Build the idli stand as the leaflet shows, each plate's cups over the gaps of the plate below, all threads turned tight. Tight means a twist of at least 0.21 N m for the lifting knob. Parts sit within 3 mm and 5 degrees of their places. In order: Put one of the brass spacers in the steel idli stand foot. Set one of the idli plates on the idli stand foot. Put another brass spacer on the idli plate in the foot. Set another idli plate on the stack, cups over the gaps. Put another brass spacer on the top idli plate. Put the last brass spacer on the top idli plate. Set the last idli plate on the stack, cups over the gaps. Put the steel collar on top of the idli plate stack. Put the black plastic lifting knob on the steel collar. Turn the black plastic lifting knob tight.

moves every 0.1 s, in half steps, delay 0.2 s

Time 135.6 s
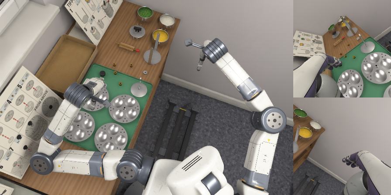C564 R588727413500600500533500594096t515488623i521606624m504606625r487607622l472604602e636702332 L474747369500600500467500406096t515512623i521394624m504394625r487393622l472396602e429756302

hold
R500498500 L500498500
R500490500e500490500 L500490500e500490500
R500480500e500480500 L500480500e500480500
R500470500e500470500 L500472500e500470498
R500464498e500464500 L500464500e500464498
R500456500e498456500 L500454500e500458502
R500446500e496452499 L500446500e501452508
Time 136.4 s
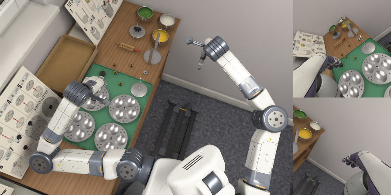C564 R588722413500600500533500594096t515488623i521606624m504606625r487607622l472604602e635697332 L474742369500600500467500406096t515512623i521394624m504394625r487393622l472396602e429751302

R500448500e496452499 L500448500e499452506
R500454500e498456500 L500456500e500456502
R500460500e500458500 L500460500e500458500
R500458500e500458500 L500456500e500458500
R500460500e502460500 L500458500e500458500
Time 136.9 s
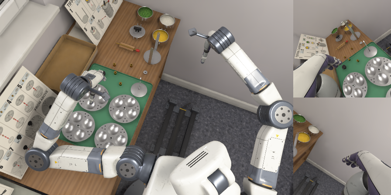C564 R588709413500600500533500594096t515488623i521606624m504606625r487607622l472604602e635685332 L474730369500600500467500406096t515512623i521394624m504394625r487393622l472396602e429739303

R500458500e500458500 L500458500e500458500
R500458500e500458500 L500460500e500458498
R500458500e500458500 L500460500e500458498
R500458500e500458500 L500458500e500458500
R500458500e500458500 L500458500e500458500
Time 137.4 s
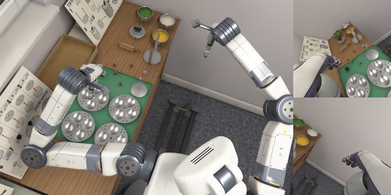C564 R588698413500600500533500594096t515488623i521606624m504606625r487607622l472604602e635674332 L474719369500600500467500406096t515512623i521394624m504394625r487393622l472396602e429728303

R500458500e500458500 L500458500e500458500
R500462500e502460500 L500460500e500460498
R500458500e502458500 L500458500e500458500
R502454500e500456500 L500456500e500456500
R500458500e500458500 L500458500e500458500
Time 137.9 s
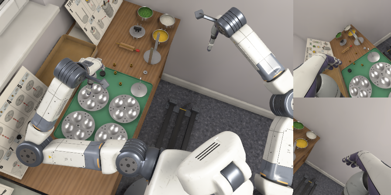C564 R588688413500600500533500594096t515488623i521606624m504606625r487607622l472604602e635663332 L474708369500600500467500406096t515512623i521394624m504394625r487393622l472396602e429717303

R500460500e500458500 L500458500e500458500
R500460500e500458500 L500458500e500458500
R500458500e500458500 L500460500e500460498
R500458500e500458500 L500460500e500458498
R500456500e500456500 L500456500e500456500
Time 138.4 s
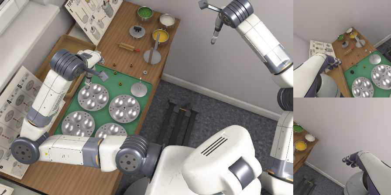C564 R588677413500600500533500594096t515488623i521606624m504606625r487607622l472604602e635652332 L474697369500600500467500406096t515512623i521394624m504394625r487393622l472396602e429706303

R500458500e500458500 L500456500e500458500
R500456500e500458500 L500456500e500458500
R500460500e502458500 L500462500e500460498
R500468500e504462501 L500468500e501464492
R500480500e504472501 L500478500e499472492
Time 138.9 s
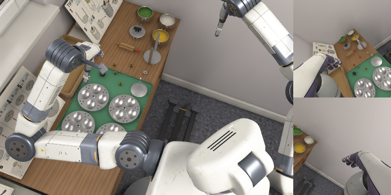C564 R588666413500600500533500594096t515488623i521606624m504606625r487607622l472604602e635641332 L474686369500600500467500406096t515512623i521394624m504394625r487393622l472396602e429695303

R500488500e502484500 L500488500e501484496
hold
hold
hold
B501500502
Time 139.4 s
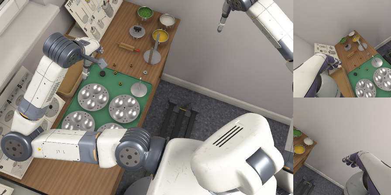C564 R588662413500600500533500594096t515488623i521606624m504606625r487607622l472604602e636638332 L474682369500600500467500406096t515512623i521394624m504394625r487393622l472396602e429692302

B502500506
B505500512
B508500520
B511500527
B514499533
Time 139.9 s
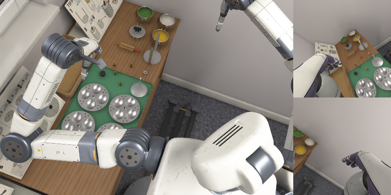C564 R585662415500600500531500595096t515488623i521606624m504606625r487607622l472604602e634637336 L472682368500600500469500405096t515512623i521394624m504394625r487393622l472396602e428692299

B517499540
B520499546
B523497551
B526496556
B529495562
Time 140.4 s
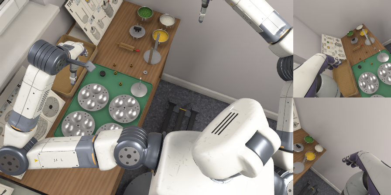C564 R568662424500600500519500598096t515488623i521606624m504606625r487607622l472604602e627637351 L462682363500600500482500402096t515512623i521394624m504394625r487393622l472396602e427692290

B531492567
B534490571
B536488575
B537485577
B538482580
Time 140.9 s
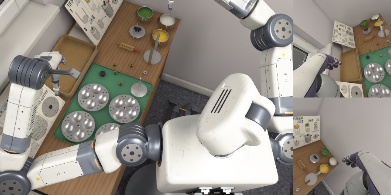C564 R536662437500600500495500600096t515488623i521606624m504606625r487607622l472604602e610637379 L447682352500600500505500400096t515512623i521394624m504394625r487393622l472396602e431692273

B539478583
B539475585
B539472586
B537470587
B535468586
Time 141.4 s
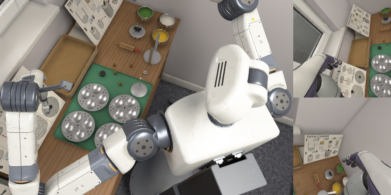C564 R499662442500600500466500594096t515488623i521606624m504606625r487607622l472604602e588637409 L439682335500600500534500406096t515512623i521394624m504394625r487393622l472396602e447692255

B531466584
B529464584
B526464583
B522465579
B519465577
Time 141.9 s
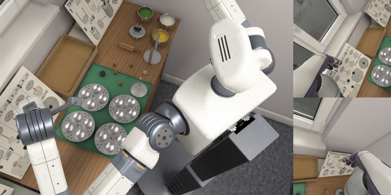C564 R468662435500600500438500578096t515488623i521606624m504606625r487607622l472604602e562637432 L445682315500600500562500422096t515512623i521394624m504394625r487393622l472396602e478692241

B516467573
B513468570
B510470566
B508473560
B506476555
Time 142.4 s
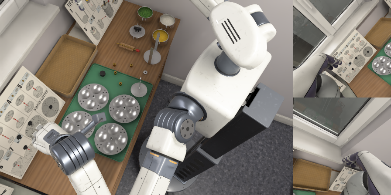C564 R448662417500600500417500556096t515488623i521606624m504606625r487607622l472604602e537637442 L463682295500600500583500444096t515512623i521394624m504394625r487393622l472396602e520692234

B504478550
B502481544
B502484538
B501487532
B500490525
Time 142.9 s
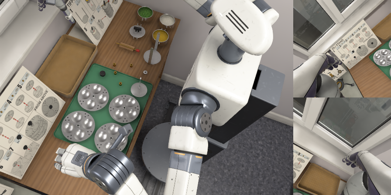C564 R442662400500600500408500539096t515488623i521606624m504606625r487607622l472604602e526637442 L480682283500600500592500461096t515512623i521394624m504394625r487393622l472396602e546692234

B501493518
B500496511
hold
hold
hold
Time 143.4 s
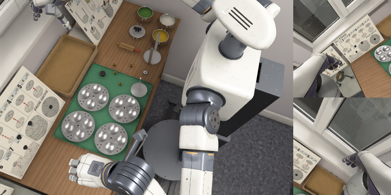C564 R441662393500600500405500532096t515488623i521606624m504606625r487607622l472604602e522637441 L487682279500600500595500468096t515512623i521394624m504394625r487393622l472396602e554692234

hold
hold
R500502500
R501506494496500499500
R498514486488500500500
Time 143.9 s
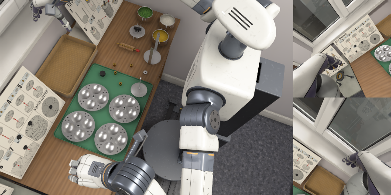C564 R441662393500600500405500532096t515488623i521606624m504606625r487607622l472604602e522638441 L487682279500600500595500468096t515512623i521394624m504394625r487393622l472396602e554691234

R498522475476500498500
R498532465466502496500e495522517
R500538453456504494500e494528521
R504542444446506493500e493536527
R509540435435508489500e491548531
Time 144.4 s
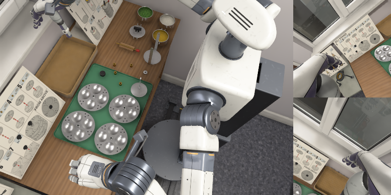C564 R441667386502598481406508532096t515488623i521606624m504606625r487607622l472604602e521642444 L487682279500600500595500468096t515512623i521394624m504394625r487393622l472396602e554691234

R514536429426512483500e494554535
R519528426417518475500e495562538
R523514429410522468500e499568540
R526502435404526459500e503578543
R527488448396530447500e505584543
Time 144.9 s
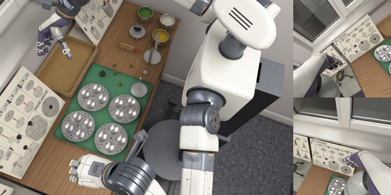C564 R445675368509573433412537528096t515488623i521606624m504606625r487607622l472604602e520653451 L487682279500600500595500468096t515512623i521394624m504394625r487393622l472396602e554692234

R524476466391532436500e514590547
R518466491389534426500e517590544
R507466516387534415500e525598543
R497470540386532407500e533598542
R489482563384530398500
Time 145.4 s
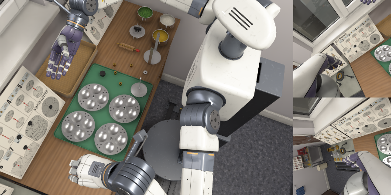C564 R450666356495479402455588483096t515488623i521606624m504606625r487607622l472604602e523679464 L487682279500600500595500468096t515512623i521394624m504394625r487393622l472396602e554692234

R483500584383528392500
R480524602382526388500
R480550612384522388500
R485578617382520388500
R496600613383520392500
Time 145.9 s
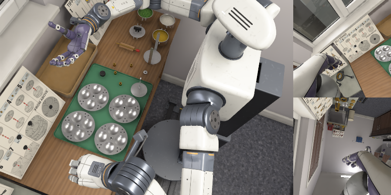C564 R445663374434439455509553415096t515488623i521606624m504606625r487607622l472604602e532697472 L487682279500600500595500468096t515512623i521394624m504394625r487393622l472396602e554692234

R510620605385522394500e577578522
R524634594388522397500e579566522
R541640580393524404500e580558518
R555644569399528407500e581552514
R570640555406530412500e579542514
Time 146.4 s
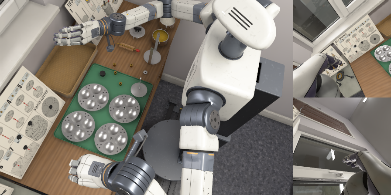C564 R443692404401511504491449415096t515488623i521606624m504606625r487607622l472604602e551717479 L487682279500600500595500468096t515512623i521394624m504394625r487393622l472396602e554692234

R580636542413532418500e577536512
R588624530422534423500e571528511
R592610520431534429500e565520509
R591596514442532435500e557516508
R590584510450530440500e554512507
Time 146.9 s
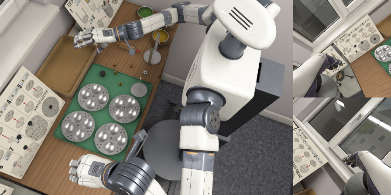C564 R463729417437576487426435481096t515488623i521606624m504606625r487607622l472604602e571728483 L487682279500600500595500468096t515512623i521394624m504394625r487393622l472396602e554691234

R584568505458528448500e546508506
R577554503467524456500e538504505
R565544501476520461500e532502506
R553534499481516468500e524500502
R539522499488512478500e516500503
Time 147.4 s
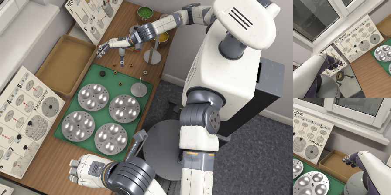C564 R486750418473589463405480523096t515488623i521606624m504606625r487607622l472604602e584731485 L487682279500600500595500468096t515512623i521394624m504394625r487393622l472396602e554692234

R524514500492508486500e510500502
hold
R502502500
hold
hold
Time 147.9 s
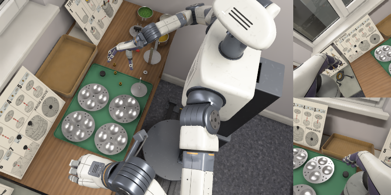C564 R496756418484588456406500533096t515488623i521606624m504606625r487607622l472604602e589731485 L487682279500600500595500468096t515512623i521394624m504394625r487393622l472396602e554691234

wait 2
Ri499500500m500490500r500497501
Ri497500500m500465493r500476499l501488505
Ri495500500m501445471r501442481l504457504
Ri495500500m502450457r502439455l507437481
Rm502472461r503460449l506449456
Rm501491479l503476456
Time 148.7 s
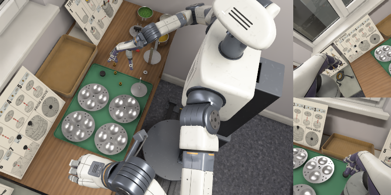C564 R496756418484588456406500533076t515488623i517605624m505552600r488552604l476562606e589731485 L487682279500600500595500468096t515512623i521394624m504394625r487393622l472396602e554691234

Rm501498492l501498474
Rm500500494l500500494
Rr500501496l500501497
Rm500500497l500500498
Rr500500498
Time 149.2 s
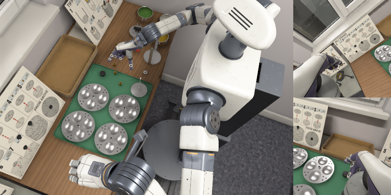C564 R496756418484588456406500533072t515488623i515605624m506544575r490539569l479538562e589731485 L487682279500600500595500468096t515512623i521394624m504394625r487393622l472396602e554691234

Rr500500499 Li499500500m500507500r500502500
Li497500500m500533494r500520501l501508504
Li495500500m501556473r501552487l503537506
Li495500500m502552456r502563458l507561486
Lm502529460r502544447l507555457
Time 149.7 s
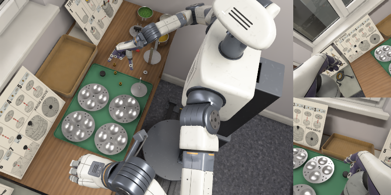C564 R496756418484588456406500533072t515488623i515605624m506544574r490540566l479539560e589731485 L487682279500600500595500468086t515512623i518394624m504427619r488416622l473407607e554691234

Lm501509477r502516459l505528452
Lm501503492r501502485l501504471
Lm500501494l500499491
Lm500500496r500500498l500500498
Lr500499496l500500498
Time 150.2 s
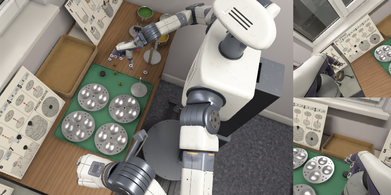C564 R496756418484588456406500533072t515488623i515605624m506544574r490540566l479539560e589731485 L487682279500600500595500468071t515512623i515395624m506457577r490461570l479461561e554691234

Lr500499497
hold
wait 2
Le487512504
Le479520506
Le476522508
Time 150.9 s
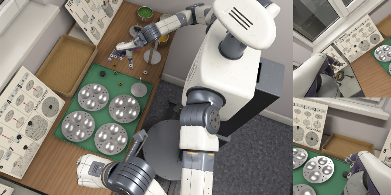C564 R496756418484588456406500533072t515488623i515605624m506544574r490540566l479539560e589731485 L487682279500600500595500468072t515512623i515395624m506457574r490460566l479461559e554692234

Le474520510
Le476520510
Le476518510
Rt500502501i500496501 Lt500498501i500504501e476518510
R500502500t500512502i500483502 L502510511500502498500t500488502i500517499
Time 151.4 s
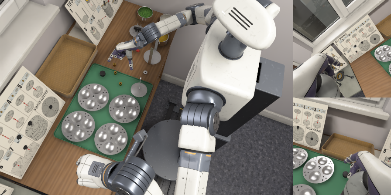C564 R496756418484588456406500533072t515488623i515605624m506544574r490540566l479539560e589731485 L487682279500600500595500468072t515512623i515395624m506457574r490460566l479461559e547698237

R500506500t500512501i500483501 L504526523502504498500i500517498e514510500
R500512500t500513501i500487501 L507548542503508496500t500487501i500514493e527514499
R502516498i500489500 L510564559507512495500i501513484e528524503
R502520500i500488500 L512576569507514493500i501511486
R500526500t500502498 L512580573509516494500t500499497i501510490
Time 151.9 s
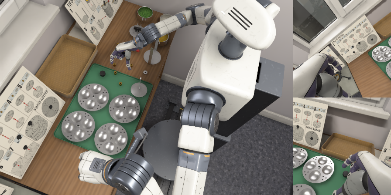C564 R496757418484588456406500533049t515502627i515588626m506544574r490540566l479539560e589732485 L488689285502600501593499464048t515498627i515415620m506457574r490460566l479461559e550702238

R500532500t500507499i500488500 L511584575509518494500t500495493i501509497
R500536500t500510500i500490500 L512582573510516492500t500490486i500505500
R500538500t500511500i500495500 L513582573510516492500t501489483i501505500
R500540500t500511500i500496500 L513582575509516494500t501490487i501504500e509516508
R500542500t500510500 L511584577509516494500t501491494
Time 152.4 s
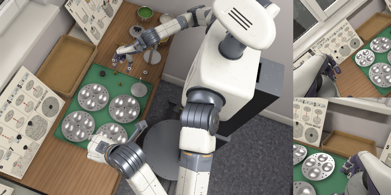C564 R496764418485588456406500533033t515509624i515571626m506544574r490540566l479539560e591733484 L491708302509599507588496452032t516491619i517430607m506457574r490460566l479461559e554707239

R500542502t500510500 L511582575509516494500t501489498i500502500
R502542500t500505499i501492498m500500499l500500499 L512582573509516494500t500497499i500503499m500500499r500500499
R502542498t500501500i500499500m499500500l500501500 L511584575509518494500t500503500i499500500m500499500
R502542500t500506499i500494499m499500500 L509584575509516494500t500499500m500499500
R500542500t499500500i499503500m500500501e503506492 L509584575509516494500m500500501
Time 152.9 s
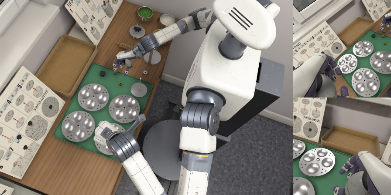C564 R496775418484588456406500533015t515524624i516564625m506543574r490540566l479539559e595736480 L494731324518597513578494438016t517476606i518434607m506457574r490460566l479461559e551706239

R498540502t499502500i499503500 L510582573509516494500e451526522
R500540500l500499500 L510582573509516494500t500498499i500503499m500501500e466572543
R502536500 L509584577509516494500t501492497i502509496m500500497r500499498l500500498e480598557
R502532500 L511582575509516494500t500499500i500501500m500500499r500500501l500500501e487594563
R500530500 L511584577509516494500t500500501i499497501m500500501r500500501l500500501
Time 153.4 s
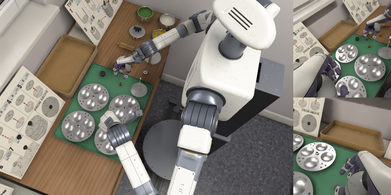C564 R496786418485588456406500533015t515526624i515567625m506544575r490540566l478539560e596738478 L497752343527595517568494427013t517474606i517434607m506457574r490460566l479461559e540716246

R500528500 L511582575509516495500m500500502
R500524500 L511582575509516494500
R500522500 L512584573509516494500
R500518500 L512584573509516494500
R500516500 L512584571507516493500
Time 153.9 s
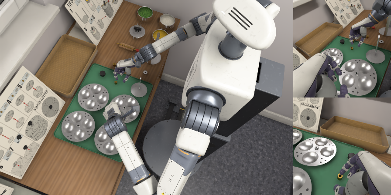C564 R496793418484588456406500533015t515526624i515567625m506544575r490540566l478539560e597740476 L501774363536591520556497417013t517473606i517433607m506457574r490460566l479461560e538736264

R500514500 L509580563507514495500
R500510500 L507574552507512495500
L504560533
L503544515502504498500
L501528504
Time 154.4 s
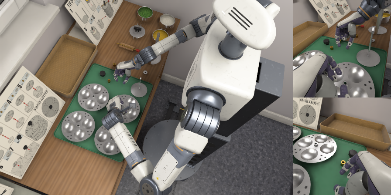C564 R496797418484588456406500533015t515526624i515567625m506544575r490540566l478539560e597741475 L503794379544588521544499410013t517473606i517433607m506457575r490460566l479461560e536745279

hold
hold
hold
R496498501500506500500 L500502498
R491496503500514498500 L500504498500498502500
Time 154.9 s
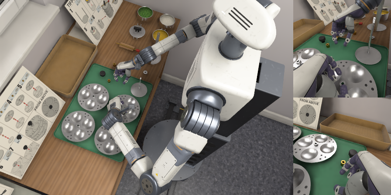C564 R496797418484588456406500533015t515526624i515567625m506544575r490540566l478539560e597741475 L504799381544587521543500410013t517473606i517433607m506457575r490460566l479461560e536746281

R487494502500524498500 L500508498
R486494502500532500500 L500510500
R484494501500536500500 L500510500
R483494503500536500500 L500510500
R481492505502538500500e495528446 L500508500
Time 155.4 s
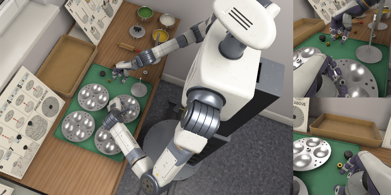C564 R493795419476588460415501553015t515526624i515567625m506544575r490540566l478539560e599747466 L504801380543588521544500410013t517473606i517433607m506457575r490460566l479461560e537746281

R481492505502538500500 L500506500
R481494503500538500500
R481496503500538500500
R479496502502538500500
R479496502502536500500
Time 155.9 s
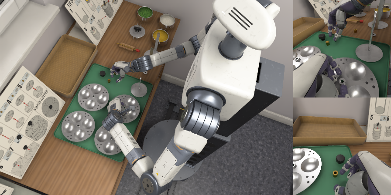C564 R487794420464588470437501578015t515526624i515567625m506544575r490540566l478539560e596754451 L504802380543588521544500410013t517473606i517433607m506457575r490460566l479461560e537747281

R479498502500536500500e469512446
R480500500500536500500e462506463
R482504501500534500500e457500476
R486508502502528500500e465500478
R489516502502518500500e479500480
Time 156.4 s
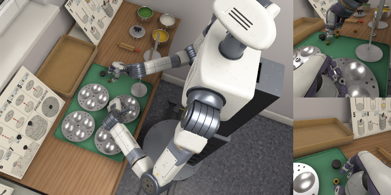C564 R482793421456588483465501594015t515526624i515567625m506544575r490540566l478539560e589756439 L504802380543588521544500410013t517473606i517433607m506457575r490460566l479461560e537747281

R496522499500510498500
R498516500
hold
hold
hold
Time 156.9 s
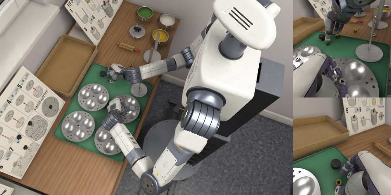C564 R481797422455589488474500596015t515526624i515567625m506544575r490540566l478539560e586756436 L503802380543588521544500410013t517473606i517433607m506457575r490460566l479461560e537746281

R502504500500498502500
R502510498
R502516498
R502518500
R500518500
R500514500
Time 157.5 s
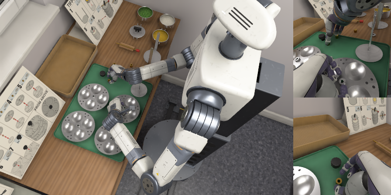C564 R481799421455588487473500596015t515526624i515567625m506544575r490540566l478539560e586757436 L504802380543588521544500410013t517473606i517433607m506457575r490460566l479461560e537746281

R500508500
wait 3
Rt500505500i500496500
R500502500
Rt500505500i500496500
Rt500504500i500495500
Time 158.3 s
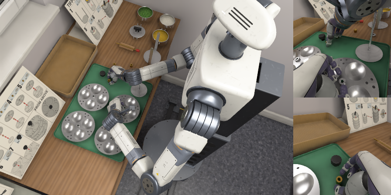C564 R481802421455588487473500596012t515528624i515566625m506543575r490540566l478539560e586757436 L503802380543588521544500410013t517473606i517433607m506457575r490460566l479461560e537746281

Rt500504500
Rt500504500i500495500
Rt501500500i500499500
R500496498t501504498i501495498m500500499r500500499l501501499
R502480498t501508497i501491497m500500497r500500497l501500497
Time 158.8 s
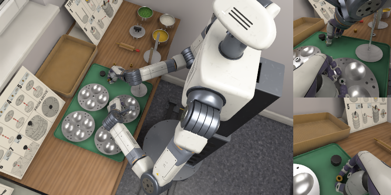C564 R481802422455588487473500596005t515533625i515561626m506543574r490540566l478539560e586757436 L504802380543588521544500410013t517473606i517433607m506457575r490460566l479461560e537746281

R509464497500498500500t500509497l501501497
R521452498500488500500m500500497r500500497
R529450495500474500500t501505499i501496499m500500497r500500497l501500497e532496546
R534454494500466500500m500500497r500500497l500500498e536490561
R529466495500470500500t500497502i500502502m500500504r500500504l500499503
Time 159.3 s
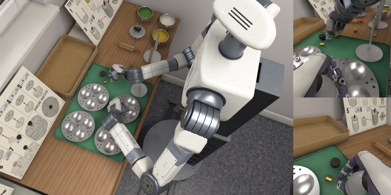C564 R484794421456588485467500595000t515540622i517553623m506544571r490540562l479540557e590756440 L503802380543588521544500410013t517473606i517433607m506457575r490460566l479461560e537747281

R515484497t499498502i499502502
Rt499500502i499500502l500500504
R498500498t500503501i500497501
Rt500504500i501496500
Rt500503499i501495499
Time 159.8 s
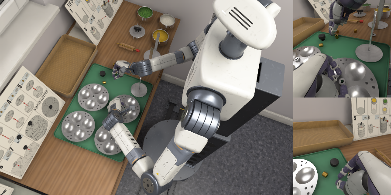C564 R488788419459588478453500588000t515539624i516555626m506544574r490540566l479539559e594755446 L504802380543588521544500410013t517473606i517433607m506457575r490460566l479461560e537746281

R500500502500498500500t500503499m500500499
R499502508500492500500t500498499i499501499
R499502516500484500500t500491500i499510500
R498502524500476500500t500487500i499513500m500500501
R497502528500470500500i499514499m500500501
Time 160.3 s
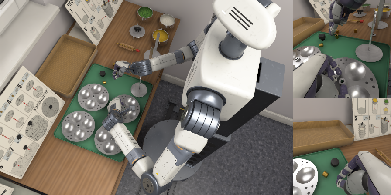C564 R488788420459588477451500587000t515540624i517552626m506544574r490540566l479539560e594755447 L504802380543588521544500410013t517473606i517433607m506457575r490460566l479461560e537746281

R496502532500464500500t500493500
R496502532500462500500
R494502532500462500500
R494504532500464500500e495454574
R496504532498464500500
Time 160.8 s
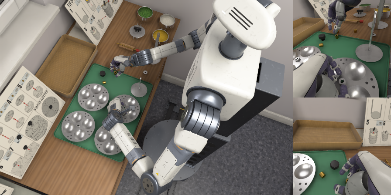C564 R488789427468589466427500568014t515527624i515567625m506544575r490540566l479539560e596747466 L504802380543588521544500410013t517473606i517433607m506457575r490460566l479461560e537746281

R496504532500462500500
R497502530500462500500
R494504532500462500500
R495504530498464500500
R495504530498464500500
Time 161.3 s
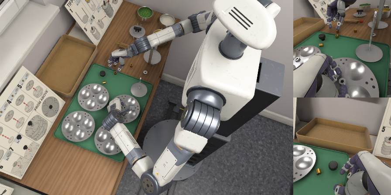C564 R487790434481589458409500540014t515526624i515567625m506544575r490540566l479539560e592734483 L504802380543588521544500410013t517473606i517433607m506457575r490460566l479461560e537746281

R497506530500462500500
R497506530500462500500
R495506530500464500500
R495508530500466500500e460458519
R495510530500466498500e473488501
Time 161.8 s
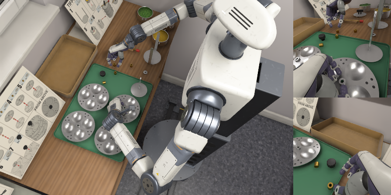C564 R486792442496588454400500508014t515526624i515567625m506544575r490540566l479539560e582718494 L504802380543588521544500410013t517473606i517433607m506457575r490460566l479461560e537746281

R495510526500464500500e479510490
R497510518498466500500
R498512514498472500500
R498518510500482500500
R499522506500490500500
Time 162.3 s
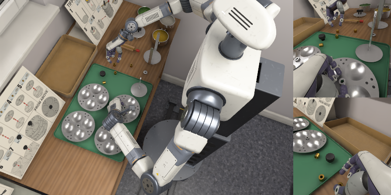C564 R486794449510588454402500479014t515526624i515567625m506544575r490540566l479539560e576719492 L504802380543588521544500410013t517473606i517433607m506457575r490460566l479461560e537747281

R500516502
hold
hold
R500502500
R500506500
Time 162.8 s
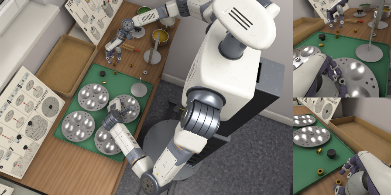C564 R485798450513588455404500473014t515526624i515567625m506544575r490540566l479539560e575721490 L503802380543588521544500410013t517473606i517433607m506457575r490460566l479461560e537747281

R498510498
R498516498500500502500
R500520500
R502518500
R500512500
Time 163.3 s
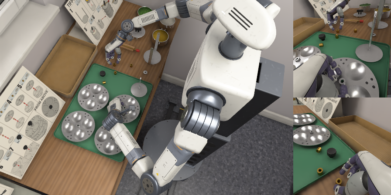C564 R485801450512588455404500473014t515526624i515567625m506544575r490540566l479539560e575723488 L503802380543588521544500410013t517473606i517433607m506457575r490460566l479461560e537747281

hold
hold
R500500500
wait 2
R500502500t500505500i500496500
hold
R500502500t500505500
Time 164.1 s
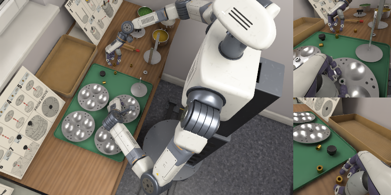C564 R485803450512588455404499473013t515527624i515567625m506544575r490540566l479539560e574724487 L504802380543588521544500410013t517473606i517433607m506457575r490460566l479461560e537747281

Rt500504500i500496500
Rt500504500i500496500
Rt500504500i500496500
Rt500501500i500499500
R500496498t500504499i500496499m500500499r500500499l500500499
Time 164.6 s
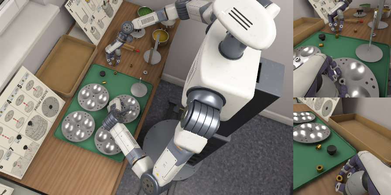C564 R485803450512588455404499473005t515533625i515561626m506544575r490540566l479539560e574724487 L504802380543588521544500410013t517473606i517433607m506457575r490460566l479461560e537747281

R501482496t500508497i501492497m500500497r500500497l500500497
R505464493l501500497
R520446479500504500500t501509497i502490497m500500497r500500497
R538436460500508500500m500500497r500500497l501501498e537450543
R552436444500510500500t502510497m500500497l500500498e539444543
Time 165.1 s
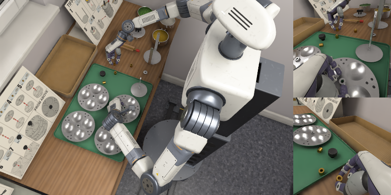C564 R487796448512588455403499474003t514534624i516560625m507544572r490540563l479539557e577721491 L503802380543588521544500410013t517473606i517433607m506457575r490460566l479461560e537747281

R558438437500512500500m500500497r500500497l500500498
R560444433498514498500m500500497r500500497l500500498
R561444432498514498500m500500497l500501498
R563444432498514498500
R563444432498514500500m500500497r499501498l500501498
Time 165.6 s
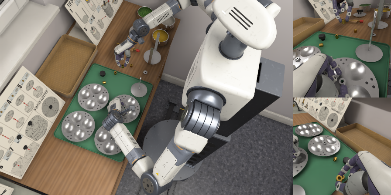C564 R501781432507589454401500484003t515534624i516560625m507544567r491540559l479540553e587710500 L503802380543588521544500410013t517473606i517433607m506457575r490460566l479461560e537746281

R563446432500512500500
R558450435500512500500
R550456444500512500500m500501498r500501499l500501499
R543466451498510500500
R531482465500506500500
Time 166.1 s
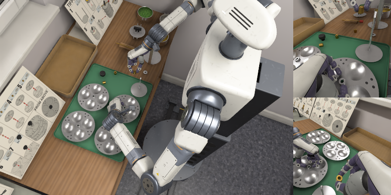C564 R517768416502589454400500496003t515535624i516560625m507544564r490541557l478541552e598713498 L504802380543588521544500410013t517473606i517433607m506457575r490460566l479461560e537746281

R521494475500504500500t503509498r500502499
R510500488t502506499i500494498
Rt502504499i500496499m500499501r500501501l501499501
Rm500499503r500499503l501499502
Rm500499504l501499503
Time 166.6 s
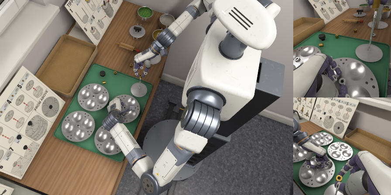C564 R522765410500589453400500500004t516534624i516560625m507545563r490543556l478542551e600717497 L504802380543588521544500410013t517473606i517433607m506457575r490460566l479461560e537746281

Rr500499502
R502502502
R505502505t500505499
R505504505i500494499
R504506503i501494498
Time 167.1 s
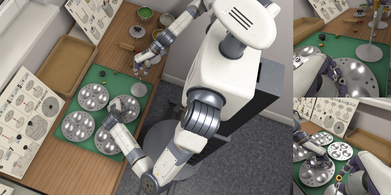C564 R522765411500589453400500499003t516534624i516561625m507544567r490541559l479541554e601716497 L503802380543588521544500410013t517473606i517433607m506457575r490460566l479461560e537746281

R502510500
R500514500t501506499m500500499
R500514500t501507498l500500499
R500514500r500501499
R500518500
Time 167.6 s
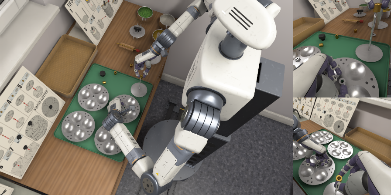C564 R522768411500589453400500499003t516534625i516560625m507544566r490541559l479541554e602717496 L503802380543588521544500410013t517473606i517433607m506457575r490460566l479461560e537746281

R500528500i501493498
R500538500m500500499
R500546500
R500556500r499500499l500501499
R502562500t501507498m500501499
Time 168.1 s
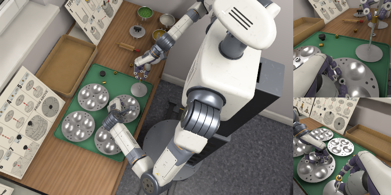C564 R522776411500588453400500499003t516534624i516560625m507544565r490542558l479541553e602720494 L503802380543588521544500410013t517473606i517433607m506457575r490460566l479461560e537746281

R502564500i501492498
R500564500t501508498m500501499r500501499
R500560500i501491497m500500499l500500499
R502554500t500509497r500501499
R502542500i501490497m500500499r500500499
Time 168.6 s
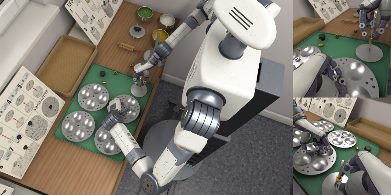C564 R522791411500588453400500499003t516534624i516560625m507545564r490543557l478542552e604725491 L503802380543588521544500410013t517473606i517433607m506457575r490460566l479461560e537746281

R500530500t501510497e493508495
R500516502e492502501
R500508502i502490497e496500501
hold
hold
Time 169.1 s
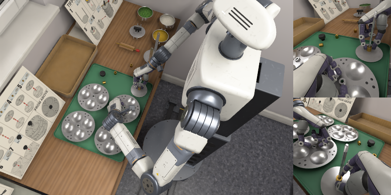C564 R522799411500588453400500499003t516535624i516560625m507545563r490543556l478542551e603728488 L503802380543588521544500410013t517473606i517433607m506457575r490460566l479461560e537747281

R493500503
R487500506
R480500511
R475500514
R478500512
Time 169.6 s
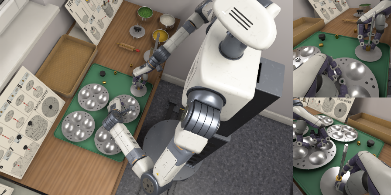C564 R521799412500588453400500499003t516534624i516560625m507545563r490543556l478542551e602728488 L504802380543588521544500410013t517473606i517433607m506457575r490460566l479461560e537747281

R482500509
hold
hold
hold
L500502500
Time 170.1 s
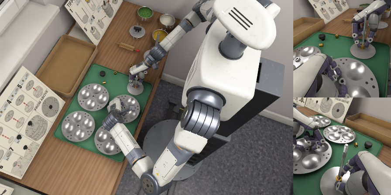C564 R517799414500588453400500499003t516534624i516560625m507545563r490543556l478542551e599727489 L504802380543588521544500410013t517473606i517433607m506457575r490460566l479461560e537747281

L500504500
L500504502500502498500
L500504502
L500504500
L500506500
L500506500
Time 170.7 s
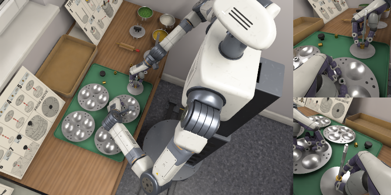C564 R517799414500588453400500499003t516534624i516560625m507545563r490543556l478542551e599727489 L504803381544587521543500410013t517473606i517433607m506457575r490460566l479461560e537747282

L500506500
L500500500
hold
hold
hold
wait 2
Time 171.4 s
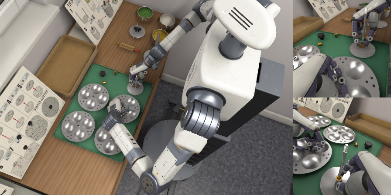C564 R517799414500588453400500499003t516534624i516560625m507545563r490543556l478542551e599727489 L504803380544587521543500410013t517473606i517433607m506457575r490460566l479461560e537747282

Rt501508498i501492498 Lt500496500i500503500
Rt500503499i500497499 L500502500t500495500i500505500
Rt500499500i500501500
Rt500497500i500503500 Li500505500
Rt500496500i500505500 Lt500501500i501505500
R500498500t500493500i499507500m500498503r500499502l501498502 Lt500504500i501505500
R500482502t500495500i499505500m500498504r500498506l501498503 Li501505500
R499466508500496500500m499500506r500499505l501498506 Lt500501500i500501500
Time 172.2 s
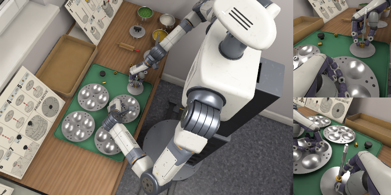C564 R517799414500589453400500499009t515531624i516564625m507545563r490543556l478541551e599727489 L504803380544587521543500410005t518469606i518440608m506457574r490460566l479461560e537747282

R499456520500486500500m499500506r500499503 Lt500496499i500501498m500500499r500500499l500500499
R498458534502474500500m500500506r500500502l500500502 Lt500493498i500503497m500500497r500500497l501500497
R496464544502466500500m500500505r500500502l500500502 Lt500493498i500505497
R496474548502464500500m500500502r500500502 Lt500497499i500503499m500500497r500500497
R494484546500468500500m500500502r500500502e443416533 Lt500500499i501502500m500500497r500500497l500500497
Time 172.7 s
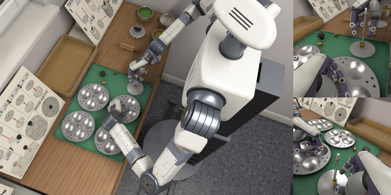C564 R517790419505589455401499487014t515527624i515568626m506543572r490541562l478539557e592714498 L504804380544587521543500410004t518468606i518442607m506457573r490460564l479461558e537747282

R491492541500472498500m500500501r500500502l501500502e452436520 Lt500500499m500500497
R489498537502476498500e462458510 L500500500m500500497r500500497
R489502541502474500500 L500486500i500502499m500500497r500499498l500499499
R488504545502470500500r500499501 L500470500t500498500i500503499
R486506546502466500500 L500444500500496500500
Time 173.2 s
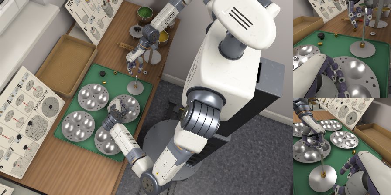C564 R515787430517590459407500462014t515526624i515568626m506543574r490541565l479539560e582700503 L504803380544587521543500410004t518468606i519442608m506456568r490460560l479461555e537747282

R484508546502464500500 L500420500500492500500t500498500r499499500
R483514548500462502500 L502404502500486500500t500497499i500503499m500499500r499499499l500500499
R484516544500464502500 L503402507500486500500t500496501i500504501m500500508r500501507l500501505
R491512527502478500500 L503438505500490500500t499496501
R496504510502492500500 L502478502t499496501i500503501r500501506
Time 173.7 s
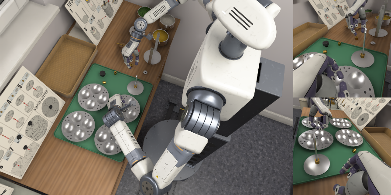C564 R512790442527590466423499436014t515526624i515568626m506543574r490540566l479539560e579706500 L504785381542588524549500413000t518465605i519446606m506456567r490459559l478460554e536744277

hold
Lt500496500
R500500500 Lt500502500i499494500
R497502508500496500500 L500510500500504500500t500511499i498485499
R493506517500492500500 L498524498500508500500
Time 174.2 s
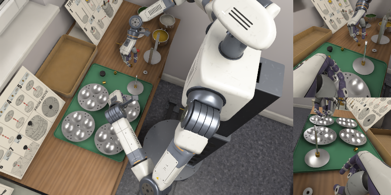C564 R511791445529590469428500431014t515526624i515568626m506543574r490540566l479539560e578706500 L504780381541588525552500415000t517461607i519448608m507457574r490460566l478461559e536744277

R492516521500486500500 L498544498500514500500t500509500i499491500
R492526521502482500500 L498560498500520500500
R496530513500486500500 L498564498500520500500
R497528506500492500500 L496556497500518500500
R500518502 L500544498500512500500
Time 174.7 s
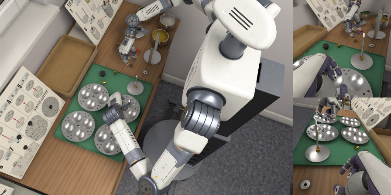C564 R509795449532591473435500424014t515526624i515568626m506543574r490540566l479539560e574709497 L504790381544588520542500409012t517472606i517434608m506457574r490460566l478461559e534744279

R500508500 L500532500
L502518500
hold
hold
hold
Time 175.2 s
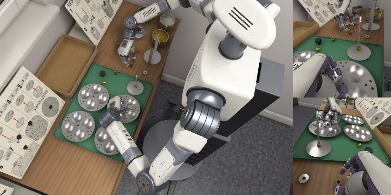C564 R509798449533591473437500423014t515526624i515568626m506543574r490540566l479539560e573711496 L504799380545588517535500406012t517472606i517434608m506457574r490460566l478461559e533745281

R500504502 L498504500
R500510502 L498508500
R500516500 L500514502
R500518500 L500516502
R500516500 L500516500
R500514500 L500514498
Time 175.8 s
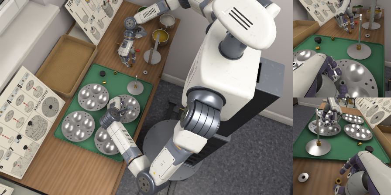C564 R509800449533591473437500423014t515526624i515568626m506543574r490540566l479539560e573713495 L504801381545588517535500406012t517472606i517434608m506457574r490460566l478461559e533746282

R500508500 L500510500
L500506500
hold
hold
hold
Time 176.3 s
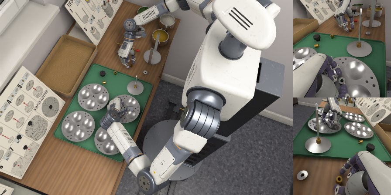C564 R509802449533591473437500423014t515526624i515568626m506543574r490540566l479539560e572714494 L504803380545588517535500406012t517472606i517434608m506457574r490460566l478461559e534746283

Lt500495500i500505500
hold
Li500505500
Lt500502500i501505500
Li501505500
Li501505500
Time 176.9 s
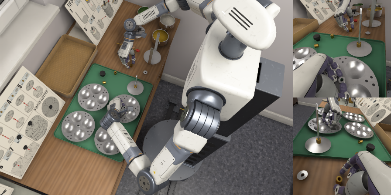C564 R509802449533591473437500423014t515526624i515568626m506543574r490540566l479539560e572714494 L504803380545588517535500406006t517468607i518439608m506457574r490460566l478461559e534746283

L500502500t500499499i500501499m500500499
Lt500496499i500502498m500500498r500499498l501500499
L500504500t501493498i501504497m500500497r500500497l501500497
Lt501495498m500500497
Lt500495498i501506497m500500497r500500497
Lm500500497r500500497l501499498
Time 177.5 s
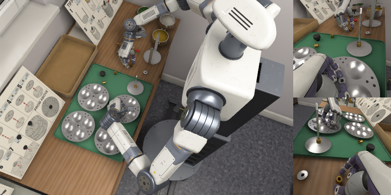C564 R509802449533591473437500423014t515526624i515568626m506543574r490540566l479539560e572714494 L504804380545588517535500406004t518468606i519442607m507456572r490460564l479461557e534746283

Lm500500497l501499498
Lm500500497r500500497l500499498
L500504500i501506497m500500497l500500498
hold
Lm500500497r500499497l500499498
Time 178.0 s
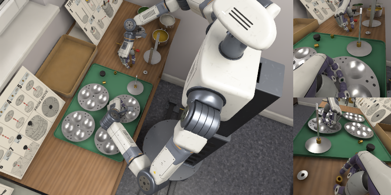C564 R509802449533591473437500423014t515526624i515568626m506543574r490540566l479539560e572714494 L504803380545588517535500406003t518467606i518442608m507456566r490460559l479460553e534746283

L500502500
hold
Lm500499498r500499499l500499499
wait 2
L500500500r499499499
L500498500
L500494500t499497498i501506498r499499499
L500490500t499499498i501504498r500499500
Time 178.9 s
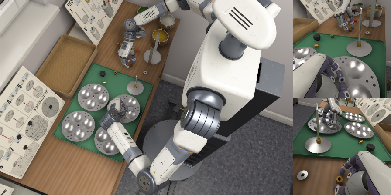C564 R509802449533591473437500423014t515526624i515568626m506543574r490540566l479539560e572714494 L504803380545588517535500406004t518467606i518442608m507455563r490458556l478458551e534746283

L500482500t499500499i501504498m500500502r500500501l501501501
L500470500m500500503r500500502l501501502
L498440500500494500500r500501502
L498414502500488500500t500499499
L503398505500484498500t500498499i500504498
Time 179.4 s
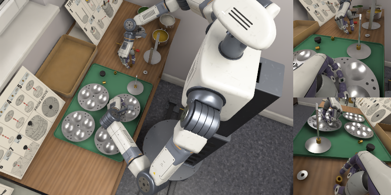C564 R509802449533591473437500423014t515526624i515568626m506543574r490540566l479539560e572714494 L504796380545588518537500407004t517468606i519442608m507455565r490458558l479459553e533745281

L506396511500480498500t500497499i500505498m500500499r500500499
L514400527500480500500i501506497r500499498l500500499
L519408544500480500500t500496498m500500498
L527430566500480498500i502507496l500499498
L534452583500478498500r500499499
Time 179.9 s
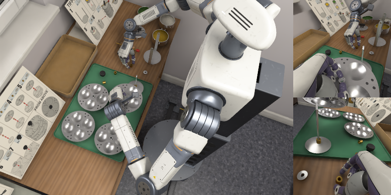C564 R509802449533591473437500423014t515526624i515568626m506543574r490540566l479539560e572714494 L506771386541588525552500414004t517467607i518442608m507455564r490458557l478459552e532744279

L541474592500480500500m500500499e526546592
R500500500 L543488593500480500500e534542595
L538502582500482500500
L531512566500484500500
L517522540500490500500
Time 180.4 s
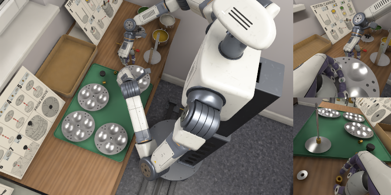C564 R509802449533591473437500423014t515526624i515568626m506543574r490540566l479539560e572714494 L515765408537587532566499425003t517467606i519442609m507455563r490457556l478458551e538753301

L509526518
L501518504500498502500
hold
L500500500
hold
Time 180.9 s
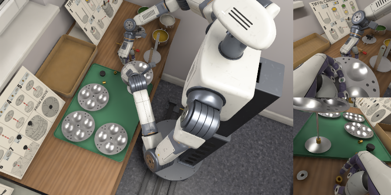C564 R509802449533591473437500423014t515526624i515568626m506543574r490540566l479539560e572714494 L517769414535588534570500429003t517467606i519442609m507455563r490457556l478458551e542755306

hold
L500500498
L501502496t501496498
L500504498
L500508500
L500510500
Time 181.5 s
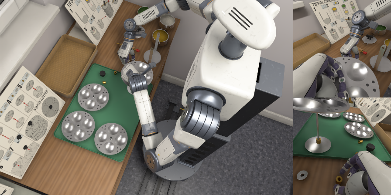C564 R509802449533591473437500423014t515526624i515568626m506543574r490540566l479539560e572714494 L517770413535588534570500429003t517467606i519442609m507455563r490457556l478458551e542755305

L500512500
L500514500
L500516500
L500524498502498500500
L500534500502494500500
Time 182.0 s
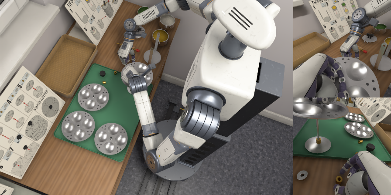C564 R509802449533591473437500423014t515526624i515568626m506543574r490540566l479539560e572714494 L517773413535588534570500429003t517467607i519442608m507455563r490457556l478458551e543755304

L500548500500490500500
L502558500502490500500
L502564498502490500500
L500568498502488500500
L500562500502488500500
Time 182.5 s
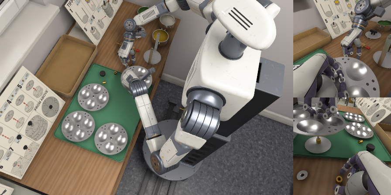C564 R509802449533591473437500423014t515526624i515568626m506543574r490540566l479539560e572714494 L517784414533587537574501433003t517467607i519442608m507455563r490457556l478458551e550756302

L500556500502490500500
L500540500500492500500
L500528498500494500500
L502514500
hold
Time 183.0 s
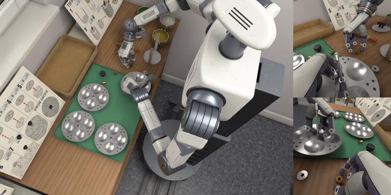C564 R509802449533591473437500423014t515526624i515568626m506543574r490540566l479539560e572714494 L517798414529587540580501440003t517467607i519442608m507455563r490457556l478458551e556757303

L500500500
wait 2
R500502500t500505500i500495500 Lt501498499i500503498
Lt499500500i500501500
R500502498i500494500 Lt500502500i500498500
Rt499504500i500494500 Lt500505501i500496500
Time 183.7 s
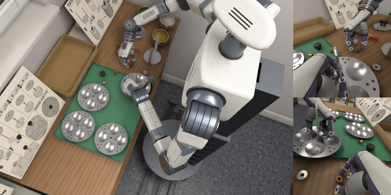C564 R509803449533591473437500423011t515528624i515566626m506543574r490540566l479539560e572714494 L517799414529587541580501440004t517467607i519442608m507455563r490457556l478458551e557757303

Rt500504500i501494500 Lt500507499i499491499m500501503r500501502l500501501
Rt500504500i501494500 L500498500t500506500m500500506r500500504l500500503
Rt500502499i500497499 L497482495t500505499i499496499m500500506r500501505l500501503
R500498502t501506498i501493497m500500498r500500499l500500498 L490464490500502500500t500499500i499500500m500500506r500501503l501502506
Rt501510497i502489496m500500497r500500497l500500497 L467460468500508500500i499501500m500501505r500503504
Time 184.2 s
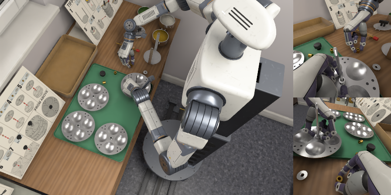C564 R509803449533591473437500423004t515532625i516559626m506543574r490540566l479539560e572714494 L517798413529587541580501440016t517475606i518433608m507456568r490457560l478458553e556757303

R500496500i502490497l501500497 L442468449500518500500m500501504r500502504l500500503
R500494498m500500497r500500497l501500497 L420482449498528500500m500500503l500500502
R498490498t501510497m500500497r500500497 L409492464498536500500r500500502
R498482498m500500497l500500498 L401500474500538500500r500500502
R501474496t502510497m500500497r500500497l500500498 L398502478500538500500
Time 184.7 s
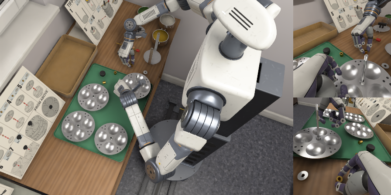C564 R509801449533591473437500423003t515533624i516558626m506544570r490540562l479539556e573713494 L503791403535587534568501427013t517473606i517433608m507456574r490460565l478460559e535751293

R506454479 L400502482498538500500l500501501
R508436457m500500497r500501497l500501498 L401502485498538500500
R511426439 L401504487500538500500
R512426431m500500497r500501498l500501498e503460519 L405508487500538500500
R513430427 L415514489500534502500
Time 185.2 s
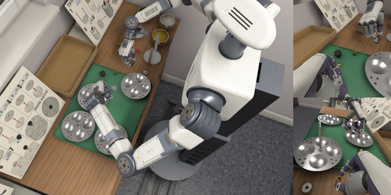C564 R511789441532591473437500423003t515533624i516559626m507544566r490541558l479540553e575707498 L477792398545587519539500408013t517473606i517433608m507456574r490460566l478461560e510739300

R513432425 L428520491500528502500
R514434423m500501498r500501499l500501499 L454526494500520502500
R515436425500500498500 L478528496
R512444433 L494520497498504500500
R510456443r499501499 L498508498
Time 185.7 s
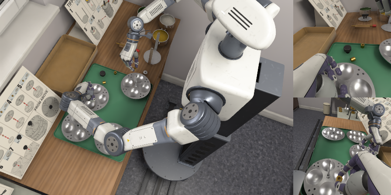C564 R514771422533591474437500423003t515533624i516559626m507545563r490542557l478541551e573699501 L462797395547588509519500402013t517473606i517433608m507456574r490460566l478461560e501733317

R507474459
R505490474
R502498488
R501500496
hold
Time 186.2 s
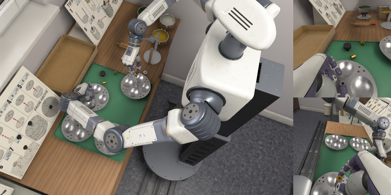C564 R516765413533591474437501423003t515533624i516559626m507545563r490542556l478541551e570698500 L462798395548587509518500402013t517473606i517433608m507456574r490460566l478461560e500733318

hold
R502502502 L500504500
R501504504 L500510500
R501506504 L500514502
R500508502 L500516502
R500510500 L500516500
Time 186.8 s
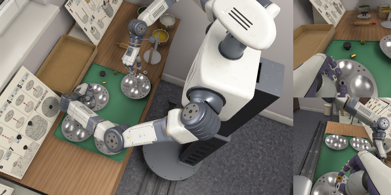C564 R516766413533591474437501423003t515533624i516559626m507545563r490542556l478541551e570698500 L462800395548587509518500402013t517473606i517433608m507456574r490460566l478461560e501733319

R500512500t503509497r500501500l500501500 L500516498
R500514500e496500499 L500510500
R502518500 L500506500
R500524500
R500532500
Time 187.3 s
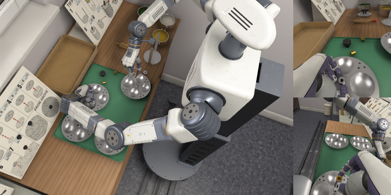C564 R516769413533591474437501423003t516533624i516559626m507545563r490543556l478542551e570699500 L462803395548587509518500402013t517473606i517433608m507456574r490460566l478461560e501733321

R500542500
R500550500
R502556500
R500558500
R500556500
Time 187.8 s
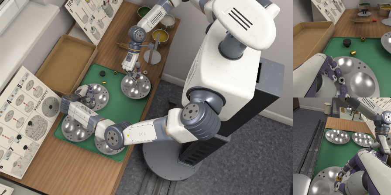C564 R516780413533590473437501423003t517534624i516559626m507545563r490543556l478542551e569705497 L462803395548587509518500402013t517473606i517433608m507456574r490460566l478461560e501733321

R500550502e494520487
R500536502
R500524500
R500514500
hold
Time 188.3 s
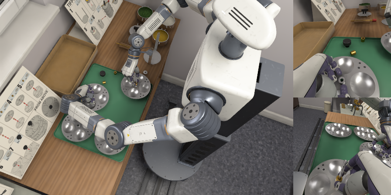C564 R516791413533590473437501423003t517534624i516559626m507545563r490543556l478542551e568710494 L462803395548587509518500402013t517473606i517433608m507456574r490460566l478461560e501733322

R500500500
hold
hold
L500502502t501495500i501505500
hold
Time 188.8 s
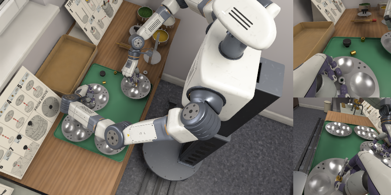C564 R516792413533591474437501423003t517533624i516559626m507545563r490543556l478542551e568711494 L462803395548587509518500402013t517473606i517433608m507456574r490460566l478461560e501733322

Lt500496500i500505500
L500502500t499500500i500505500
Rt500509498 L500504500t499503500i500505500
Li501505500
Li501505500
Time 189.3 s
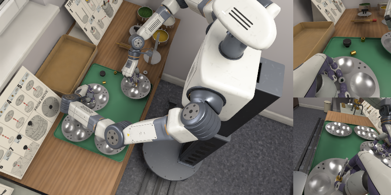C564 R516792413533591474437501423003t517533624i516559626m507545563r490543556l478542551e568711494 L462803395548587509518500402006t518469606i518441608m507456574r490460566l478461560e501733322

Lt500499500i500501500
L500502498t500497499i500502498m500500499r500500499l501499499
Lt500494498i500503497m500500497r500500497l501499497
L500504498t500494498i501505497
Lt500498499i501504498m500500497r500500497
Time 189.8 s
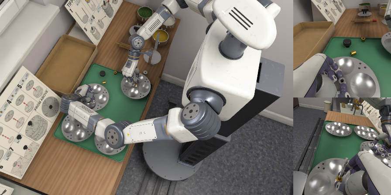C564 R516792413533591474437501423003t516533624i516559626m507545563r490543556l478542551e568711494 L462804395548587509518500402004t518469606i518443607m507456573r490460565l479461559e501733322

Lm500500497r500500497l501500498
L500502500500498500500t500498499m500500497r500500497l501500498
L500502500t500497498i501506497m500500497r500500497l500500498
Lm500500497r500500497l500500498
Lm500500497l500500498
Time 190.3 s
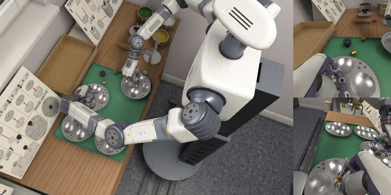C564 R516792413533591474437501423003t516533624i516559626m507545563r490543556l478542551e568711494 L462803395547588509519500402004t518468606i519442608m507456568r490460561l479460555e501733321

Lm500500497r500499497l500499498
hold
Rt502507498i501492497 Lm500499498l500499498
Rt500502499i500497499
Rt500499500i500501500 Lm500499498r499499499l500499499
Rt500497500i500503500
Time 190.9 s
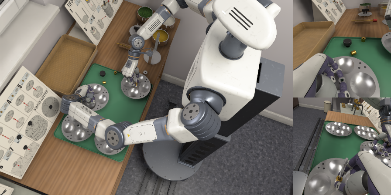C564 R516792413533591474437501423004t516533624i516559626m507545563r490543556l478542551e568711494 L462803395547588509519500402004t518468606i519442608m507456564r491459557l478459552e501733322

Rt500495500i500505500
Rt500492500i499509500m500499505r500498503l501498503 Lr500498499
Rt500496500i499507500m500499504r500497504l501497504
Ri499504500m500499508r500498507l500499503
R500498502l501498503
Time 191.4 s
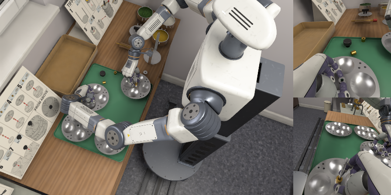C564 R516792413533591474437501423015t515526624i516567626m507544566r490541559l478540553e568711494 L462803395547588509519500402004t518468606i519442608m507455562r490457556l478458551e501733322

R497482504i500499500r500500504l501498503
R490466508500502500500m500500502l501498503
R472462523504508503500m500500502r500500502l500500502
R455466537506516503500r500500502
R451476538510524504500m499500502l500501501
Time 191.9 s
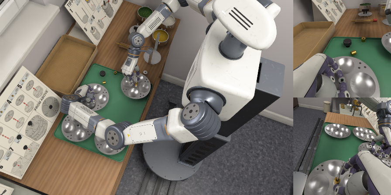C564 R514787415532591474435501424014t516526624i515567626m507543572r490540565l479538558e569708495 L462803395547588509519500402004t518468606i519442608m507455562r490457556l478458551e501733322

R454486532513530504500l500501501 L500498502
R459492525513532504500e488470508 L500494502
R459490523513534504500 L500488500t499500499i500504498
R460490521515534507500 L500480500t498501500i500503499m500500501r500500501
R460490521515534507500 L504470499m500501503r500501502l501501501
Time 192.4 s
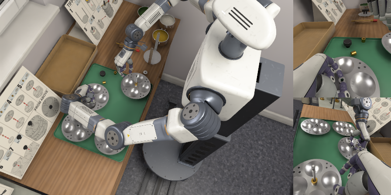C564 R502783423522595476418505443014t516526624i516567626m506543574r490540566l478539559e567701498 L462803395548587509519500402004t518468606i519442608m507455562r490457556l478458551e501733321

R460490519513532506500 L521450496500492500500l501501502
R460490519513532504500 L540432491500486500500t501497499i501505498m500501503r500501502
R460490517513534504500 L564426485502480500500t501496498m500500501
R458490519515534507500 L580432484502476500500i501506498m500499499r500499499l500499499
R458492521515534507500 L593440482502474498500t500496497i501506497m500499498
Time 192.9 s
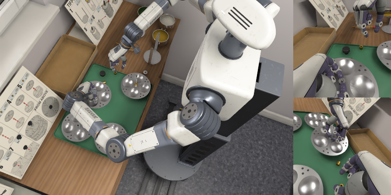C564 R491780429512598483405506470014t516526624i516567626m506543574r490540566l478539559e566703497 L469790394546588513527500404004t517468607i518442608m507456566r490458558l479459553e505735304

R458492519515534507500 L597444482500476498500t500496497i501507496m500499498
R458492521513534506500 L598448485500476498500r500500499l500500499
R456490519513534506500e473512481 L599448489500474498500t500496497m500500499
R460492517513532504500 L598446499502474498500
R467492514511526504500 L595446513500476498500
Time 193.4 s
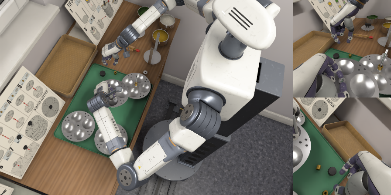C564 R480778434503600493400503501014t516526624i516567626m506543574r490540566l478539559e562707493 L493776390542588523549500413004t517468607i518442609m507455564r490457557l478458551e517737282

R476496512510518504500 L585448537500476498500
R480498511506512503500 L573452560500476498500
R489500506504508501500 L557460579500474498500
R495500503 L544472587500474500500
L533500577500478500500
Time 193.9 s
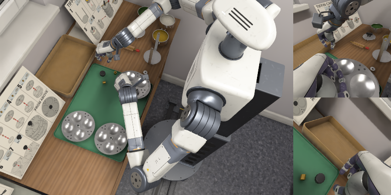C564 R473777437500600500401500517014t516526624i516567626m506543574r490540566l478539559e557709489 L513763401536587533567500426004t517468607i518442609m507455563r490458557l478459551e527746289

L523526557500482500500
L511538530500488500500
L504534511500492500500
L500522500
L500508500
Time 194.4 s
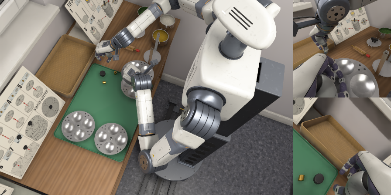C564 R473777437500600500401500517014t516526624i516567626m506543574r490540566l478539559e557709489 L518767414531587537577500436004t517468607i518442609m507455563r490458557l478459551e535753302

hold
hold
hold
L500500498
L498502498
L498506500
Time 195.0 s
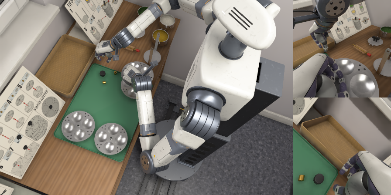C564 R473777437500600500401500517014t516526624i516567626m506543574r490540566l478539559e557709489 L518769414531587538577500437004t517468607i518442609m507455563r490458557l478459551e537753302

L498508500
L500510500
L500512500
L500514500
L500516500
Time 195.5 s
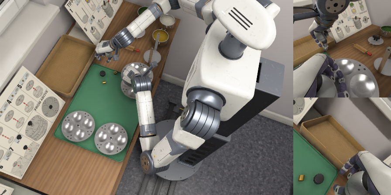C564 R473777437500600500401500517014t516526624i516567626m506543574r490540566l478539559e557709489 L517771414531587537577500437004t517468607i518442609m507455563r490458557l478459551e537753301

L500524500502498500500
L502534500504498501500
L502546498506496501500
L500554498508496501500
L500556498508496499500
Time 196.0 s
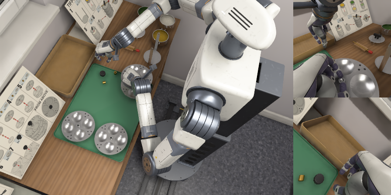C564 R473777437500600500401500517014t516526624i516567626m506543574r490540566l478539559e557709489 L517778414530587539578501437004t517468607i518442609m507455563r490458557l478459551e541754299

L500554498508496499500
L500544500506496501500
L500530500504496501500e509500495
L500514500
hold
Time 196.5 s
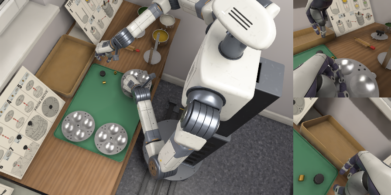C564 R473777437500600500401500517014t516526624i516567626m506543574r490540566l478539559e557709489 L517791414529584546580505440004t517467607i518442609m507455563r490458557l478459551e546754297

R500500500 L500500500
hold
hold
R499504496502506498500 Lt500498498i501504498
R498508489505512497500 Lt501500500i500501500
R498512479507520493500 Lt500502500i500498500
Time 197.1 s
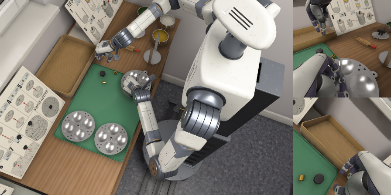C564 R473777437500600501402500518014t516526624i516567626m506543574r490540566l478539559e557710489 L517792414528584546581505441004t517467607i518442609m507455563r490458557l478459551e546754297

R496514475510528490500 Lt500505502i499496500
R497516473512532488500 Lt499507499i499491499m500501503r500501502l500501501
R497518473514534488500 L500498500t500506499m500501506r500501504l500501504
R497520473514534488500 L498484498t500503499i500495499l500501503
R497518473514534490500e452516437 L494468491t500499500i500499500m499500506r500503504l501501506
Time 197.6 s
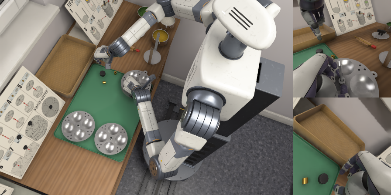C564 R473781432509599508409505541014t516526624i516567626m506543574r490540566l478539559e547715478 L517792414528584546581505441014t517474607i517434608m507456566r490458558l478459552e546754297

R496518475514534490500 L475464467500502500500t500498500m499500505r500501505l501501504
R496518475514532488500 L459468444500504500500m500500505l501501504
R496520475514532488500 L451482420498508500500m500500503r500499503l500500502
R494520475514534488500 L453496408498512500500
R496522475514534488500 L458506403496512501500r500500501l500500501
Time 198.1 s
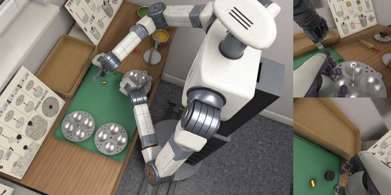C564 R472786426522596516426506567014t516526624i516567626m506543574r490540566l478539559e537719461 L511785404529584545579505439014t517473606i517433608m506456574r490460565l479461559e538749287

R496522477514532488500 L464510404496512501500
R498522479514532490500 L466512405496514499500
R497522481514532490500 L464514402498514500500
R497522483512530492500 L464514402498512500500
R496522487510526492500 L466514403496512499500
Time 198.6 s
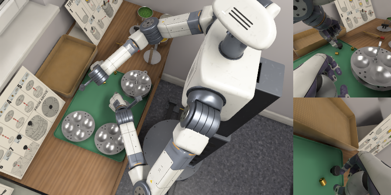C564 R472790420535592518447504585014t516526624i516567626m506543574r490540566l478539559e531722444 L502787381533586539572504431013t517473606i517433608m506456574r490460566l479461560e529736269

R499524492507516495500 L466514403496512499500
R501526496504508499500 L466514403496512499500
R500518500 L468518405496512499500
R500506500500500500500 L469520409496512499500
R500500500 L473524420498512500500
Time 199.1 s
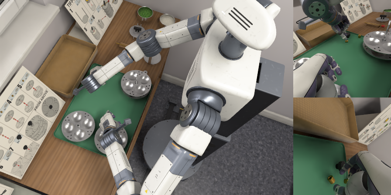C564 R472797418543589518462500592014t516526624i516567626m506543574r490540566l478539559e528722425 L493791353537587532564501423013t517473606i517433608m506456574r490460566l479461560e521712253

L479528435498510500500
L488532463
L495530485
L498518498500502500500
hold
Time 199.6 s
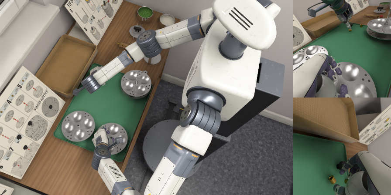C564 R472797418543589518461500592014t516526624i516567626m506543574r490540566l478539559e528722425 L489797339539587529559500419013t517473606i517433608m506456574r490460566l479461560e524711251

hold
hold
R500504500 L502504500
R500510500 L502510500498498502500
R500516498 L502514500
R500520498 L502514500500500500500
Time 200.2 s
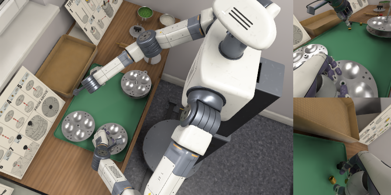C564 R472798418543589518461500592014t516526624i516567626m506543574r490540566l478539559e528722425 L489800339539588528558500419013t517473606i517433608m506456574r490460566l479461560e524713252

R500520500 L500516498
R500516500 L500514500
R500510500 L500510500
R500506500 L500506500
R500504500
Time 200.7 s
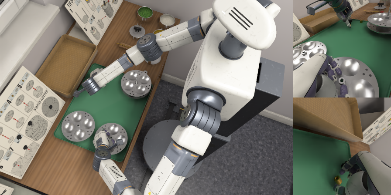C564 R472802418543589518461500592014t516526624i516567626m506543574r490540566l478539559e529722420 L489803339539588528558500419013t517473606i517433608m506456574r490460566l479461560e525715253

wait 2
Li500501499
hold
Rt500505500i500494500
hold
Ri500494500
Rt499504500i500493500
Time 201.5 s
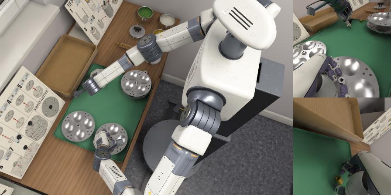C564 R472802418543589518461500592011t516528624i515565626m506543574r490540566l478539559e529722420 L489803339539588528558500419013t517473606i517434607m506456574r490460566l479461560e525715253

Rt499504500i500493500
Ri501493499
Rt501502499i501495498
Rt501506498i501492497m500500499r500500499l501500499
Rt501509497i501492497m501500497r500500497l501500497
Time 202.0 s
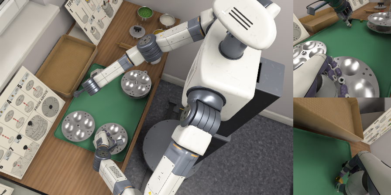C564 R472802418543589518461500592004t515532625i516558626m506543574r490540566l478539559e529722420 L489803339539588528558500419013t517473606i517434607m506456574r490460566l479461560e525715253

Rt501507498i501496499
Rm500500497r500500497
Ri501495499m500500497r500500497l500501498
Rt501505499m500500497
hold
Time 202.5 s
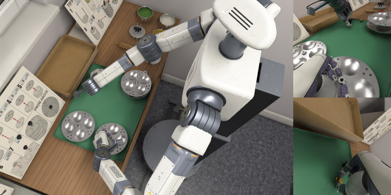C564 R472802418543589518461500592004t515532624i516558626m506543570r490540563l479539556e529722420 L489803339539588528558500419013t517473606i517434607m506456574r490460566l479461560e525715253

Rm500501498r500501498l500500499 Lt500499500
hold
R500500500
R500498500
R500492500 Lt500500501
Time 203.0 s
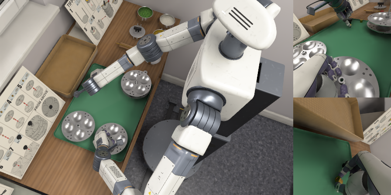C564 R472802418543589518461500592005t515532624i516557626m507544567r490541560l478540554e529722420 L489803339539588528558500419012t517472606i517434607m506456574r490460566l479461560e525715253

R500486500
R500478500
R500472502500500502500 Lt500501500
R504462501494498511500e503498574
R510452502487496518500
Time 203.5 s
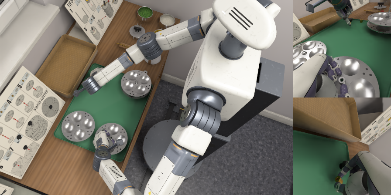C564 R472798418542589518461500592005t515532624i516558626m507544567r490541560l478540554e528722425 L489803339539588528558500419012t518472607i517434607m506456574r490460566l479461560e525715253

R520450503482492523500t501507498
R524454502479492527500t502508498i501493498m500500499r500501499l500501499
R530460501478490531500t502509497i501492497m500500498r500501498
R533462500478490531500t501510497i501490496m500500497l500501498
R536464500479490529500t501511497i502489496r500501498 Lt499501500
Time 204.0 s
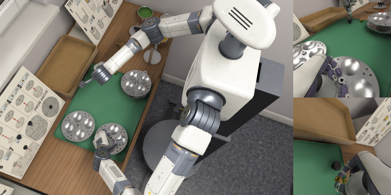C564 R476787418521598506454504589004t516532624i516558626m507545566r490542559l478541553e535724451 L489803339539588528558500419013t518473606i517434607m506456574r490460566l479461560e525715253

R538468501479492529500t501512497i502489496m500500498r500501498l500501498
R540472501478492531500
R543476499478490531500e563502568
R543476499478490531500e564498564
R545480500479490529500
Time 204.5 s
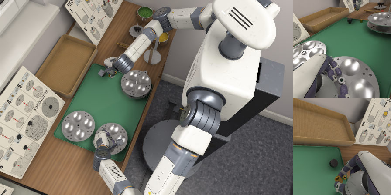C564 R485779417494599487445507584004t516533624i516557626m507545564r490543556l478542551e550726470 L489803339539588528558500419013t517473606i517434607m506456574r490460566l479461560e525715253

R545482500479490529500t501509497i501492497m500501499
R547482500478490531500 Lt500500501
R547484498478490531500
R545486498479490529500i501491497
R545486500479490529500 Lt500499500
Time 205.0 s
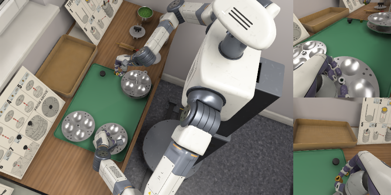C564 R496773416470590467436507577004t516533624i516558626m507546563r490543556l478542551e569726484 L489803339539588528558500419013t517473607i517434607m506456574r490460566l479461560e525715253

R545486500478490531500t500506498i501493498m500499501e583482539
R547486500478490531500t500507498i501492498l501499501e582480533
R545486500478490531500t500506498i501493498e581480526
R545488500478490531500t501508498i501492497r500500501e580482520
R545488498478490531500t501506499i501493498e575482515
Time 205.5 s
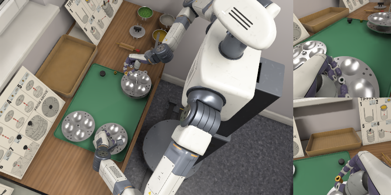C564 R506769416454574450429504571004t515533624i516558626m507545564r490543556l478542551e585723491 L489803339539588528558500419013t517473607i517434607m506456574r490460566l479461560e525715253

R543492497479492529500t501508498i501492497e565484511
R537494498481492525500t501509498i501491498r499500499e554488505 Lt499500500
R529498499486494520500l500500499
R522502500492496513500t501506499i501495499
R514506500495498507500t501505499m500500501r500500501l500500501
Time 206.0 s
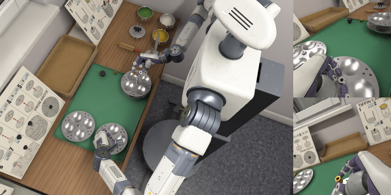C564 R516766415443550435424497565004t516533624i516558626m507545564r490542557l478541552e605719495 L489803339539588528558500419012t517472606i517434607m506456574r490460566l479461560e525715253

Rm500500502r500500502
Rl501499502
Rm500500502
hold
Lt500501500
R500500498
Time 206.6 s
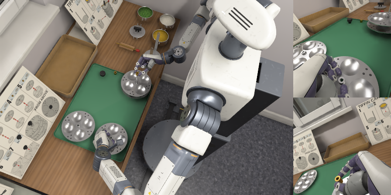C564 R518766415442546433423496564004t516532624i516558626m507545566r490542558l479540553e607718495 L489803339539588528558500419012t517472606i517434607m506456574r490460566l479461560e525715253

R500502498
R500506500
R500510500
R500512500
R500514500
R500514500
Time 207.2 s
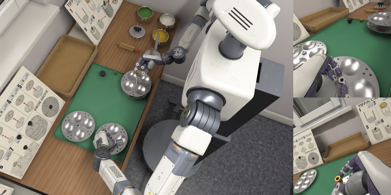C564 R518768414442546433423496564004t516532624i516558626m507545566r490542558l479540553e607719495 L489803339539588528558500419013t517473606i517434607m506456574r490460566l479461560e525715253

R500516500
R500518500
R500520500
R500520500505500497500
R500524500510500492500
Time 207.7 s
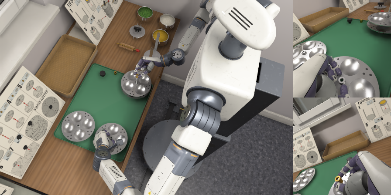C564 R518772415442546433423496564004t516532624i516558626m507545566r490542558l479540553e607721493 L489803339539588528558500419013t517473606i517434607m506456574r490460566l479461560e525715253

R498526500514500488500
R498528498514500488500 Lt499500500
R498530498514500488500
R498530498512500490500e481510495
R498526500510502492500
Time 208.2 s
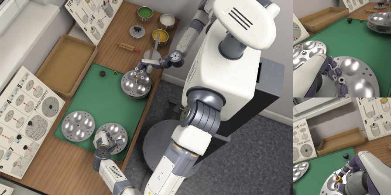C564 R518780414446558439423496564004t516532624i516558626m507545566r490542558l479540553e605724492 L489803339539588528558500419013t517473606i517434607m506456574r490460566l479461560e525715253

R500522500 Lt500499501
R500518500502500498500
R500512498
R500506500
hold
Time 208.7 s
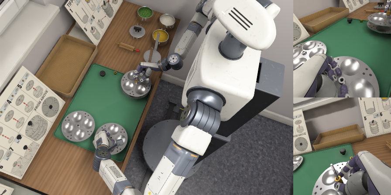C564 R518785414448563442423496564004t516532624i516558626m507545566r490542558l479540553e603725491 L489803339539588528558500419012t517472607i517434607m506456574r490460566l479461560e525715253

hold
Lt500498500i500502501
Lt500495500i500504501
L500502502i500505500
Li501505500
Lt500503500i501505500
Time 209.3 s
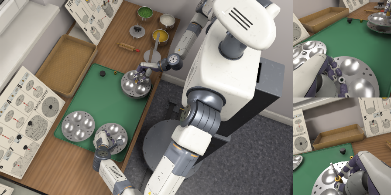C564 R518785414448563442423496564004t516532624i516558626m507545566r490542558l479540553e603726491 L489803339539588528558500419008t518469607i518437608m506456574r490460566l479461560e525715253

Li501505500
Lt500502500i500501500
L500502500t500498499i500502499m500500499l500500499
Lt500495498i500503497m500500497r500500498l500500497
L500502500t500494498i501505497r500500497l501500497
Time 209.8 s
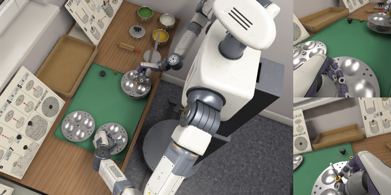C564 R518785415448563442423496564004t516532624i516558626m507545566r490542558l479540553e603726491 L489803339539588528558500419007t518471607i519441608m506456574r490460566l479461560e524716253

L500502500t500496498m500500497
Lm500500497r500500497l501499497
L500504500t500496498i501506498m500500497r500500497
Lt500496498m500500497
Lt500495498m500500497r499500497l500500498
L500502502m500500497l500500498
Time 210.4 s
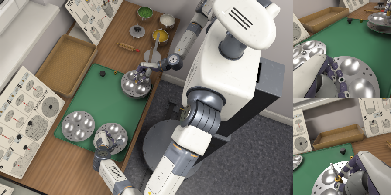C564 R518785415448563442423496564004t516532624i516558626m507545566r490542558l479540553e603726491 L489804339539588528558500419004t518468606i519441607m506456569r491460561l479460555e525716253

Lm500500497r500499497l500500498
Lm500500497r500499498l500499498
L500504500
hold
Lm500499499r500499499l500499499
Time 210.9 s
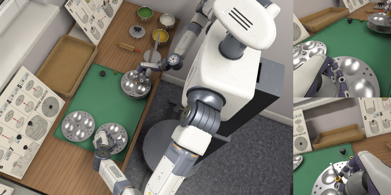C564 R518785415448563442423496564004t516532624i516558626m507545566r490542558l479540553e603726491 L489803339539588528558500419004t518468606i519441608m506456564r490459557l479459552e525716253

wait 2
Rt501504499i500496499r500500501 L502502500r499499499
Rt500501500i500499500r500500501 L502500500
Rt500498500i500502500r500500499 L502496502
Rt500496500i500503500r500500499 L500488502
Rt500493500i499509499m500500501r500499500l500500501 L500478502t499498498i500505497r500499500
R500496500t500493500i499509499m500500502r500498503l500499503 L501466504t499500499i500504498m500500501r500500501l500501501
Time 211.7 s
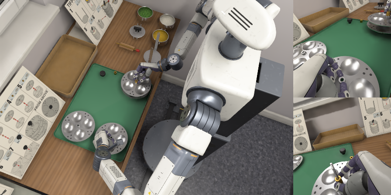C564 R518785414448563442423496564006t516531625i516559626m507545566r490542559l479540553e603726491 L489803339539588528558500419004t518467606i519441608m506455563r490458556l478458551e524715253

R500480500t499498500i499506499r500498504l500499504 L510446526500502500500m500500502r500500502l501501502
R499462504502500498500m500500502r500498503l500499504 L519428552500504500500t500499499
R505444517505498495500m500500502r500499503l501500503 L530426574500506500500t500497498i501505497
R502440533512492492500t500501500r500500502 L535436587500506500500r500500499
R473464548518488489500m499500502r500500502l501500502e477442537 L540446598500506498500t500496498i501506497m500500499l500499499
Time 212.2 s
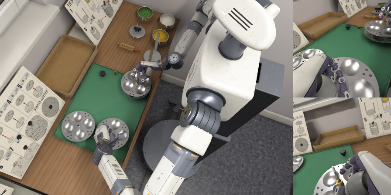C564 R518780415449564442423496564015t515526624i515568625m507545569r490540562l478539557e603722493 L491791346539588527557500418005t518468606i518441608m506455565r490458558l479459552e521709251

R438500554523484484500m499500502l500500501 L539452600500506498500r500499498
R416524552527484482500r500500502 L537456600t500496497i501507496m500500498
R410528547528482481500i500499500m500500502r500501501 L537454600502504500500l500500499
R413528544528482481500m500500502r500501501e416480504 L540454598502506500500
R411528545528484481500m500500502e409476498 L541454601500506500500
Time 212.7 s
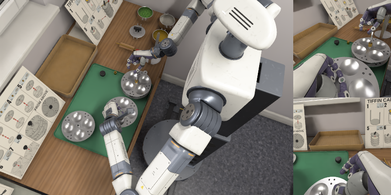C564 R507778427464579451415495553015t515526624i515568625m506544571r490539565l479539560e592713499 L501778371541588525553499415004t518467606i518441608m506455563r490457556l478458551e514718262

R413530544530484481500m500500502e408476492 L539456600500506500500
R413530542527484482500e407476486 L539456602500506500500
R422526537525486484500 L541460601500506500500
R433522533523488486500m500500501 L540468598500506500500
R451516524516490489500 L537490588500506500500
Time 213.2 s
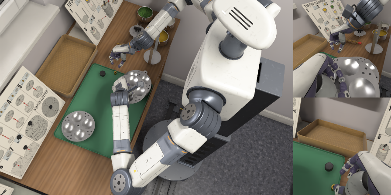C564 R485786439484593468408498539014t515526624i515568625m506544574r490540566l479539560e569707496 L511766397542588523548500412004t518467606i518441608m506455563r490457556l478458551e508730284

R467512516511494494500 L530514570
R484506509 L518530538500502500500
L506532513502502500500
L500522500
hold
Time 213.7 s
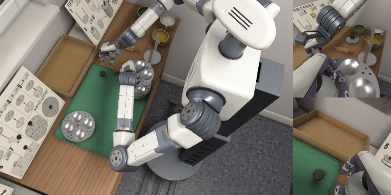C564 R475789444492597477406500533014t515526624i515567625m506544574r490540566l479539560e561705493 L518768414543588521545499411004t518467606i518441608m506455563r490457556l478458551e507736299

R500500500
hold
hold
R500500500 L500500498
L501502496
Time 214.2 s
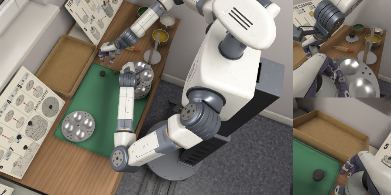C564 R475789444492597477406500533014t515526624i515567625m506544574r490540566l479539560e561705493 L518770414543587522544500410004t518467606i518441608m506455563r490457556l478458551e508737299

L500504498
L500508500
L500510500
L500512500
L500514500e498498500
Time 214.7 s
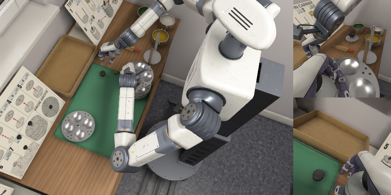C564 R475789444492597477406500533014t515526624i515567625m506544574r490540566l479539560e561705493 L518771414543587522544500410004t518467606i518441608m506455563r490457556l478458551e508737299

L500516500
L500526498
L502532500502500500500
L502540500
L502546500504500503500
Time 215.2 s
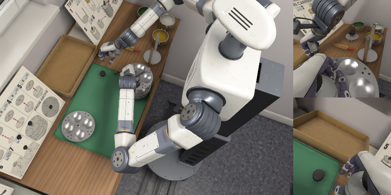C564 R475789444492597477406500533014t515526624i515567625m506544574r490540566l479539560e561705493 L518776414543587522544500410004t518467606i518441608m506455563r490457556l478458551e509738298

L500540500
L500530500
hold
L502504500502500500500
hold
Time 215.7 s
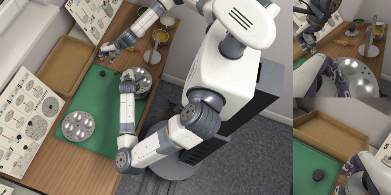C564 R475789444492597477406500533014t515526624i515567625m506544574r490540566l479539560e561705493 L518785414543587523544502410004t518467606i518441608m506455563r490457556l478458551e512740298

hold
L500500500500502500500
L500500500500504500500
L500500500500506500500
L500500500500506500500
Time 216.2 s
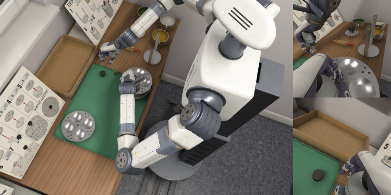C564 R475789444492597477406500533014t515526624i515567625m506544574r490540566l479539560e561705493 L518785414543587524544503410004t518467606i518441608m506455563r490457556l478458551e512740298

hold
L500498500
hold
hold
Lt500498499i501504498
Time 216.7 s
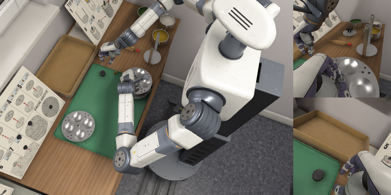C564 R475789444492597477406500533014t515526624i515567625m506544574r490540566l479539560e561705493 L518785414543587522540503409004t518467606i518441608m506455563r490457556l478458551e510739298

Lt500500499i500501500
Lt500502500i500498500
Lt500505501i499495500
Lt499507500i499493499m500501503r500501502l500501501
Lt499505500m500501507r500500504l501503503
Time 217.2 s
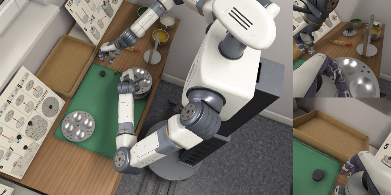C564 R475789444492597477406500533014t515526624i515567625m506544574r490540566l479539560e561705493 L518785414543587522541503409006t518469606i518439608m506455563r490457556l478458551e510739298

Lt500501500m500501508r500501505l500501504
Lt500499500m500501507r500503505l501501503
L498492500m500500505r500503504l500499504
L496476497r500502503l501501504
R505500495 L477464490r500500502l501501504
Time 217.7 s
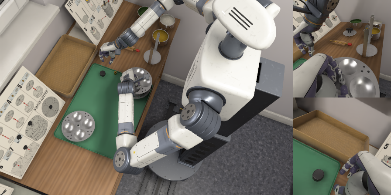C564 R475789444492597477406500533014t515526624i515567625m506544574r490540566l479539560e561705493 L518785414543587522541503409013t518473606i517433608m506457572r490459562l478460555e510738298

R516502489 L448464475m500500501r500500502
R530504479 L424478458498500500500
R544508467e516510503 L414494446r500499502
R549514462 L413506438
R544524467 L418514433498498500500
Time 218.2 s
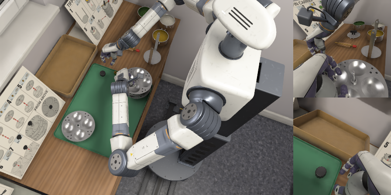C564 R480790441492597477406500533014t515526624i515567625m506544574r490540566l479539560e563707494 L507778408543588522541503409013t518473606i517433608m506457574r490460565l479461559e504731291

R530530479 L419518429
R514530490 L421520429
R505522497 L419520429
L421520429
L421520429498498500500
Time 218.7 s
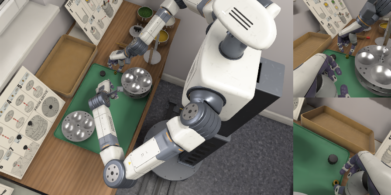C564 R488796435492597477406500533014t515526624i515567625m506544574r490540566l479539560e566712492 L486782390543588521541502409013t518473606i517433608m506457574r490460566l479461559e503724282

L423520430
R500500500 L423522430498498500500
L421522429
L423522430
L423524432498500500500e487496516
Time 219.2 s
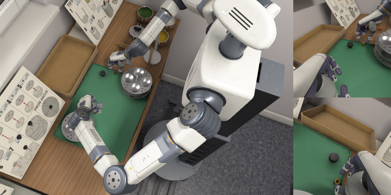C564 R488797435492597477406500533014t515526624i515567625m506544574r490540566l479539560e566712492 L466787371543588521543501410013t518473606i517433608m506457574r490460566l479461559e504723279

L430528437e484496524
L442530449498498500500
L460534464
L479534480
L491524492
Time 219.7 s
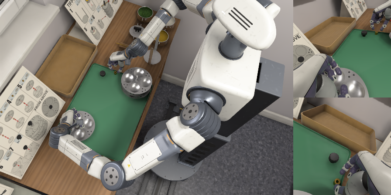C564 R488797435492597477406500533014t515526624i515567625m506544574r490540566l479539560e566712492 L450793357544587521543500410013t518473606i517433608m506457574r490460566l479461559e501723283

L498512498
hold
hold
R500504500 L500504500
R500510502498498498500 L502510500
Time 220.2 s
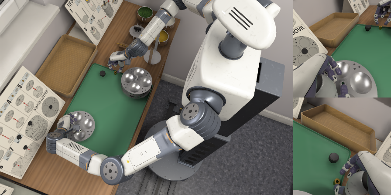C564 R488797435492597477406500533014t515526624i515567625m506544574r490540566l479539560e566712492 L447798354544587521543500410013t518473606i517433608m506457574r490460566l479461559e500725288

R500516500 L502516502
R500518500500500500500 L500518502
R500518500 L500516502
R500514502 L500514500
R500508502 L500512500
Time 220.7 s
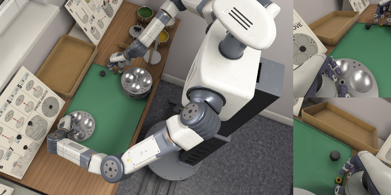C564 R488800435493597477406501533014t515526624i515567625m506544574r490540566l479539560e566714491 L447802354544587521543500410013t518473606i517433608m506457574r490460566l479461559e500726290

L500508500
hold
hold
R500500498t500505500i500496500
R500502498
Rt500505500i500495500
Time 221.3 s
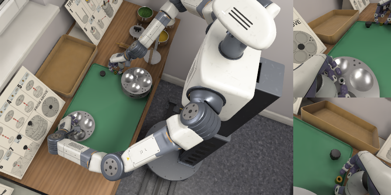C564 R488801435492597477406500533014t515527624i515567625m506544574r490540566l479539560e566714491 L447803354544588521543500410013t518473606i517433608m506457574r490460566l479461559e500727291

Rt500505500i500495500
Rt500505500i500495500
Rt500505500i501495500
Rt500502499i500497499
Rt501506498i501493498m500500498r500500498l500500499
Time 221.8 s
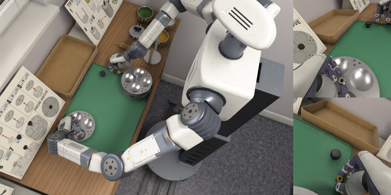C564 R488802435492597477406500533004t515533625i515561626m506544574r490540566l479539560e566715491 L447803354544588521543500410013t518473606i517433608m506457574r490460566l479461559e500727291

R500498500t501510496i501490496m500500497r500500497l501500497
R500496500
R500492500t501511497i502490497m500500497r500500497
R500488500m500500497r500500497l501500497
R500482502m500500497e497484508
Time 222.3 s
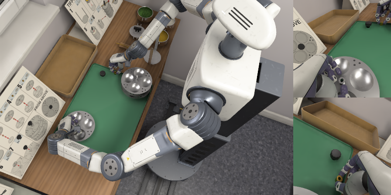C564 R488801435492597477406501533003t515534624i516560625m506544572r490540563l479539557e566714491 L447803354544588521543500410013t518473606i517433608m506457574r490460566l479461559e500727291

R500472500500498500500m500500497r500500497
R505446495500490500500m500500497r500501497l500500498
R516422489500482500500
R530410479500474500500m500500497r500501498l500501498e514442533
R545416465500470500500e515442531
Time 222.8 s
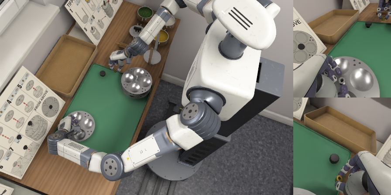C564 R489790434494597477404500527003t515535624i516560625m506544567r490541558l479539553e567707495 L447803354544587521543500410013t518473606i517433607m506457574r490460566l479461559e500726291

R557426455500468500500m500500497r499501498
R566438449498468500500
R570444447498468500500m500501498l500501499
R570450447500468498500
R563458452500472500500r500502499l500501499e506474509
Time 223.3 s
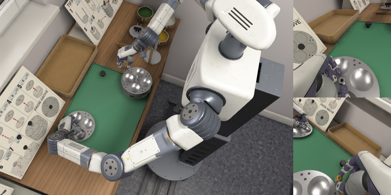C564 R504771423500597476400500500003t515535624i516560625m507545563r490541557l479540552e572696501 L447803354544588521543500410013t518473606i517433608m506457574r490460566l479461559e500727291

R554470459500476500500
R538484470498484500500
R524496482498492498500
R512502492500496498500
hold
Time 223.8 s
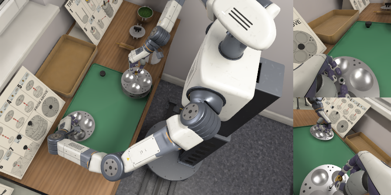C564 R517765414504597476402500482003t515535624i516560625m507545563r490543556l478541551e573693502 L447803354544588521543500410013t518473606i517433608m506457574r490460566l479461559e500727291

hold
hold
R502502500
hold
R502506500
R500508502
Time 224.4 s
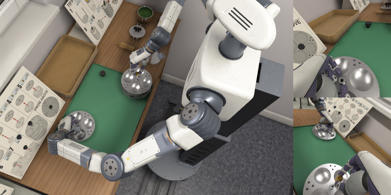C564 R518765414505597476402500481003t515535624i516560625m507545563r490543556l478541551e573693502 L447803354544588521543500410013t518473606i517433608m506457574r490460566l479461559e500727291

R500512500
R500514500
R500514500
R500516500
R500520500
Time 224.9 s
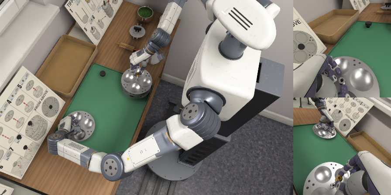C564 R518768414505597476402500481003t515535624i516560625m507545563r490543556l478541551e573695502 L447803354544588521543500410013t518473606i517433608m506457574r490460566l479461559e500727291

R500524500
R500530500
R500534500
R500530500t502510497
R500522500
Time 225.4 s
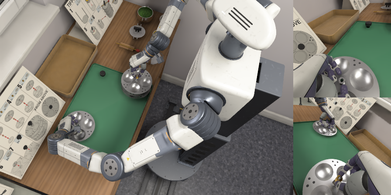C564 R518775414505597476402500481003t515535624i516560625m507545563r490543556l478541551e573699501 L447803354544588521543500410013t518473606i517433608m506457574r490460566l479461559e500727291

R500512500
hold
hold
Rt500507498i500492498
Rt500502499i500497499
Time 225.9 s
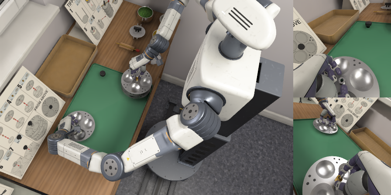C564 R518778414505597476402500481003t516535624i516560625m507545563r490543556l478541551e573701500 L447803354544588521543500410013t518473606i517433608m506457574r490460566l479461559e500727291

Rt500499500i500501500
Rt500497500i500503500
Rt500495500i500505500
Rt500493500i500507500m500498503r500498504l500500503
Rt499495500i499505500m500499503l500499503
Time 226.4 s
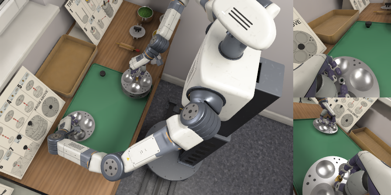C564 R518778414505597476402500481008t516531624i516563626m507545563r490543556l478541551e573701500 L447803354544588521543500410013t518473606i517433608m506457574r490460566l479461559e500727291

Ri499502500m500499507r500498507l501498506
R500500502m500500506r500500504l500499504
R497498518r500500502l500500503
R492498533500498500500m500501503r500500502l500500502e512474512
R487498540500486500500m500500502r500500502e502458513
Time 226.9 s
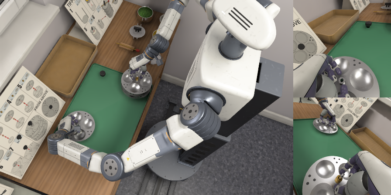C564 R517778415505597476402500481014t516527624i515568626m507544570r490541562l478540557e574700501 L447803354544588521543500410013t518473606i517433608m506457574r490460566l479461559e500727291

R482500535500474500500m500500502
R476500532500468500500m499500502r500500502l501500501
R473502528498466500500
R474504522500468500500m500500502
R476504518500474500500r500499501l500499501
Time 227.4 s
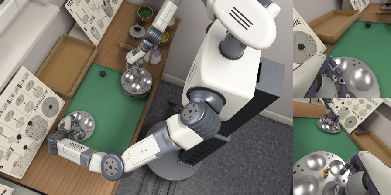C564 R513778424510597477408500461014t515526624i515568626m506544573r490541565l479540559e570688503 L447803354544588521543500410013t518473606i517433608m506457574r490460566l479461559e500727291

R483508513500482500500m500500501
R488510510500488500500
R495512505
R498510502
R502510500
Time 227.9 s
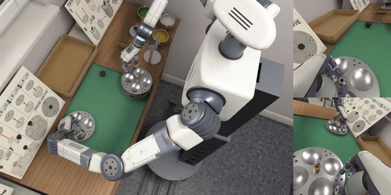C564 R509780427512597479415500448014t515526624i515568626m506544574r490540566l479539560e560679499 L447803354544588521543500410013t518473606i517433608m506457574r490460566l479461559e500727291

R502506500
R500504500
hold
R500502500
hold
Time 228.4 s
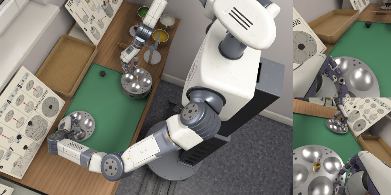C564 R509781427513597479415500448014t515526624i515568626m506544574r490540566l479539560e560680499 L447803354544588521543500410013t518473606i517433608m506457574r490460566l479461559e500727291

R502500502500504500500
R504500503500506500500
R504500503500506500500
R504500503500506500500
hold
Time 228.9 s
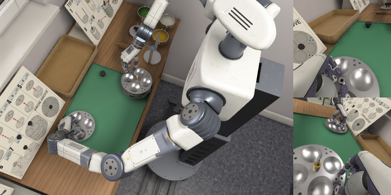C564 R509782428512597479413500450014t515526624i515568626m506544574r490540566l479539560e562682500 L447803354544588521543500410013t518473606i517433608m506457574r490460566l479461559e500727291

R502500500500502500500
R500500500500502500500
R500500500
R500498500
R500494500
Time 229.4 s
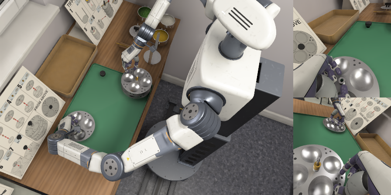C564 R510782428512597479412500452014t515526624i515568626m506544574r490540566l479539560e564683501 L447803354544588521543500410013t518473606i517433608m506457574r490460566l479461559e500727291

R500490500
R500486500
R500478500
R500472500
R500470500
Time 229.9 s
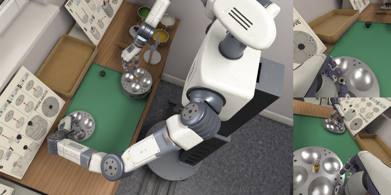C564 R510778428512597479412500453014t515526624i515568626m506544574r490540566l479539560e564681501 L447803354544588521543500410013t518473606i517433608m506457574r490460566l479461559e500727291

R500472500
R500478498
R500486500
R500494500
hold
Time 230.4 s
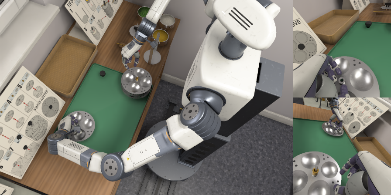C564 R510772428511597479412500453014t515526624i515568626m506544574r490540566l479539560e565676502 L447803354544588521543500410013t518473606i517433608m506457574r490460566l479461559e500727291

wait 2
Rt500499500i500502500
Rt499491502i499511502
Rt499477502i499524501
Rt500467499i500529499
Rt500470497i501527496
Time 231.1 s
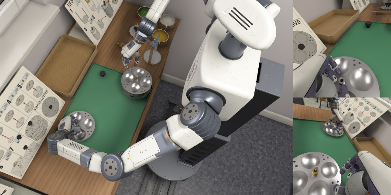C564 R510772428512597479412500453022t515522626i514574627m506544574r490540566l479539560e565675502 L447803354544588521543500410013t518473606i517433608m506457574r490460566l479461559e500727291

hold
Rt500492498
hold
hold
hold
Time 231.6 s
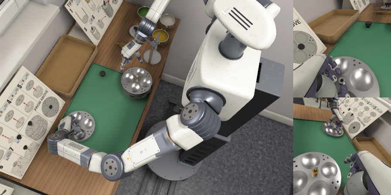C564 R510772428512597479412500453072t515488623i515605623m506544574r490540566l479539560e565675502 L447803354544588521543500410013t518473606i517433608m506457574r490460566l479461559e500727291

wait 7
Lt500497500i500503500
L500502500t500495500i501505500
hold
L500504500i501505500
R500500500 Lt499503500i500505500
L500504500
Li500505500
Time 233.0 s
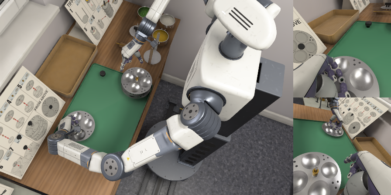C564 R510772428512597479412500453072t515488623i515605623m506544574r490540566l479539560e565675502 L447803354544588521543500410006t518469606i518439608m506457574r490460566l479461559e500727291

Li501505500
Li500502500
Lt500498500i500501499r500500499
Lt500495499i500502498m500500497r500500497l500499498
Lt500494498i501504497l501500497
Lm500500497r500500497l501500497
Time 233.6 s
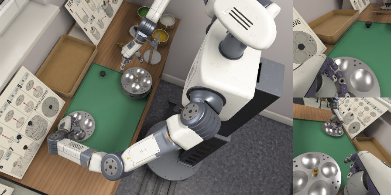C564 R510772428512597479412500453072t515488623i515605623m506544574r490540566l479539560e565675502 L447804354544588521543500410005t518470606i518443607m506457574r490460565l479461559e500727292

Lt500495498i501507497m500500497r500500497l501500497
Lm500500497r500500497
L500504500m500500497r500500497l500500498
Lm500500497r500500497l500500498
hold
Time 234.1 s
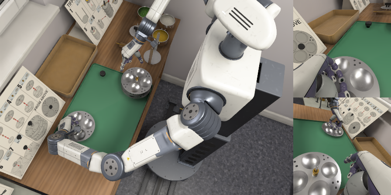C564 R510772428512597479412500453072t515488623i515605623m506544574r490540566l479539560e565675502 L447803354543588521543500410004t519468607i518442608m506457568r490460560l479461554e500727291

Lm500500497r500499497l500499498
hold
hold
Lm500499498r499499499l500499499
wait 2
Lt499497497m500499499r500499499l500499499
hold
R498500502500504500500t500515501i500483500
R495502505500510500500t500516500i500482497 L500504500500502500500
R492504511498518500500t500514499i500484494
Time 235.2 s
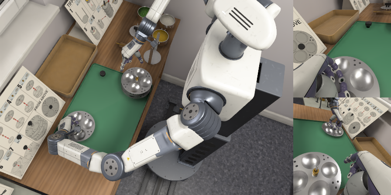C564 R510772428511597479412500453067t515491624i515602624m506544574r490540566l479539560e565676502 L447803354543588521543500410004t519468606i518442608m506455563r490458556l478458551e500727291

R491506515498526502500t500509494i501486484 L500502500
R491506519498534502500t501511487i501488487 L502498500
R491506519498536502500t501510484i501490490 L504494503
R491504519498536502500t501510488i500498497 L504486503i501507497r500499500
R491504519498538502500t500508494i500498499 L505476505t499500499i501505498
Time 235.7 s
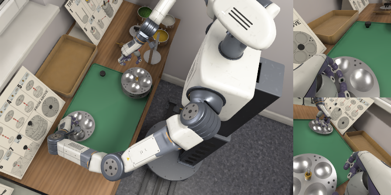C564 R507773431505597475403499475031t516514613i516575608m506544574r490540566l479539560e575686505 L447803354544588521543500410004t518468606i518442608m506455563r490458556l478458551e501727291

R491504519498538502500t499501501i500497500m500500499r500500499l500500499e521530498 L518462515500498500500m500501502r500500501l501501502
R491506517498538502500t500502499m501500500r500501500l500501500 L543450534500496500500m500501503r500501502
R491504517498538502500t500499499i500499500m500499500r500501500 L566444552500496500500
R493504517498538502500t501504498i501498499m500500499r500500499l501500499 L577446560500494500500t500498499i501505497m500500501
R493504517500536502500i500499500m499500500r500499500l501500500 L580450565500494500500i501506497m500500499r500499499
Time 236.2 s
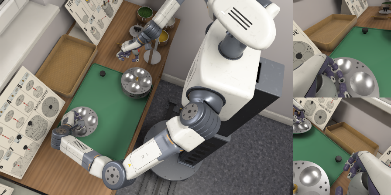C564 R504774436495596472400498509023t516520607i517572608m507544574r490541566l478539560e581694504 L455793361543588521545500410004t517469606i518442608m506456565r490458558l479459552e503724281

R491506517500538502500t500501500i500498500 L582454567502494498500t500497498m500499498l500499499e505484474
R491506517498538502500t500503499i500496499m500500498r500500498l500500498 L581454569502494498500t500496498i501507496r500499498
R491506517498538500500t500501500i500499500m501500500r500501500l500500501 L582456567500494498500
R491506517498536500500i500501500r500500501l500500501 L584456568500494500500m500500499l500500499
R491506517498536502500m500500502e484518489 L582456565500492500500
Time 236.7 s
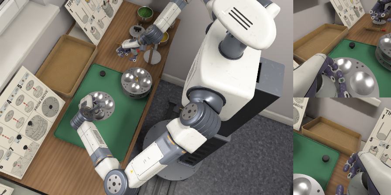C564 R502775440485595474409498542018t516523606i517568607m506543573r490540564l479539558e582701502 L476781378542588524549500413004t517468606i518442609m506455563r490457557l478458551e505721275

R491506517498538502500 L582456567502492498500
R491504517498538502500 L582456567502494498500
R491506515498536500500 L582456567500494498500
R491506517500536500500 L580456567500494498500
R491506517500538500500 L582460567500494500500
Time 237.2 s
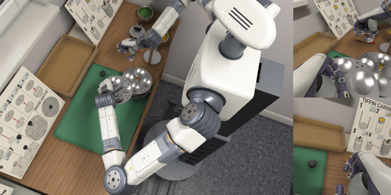C564 R499776444477595477425498566019t517523606i517571607m506543574r490540566l479539560e579705500 L494771393540588526554501416004t517467607i518442609m506455563r490457556l478458551e504723278

R491504517498538502500 L582466567500494500500
R491504515498538502500e476518484 L578482563500494500500
R491504515498536502500e475516483 L566504552500494500500
R491506515498534500500 L544526536
R492506513498530500500 L522534516500498500500
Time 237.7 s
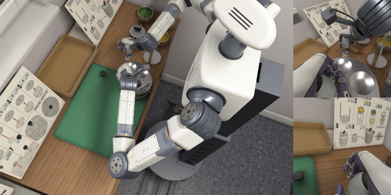C564 R496778449469594485454499589019t517523606i517571607m506543575r490540566l479539560e573711496 L516764412539588529559500419004t517467607i518442609m506455563r490457556l478458551e508736295

R492504511500524500500 L506528503
R495502507500518500500 L500514498
R497500506500512500500
L500500500
hold
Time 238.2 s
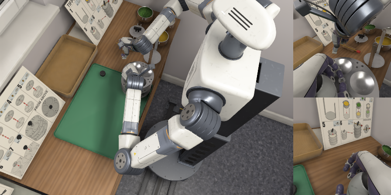C564 R495779452467594491473500596019t517523606i517571607m506543575r490540566l479539560e570714493 L519770414539588529560500420004t517467607i518442609m506455563r490457556l478458551e511739297

hold
hold
L496500499
L496502501
L496504501
L500508500
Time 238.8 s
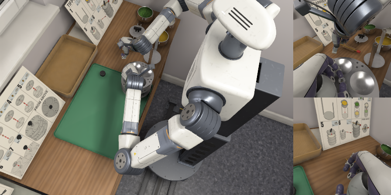C564 R495779452467594491473500596019t517523606i517571607m506543575r490540566l479539560e570715493 L518770414539588529560500420004t517467607i518442609m506455563r490457556l478458551e511739297

L500510500
L500512500
L500512500
L500516500500496500500
L500518498502486500500
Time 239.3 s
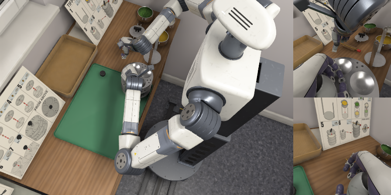C564 R495778452467594491473500596019t517523606i517571607m506543575r490540566l479539560e570715493 L518772414539588529560500420004t517467607i518442609m506455563r490457556l478458551e512739297

L500518498504478501500t501497498
L502516498504474501500
L502516498504476501500
L500510500502484500500
hold
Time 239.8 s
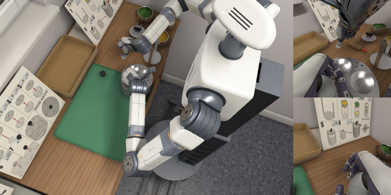C564 R495778452467594491473500596019t517523606i517571607m506543575r490540566l479539560e570715493 L518777414533587537572502431004t517467607i518442609m506455563r490457556l478458551e521745296

L500500500
Le496496497
hold
hold
hold
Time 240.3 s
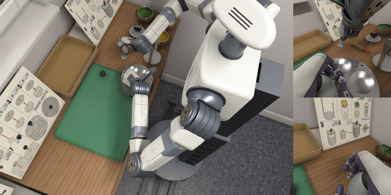C564 R495778452467594491473500596019t517523606i517571607m506543575r490540566l479539560e570714493 L518778414532587539574502433004t517467607i518442609m506455563r490457556l478458551e523746296

hold
L500500500500502500500
L500500500500506500500
L500500500500508500500
L500500500500506500500
L500500500500504500500
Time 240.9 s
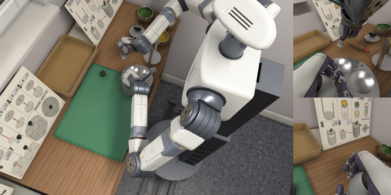C564 R495779452467594491473500596019t517523606i517571607m506543575r490540566l479539560e570714493 L518778414533587537572502431004t518467607i518442609m506455563r490457556l478458551e521745296

R500500500
hold
hold
hold
R515490495 Lt500499499i501504498
R537478488 Lt499500500i500501500
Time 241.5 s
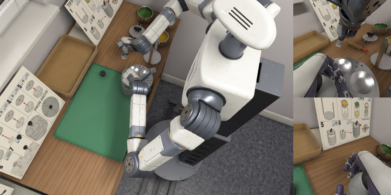C564 R495779452467594491473500596019t517523606i517571607m506543575r490540566l479539560e570714493 L518778414534587537571502430004t518467607i518442609m506455563r490457556l478458551e520744295

R563464479e524490514 Lt500502500i500498500
R580454471e527488517 Lt500505501i499496499
R591450465e530492515 Lt500507500i499491499m500501503r500501502l500501501
R595456466e531500509 L498498500i499492499m500501507r500502504l501503503
R595482466e530510503 L496482497t500501499i499495499m500502507r500501503l501502505
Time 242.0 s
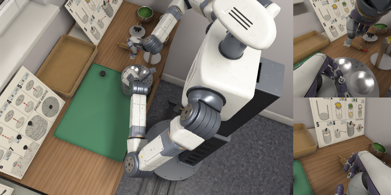C564 R511769446467594491473500596019t517523606i517571607m506543575r490540566l479539560e576713496 L518778414534587537571503430011t517472607i518437608m506455563r490457556l478459551e520744295

R591516467e529522495 L491466492502500502500i500499499m500501507r500501506
R567560475e526532488 L478462478507504505500i500501500m500500505r500501505l500500502
R539594485e521536483 L467470466512510510500t500499500r500501505l500499503
R513610494e514534480 L467484466520516514500m500499502r500500502
R503612496e506534479 L476494473525518519500r500500502l500500503
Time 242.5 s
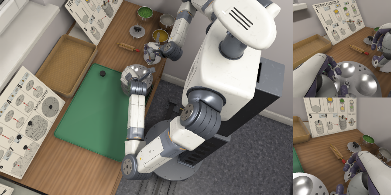C564 R530777440467594491473500596019t517523606i517571607m506543575r490540566l479539560e583718494 L514771410531586540569508428013t517473606i517433608m506457573r490460564l478461556e517741290

R500602500e502532478 L484498477527520519500
R502586500e501528480 L488500478527520521500
R502564502e511524482 L486498477527520521500
R500544500e519522485 L488500478527520519500
R500522500e516514491 L486500477527518519500
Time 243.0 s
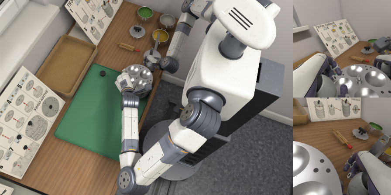C564 R530801439467594491473500596019t517523606i517571607m506543575r490540566l479539560e584726489 L509770404524581554551536422013t517473607i517433608m506456574r490460566l478461559e515732277

L488502478527518519500
L490502476527520521500
L490502476527520521500
L488502476527520519500
L490500476525520519500
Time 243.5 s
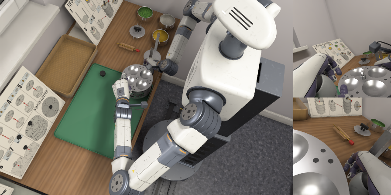C564 R530804439467594491473500596019t517523606i517571607m506543575r490540566l479539560e586728487 L506770399520571568529562427013t517473607i517433608m506456574r490460566l478461559e507722273

L490500476525520519500
L492502476527520521500
L492502476527520521500
L492502476525520519500
L492502478524518516500
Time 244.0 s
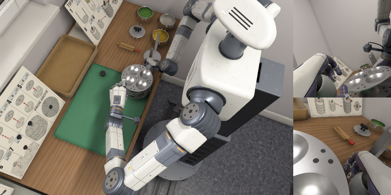C564 R530804439467594491473500596019t517523606i517571607m506543575r490540566l479539560e586728487 L503769393521557579504580441013t517473607i517433608m506456574r490460566l478461559e504719274

L493504483520516516500
L495502485514512513500
L496500489511508508500
L497500493
L498502498502502500500
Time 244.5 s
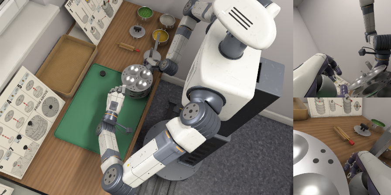C564 R530804439467594491473500596019t517523606i517571607m506543575r490540566l479539560e586728487 L502770389525548584488588453013t517473607i517433608m506456574r490460566l478461559e503719277

L500500500
hold
hold
R500502500
R500504500
R500508498
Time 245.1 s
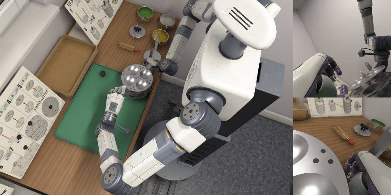C564 R530804439467594491473500596019t517523606i517571607m506543575r490540566l479539560e586728487 L502770388526547585486588455013t517473607i517433608m506456574r490460566l478461559e503720277

R500510498
R500512500
R500512500
R500512500
R500508500
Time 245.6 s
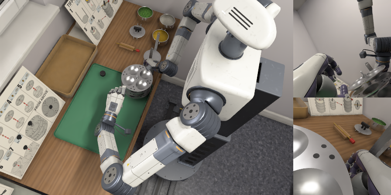C564 R530806439467594491473500596019t517523606i517571607m506543575r490540566l479539560e587729487 L502769388526547585486588455013t517473607i517433608m506456574r490460566l478461559e503720277

R500506500
R500506500
R500506500
hold
R500500500
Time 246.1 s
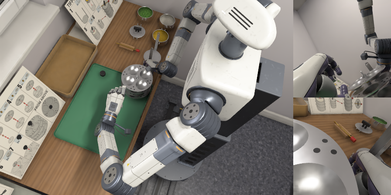C564 R530808439467594491473500596019t517523606i517571607m506543575r490540566l479539560e587730486 L502769388526547585486588455013t517473607i517433608m506456574r490460566l478461559e503720277

hold
Rt500499501
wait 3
Rt501505500i501496501
R502500502
Ri500495500
Ri500495500
Rt500501500i500495500
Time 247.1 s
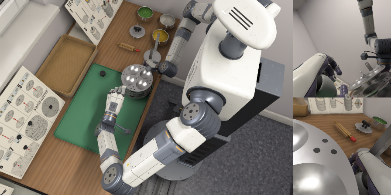C564 R530808439467594491473500596014t517527607i518567608m506543575r490540566l479539560e587730486 L502769388526547585486588455013t517473607i517433608m506456574r490460566l478461559e503720277

Rt500502500i501495500
Rt499499499i500499499l500500499
R500502500t500502499i501497498m500500498r500501498l500500498
R500504500t500504498i501495497m500500497r500500497l500500497
Rt501505498m500500497l501500497
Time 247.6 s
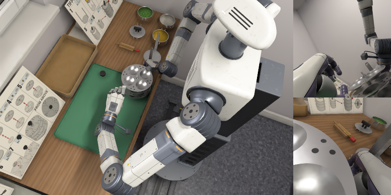C564 R530808440467594491473500596012t517527606i518564608m506543574r490540566l479539560e587730486 L502769388526547585486588455013t517473607i517433608m506456574r490460566l478461559e503720277

Rt501506498i501493498m500500497r500500497
Rm500500497r500500497l501501498
Rm500500497r500500497l500500498
Rt500505498i501493497m500500497r500500497l500500498
Rm500500497r500500497l500500498
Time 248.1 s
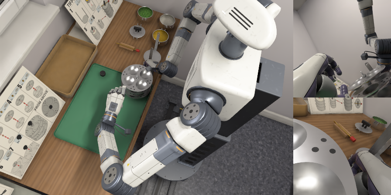C564 R530808439467594491473500596009t518529606i518563608m506544569r490540561l479540555e587730486 L502769388526547585486588455013t517473607i517433608m506456574r490460566l478461559e503720277

hold
Rm500500497r500501497l500501498
hold
hold
Rm500501498r499501499l500501499
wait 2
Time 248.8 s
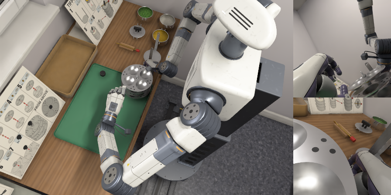C564 R530808439467594491473500596010t518529606i518563608m506545563r490541557l478541551e587730486 L502769388526547585486588455013t517473607i517433608m506456574r490460566l478461559e503720277

Rr500502499 Li500500501
Lt501504506i499495508
Lt501516515i498481516
Lt500528517i498468515
Lt500532511i499469507
Lt499524503
Lt498512499i501492499
Lt497505498
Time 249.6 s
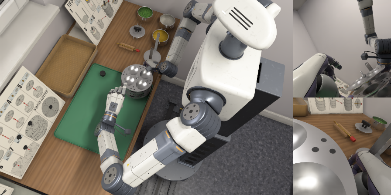C564 R530808439467594491473500596010t518529606i518563608m506545563r490543556l478541551e587730486 L502769388526547585486588455061t518504625i515399625m506456574r490460566l478461559e503720277

Lt498502499i500499500
Lt499492501i500507502
Lt500484501i500512501
R500498500 L500502500t500484501i500513501
R500494500 L502502500t500488500i500512500
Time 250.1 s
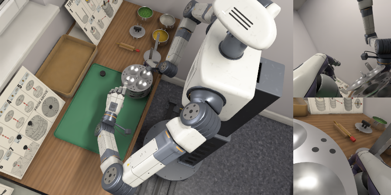C564 R530808439467594491473500596010t518529606i518563608m506545563r490543556l478541551e587730486 L502769388526547585486588455065t515507624i515398625m506456574r490460566l478461559e503720277

R498486500 L502502500t500488500i500512500
R498478500 L504502499t500486500i500512500
R500462500 L504504499t500486500i500512500
R500432500 L504506499t500490500i500512500
R500404500e499468526 L504506499t500492500i500512500
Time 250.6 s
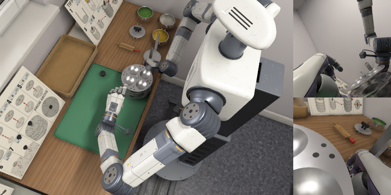C564 R530805439467594491473500596010t518529607i518563608m506545563r490543556l478541551e587728487 L502770388526547585486588455032t515485625i515419626m506456574r490460566l478461559e503720277

R500392500e495464528 L504506499t500492500i500512500
R498394500500496500500e495464526 L504506499t500490500i500511500
R496412497500484500500e499462526 L507506497t500491500i500506500
R495432495500472500500 L507506497t500496500i500504500
R495450493500466500500 L507506497i500503499
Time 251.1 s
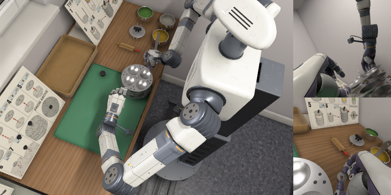C564 R530780439467594490471500596010t518529606i518563608m506545563r490543556l478541551e587719494 L503771388526547585486588455009t515471625i516437626m506456574r490460566l478461559e504721277

R495462491500462500500 L506506499t500499500i500501500
R494470491500462500500 L506508499
R492472488500462502500 L506508499500502500500
R491474484500462502500 L505506497
R489478480500462500500e505464515 L505506497
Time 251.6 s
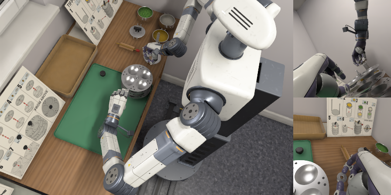C564 R529769437472594481443500582010t518529606i518563608m506545563r490543556l478541551e591709500 L505773387526547585486588455005t515467625i516439626m506456574r490460566l478461559e504722277

R486482477500462500500 L505506497
R484486475500462500500 L506506499
R484492473500462500500 L506506499
R484498473500462500500 L504506499
R482502473498462500500 L504506499
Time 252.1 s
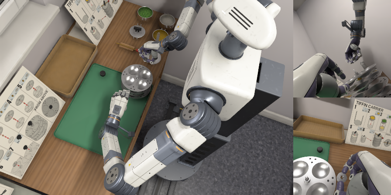C564 R526764431480594473418500558010t518529606i518563608m506545563r490543556l478541551e592702503 L507775387526547584486588455004t515467625i516439626m506456574r490460566l478461559e505723277

R482506473498462500500 L504504499
R482506473500462500500e483486503 L504504499
R484508473500462500500e479486502 L502504498
R485508471500462500500e475488502 L502504498
R485508471500462500500 L502504498
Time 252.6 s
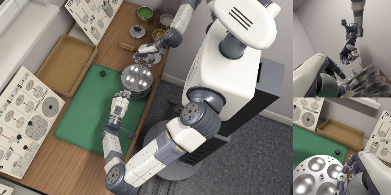C564 R522765423491594468404500527010t518529606i518563608m506545563r490543556l478541551e588699504 L508776386526547584486588455004t515467625i516439626m506456574r490460566l478461559e505723277

R484508473500464500500 L504502501
R484510473498464500500 L502502500
R486510475498468500500 L502502500
R487510479500472500500 L502502498
R491514484500480500500 L502502498
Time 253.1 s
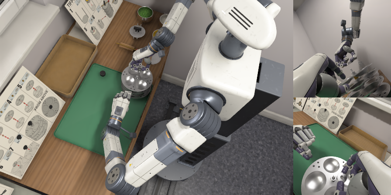C564 R519767417501594466400500498010t518529606i518563608m506545563r490543556l478541551e582697504 L508777386526547584486588455004t515467625i516439626m506456574r490460566l478461559e506724277

R494514489500488502500
R497510495500494500500
R500502498500498500500
R500500500
hold
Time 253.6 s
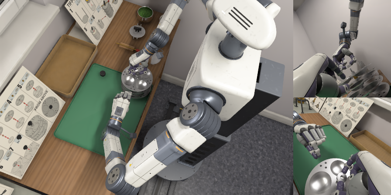C564 R517770413506594467402500481010t518529606i518563608m506545563r490543556l478541551e577697502 L509777386526547584486588455004t515467625i516439626m506456574r490460566l478461559e506724277

hold
R500500502
R502502502
R502506502
R502508500
R500510500
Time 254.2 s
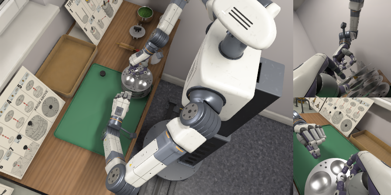C564 R517771413506594467402500482010t518529606i518563608m506545563r490543556l478541551e577697502 L509777386526547584486588455004t515467625i516439626m506456574r490460566l478461559e506724277

R500512500
R500514500
R500514500
R500512500
R500508500
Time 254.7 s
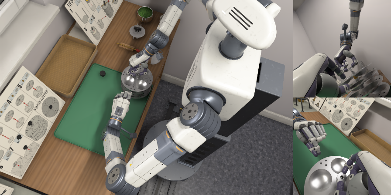C564 R518774413506594467402500482010t518529606i518563608m506545563r490543556l478541551e577699502 L509777386526547584486588455004t515467625i516439626m506456574r490460566l478461559e506724277

R500506500e494498499
R500506500
hold
hold
Rt501504498
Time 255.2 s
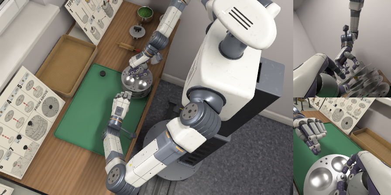C564 R518776413506594466402500482010t518529606i518563608m506545563r490543556l478541551e576699501 L509777386526547584486588455004t515467625i516439626m506456574r490460566l478461559e506724277

Rt500502499i500497498
Rt500499500i500501500
Rt500497500i500503500
Rt499495500i500505500
Rt499493500i499507500m500499504r500499502l500499502
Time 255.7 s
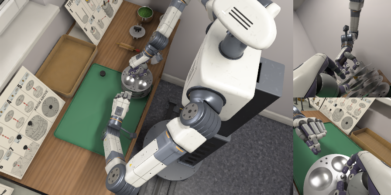C564 R518776413506594466402500482011t518529607i518564608m506545563r490543556l478541551e576699502 L509777386526547584486588455004t515467625i516439626m506456574r490460566l478461559e506724277

Rt499496500m500500506r500498506l500499503
Ri499503500m500500507r500499504l501497504
Rm500500506r500497504l501499505
R500492500m500499505r500498504
R500478500
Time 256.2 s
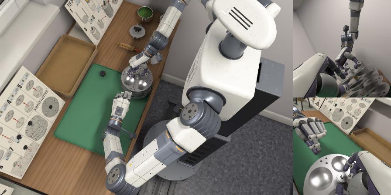C564 R518776413506594467402500482020t517522606i517571608m506544569r490541561l479539555e576699502 L509777386526547584486588455004t515467625i516439626m506456574r490460566l478461559e506724277

R500464500m500500502l500500502
R500454500r500500502
R500456498r500501501
R500466500r500501501l500500501
R500482500r500501501
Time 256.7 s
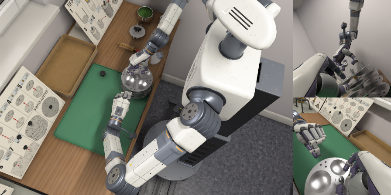C564 R518768413506594467402500482020t517523606i517571608m506544574r490539565l479539559e577695503 L509777386526547584486588455004t515467625i516439626m506456574r490460566l478461559e506724277

hold
hold
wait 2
Rt501497506i499505507
Rt501487515i498516516
Rt500475517i498528515
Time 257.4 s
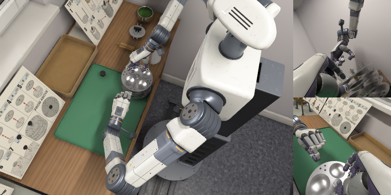C564 R518765413506594467402500482020t517523607i517572608m506544574r490540566l478539560e577694503 L509777386526547584486588455004t515467625i516439626m506456574r490460566l478461559e506724277

Rt499470510i500527507
Rt500477503i501516501
Rt498488499i501507499
hold
hold
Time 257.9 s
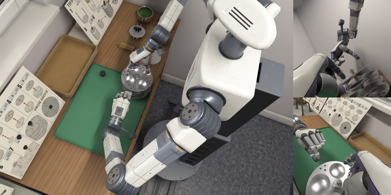C564 R518765413506594467402500482070t517489624i515605624m506544574r490540566l478539560e577694503 L509777386526547584486588455004t515467625i516439626m506456574r490460566l478461559e506724277

hold
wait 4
R489500504502498500500t500510502i500484502
R476500510t500512502i500482502
R457502515506496501500t500513501i500485501
R444506521510494504500t500511500i500489500e459478493
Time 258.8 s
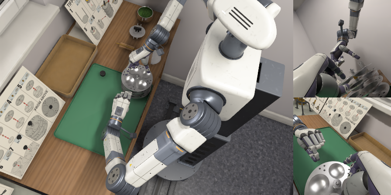C564 R516765414506594467402500481063t516492624i515597625m506544574r490540566l478539560e577693503 L509777386526547584486588455004t515467625i516439626m506456574r490460566l478461559e506724277

R431506524511492504500t499509500i500489500
R424506527511490504500t499510500i500489500
R422506529511490504500t500510500i500496500
R422508529513490504500t500509500i500496500
R422510529513490504500t500498500
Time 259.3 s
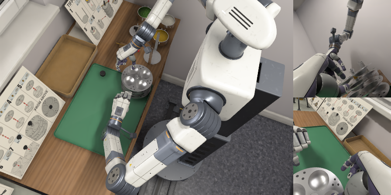C564 R500766420506597475403499474037t515509625i515578626m506544574r490540566l478539560e566688501 L509777386526547584486588455004t515467625i516439626m506456574r490460566l478461559e506724277

R422512527513490504500t500501499i500492499m500500499r500500499l500500499e442472473
R426520526513492504500t500503500i500499500m500500501r499500500l501500500e442480470
R428530526513492504500t500505500r499500500 L500500500
R439546522511490504500t500501500i500502500m500500501r500500501
R448558517511490504500t500502500i500501500
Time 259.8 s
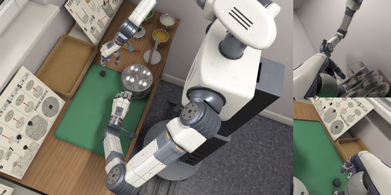C564 R481771427504599487406499466028t515515625i515573625m506543574r490540566l479539559e552682495 L509777386526547584486588455004t515467625i516439626m506456574r490460566l478461559e506724277

R467566513511492504500
R481566507511492504500
R491560503510494504500
R498550500508496503500
R500538500504498503500
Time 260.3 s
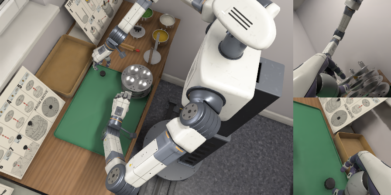C564 R470787430501600498409500458027t515518625i515575625m506544574r490540566l479539560e541689485 L509777386526547584486588455004t515467625i516439626m506456574r490460566l478461559e506724277

R500526500
R500512500
R500504500
hold
hold
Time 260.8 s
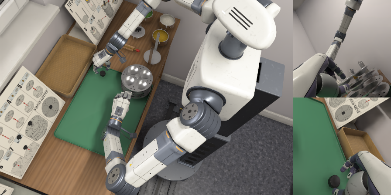C564 R470793431500600500410500457027t515518625i515575625m506544574r490540566l479539560e541694484 L509777386526547584486588455004t515467625i516439626m506456574r490460566l478461559e506724277

R500506500502500500500
R500512500
R500520500
R500522502
R500522500
R500516500
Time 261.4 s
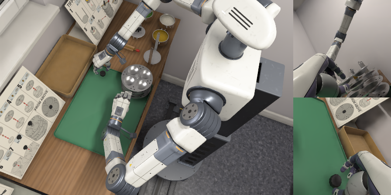C564 R470796431500600500410500457027t515518625i515575625m506544574r490540566l479539560e542697483 L509777386526547584486588455004t515467625i516439626m506456574r490460566l478461559e506724277

hold
R500504500
hold
hold
hold
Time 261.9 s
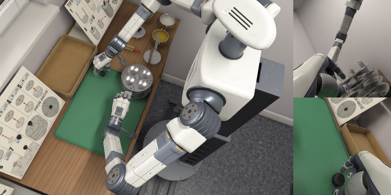C564 R470799431500600500410500457027t515518625i515575625m506544574r490540566l479539560e542699482 L509777386526547584486588455004t515467625i516439626m506456574r490460566l478461559e506724277

Rt500506500i500495500
R500502500
Rt500506500i500495500
Rt500505500i500495500
Rt500505500i500495500
Rt500505500i500495500
Rt500503499i500497499
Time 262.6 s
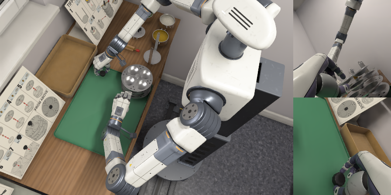C564 R470799431500600500410500457017t515525625i516569626m506543574r490540566l479539560e541699482 L509777386526547584486588455004t515467625i516439626m506456574r490460566l478461559e506724277

Rt500507498i500493498m500500498r500500498l500500499
Rt501511497i501489497m500500497r500500497l500500497
Rt501512497m500500497
R500498500t501512497i502488497m500500497r500500497
R500494500m500500497r500500497l501501498e494488499
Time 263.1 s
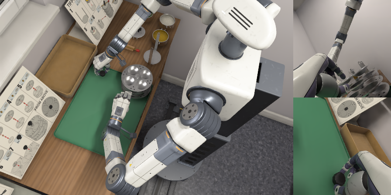C564 R470799431500600500410500457014t515527624i515567625m506544572r490540564l479539557e541699482 L509777386526547584486588455004t515467625i516439626m506456574r490460566l478461559e506724277

R500490500m500500497l501501498e496486501
R498486500m500500497r500500497l501501498
R500480500m500500497r500500497l500500498
R502468500500498500500
R506440499500490500500m500500497r500501497l500500498
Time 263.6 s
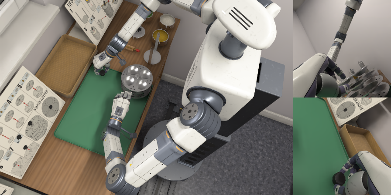C564 R470796431500600500410500457014t515527624i515567625m506544567r490540560l479540554e541696482 L509777386526547584486588455004t515467625i516439626m506456574r490460566l478461559e506724277

R511412496500480500500
R526400488500474500500
R548406482500472498500m500501498r499501499l500501498e516410525
R570420474500470498500e537444535
R585438468498470498500e550478539
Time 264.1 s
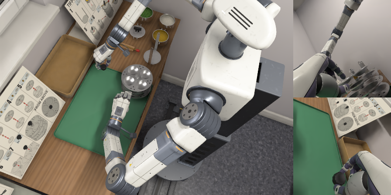C564 R475776429499600501418500443014t515527624i515567625m506544564r490541557l479541552e542677487 L509777386526547584486588455004t515467625i516439626m506456574r490460566l478461559e506724277

R596454462498468498500r500502499e552494538
R602468461500468498500e545494532
R601476459500470500500e537488523
R599478458498470500500
R589484465498472498500
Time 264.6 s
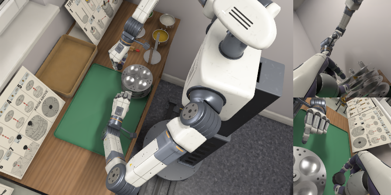C564 R499765420499600501436500423014t515527624i515567625m506545563r490543556l478541551e554673497 L509777386526547584486588455004t515467625i516439626m506456574r490460566l478461559e506724277

R578488471500478498500e526510515
R556498479500484498500e524522512
R535506486e515520509
R516506493498496500500
R505504497
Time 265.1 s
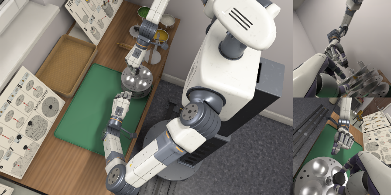C564 R517762414500600500451500413014t515527624i515567625m506545563r490543556l478541551e560675500 L509777386526547584486588455004t515467625i516439626m506456574r490460566l478461559e506724277

hold
hold
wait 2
R500500502
R500502502
R502506502
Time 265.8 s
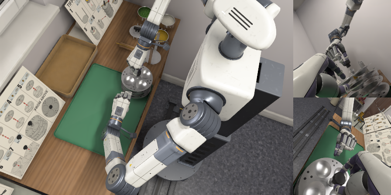C564 R518763413500600500451500413014t515527624i515567625m506545563r490543556l478541551e560675500 L509777386526547584486588455004t515467625i516439626m506456574r490460566l478461559e506724277

R502508500
R500506500
R500506500
R500506500
R500506500
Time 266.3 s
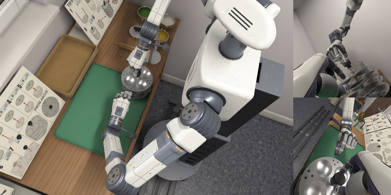C564 R518764414500600500451500413014t515527624i515567625m506545563r490543556l478541551e560676500 L509777386526547584486588455004t515467625i516439626m506456574r490460566l478461559e506724277

R500506500
R500506500
R500506500
R500500500
hold
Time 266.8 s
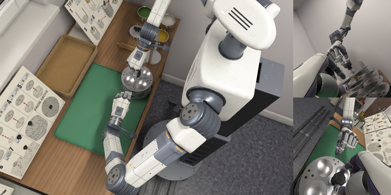C564 R518766413500600500451500413014t515527624i515567625m506545563r490543556l478541551e560677500 L509777386526547584486588455004t515467625i516439626m506456574r490460566l478461559e506724277

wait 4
Rt501509498i501491498m500500501r500500501l500500501
R502500502t500499500i500501500m500500502
Rt499495500i500505500m500500503r500499502l500499502
Rt495496500i505504500r500499502
R500500500t488499500i511499500m500500502r500499502l501499502
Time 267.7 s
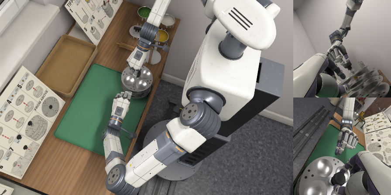C564 R518765414500600500451500413016t515526624i515569625m506545564r490543557l478541551e560677500 L509777386526547584486588455004t515467625i516439626m506456574r490460566l478461559e506724277

Rt484505500i516494500m500500502r500500502l501500502
Rt485508500i514492500r500500502
Rt494510500i507491499m500500502
Rt503511500i498490499l500500501
Rt509513499i493488497r500500501
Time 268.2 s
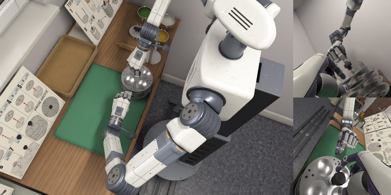C564 R518765414500600500451500413012t497528625i533565626m506545567r490542560l479540554e560677500 L509777386526547584486588455004t515467625i516439626m506456574r490460566l478461559e506724277

Rt511507500i493491498
Rm500500501
Rt510505499i494492497
Rt511506499i493492497
Rt512506498i492493497l501500501
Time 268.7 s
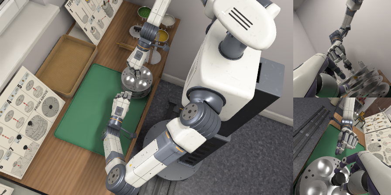C564 R518765413500600500451500413005t501534625i530561626m506545569r490542561l478540555e560677500 L509777386526547584486588455004t515467625i516439626m506456574r490460566l478461559e506724277

Rt512507497i491492496
Rt513508497i492491496r500500501
Rt512510497i493490497
Rt510511497i495489497
Rt505500500i496500500
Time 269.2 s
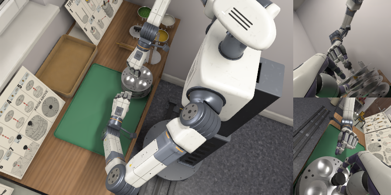C564 R518766413500600500451500413013t511528625i520567626m506545569r490542562l479540556e560677500 L509777386526547584486588455004t515467625i516439626m506456574r490460566l478461559e506724277

Rt502497500i498502500
Rt501495500i499504500
Rt498496500i502503500
Rt491499500i509500500
Rt484504500i515496500
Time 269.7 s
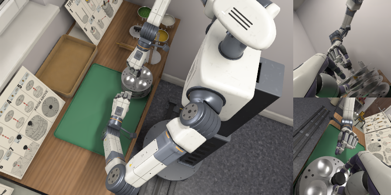C564 R518765414500600500451500413019t517524625i514571626m506545569r490542562l479540556e560677500 L509777386526547584486588455004t515467625i516439626m506456574r490460566l478461559e506724277

Rt482508499i516492499
Rt489509499i510491499
Rt499510500i502490499
Rt507512499i495489498
Rt509512499i493489497
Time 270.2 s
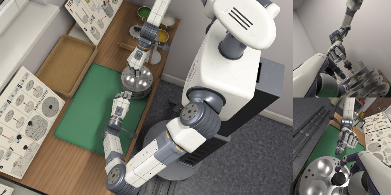C564 R518765414500600500451500413009t497530624i533563625m506545569r490542562l479540556e560677500 L509777386526547584486588455004t515467625i516439626m506456574r490460566l478461559e506724277

Rt509506500i493491498
Rt510505500i494492498
Rt511505499i493492497
Rt512506498i493492496
Rt513507497i492492496
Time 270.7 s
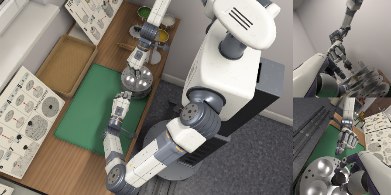C564 R518765413500600500451500413005t501533625i530562626m506545569r490542562l479540556e560677500 L509777386526547584486588455004t515467625i516439626m506456574r490460566l478461559e506724277

Rt513508497i492491496
Rt512509497i492490497
Rt511511497i494489497
hold
Rt503498500i498501500
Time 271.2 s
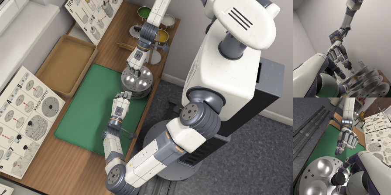C564 R518765413500600500451500413014t513527625i518567626m506545569r490542562l479540556e560677500 L509777386526547584486588455004t515467625i516439626m506456574r490460566l478461559e506724277

Rt501495500i498504500
Rt499495500i499504500
Rt493497500i505502500
Rt486502500i513498500
Rt482507500i517493500
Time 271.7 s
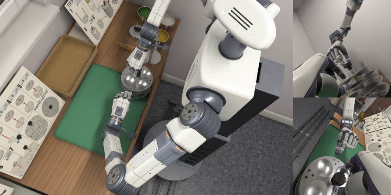C564 R518765414500600500451500413020t516523625i514571626m506545569r490542562l479540556e560677500 L509777386526547584486588455004t515467625i516439626m506456574r490460566l478461559e506724277

Rt487510500i514491500
Rt495510499i505491499
Rt504511499i497490498
Rt509512499i493488497
Rt510506500i494491498
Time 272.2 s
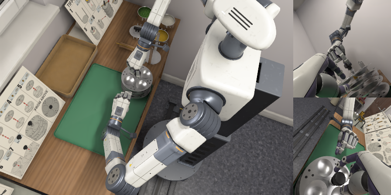C564 R518765414500600500451500413006t498533625i533562625m506545569r490542562l479540556e560677500 L509777386526547584486588455004t515467625i516439626m506456574r490460566l478461559e506724277

Ri494492498
Rt510505499i493492497
Rt511505499i493492497
Rt512506498i492492496
R500502502t513507497i492492496
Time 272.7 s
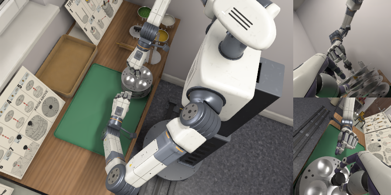C564 R518765413500600500451500413007t502532625i528563626m506545569r490542562l479540556e560677500 L509777386526547584486588455004t515467625i516439626m506456574r490460566l478461559e506724277

Rt513509497i492491496
Rt511510497i493489497
Rt509511497
Rt504499500i497500500
Rt502496500i499503500
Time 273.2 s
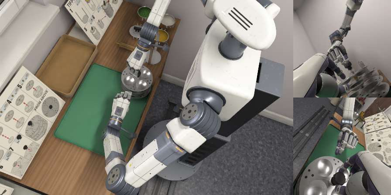C564 R518766414500600500451500413014t514527625i516568626m506545569r490542562l479540556e560677500 L509777386526547584486588455004t515467625i516439626m506456574r490460566l478461559e506724277

Rt501495500i499504500
Rt497496500i503503500
Rt489500500i510500500
Rt483505500i516495500
Rt483509500i516492500
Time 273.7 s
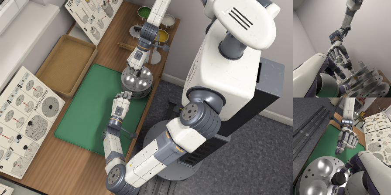C564 R518766414500600500451500413021t515522625i516572626m506545569r490542562l479540556e560677500 L509777386526547584486588455004t515467625i516439626m506456574r490460566l478461559e506724277

Rt491510499i509491499
Rt501511499i500490498
Rt508512499i494488497
Rt509510499i493488497
Rt509506500i494491498
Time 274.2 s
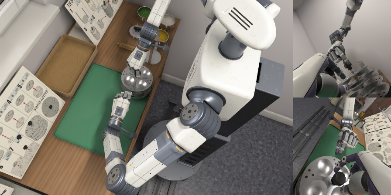C564 R518766414500600500451500413004t499534624i532562625m506545569r490542562l479540556e560677500 L509777386526547584486588455004t515467625i516439626m506456574r490460566l478461559e506724277

Rt510505500i494492498
Rt511505499i493493497
Rt512505498i492492496
Rt513506498i492492497
Rt513508498i492491497
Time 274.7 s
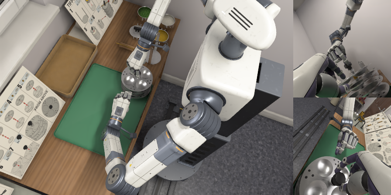C564 R518765413500600500451500413007t502532625i528563626m506545569r490542562l479540556e560677500 L509777386526547584486588455004t515467625i516439626m506456574r490460566l478461559e506724277

Rt512509497i492490497
Rt511511497
hold
Rt503498500i498502500
Rt502495500i499504500
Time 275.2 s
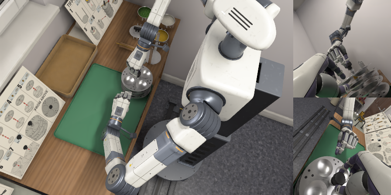C564 R518766414500600500451500413014t515527625i516567626m506545569r490542562l479540556e560677500 L509777386526547584486588455004t515467625i516439626m506456574r490460566l478461559e506724277

Rt499495500i500504500
Rt492497500i507501500
Rt485503500i514497500
Rt482508500i517493500
Rt487510499i512491499
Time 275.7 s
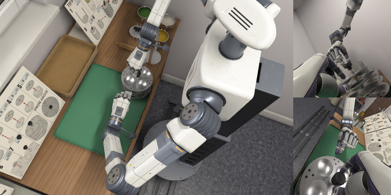C564 R518766414500600500451500413021t515523625i516571626m506545569r490542562l479540556e560677500 L509777386526547584486588455004t515467625i516439626m506456574r490460566l478461559e506724277

Rt497510499i503491499
Rt506511499i496489498
Rt510511499i493488497
Rt510506500i494491498
Ri494492498
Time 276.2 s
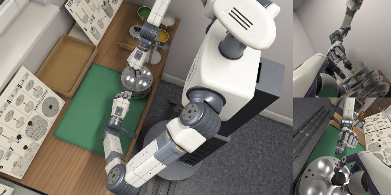C564 R518766414500600500451500413003t500535624i532561625m506545569r490542562l479540556e560677500 L509777386526547584486588455004t515467625i516439626m506456574r490460566l478461559e506724277

Rt510505499i493492497
Rt511506498i492492496
Rt512506498i491492496
Rt513507497i492492496
Rt512509497i492490497
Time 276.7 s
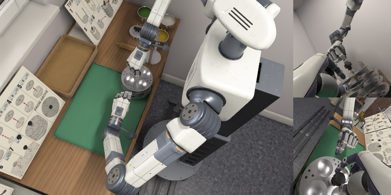C564 R518766413500600500451500413009t504531624i526564626m506545569r490542562l479540556e560677500 L509777386526547584486588455004t515467625i516439626m506456574r490460566l478461559e506724277

Rt511510497i494489497
Rt509511497
R500500500t504499500i498500500
Rt502496500i499503500
Rt500495500i499504500
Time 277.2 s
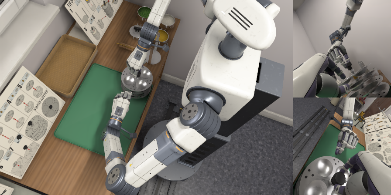C564 R518766414500600500451500413014t515527624i515568626m506545569r490542562l479540556e560677500 L509777386526547584486588455004t515467625i516439626m506456574r490460566l478461559e506724277

Rt495497500i504503500
Rt487501500i511499500
Rt482506500i517494500
Rt484509500i515492500
Rt493509499i507491499
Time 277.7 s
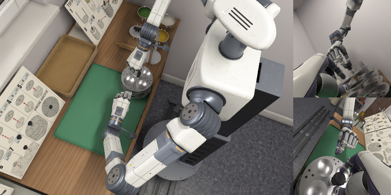C564 R518766414500600500451500413020t508523625i522571626m506545569r490542562l479540556e560677500 L509777386526547584486588455004t515467625i516439626m506456574r490460566l478461559e506724277

Rt503511499i499490498
Rt509512499i494488497
Rt510507500i493491498
hold
Rt510505499i494492497
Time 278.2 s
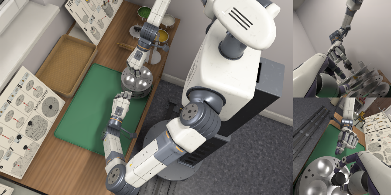C564 R518766413500600500451500413003t500535624i532561625m506545569r490542562l479540556e560677500 L509777386526547584486588455004t515467625i516439626m506456574r490460566l478461559e506724277

Rt511506499i494492497
Rt512506498i492492496
Rt513507498i491492497
Rt513508497i491491496
Rt512510497i493490497
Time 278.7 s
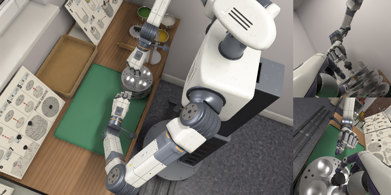C564 R518766413500600500451500413010t505530624i525565626m506545569r490542562l479540556e560677500 L509777386526547584486588455004t515467625i516439626m506456574r490460566l478461559e506724277

Rt511511497
Rt505500500i497500500
Rt503497500i498503500
Rt502495500i499504500
Rt499496500i502503500
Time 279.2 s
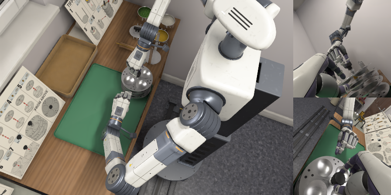C564 R517766414500600500451500413015t515526625i515568626m506545569r490542562l479540556e560677500 L509777386526547584486588455004t515467625i516439626m506456574r490460566l478461559e506724277

Rt491499500i509501500
Rt483504500i515496500
Rt482508500i516492500
Rt489510499i510491499
Rt499511499i502490498
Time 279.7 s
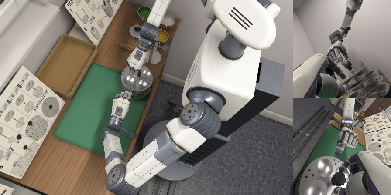C564 R518766414500600500451500413020t508523625i523571626m506545569r490542562l479540556e560677500 L509777386526547584486588455004t515467625i516439626m506456574r490460566l478461559e506724277

Rt507512499i495489498
Rt509511499i493488497
Rt510506500i494491498
Ri494492498
Rt510504499i493493497
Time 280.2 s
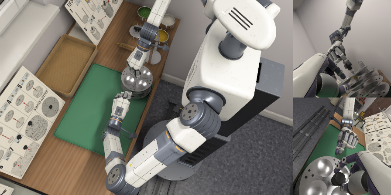C564 R518766413500600500451500413002t500535624i531560625m506545569r490542562l479540556e560677500 L509777386526547584486588455004t515467625i516439626m506456574r490460566l478461559e506724277

Rt511505499i492493497
Rt513506498i492493497
Rt513507497i491492496
Rt513509497i492490497
Rt511511497i494489497
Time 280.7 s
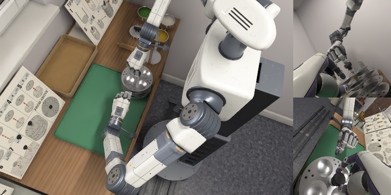C564 R518766413500600500451500413010t505530625i525565626m506545569r490542562l479540556e560677500 L509777386526547584486588455004t515467625i516439626m506456574r490460566l478461559e506724277

Rt509512497
Rt503498500i498501500
Rt502495500i499504500
Rt500495500
Rt494497500i506502500
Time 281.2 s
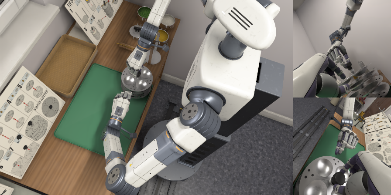C564 R517766414500600500451500413015t516527625i515568626m506545569r490542562l479540556e560677500 L509777386526547584486588455004t515467625i516439626m506456574r490460566l478461559e506724277

Rt486502500i513498500
Rt482507500i517494500
Rt486510499i513492499
Rt495510499i505491499
Rt504511499i497489498
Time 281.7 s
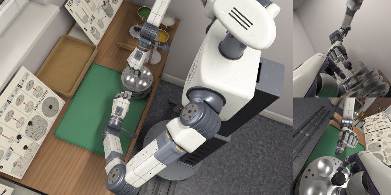C564 R518766414500600500451500413018t504524625i527569626m506545569r490542562l479540556e560677500 L509777386526547584486588455004t515467625i516439626m506456574r490460566l478461559e506724277

Rt509512499i494488497
Rt510507500i494491498
Rt509506500i494492498
Rt510505499i493493497
Rt511505499i492493497
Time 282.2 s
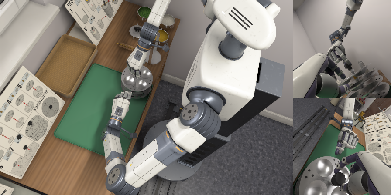C564 R518766413500600500451500413004t501534624i531561625m506545569r490542562l479540556e560677500 L509777386526547584486588455004t515467625i516439626m506456574r490460566l478461559e506724277

Rt512506498i492492496
Rt513507498i492492497
Rt513509497i493491497
Rt512510497i493490497
hold
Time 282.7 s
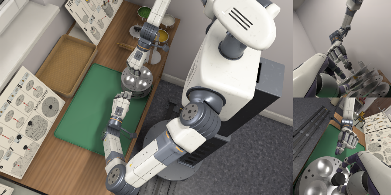C564 R518766413500600500451500413012t508528625i522566626m506545569r490542562l479540556e560677500 L509777386526547584486588455004t515467625i516439626m506456574r490460566l478461559e506724277

Rt505499500i497500500
Rt503497500i499503500
Rt501496500i499505500
Rt497497500i503503500
Rt489500500i510500500
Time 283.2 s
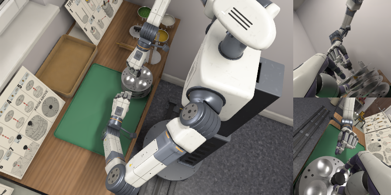C564 R518766414500600500451500413017t517525625i515569626m506545569r490542562l479540556e560677500 L509777386526547584486588455004t515467625i516439626m506456574r490460566l478461559e506724277

Rt483505500i516495500
Rt483508499i516492499
Rt491509499i509491499
Rt501510500i500490499
Rt508512500i494489498
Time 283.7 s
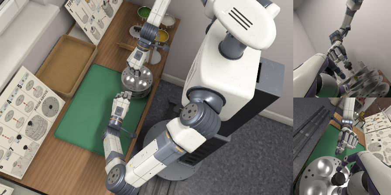C564 R518766414500600500451500413012t499528624i532566625m506545569r490542562l479540556e560677500 L509777386526547584486588455004t515467625i516439626m506456574r490460566l478461559e506724277

Rt509511499i493489497
Rt509506500i494492498
Rt510505499i494492497
Rt511505499i493493497
Rt512506498i492493497
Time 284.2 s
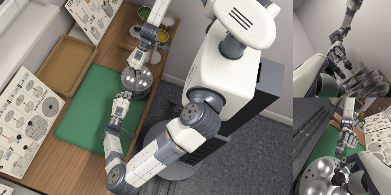C564 R518766413500600500451500413004t501534625i530561626m506545569r490542562l479540556e560677500 L509777386526547584486588455004t515467625i516439626m506456574r490460566l478461559e506724277

Rt512507498i491493497
Rt513508497i492492497
Rt512510497i492490497
Rt511511497
hold
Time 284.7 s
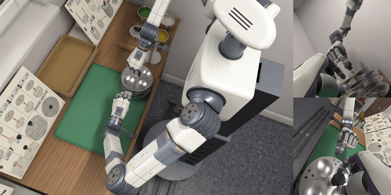C564 R518766413500600500451500413013t510528625i520567626m506545569r490542562l479540556e560677500 L509777386526547584486588455004t515467625i516439626m506456574r490460566l478461559e506724277

Rt503498500i499502500
Rt501495500i499505500
Rt499495500i501504500
Rt492498500i507502500
R500502500t485503500i514497500
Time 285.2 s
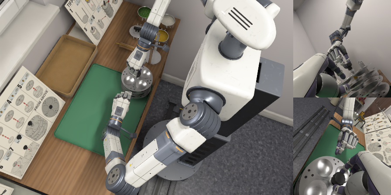C564 R518766414500600500451500413019t517524625i515570626m506545569r490542562l479540556e560677500 L509777386526547584486588455004t515467625i516439626m506456574r490460566l478461559e506724277

Rt482508500i517493500
Rt487509499i512491499
Rt497510499i503490499
Rt506512499i496489498
Rt509512499i492488497
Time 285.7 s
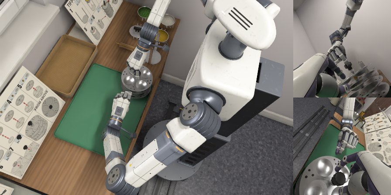C564 R518766414500600500451500413010t497530625i533564625m506545569r490542562l479540556e560677500 L509777386526547584486588455004t515467625i516439626m506456574r490460566l478461559e506724277

Rt509506500i493491498
Rt510506500i494492498
Rt511505499i494493497
Rt511506498i493493496
Rt512506497i492492496
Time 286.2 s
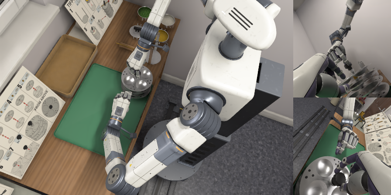C564 R518766413500600500451500413005t501533625i530562626m506545569r490542562l479540556e560677500 L509777386526547584486588455004t515467625i516439626m506456574r490460566l478461559e506724277

Rt513508498i492492497
Rt512509497i492491497
Rt511511497i493490497
Rt509512497
Rt504499500i497501500
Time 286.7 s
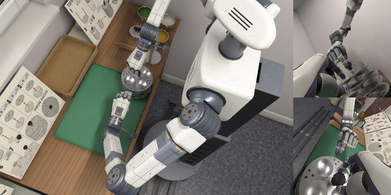C564 R518766413500600500451500413014t511527625i519567626m506545569r490542562l479540556e560677500 L509777386526547584486588455004t515467625i516439626m506456574r490460566l478461559e506724277

Rt502496500i499504500
Rt501495500
Rt496497500i505503500
Rt488501500i512499500
Rt482506500i516494500
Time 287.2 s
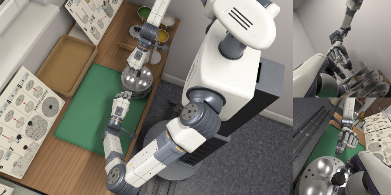C564 R518766414500600500451500413020t516523625i514571625m506545569r490542562l479540556e560677500 L509777386526547584486588455004t515467625i516439626m506456574r490460566l478461559e506724277

Rt484509500i515492500
Rt493510499i507491499
Rt503511499i499490498
Rt509512499i493488497
Rt510507500
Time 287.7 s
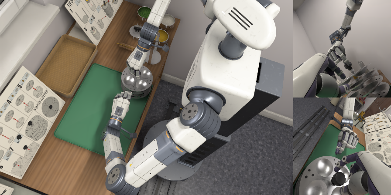C564 R518766414500600500451500413007t498532624i533563625m506545569r490542562l479540556e560677500 L509777386526547584486588455004t515467625i516439626m506456574r490460566l478461559e506724277

Ri494492498
Rt510505500i494492498
Rt511505499i493493497
Rt512506498i492493497
Rt513507497i491492496
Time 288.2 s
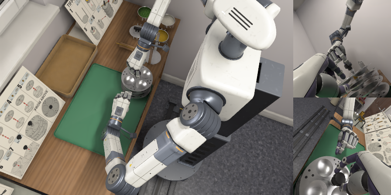C564 R518766413500600500451500413006t502533625i529562626m506545569r490542562l479540556e560677500 L509777386526547584486588455004t515467625i516439626m506456574r490460566l478461559e506724277

Rt513508497i491491497
Rt512510497i493490497
Rt510511497
Rt505500500i497500500
Rt503497500i498503500
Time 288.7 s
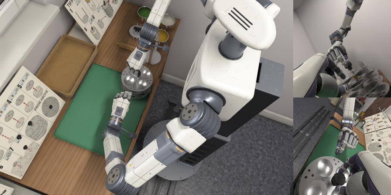C564 R518766413500600500451500413014t513527625i517567626m506545569r490542562l479540556e560677500 L509777386526547584486588455004t515467625i516439626m506456574r490460566l478461559e506724277

Rt502496500i498504500
Rt498497500i501503500
Rt491499500i509501500
Rt483504500i515496500
Rt483508500i517492500
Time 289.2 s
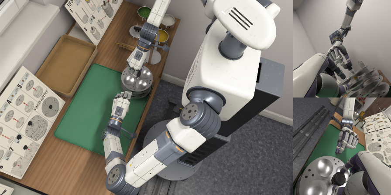C564 R518766414500600500451500413020t515523625i515571626m506545569r490542562l479540556e560677500 L509777386526547584486588455004t515467625i516439626m506456574r490460566l478461559e506724277

Rt489509499i510491499
Rt499510499i502490498
Rt507512499i495489498
Rt509511499i493489497
Rt509506500i493492498
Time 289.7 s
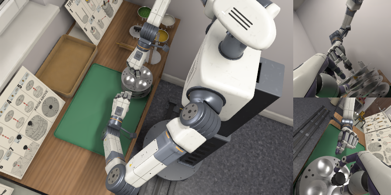C564 R518766414500600500451500413005t499533624i533561625m506545569r490542562l479540556e560678500 L509777386526547584486588455004t515467625i516439626m506456574r490460566l478461559e506724277

Rt510505500
Rt511505499i493493497
Rt512506499i493493497
Rt512507498i492492497
Rt513508497i492491496
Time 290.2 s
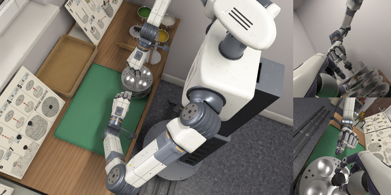C564 R518766413500600500451500413007t502532625i529562626m506545569r490542562l479540556e560677500 L509777386526547584486588455004t515467625i516439626m506456574r490460566l478461559e506724277

Rt512509497i492490497
Rt511511497
hold
Rt503499500i498501500
Rt502496500i499504500
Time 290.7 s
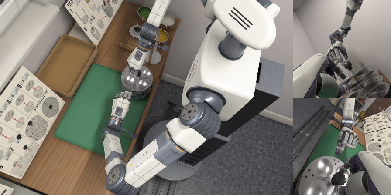C564 R518766414500600500451500413014t515527625i516567626m506545569r490542562l479540556e560677500 L509777386526547584486588455004t515467625i516439626m506456574r490460566l478461559e506724277

Rt500495499
Rt494497499i505502499
Rt486502500i512498500
Rt482507500i517494500
Rt486510500i514492500
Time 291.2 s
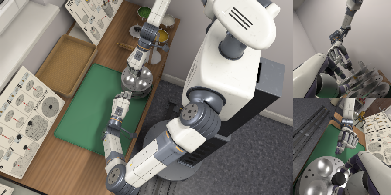C564 R518766414500600500451500413020t513522624i518571625m506545569r490542562l479540556e560677500 L509777386526547584486588455004t515467625i516439626m506456574r490460566l478461559e506724277

Rt495510500i506491499
Rt504511499i497489498
Rt509512499i493488497
Rt510507500i493491498
Rt510505500i494492498
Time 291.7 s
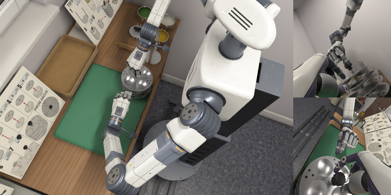C564 R518766413500600500451500413003t499535625i532560625m506545569r490542562l479540556e560678500 L509777386526547584486588455004t515467625i516439626m506456574r490460566l478461559e506724277

Rt510505499i493493497
Rt511506499i493493497
Rt512506498i492493497
Rt513508497i492492496
Rt513509497i492491497
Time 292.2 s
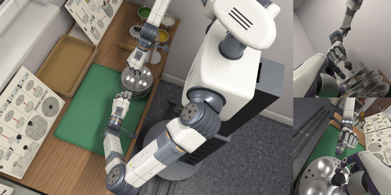C564 R518766413500600500451500413008t503531625i527563626m506545569r490542562l479540556e560677500 L509777386526547584486588455004t515467625i516439626m506456574r490460566l478461559e506724277

Rt512510497i494490497
Ri496489497
Rt504499500i497500500
Rt502497500i498503500
Rt501496500i499504500
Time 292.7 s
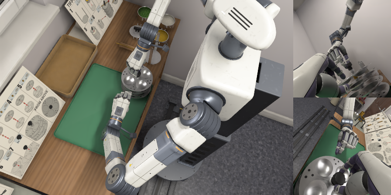C564 R517766414500600500451500413014t515527625i515567625m506545569r490542562l479540556e560677500 L509777386526547584486588455004t515467625i516439626m506456574r490460566l478461559e506724277

Rt497497500i503503500
Rt489500500i510500500
Rt483505500i516495500
Rt483508499i516492499
Rt491509499i509491499
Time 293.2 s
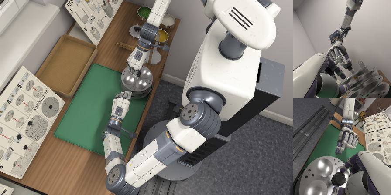C564 R518766414500600500451500413020t510523625i521571626m506545569r490542562l479540556e560677500 L509777386526547584486588455004t515467625i516439626m506456574r490460566l478461559e506724277

Rt501510500i500490499
Rt508512499i494489498
Rt510511499i493489497
Rt510506500i494492498
Rt510505499i494492497
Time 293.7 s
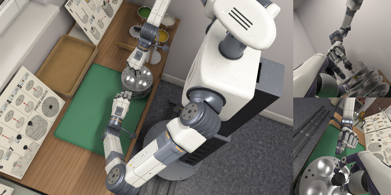C564 R518766413500600500451500413003t500534625i531561625m506545569r490542562l479540556e560677500 L509777386526547584486588455004t515467625i516439626m506456574r490460566l478461559e506724277

Rt511505499i493493497
Rt512506498i492493497
Rt512507498i491492497
Rt513508498i492491497
Rt512510497i493490497
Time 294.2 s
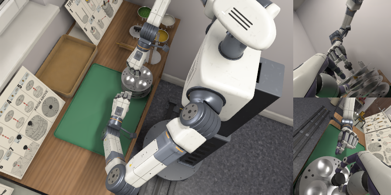C564 R518766413500600500451500413010t505530625i526564626m506545569r490542562l479540556e560677500 L509777386526547584486588455004t515467625i516439626m506456574r490460566l478461559e506724277

Rt511511497i495489497
hold
Rt503498500i498502500
Rt502496500i499505500
Rt499496499i501505499
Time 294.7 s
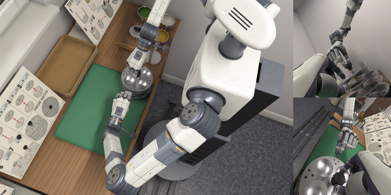C564 R517766414500600500451500413014t516527625i515567626m506545569r490542562l479540556e560677500 L509777386526547584486588455004t515467625i516439626m506456574r490460566l478461559e506724277

Rt492498499i507502499
Rt485503500i514497500
Rt482507500i517493500
Rt487509500i512491500
Rt496510499i503491499
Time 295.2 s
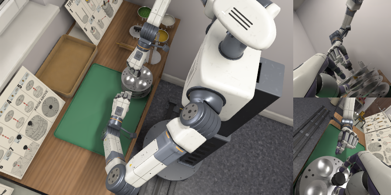C564 R518766414500600500451500413018t506524625i525570625m506545569r490542562l479540556e560677500 L509777386526547584486588455004t515467625i516439626m506456574r490460566l478461559e506724277

Rt505512499i495489498
Rt510512499i493488497
Rt510506500i494491498
Rt510505500i494492498
Rt510505499i493493497
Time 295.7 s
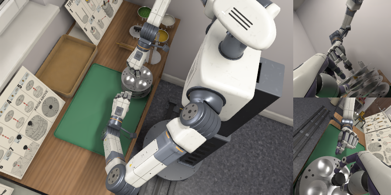C564 R518766413500600500451500413003t500535624i531560625m506545569r490542562l479540556e560677500 L509777386526547584486588455004t515467625i516439626m506456574r490460566l478461559e506724277

Rt511505499i492493497
Rt512506498i492492497
Rt513508498i492492497
Rt513509497i493491497
Rt512511497i494490497
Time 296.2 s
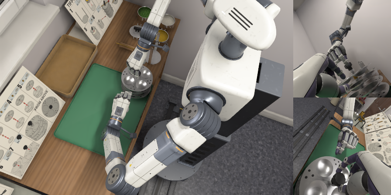C564 R518766413500600500451500413011t506529625i523565626m506545569r490542562l479540556e560677500 L509777386526547584486588455004t515467625i516439626m506456574r490460566l478461559e506724277

hold
Rt504499500i497501500
Rt502496500i499504500
Rt501495500i499505500
Rt496497499i505503499
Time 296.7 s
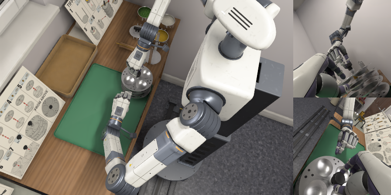C564 R517766414500600500451500413016t515526625i515568626m506545569r490542562l479540556e560677500 L509777386526547584486588455004t515467625i516439626m506456574r490460566l478461559e506724277

R500502500t488501500i512499500
Rt483506500i517494500
Rt484509500i515492500
Rt493510499i507491499
Rt502511499i498490498
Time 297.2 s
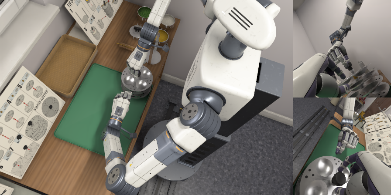C564 R518766414500600500451500413016t502525625i529568626m506545569r490542562l479540556e560678500 L509777386526547584486588455004t515467625i516439626m506456574r490460566l478461559e506724277

Rt509512499i493488497
Rt510507500i493491498
hold
Rt510505500i494492498
Rt511506499i493492497
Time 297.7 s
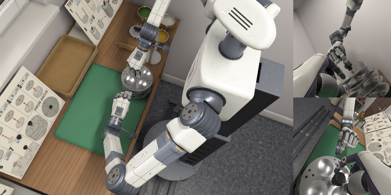C564 R518766413500600500451500413004t500534624i530561625m506545569r490542562l479540556e560678500 L509777386526547584486588455004t515467625i516439626m506456574r490460566l478461559e506724277

Rt512506498i492493497
Rt513507497i491492496
Rt513508497i492491496
Rt512510497i493490497
Rt510511497
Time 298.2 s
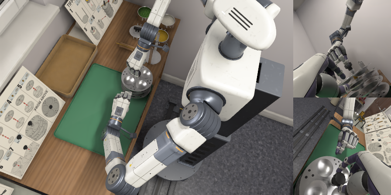C564 R518766413500600500451500413012t507528625i522566626m506545569r490542562l479540556e560678500 L509777386526547584486588455004t515467625i516439626m506456574r490460566l478461559e506724277

Rt506500500i497500500
Rt503497500i498503500
Rt502496500i499504500
Rt498497500i502503500
Rt491499500i509501500
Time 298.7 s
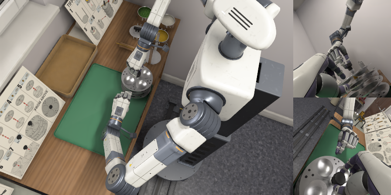C564 R518766414500600500451500413016t516525625i515569626m506545569r490542562l479540556e560678500 L509777386526547584486588455004t515467625i516439626m506456574r490460566l478461559e506724277

Rt483504500i515496500
Rt482508500i516492500
Rt489509499i510491499
Rt499510500i501490499
Rt507512499i495489498
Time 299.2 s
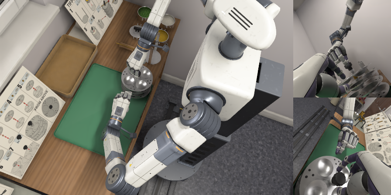C564 R518766414500600500451500413013t499527625i531566626m506545569r490542562l479540556e560678500 L509777386526547584486588455004t515467625i516439626m506456574r490460566l478461559e506724277

Rt509512499i493489497
Rt510506500i494491498
Rt510505499i494492497
Rt511505499i494492497
Rt511506499i494492497
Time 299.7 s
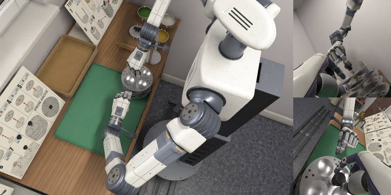C564 R518766413500600500451500413004t500534625i530561626m506545569r490542562l479540556e560678500 L509777386526547584486588455004t515467625i516439626m506456574r490460566l478461559e506724277

Rt511507498i493492497
Rt511508498i492492497
Rt511509497
Rt510510497i494490496
Rt509511497
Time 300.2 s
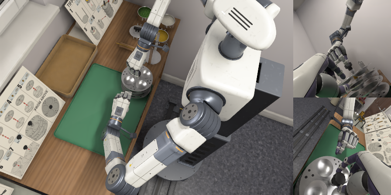C564 R518766413500600500451500413012t507528625i523566626m506545569r490542562l479540556e560678500 L509777386526547584486588455004t515467625i516439626m506456574r490460566l478461559e506724277

Rt502498500i498502500
Rt500496500i500504500
Rt498496500i502504500
Rt495498500i506501500
Rt489502500i510497500
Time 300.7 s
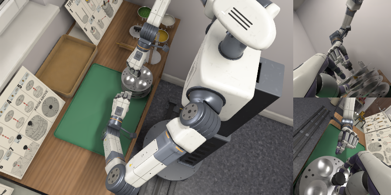C564 R518766414500600500451500413017t512525625i518569626m506545569r490542562l479540556e560678500 L509777386526547584486588455004t515467625i516439626m506456574r490460566l478461559e506724277

Rt487507500i513494500
Rt490509500i510492500
Rt497509499i504492499
Rt505511499i497490498
Rt509512499i493489497
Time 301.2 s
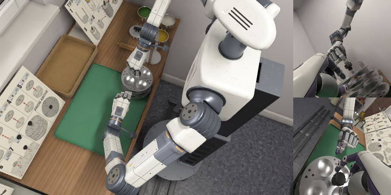C564 R518766414500600500451500413010t497529625i533564626m506545569r490542562l479540556e560678500 L509777386526547584486588455004t515467625i516439626m506456574r490460566l478461559e506724277

Rt510506500i493491498
hold
Ri495492498
hold
Rt508507499i495492497
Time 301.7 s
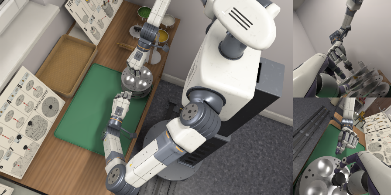C564 R518766413500600500451500413005t501533625i530561626m506545569r490542562l479540556e560678500 L509777386526547584486588455004t515467625i516439626m506456574r490460566l478461559e506724277

hold
Rt509507499
hold
Ri496491497
Rt506510499i496490497
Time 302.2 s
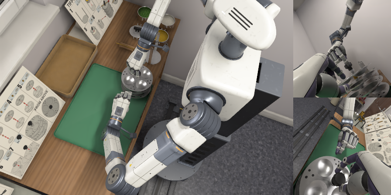C564 R518766413500600500451500413007t502532625i529563626m506545569r490542562l479540556e560678500 L509777386526547584486588455004t515467625i516439626m506456574r490460566l478461559e506724277

Rt502504499i499496498
Rt497498499i502502499
Rt497496500i502503500
Rt501495500i499505500
Rt507493500i493506500
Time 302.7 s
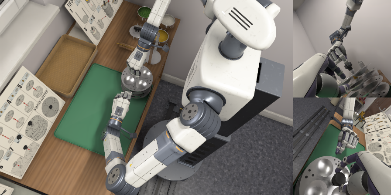C564 R518766414500600500451500413009t501531624i529564625m506545569r490542562l479540556e560678500 L509777386526547584486588455004t515467625i516439626m506456574r490460566l478461559e506724277

Rt512494500i488506500
Rt512495500i488504500
Rt499501500i500499500m500500501
Rt503499500i497500500m500499504r500500502l500500502
Rt503499500i497500500m500499505l500498503
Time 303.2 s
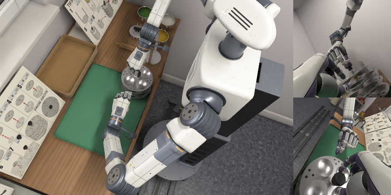C564 R518766414500600500451500413021t512522624i518572625m506545569r490542562l479540556e560678500 L509777386526547584486588455004t515467625i516439626m506456574r490460566l478461559e506724277

Rt506507500i495499500r500498504l500499503
Rt503506500i498496500
Ri499495500
Rt500500499i500495500
Rt500504499i500497499
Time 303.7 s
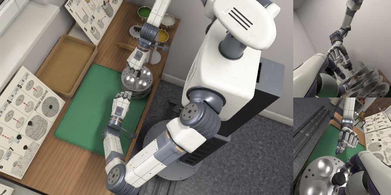C564 R518766414500600500451500413016t515526625i515570626m506544574r490540566l479539559e560678500 L509777386526547584486588455004t515467625i516439626m506456574r490460566l478461559e506724277

Rt501508498i501493498m500500498r500500498l500500499
Rt501513497i501491497m500500497r500500497l501500497
Ri501491498
Rm500500497r500500497
Rt501511498m500500497r500500497l500500498
Rm500500497l500500498
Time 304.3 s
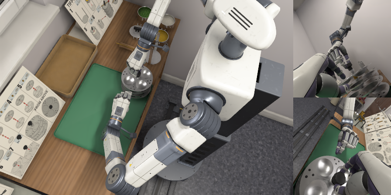C564 R518766414500600500451500413014t515527624i515568625m507544571r490540563l479539557e560678500 L509777386526547584486588455004t515467625i516439626m506456574r490460566l478461559e506724277

Rm500500497r500500497l500500498
Rm500500497r500500497l500501498
hold
Rm500500497r500501497l500501498
hold
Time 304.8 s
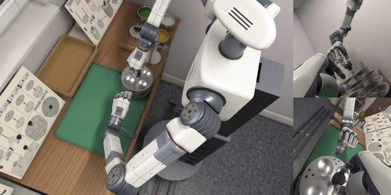C564 R518766414500600500451500413014t515527624i515568625m507544566r491540558l479540553e560678500 L509777386526547584486588455004t515467625i516439626m506456574r490460566l478461559e506724277

hold
Rm500501498r499501499l500501499
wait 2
Rt501506499i501494499m500499502r500499501l500499501
Rt500496500i500504500m500499503r501499502l500499502
Rt498495500i501505500m500499504r501499503l501499503
Rt493497500i507503500m500500503r500500503
Rt486502500i513498500m500500503l501500502
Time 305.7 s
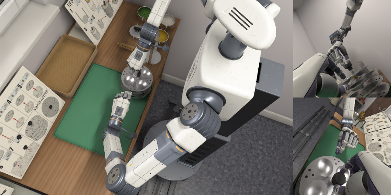C564 R518766414500600500451500413016t515526625i515570625m507544565r490540558l478540553e560678500 L509777386526547584486588455004t515467625i516439626m506456574r490460566l478461559e506724277

Rt484507500i516493500r500500502
Rt488509500i512492500l500500501
Rt497510499i504491499m500500501
Rt505512499i496489498m500500501r500500501l500500501
Rt509512499i493488497
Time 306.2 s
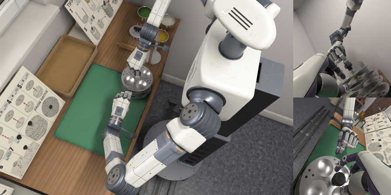C564 R518766414500600500451500413008t497531625i533564625m507544569r491540561l479540555e560678500 L509777386526547584486588455004t515467625i516439626m506456574r490460566l478461559e506724277

Rt510506500i494492498m500500501r500500501
hold
Rt510504500i494493498l500500501
Rt511505499i493494497m500500501
Rt513506498i492494497r500500501
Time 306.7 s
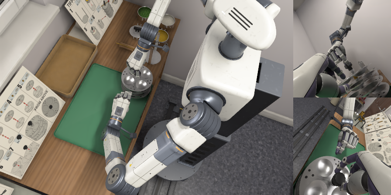C564 R518766413500600500451500413004t501534625i529562625m507544570r491540562l479540556e560678500 L509777386526547584486588455004t515467625i516439626m506456574r490460566l478461559e506724277

Rt514507498i492493497
Rt513509497i492491497
Rt512510497i494490497
Rt510512497
Rt505499500i497502500
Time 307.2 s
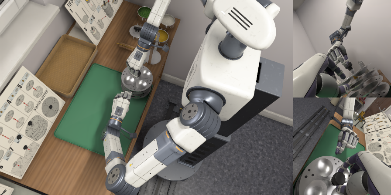C564 R518766414500600500451500413013t511528625i517567625m507544571r491540563l478540557e560678500 L509777386526547584486588455004t515467625i516439626m506456574r490460566l478461559e506724277

Rt503497499i498505500
Rt503496499i499505500
Rt497497500i503503500
Rt489500500i511500500
Rt482505500i516495500
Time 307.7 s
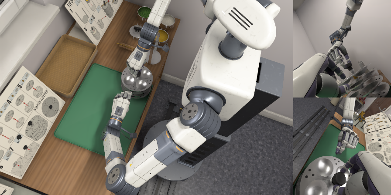C564 R518766414500600500451500413019t516524624i515572625m507544571r491540563l478540557e560678500 L509777386526547584486588455004t515467625i516439626m506456574r490460566l478461559e506724277

Rt483509500i516492500
Rt491510500i508491500
Rt502511500i500490499
Rt509512499i494488497
Rt511508500i493491497
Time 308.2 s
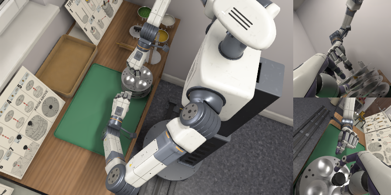C564 R518766414500600500451500413008t496531625i533564625m507544571r491540563l478540557e560678500 L509777386526547584486588455004t515467625i516439626m506456574r490460566l478461559e506724277

hold
Rt510505500i494493498
Rt511506499i494493497
Rt512506498i493493497
Rt513507498i492493497
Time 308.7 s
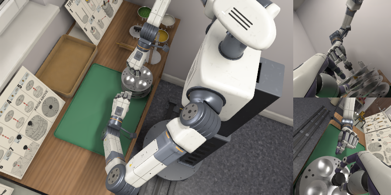C564 R518766413500600500451500413006t501533625i528563626m507544571r491540563l478540557e560678500 L509777386526547584486588455004t515467625i516439626m506456574r490460566l478461559e506724277

Rt513508497i492492497
Rt513510497i493491497
Ri495490497
Rt506500500i496501500
Rt503498499i498503500
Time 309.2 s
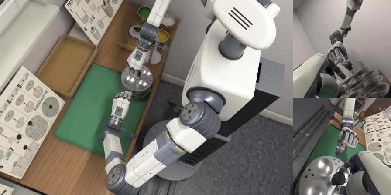C564 R518766414500600500451500413013t512527625i517567625m507544571r491540563l478540557e560678500 L509777386526547584486588455004t515467625i516439626m506456574r490460566l478461559e506724277

Rt502496499i499505500
Rt499497500i501504500
Rt492499500i508502500
Rt484503500i514497500
Rt482508500i517492500
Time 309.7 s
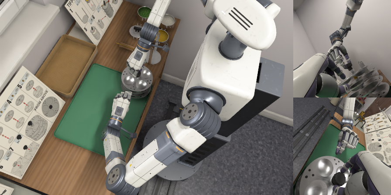C564 R518766413500600500451500413020t514523625i516573625m507544571r491540563l478540557e560678500 L509777386526547584486588455004t515467625i516439626m506456574r490460566l478461559e506724277

Rt488509500i511491500
Rt498511500i503490499
Rt507512499i496489498
Rt510512499i493488497
Rt510506500i494492498
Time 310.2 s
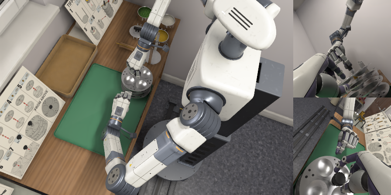C564 R518766414500600500451500413003t499535625i532561625m507544571r491540563l478540557e560678500 L509777386526547584486588455004t515467625i516439626m506456574r490460566l478461559e506724277

Ri494493498
Rt511505499i494493497
Rt511506498i493493497
Rt512507498i492493497
Rt513508497i492493497
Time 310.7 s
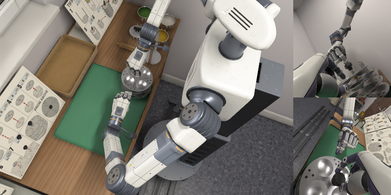C564 R518766413500600500451500413007t503532625i527564625m507544571r491540563l478540557e560678500 L509777386526547584486588455004t515467625i516439626m506456574r490460566l478461559e506724277

Rt513510497i493491497
Rt512511497i494490497
hold
Rt504499500i497502500
Rt502496499i499505500
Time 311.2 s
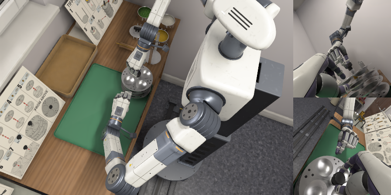C564 R517766414500600500451500413013t514527625i515567625m507544571r491540563l478540557e560678500 L509777386526547584486588455004t515467625i516439626m506456574r490460566l478461559e506724277

Ri499505500
Rt495498500i505503500
Rt487501500i512499500
Rt482506500i517494500
Rt484509500i514492500
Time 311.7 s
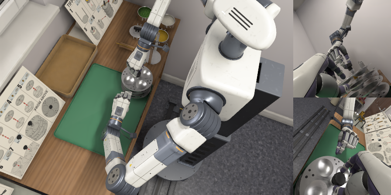C564 R518766413500600500451500413020t511523625i519572625m507544571r491540563l478540557e560678500 L509777386526547584486588455004t515467625i516439626m506456574r490460566l478461559e506724277

Rt493510500i506491500
Rt504512500i498490499
Rt510513499i494488497
Rt511508500i494491497
Rt510506500
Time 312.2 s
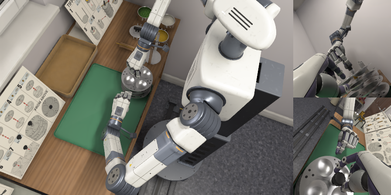C564 R518766414500600500451500413003t499535625i531562625m507544571r491540563l478540557e560678500 L509777386526547584486588455004t515467625i516439626m506456574r490460566l478461559e506724277

Rt510505499i494493497
Rt511505499i493493497
Rt512506498i492493497
Rt513507498i492493497
Rt513508497i492492497
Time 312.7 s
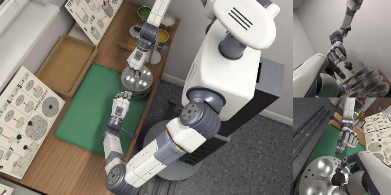C564 R518766413500600500451500413008t503531625i526565625m507544571r491540563l478540557e560678500 L509777386526547584486588455004t515467625i516439626m506456574r490460566l478461559e506724277

Rt512510497i493491497
Rt511511497
Rt506500500i497501500
Rt504497499i499504500
Rt503496499i499505500
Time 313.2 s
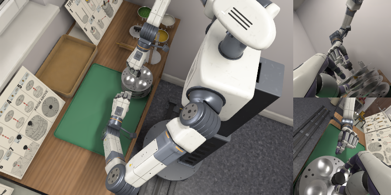C564 R517766414500600500451500413014t514527625i515568625m507544571r491540563l478540557e560678500 L509777386526547584486588455004t515467625i516439626m506456574r490460566l478461559e506724277

Rt498497500i502504500
Rt490499500i509501500
Rt483504500i515496500
Rt482509500i516492500
Rt490510500i510491500
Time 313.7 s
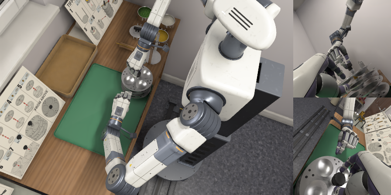C564 R518766413500600500451500413019t507524625i523572625m507544571r491540563l478540557e560678500 L509777386526547584486588455004t515467625i516439626m506456574r490460566l478461559e506724277

Rt500511500i501490499
Rt508512500i495488498
Rt509511499i493489497
Rt509506500i494492498
Rt510505499i494493497
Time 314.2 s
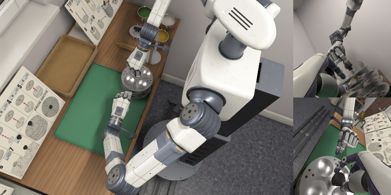C564 R518766413500600500451500413002t499535625i531561625m507544571r491540563l478540557e560678500 L509777386526547584486588455004t515467625i516439626m506456574r490460566l478461559e506724277

Rt511505499i494493497
Rt512506498i493493497
Rt512507498i492493497
Rt513508497i492492497
Rt513510497i493491497
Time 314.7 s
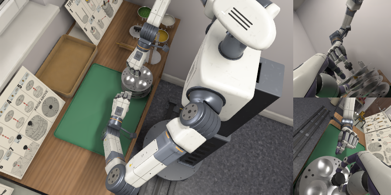C564 R518766413500600500451500413010t505530625i524565626m507544571r491540563l478540557e560678500 L509777386526547584486588455004t515467625i516439626m506456574r490460566l478461559e506724277

Rt512511497i495490497
R500500500
Rt504499500i498503500
Rt502496499i499506500
Rt500496499
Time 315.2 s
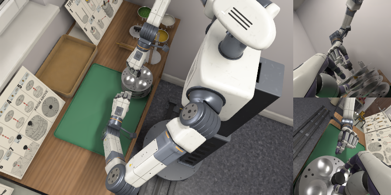C564 R517766414500600500451500413014t515527625i515568625m507544571r491540563l478540557e560678500 L509777386526547584486588455004t515467625i516439626m506456574r490460566l478461559e506724277

Rt493498500i506503500
Rt485502500i513497500
Rt482507500i517493500
Rt487510500i513491500
Rt496510500i505491499
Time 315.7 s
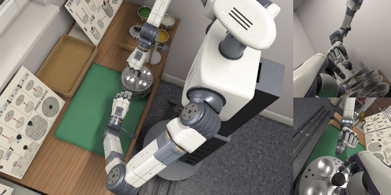C564 R518766413500600500451500413017t503525625i527570625m507544571r491540563l478540557e560678500 L509777386526547584486588455004t515467625i516439626m506456574r490460566l478461559e506724277

Rt505512499i497489498
Rt509512499i493488497
Rt510507500i494492498
Ri494493498
Rt511505500i494493498
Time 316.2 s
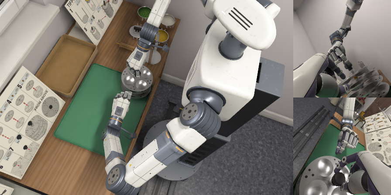C564 R518766414500600500451500413002t499535624i531561625m507544571r491540563l478540557e560678500 L509777386526547584486588455004t515467625i516439626m506456574r490460566l478461559e506724277

Rt511506498i493493497
Rt512506498i492493497
Rt513508497i492493497
Rt513509497i492492497
Rt512511497i494491497
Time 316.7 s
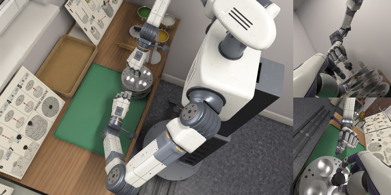C564 R518766413500600500451500413010t505530625i524565625m507544571r491540563l478540557e560678500 L509777386526547584486588455004t515467625i516439626m506456574r490460566l478461559e506724277

Rt510512497
Rt505500500i497502500
Rt504497499i498505500
Rt503496499i499506500
Rt497497500i503504500
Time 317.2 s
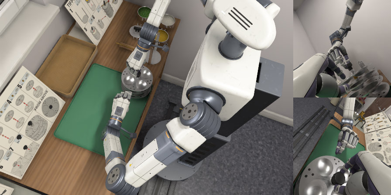C564 R517766414500600500451500413015t514526625i515568625m507544571r491540563l478540557e560678500 L509777386526547584486588455004t515467625i516439626m506456574r490460566l478461559e506724277

Rt489500500i511500500
Rt482505500i516494500
Rt483509500i515491500
Rt492510500i508491500
Rt502511500i499490499
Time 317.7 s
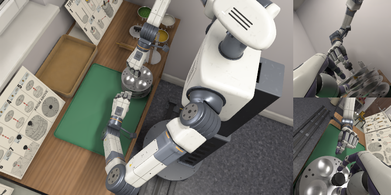C564 R518766414500600500451500413014t499527625i530568625m507544571r491540563l478540557e560678500 L509777386526547584486588455004t515467625i516439626m506456574r490460566l478461559e506724277

Rt509513499i494488497
Rt511508500i494491498
Ri494492498
Rt510505499i494493497
Rt511506499i493493497
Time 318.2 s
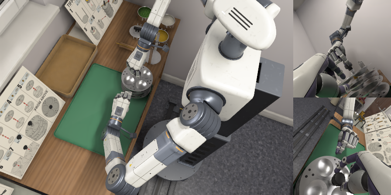C564 R518766414500600500451500413003t500535625i530562625m507544571r491540563l478540557e560678500 L509777386526547584486588455004t515467625i516439626m506456574r490460566l478461559e506724277

Rt512506498i493493497
Rt513507498i492493497
Rt513508497i492492497
Rt513509497i493491497
Rt512511497i495490497
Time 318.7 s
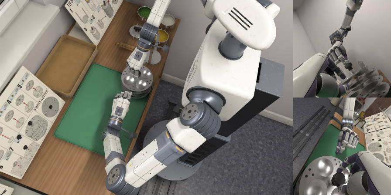C564 R518766413500600500451500413011t507529625i521566625m507544571r491540563l478540557e560678500 L509777386526547584486588455004t515467625i516439626m506456574r490460566l478461559e506724277

Rt507511497
Rt505507498i499495499
Rt504500499i499502500
Rt505496500i499506500
Rt504496500
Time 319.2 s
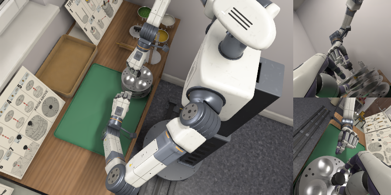C564 R517766414500600500451500413014t512526624i515568625m507544571r491540563l478540557e560678500 L509777386526547584486588455004t515467625i516439626m506456574r490460566l478461559e506724277

hold
Rt499499500
R500502500i501500500
Rt500499500i500499500
Rt500499500i501499500m500500502r500500501l500500501
Rt499499500r499500502
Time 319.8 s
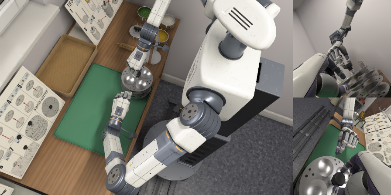C564 R518766413500600500451500413021t516523624i515573625m507544571r491540563l478540557e560678500 L509777386526547584486588455004t515467625i516439626m506456574r490460566l478461559e506724277

Rt499498500i500501500
R500496500t499496500i500504500m499500502r500500502l500499501 L499500504
R500492498502500500500t500496500r500500501 L499500508500502500500
R500494498502492500500e489488494 L499500516
R500500498500478500500l501500501e481478493 L502500521500504500500
R500502500500464500500l501500501e466468484 L504500521500504500500
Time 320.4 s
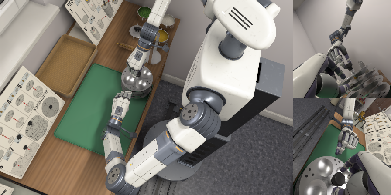C564 R518766413500600501451500413026t515519624i515576625m506543574r490540566l478539559e559677499 L509777387527547584486588455004t515467625i516439626m506456574r490460566l478461559e505724279

R498502500500456498500e470478485 L503500517500504500500e496500511
R498502502500452500500e485508491 L503500515
R500502500500450500500e500542498 L506500513500502500500
R502498500500436500500 L507498516
R502498500500416500500 L507500517
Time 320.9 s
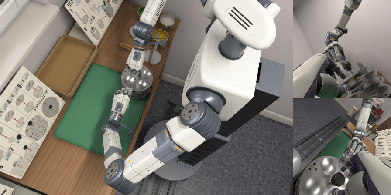C564 R518766413500600501484501401027t515518624i515576625m506543574r490540566l479539560e555676497 L510777392529547583485588456004t515467625i516439626m506456574r490460566l478461559e504726282

R500500498498406500500 L505502517
R498500498500402498500e435520452 L504500513
R498500498500400498500
R498500500500402500500e431502441
R500502500500410500500 L500500500
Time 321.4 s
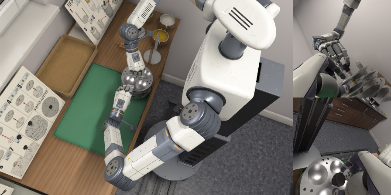C564 R518766413500600500549500413027t515518624i515576625m506543574r490540566l479539560e547683491 L511777396530547583484588456004t515467625i516439626m506456574r490460566l478461559e504727284

R500502500502426500500
R500502500502452500500
R498500502502478500500
R500500502
hold
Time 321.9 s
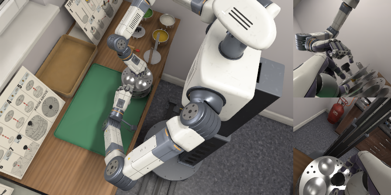C564 R518766413500600500594500466027t515518624i515576625m506543574r490540566l479539560e534684478 L511777396530547583484588456004t515467625i516439626m506456574r490460566l478461559e504727285

hold
Rt500505500i500495500 Lt500494500i501506500
hold
Rt500505500 Li501506500
Rt500504500i500496500 Lt500496500i501506500
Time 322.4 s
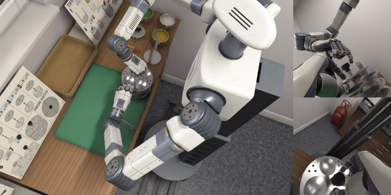C564 R518766413500600500595500467022t515521624i515573625m506543574r490540566l479539560e533684478 L511777396530547583484588456000t515463625i516443626m506456574r490460566l478461559e504727285

Rt500504500i500496500 Lt500495498i500505498
Rt500504500i500496500 Lt501488496i502511496m500500498r500500498l501500499
Rt500504500i500496500 Lt502482493i503516493m500500497r500500497l501500497
Rt500504500i499500500 Lt502482493i503516493
Rt500503499i500496499 Lm500500497r500500497
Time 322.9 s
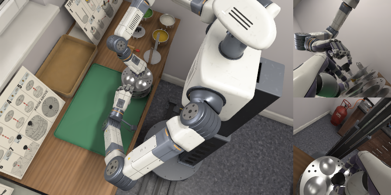C564 R518766413500600500594500467015t515526624i515569626m506543574r490540566l479539560e533684478 L511777396530547583484588456000t516461624i518446626m506456572r490460564l479461558e504727285

Rt501509497i501489497m500500498r500500498l500500498 Lt500483493i500516493m500500497r500500497l500500498
Rt501515495i502483495m501500497r500500497 Lm500500497l500499498
Rt501516495i502483495l501500497 Lm500500497r500500497l501499498
Rm500500497r500500497 Lt502483494m500500497r500500497l500499498
Rm500500497r500500497l501500498
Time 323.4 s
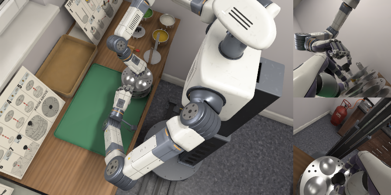C564 R518766413500600500594500467013t515528624i515568625m507543572r490540564l479539558e533684478 L511777396530546583484589456000t515460624i516447625m507456568r491460560l479460554e504727285

Rt502515496m500500497l500500498 Lm500500497r499499497l500500498
Rm500500497r500500497l500500498
hold
Rt502516495i503483495m500500497r500501497l500501498 Lm500499498r500499499l500499499
R500502500500502500500t503527490i504473490m500500497l500501498
R500506500500504500500t504533486i506467486
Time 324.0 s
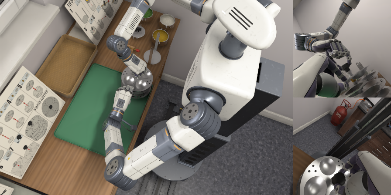C564 R518766413500600500594500467013t515528624i515568625m507544567r490540559l479540554e533684478 L511777396530546583484589456000t515461624i516447625m507456564r490459557l479459552e504727285

R500510500500510500500t504533486i506467486m500501498r500501498l500501498 Lr500498499
R500514500500518500500t504533486i506466485
R500512500500530500500m500501499
R500512500500542500500m500501499r499501499
R500512500500556500500
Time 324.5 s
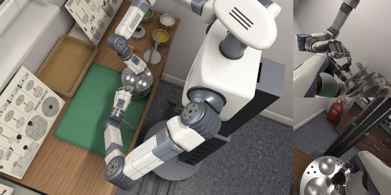C564 R518766413500600500590500456012t514529623i517567625m507545563r490541556l478541551e536685480 L511777396530546583484589456000t515461624i516447625m507455563r490457556l478459551e504727285

R500512500500566500500
R500510500500572500500t508533486r500501500
R500510500500576500500
R500512500500576502500t511533486
R500512500500574502500
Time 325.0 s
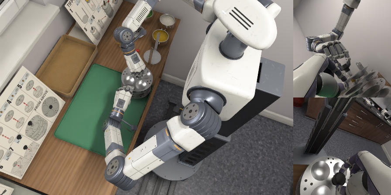C564 R518766413500600501557501418012t511529623i518567625m507545563r490542556l478541551e544686488 L511777396530546583484589456000t515461624i517447625m507455563r490457556l478459551e504727285

R500512500500576500500
R500510502500576500500t512534486i503468486
R500512502500576500500
R500512502500576500500
R500510500498574500500
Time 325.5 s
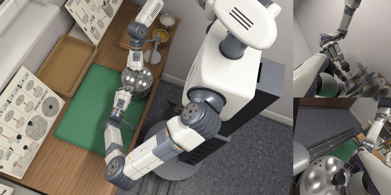C564 R518766413500600501489501401013t513528624i515566624m507545563r490543556l478541551e559684498 L511777396530546584484589456000t515461624i517447625m507455563r490457556l478459551e504727285

R500510500498574502500
R500512500500574502500
R500512500500576500500 Lt503482493i502514494
R500510500500572500500
R498512502500564500500
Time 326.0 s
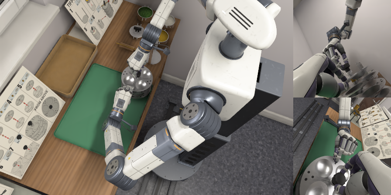C564 R518766413500600501432501427013t513528624i515566624m507545563r490543556l478541551e570693501 L511777396530546583484589456000t515461625i516447625m507455563r490457556l478459551e504727285

R498512502500560502500
R500512502500556502500t511535485i506469487
R500512502500546500500
R498512502500534500500
R498512502500524500500
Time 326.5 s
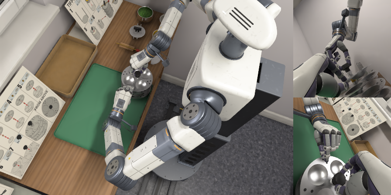C564 R518766413500600500406500467013t513528624i515566624m507545563r490543556l478541551e573706498 L511777396530546583484589456000t515461624i516448625m507455563r490457556l478459551e504727285

R500512502502522500500
R499512504502522500500
R497512504500520500500
R497512504500520500500
R499512504500522498500t515536485
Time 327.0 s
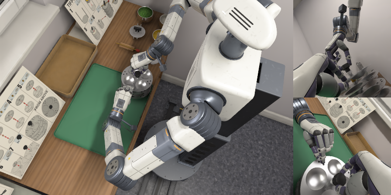C564 R518766413500600500401500484013t511528624i515566624m507545563r490543556l478541551e572711495 L511777396530546584484589456000t515461624i516448625m507455563r490457556l478459551e504727285

R499512504500522498500
R499512504502520500500
R499512504502520500500
R500500500500498500500t516536484i505470488 L500500500500500500500
hold
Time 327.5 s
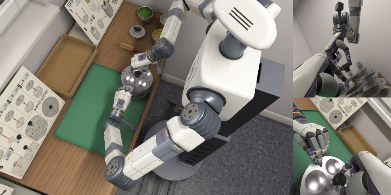C564 R518766413500600500400500500013t511528624i515566624m507545563r490543556l478541551e571715492 L511777396530546584484589456000t515461624i516448625m507455563r490457556l478459551e504727285

hold
hold
hold
hold
R498504500498506500500
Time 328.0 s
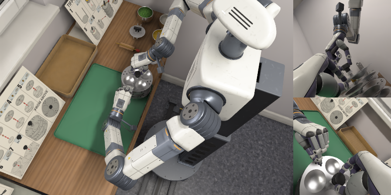C564 R518766413500600500400500495013t514528624i517566625m507545563r490543556l478541551e571714493 L511777396530546584484589457000t515461624i516448625m507455563r490457556l478459551e504727285

R498506498498510500500
R500506498500516500500
R500506498500520500500
R498506498500524498500t515537483
R500500500500500500500 L500500500500500500500
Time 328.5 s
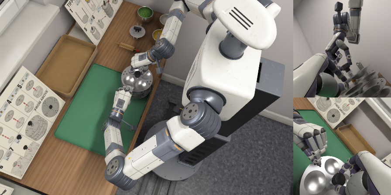C564 R518766413500600499400500504013t512528624i517566625m507545563r490543556l478541551e571717492 L511777396530546584484589457000t515461624i517448625m507455563r490457556l478459551e504727285

hold
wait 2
Rt515537483i503469486
Rt513533487i503470487 Lt503483493i502512495
Rt507516496i500487496 Lt501492497i501505498
Rt499500500i500501500 Lt500501500i500499500
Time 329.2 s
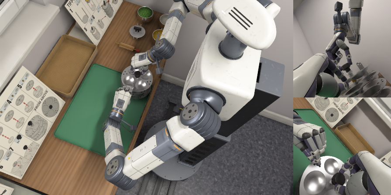C564 R518766413500600499400500503014t514527624i517566625m507545563r490543556l478541551e571717492 L511777396530545584485589457000t515462624i517448625m507455563r490457556l478459551e504727285

Rt500498500i500503500 Lt500503500i500497500
Rt500496499i500505500 Lt500504500i499495500
Rt502486499i500513500m500499504r500498502l500499502 Lt500505500i499492500m500500502r500501502l500501502
R500500500500500500500t502483500i499515500m500499506r500499504l500499503 Lt500505500m500502507r500502506l500502505
Rt501489501i498509500 Lt500503500m500501505r500502504l500501504
R500500500m500500506r500499506l501499505 Lm500501507r500503504
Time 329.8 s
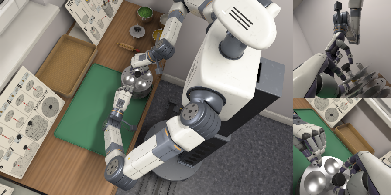C564 R518766413500600499400500504032t515515624i517579625m507544566r490541558l478541553e571717491 L511777396530546584484589457005t515468625i516440625m507455565r490458558l478460553e504727285

Rt500501500m500500505r500499505 Lt501499500m500500505r500502504l500500502
Rm500499505r500499505l500500503 Lt500499500m499500505
R500486500t500501500r500500502l500500502 L495500491
R500466500r500500502 L492500478r500500502l501500502
R498448512498490500500 L483498456m500500501r500499501
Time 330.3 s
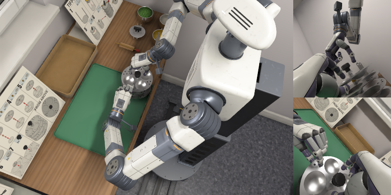C564 R518765413500600499400500504036t515511624i515581625m507543574r490540565l478540558e571717492 L511777395530546584484589457006t515468624i516438625m506456573r490461564l478460557e504727285

R499438528496478499500l501500501 L479496437r500499501
R499444551494468499500 L474484428r500499501l500500501
R502460569492464499500e585402560 L474470428
R501474575492464499500 L478464439l500501501
R500480569492468499500 L482464450
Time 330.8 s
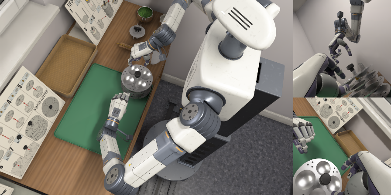C564 R518753422501600496401500484036t515512624i515581625m507543574r490540566l479540559e581701502 L505774380529546584484589457006t515468624i516438625m506457574r490460566l479460559e505720274

R499484553494476499500 L486470463
R497490538496484499500 L490478474
R498494522 L495488485
hold
R500500502
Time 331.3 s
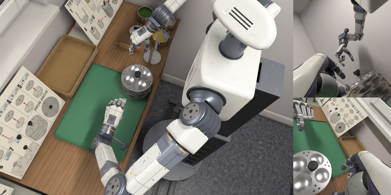C564 R517749434503600492406500466036t515512624i515581625m507543574r490540566l479540559e594689507 L502767371529546584484589457006t515468624i516438625m506457574r490460566l479461560e506714268

hold
hold
hold
hold
hold
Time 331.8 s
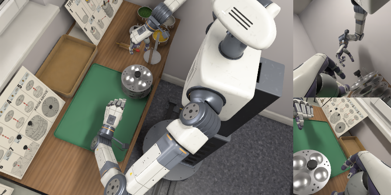C564 R517749434503600492406500466036t515512624i515581625m507543574r490540566l479540559e595688507 L502767371530546584484589457006t515468624i516438625m506457574r490460566l479461560e506714267

hold
hold
hold
hold
hold
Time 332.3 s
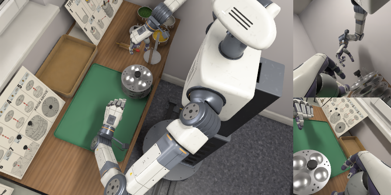C564 R517749434503600492406500466036t515512624i515581625m507543574r490540566l479540559e595688507 L502767371530546584484589457006t515468624i516438625m506457574r490460566l479461560e506714267

done
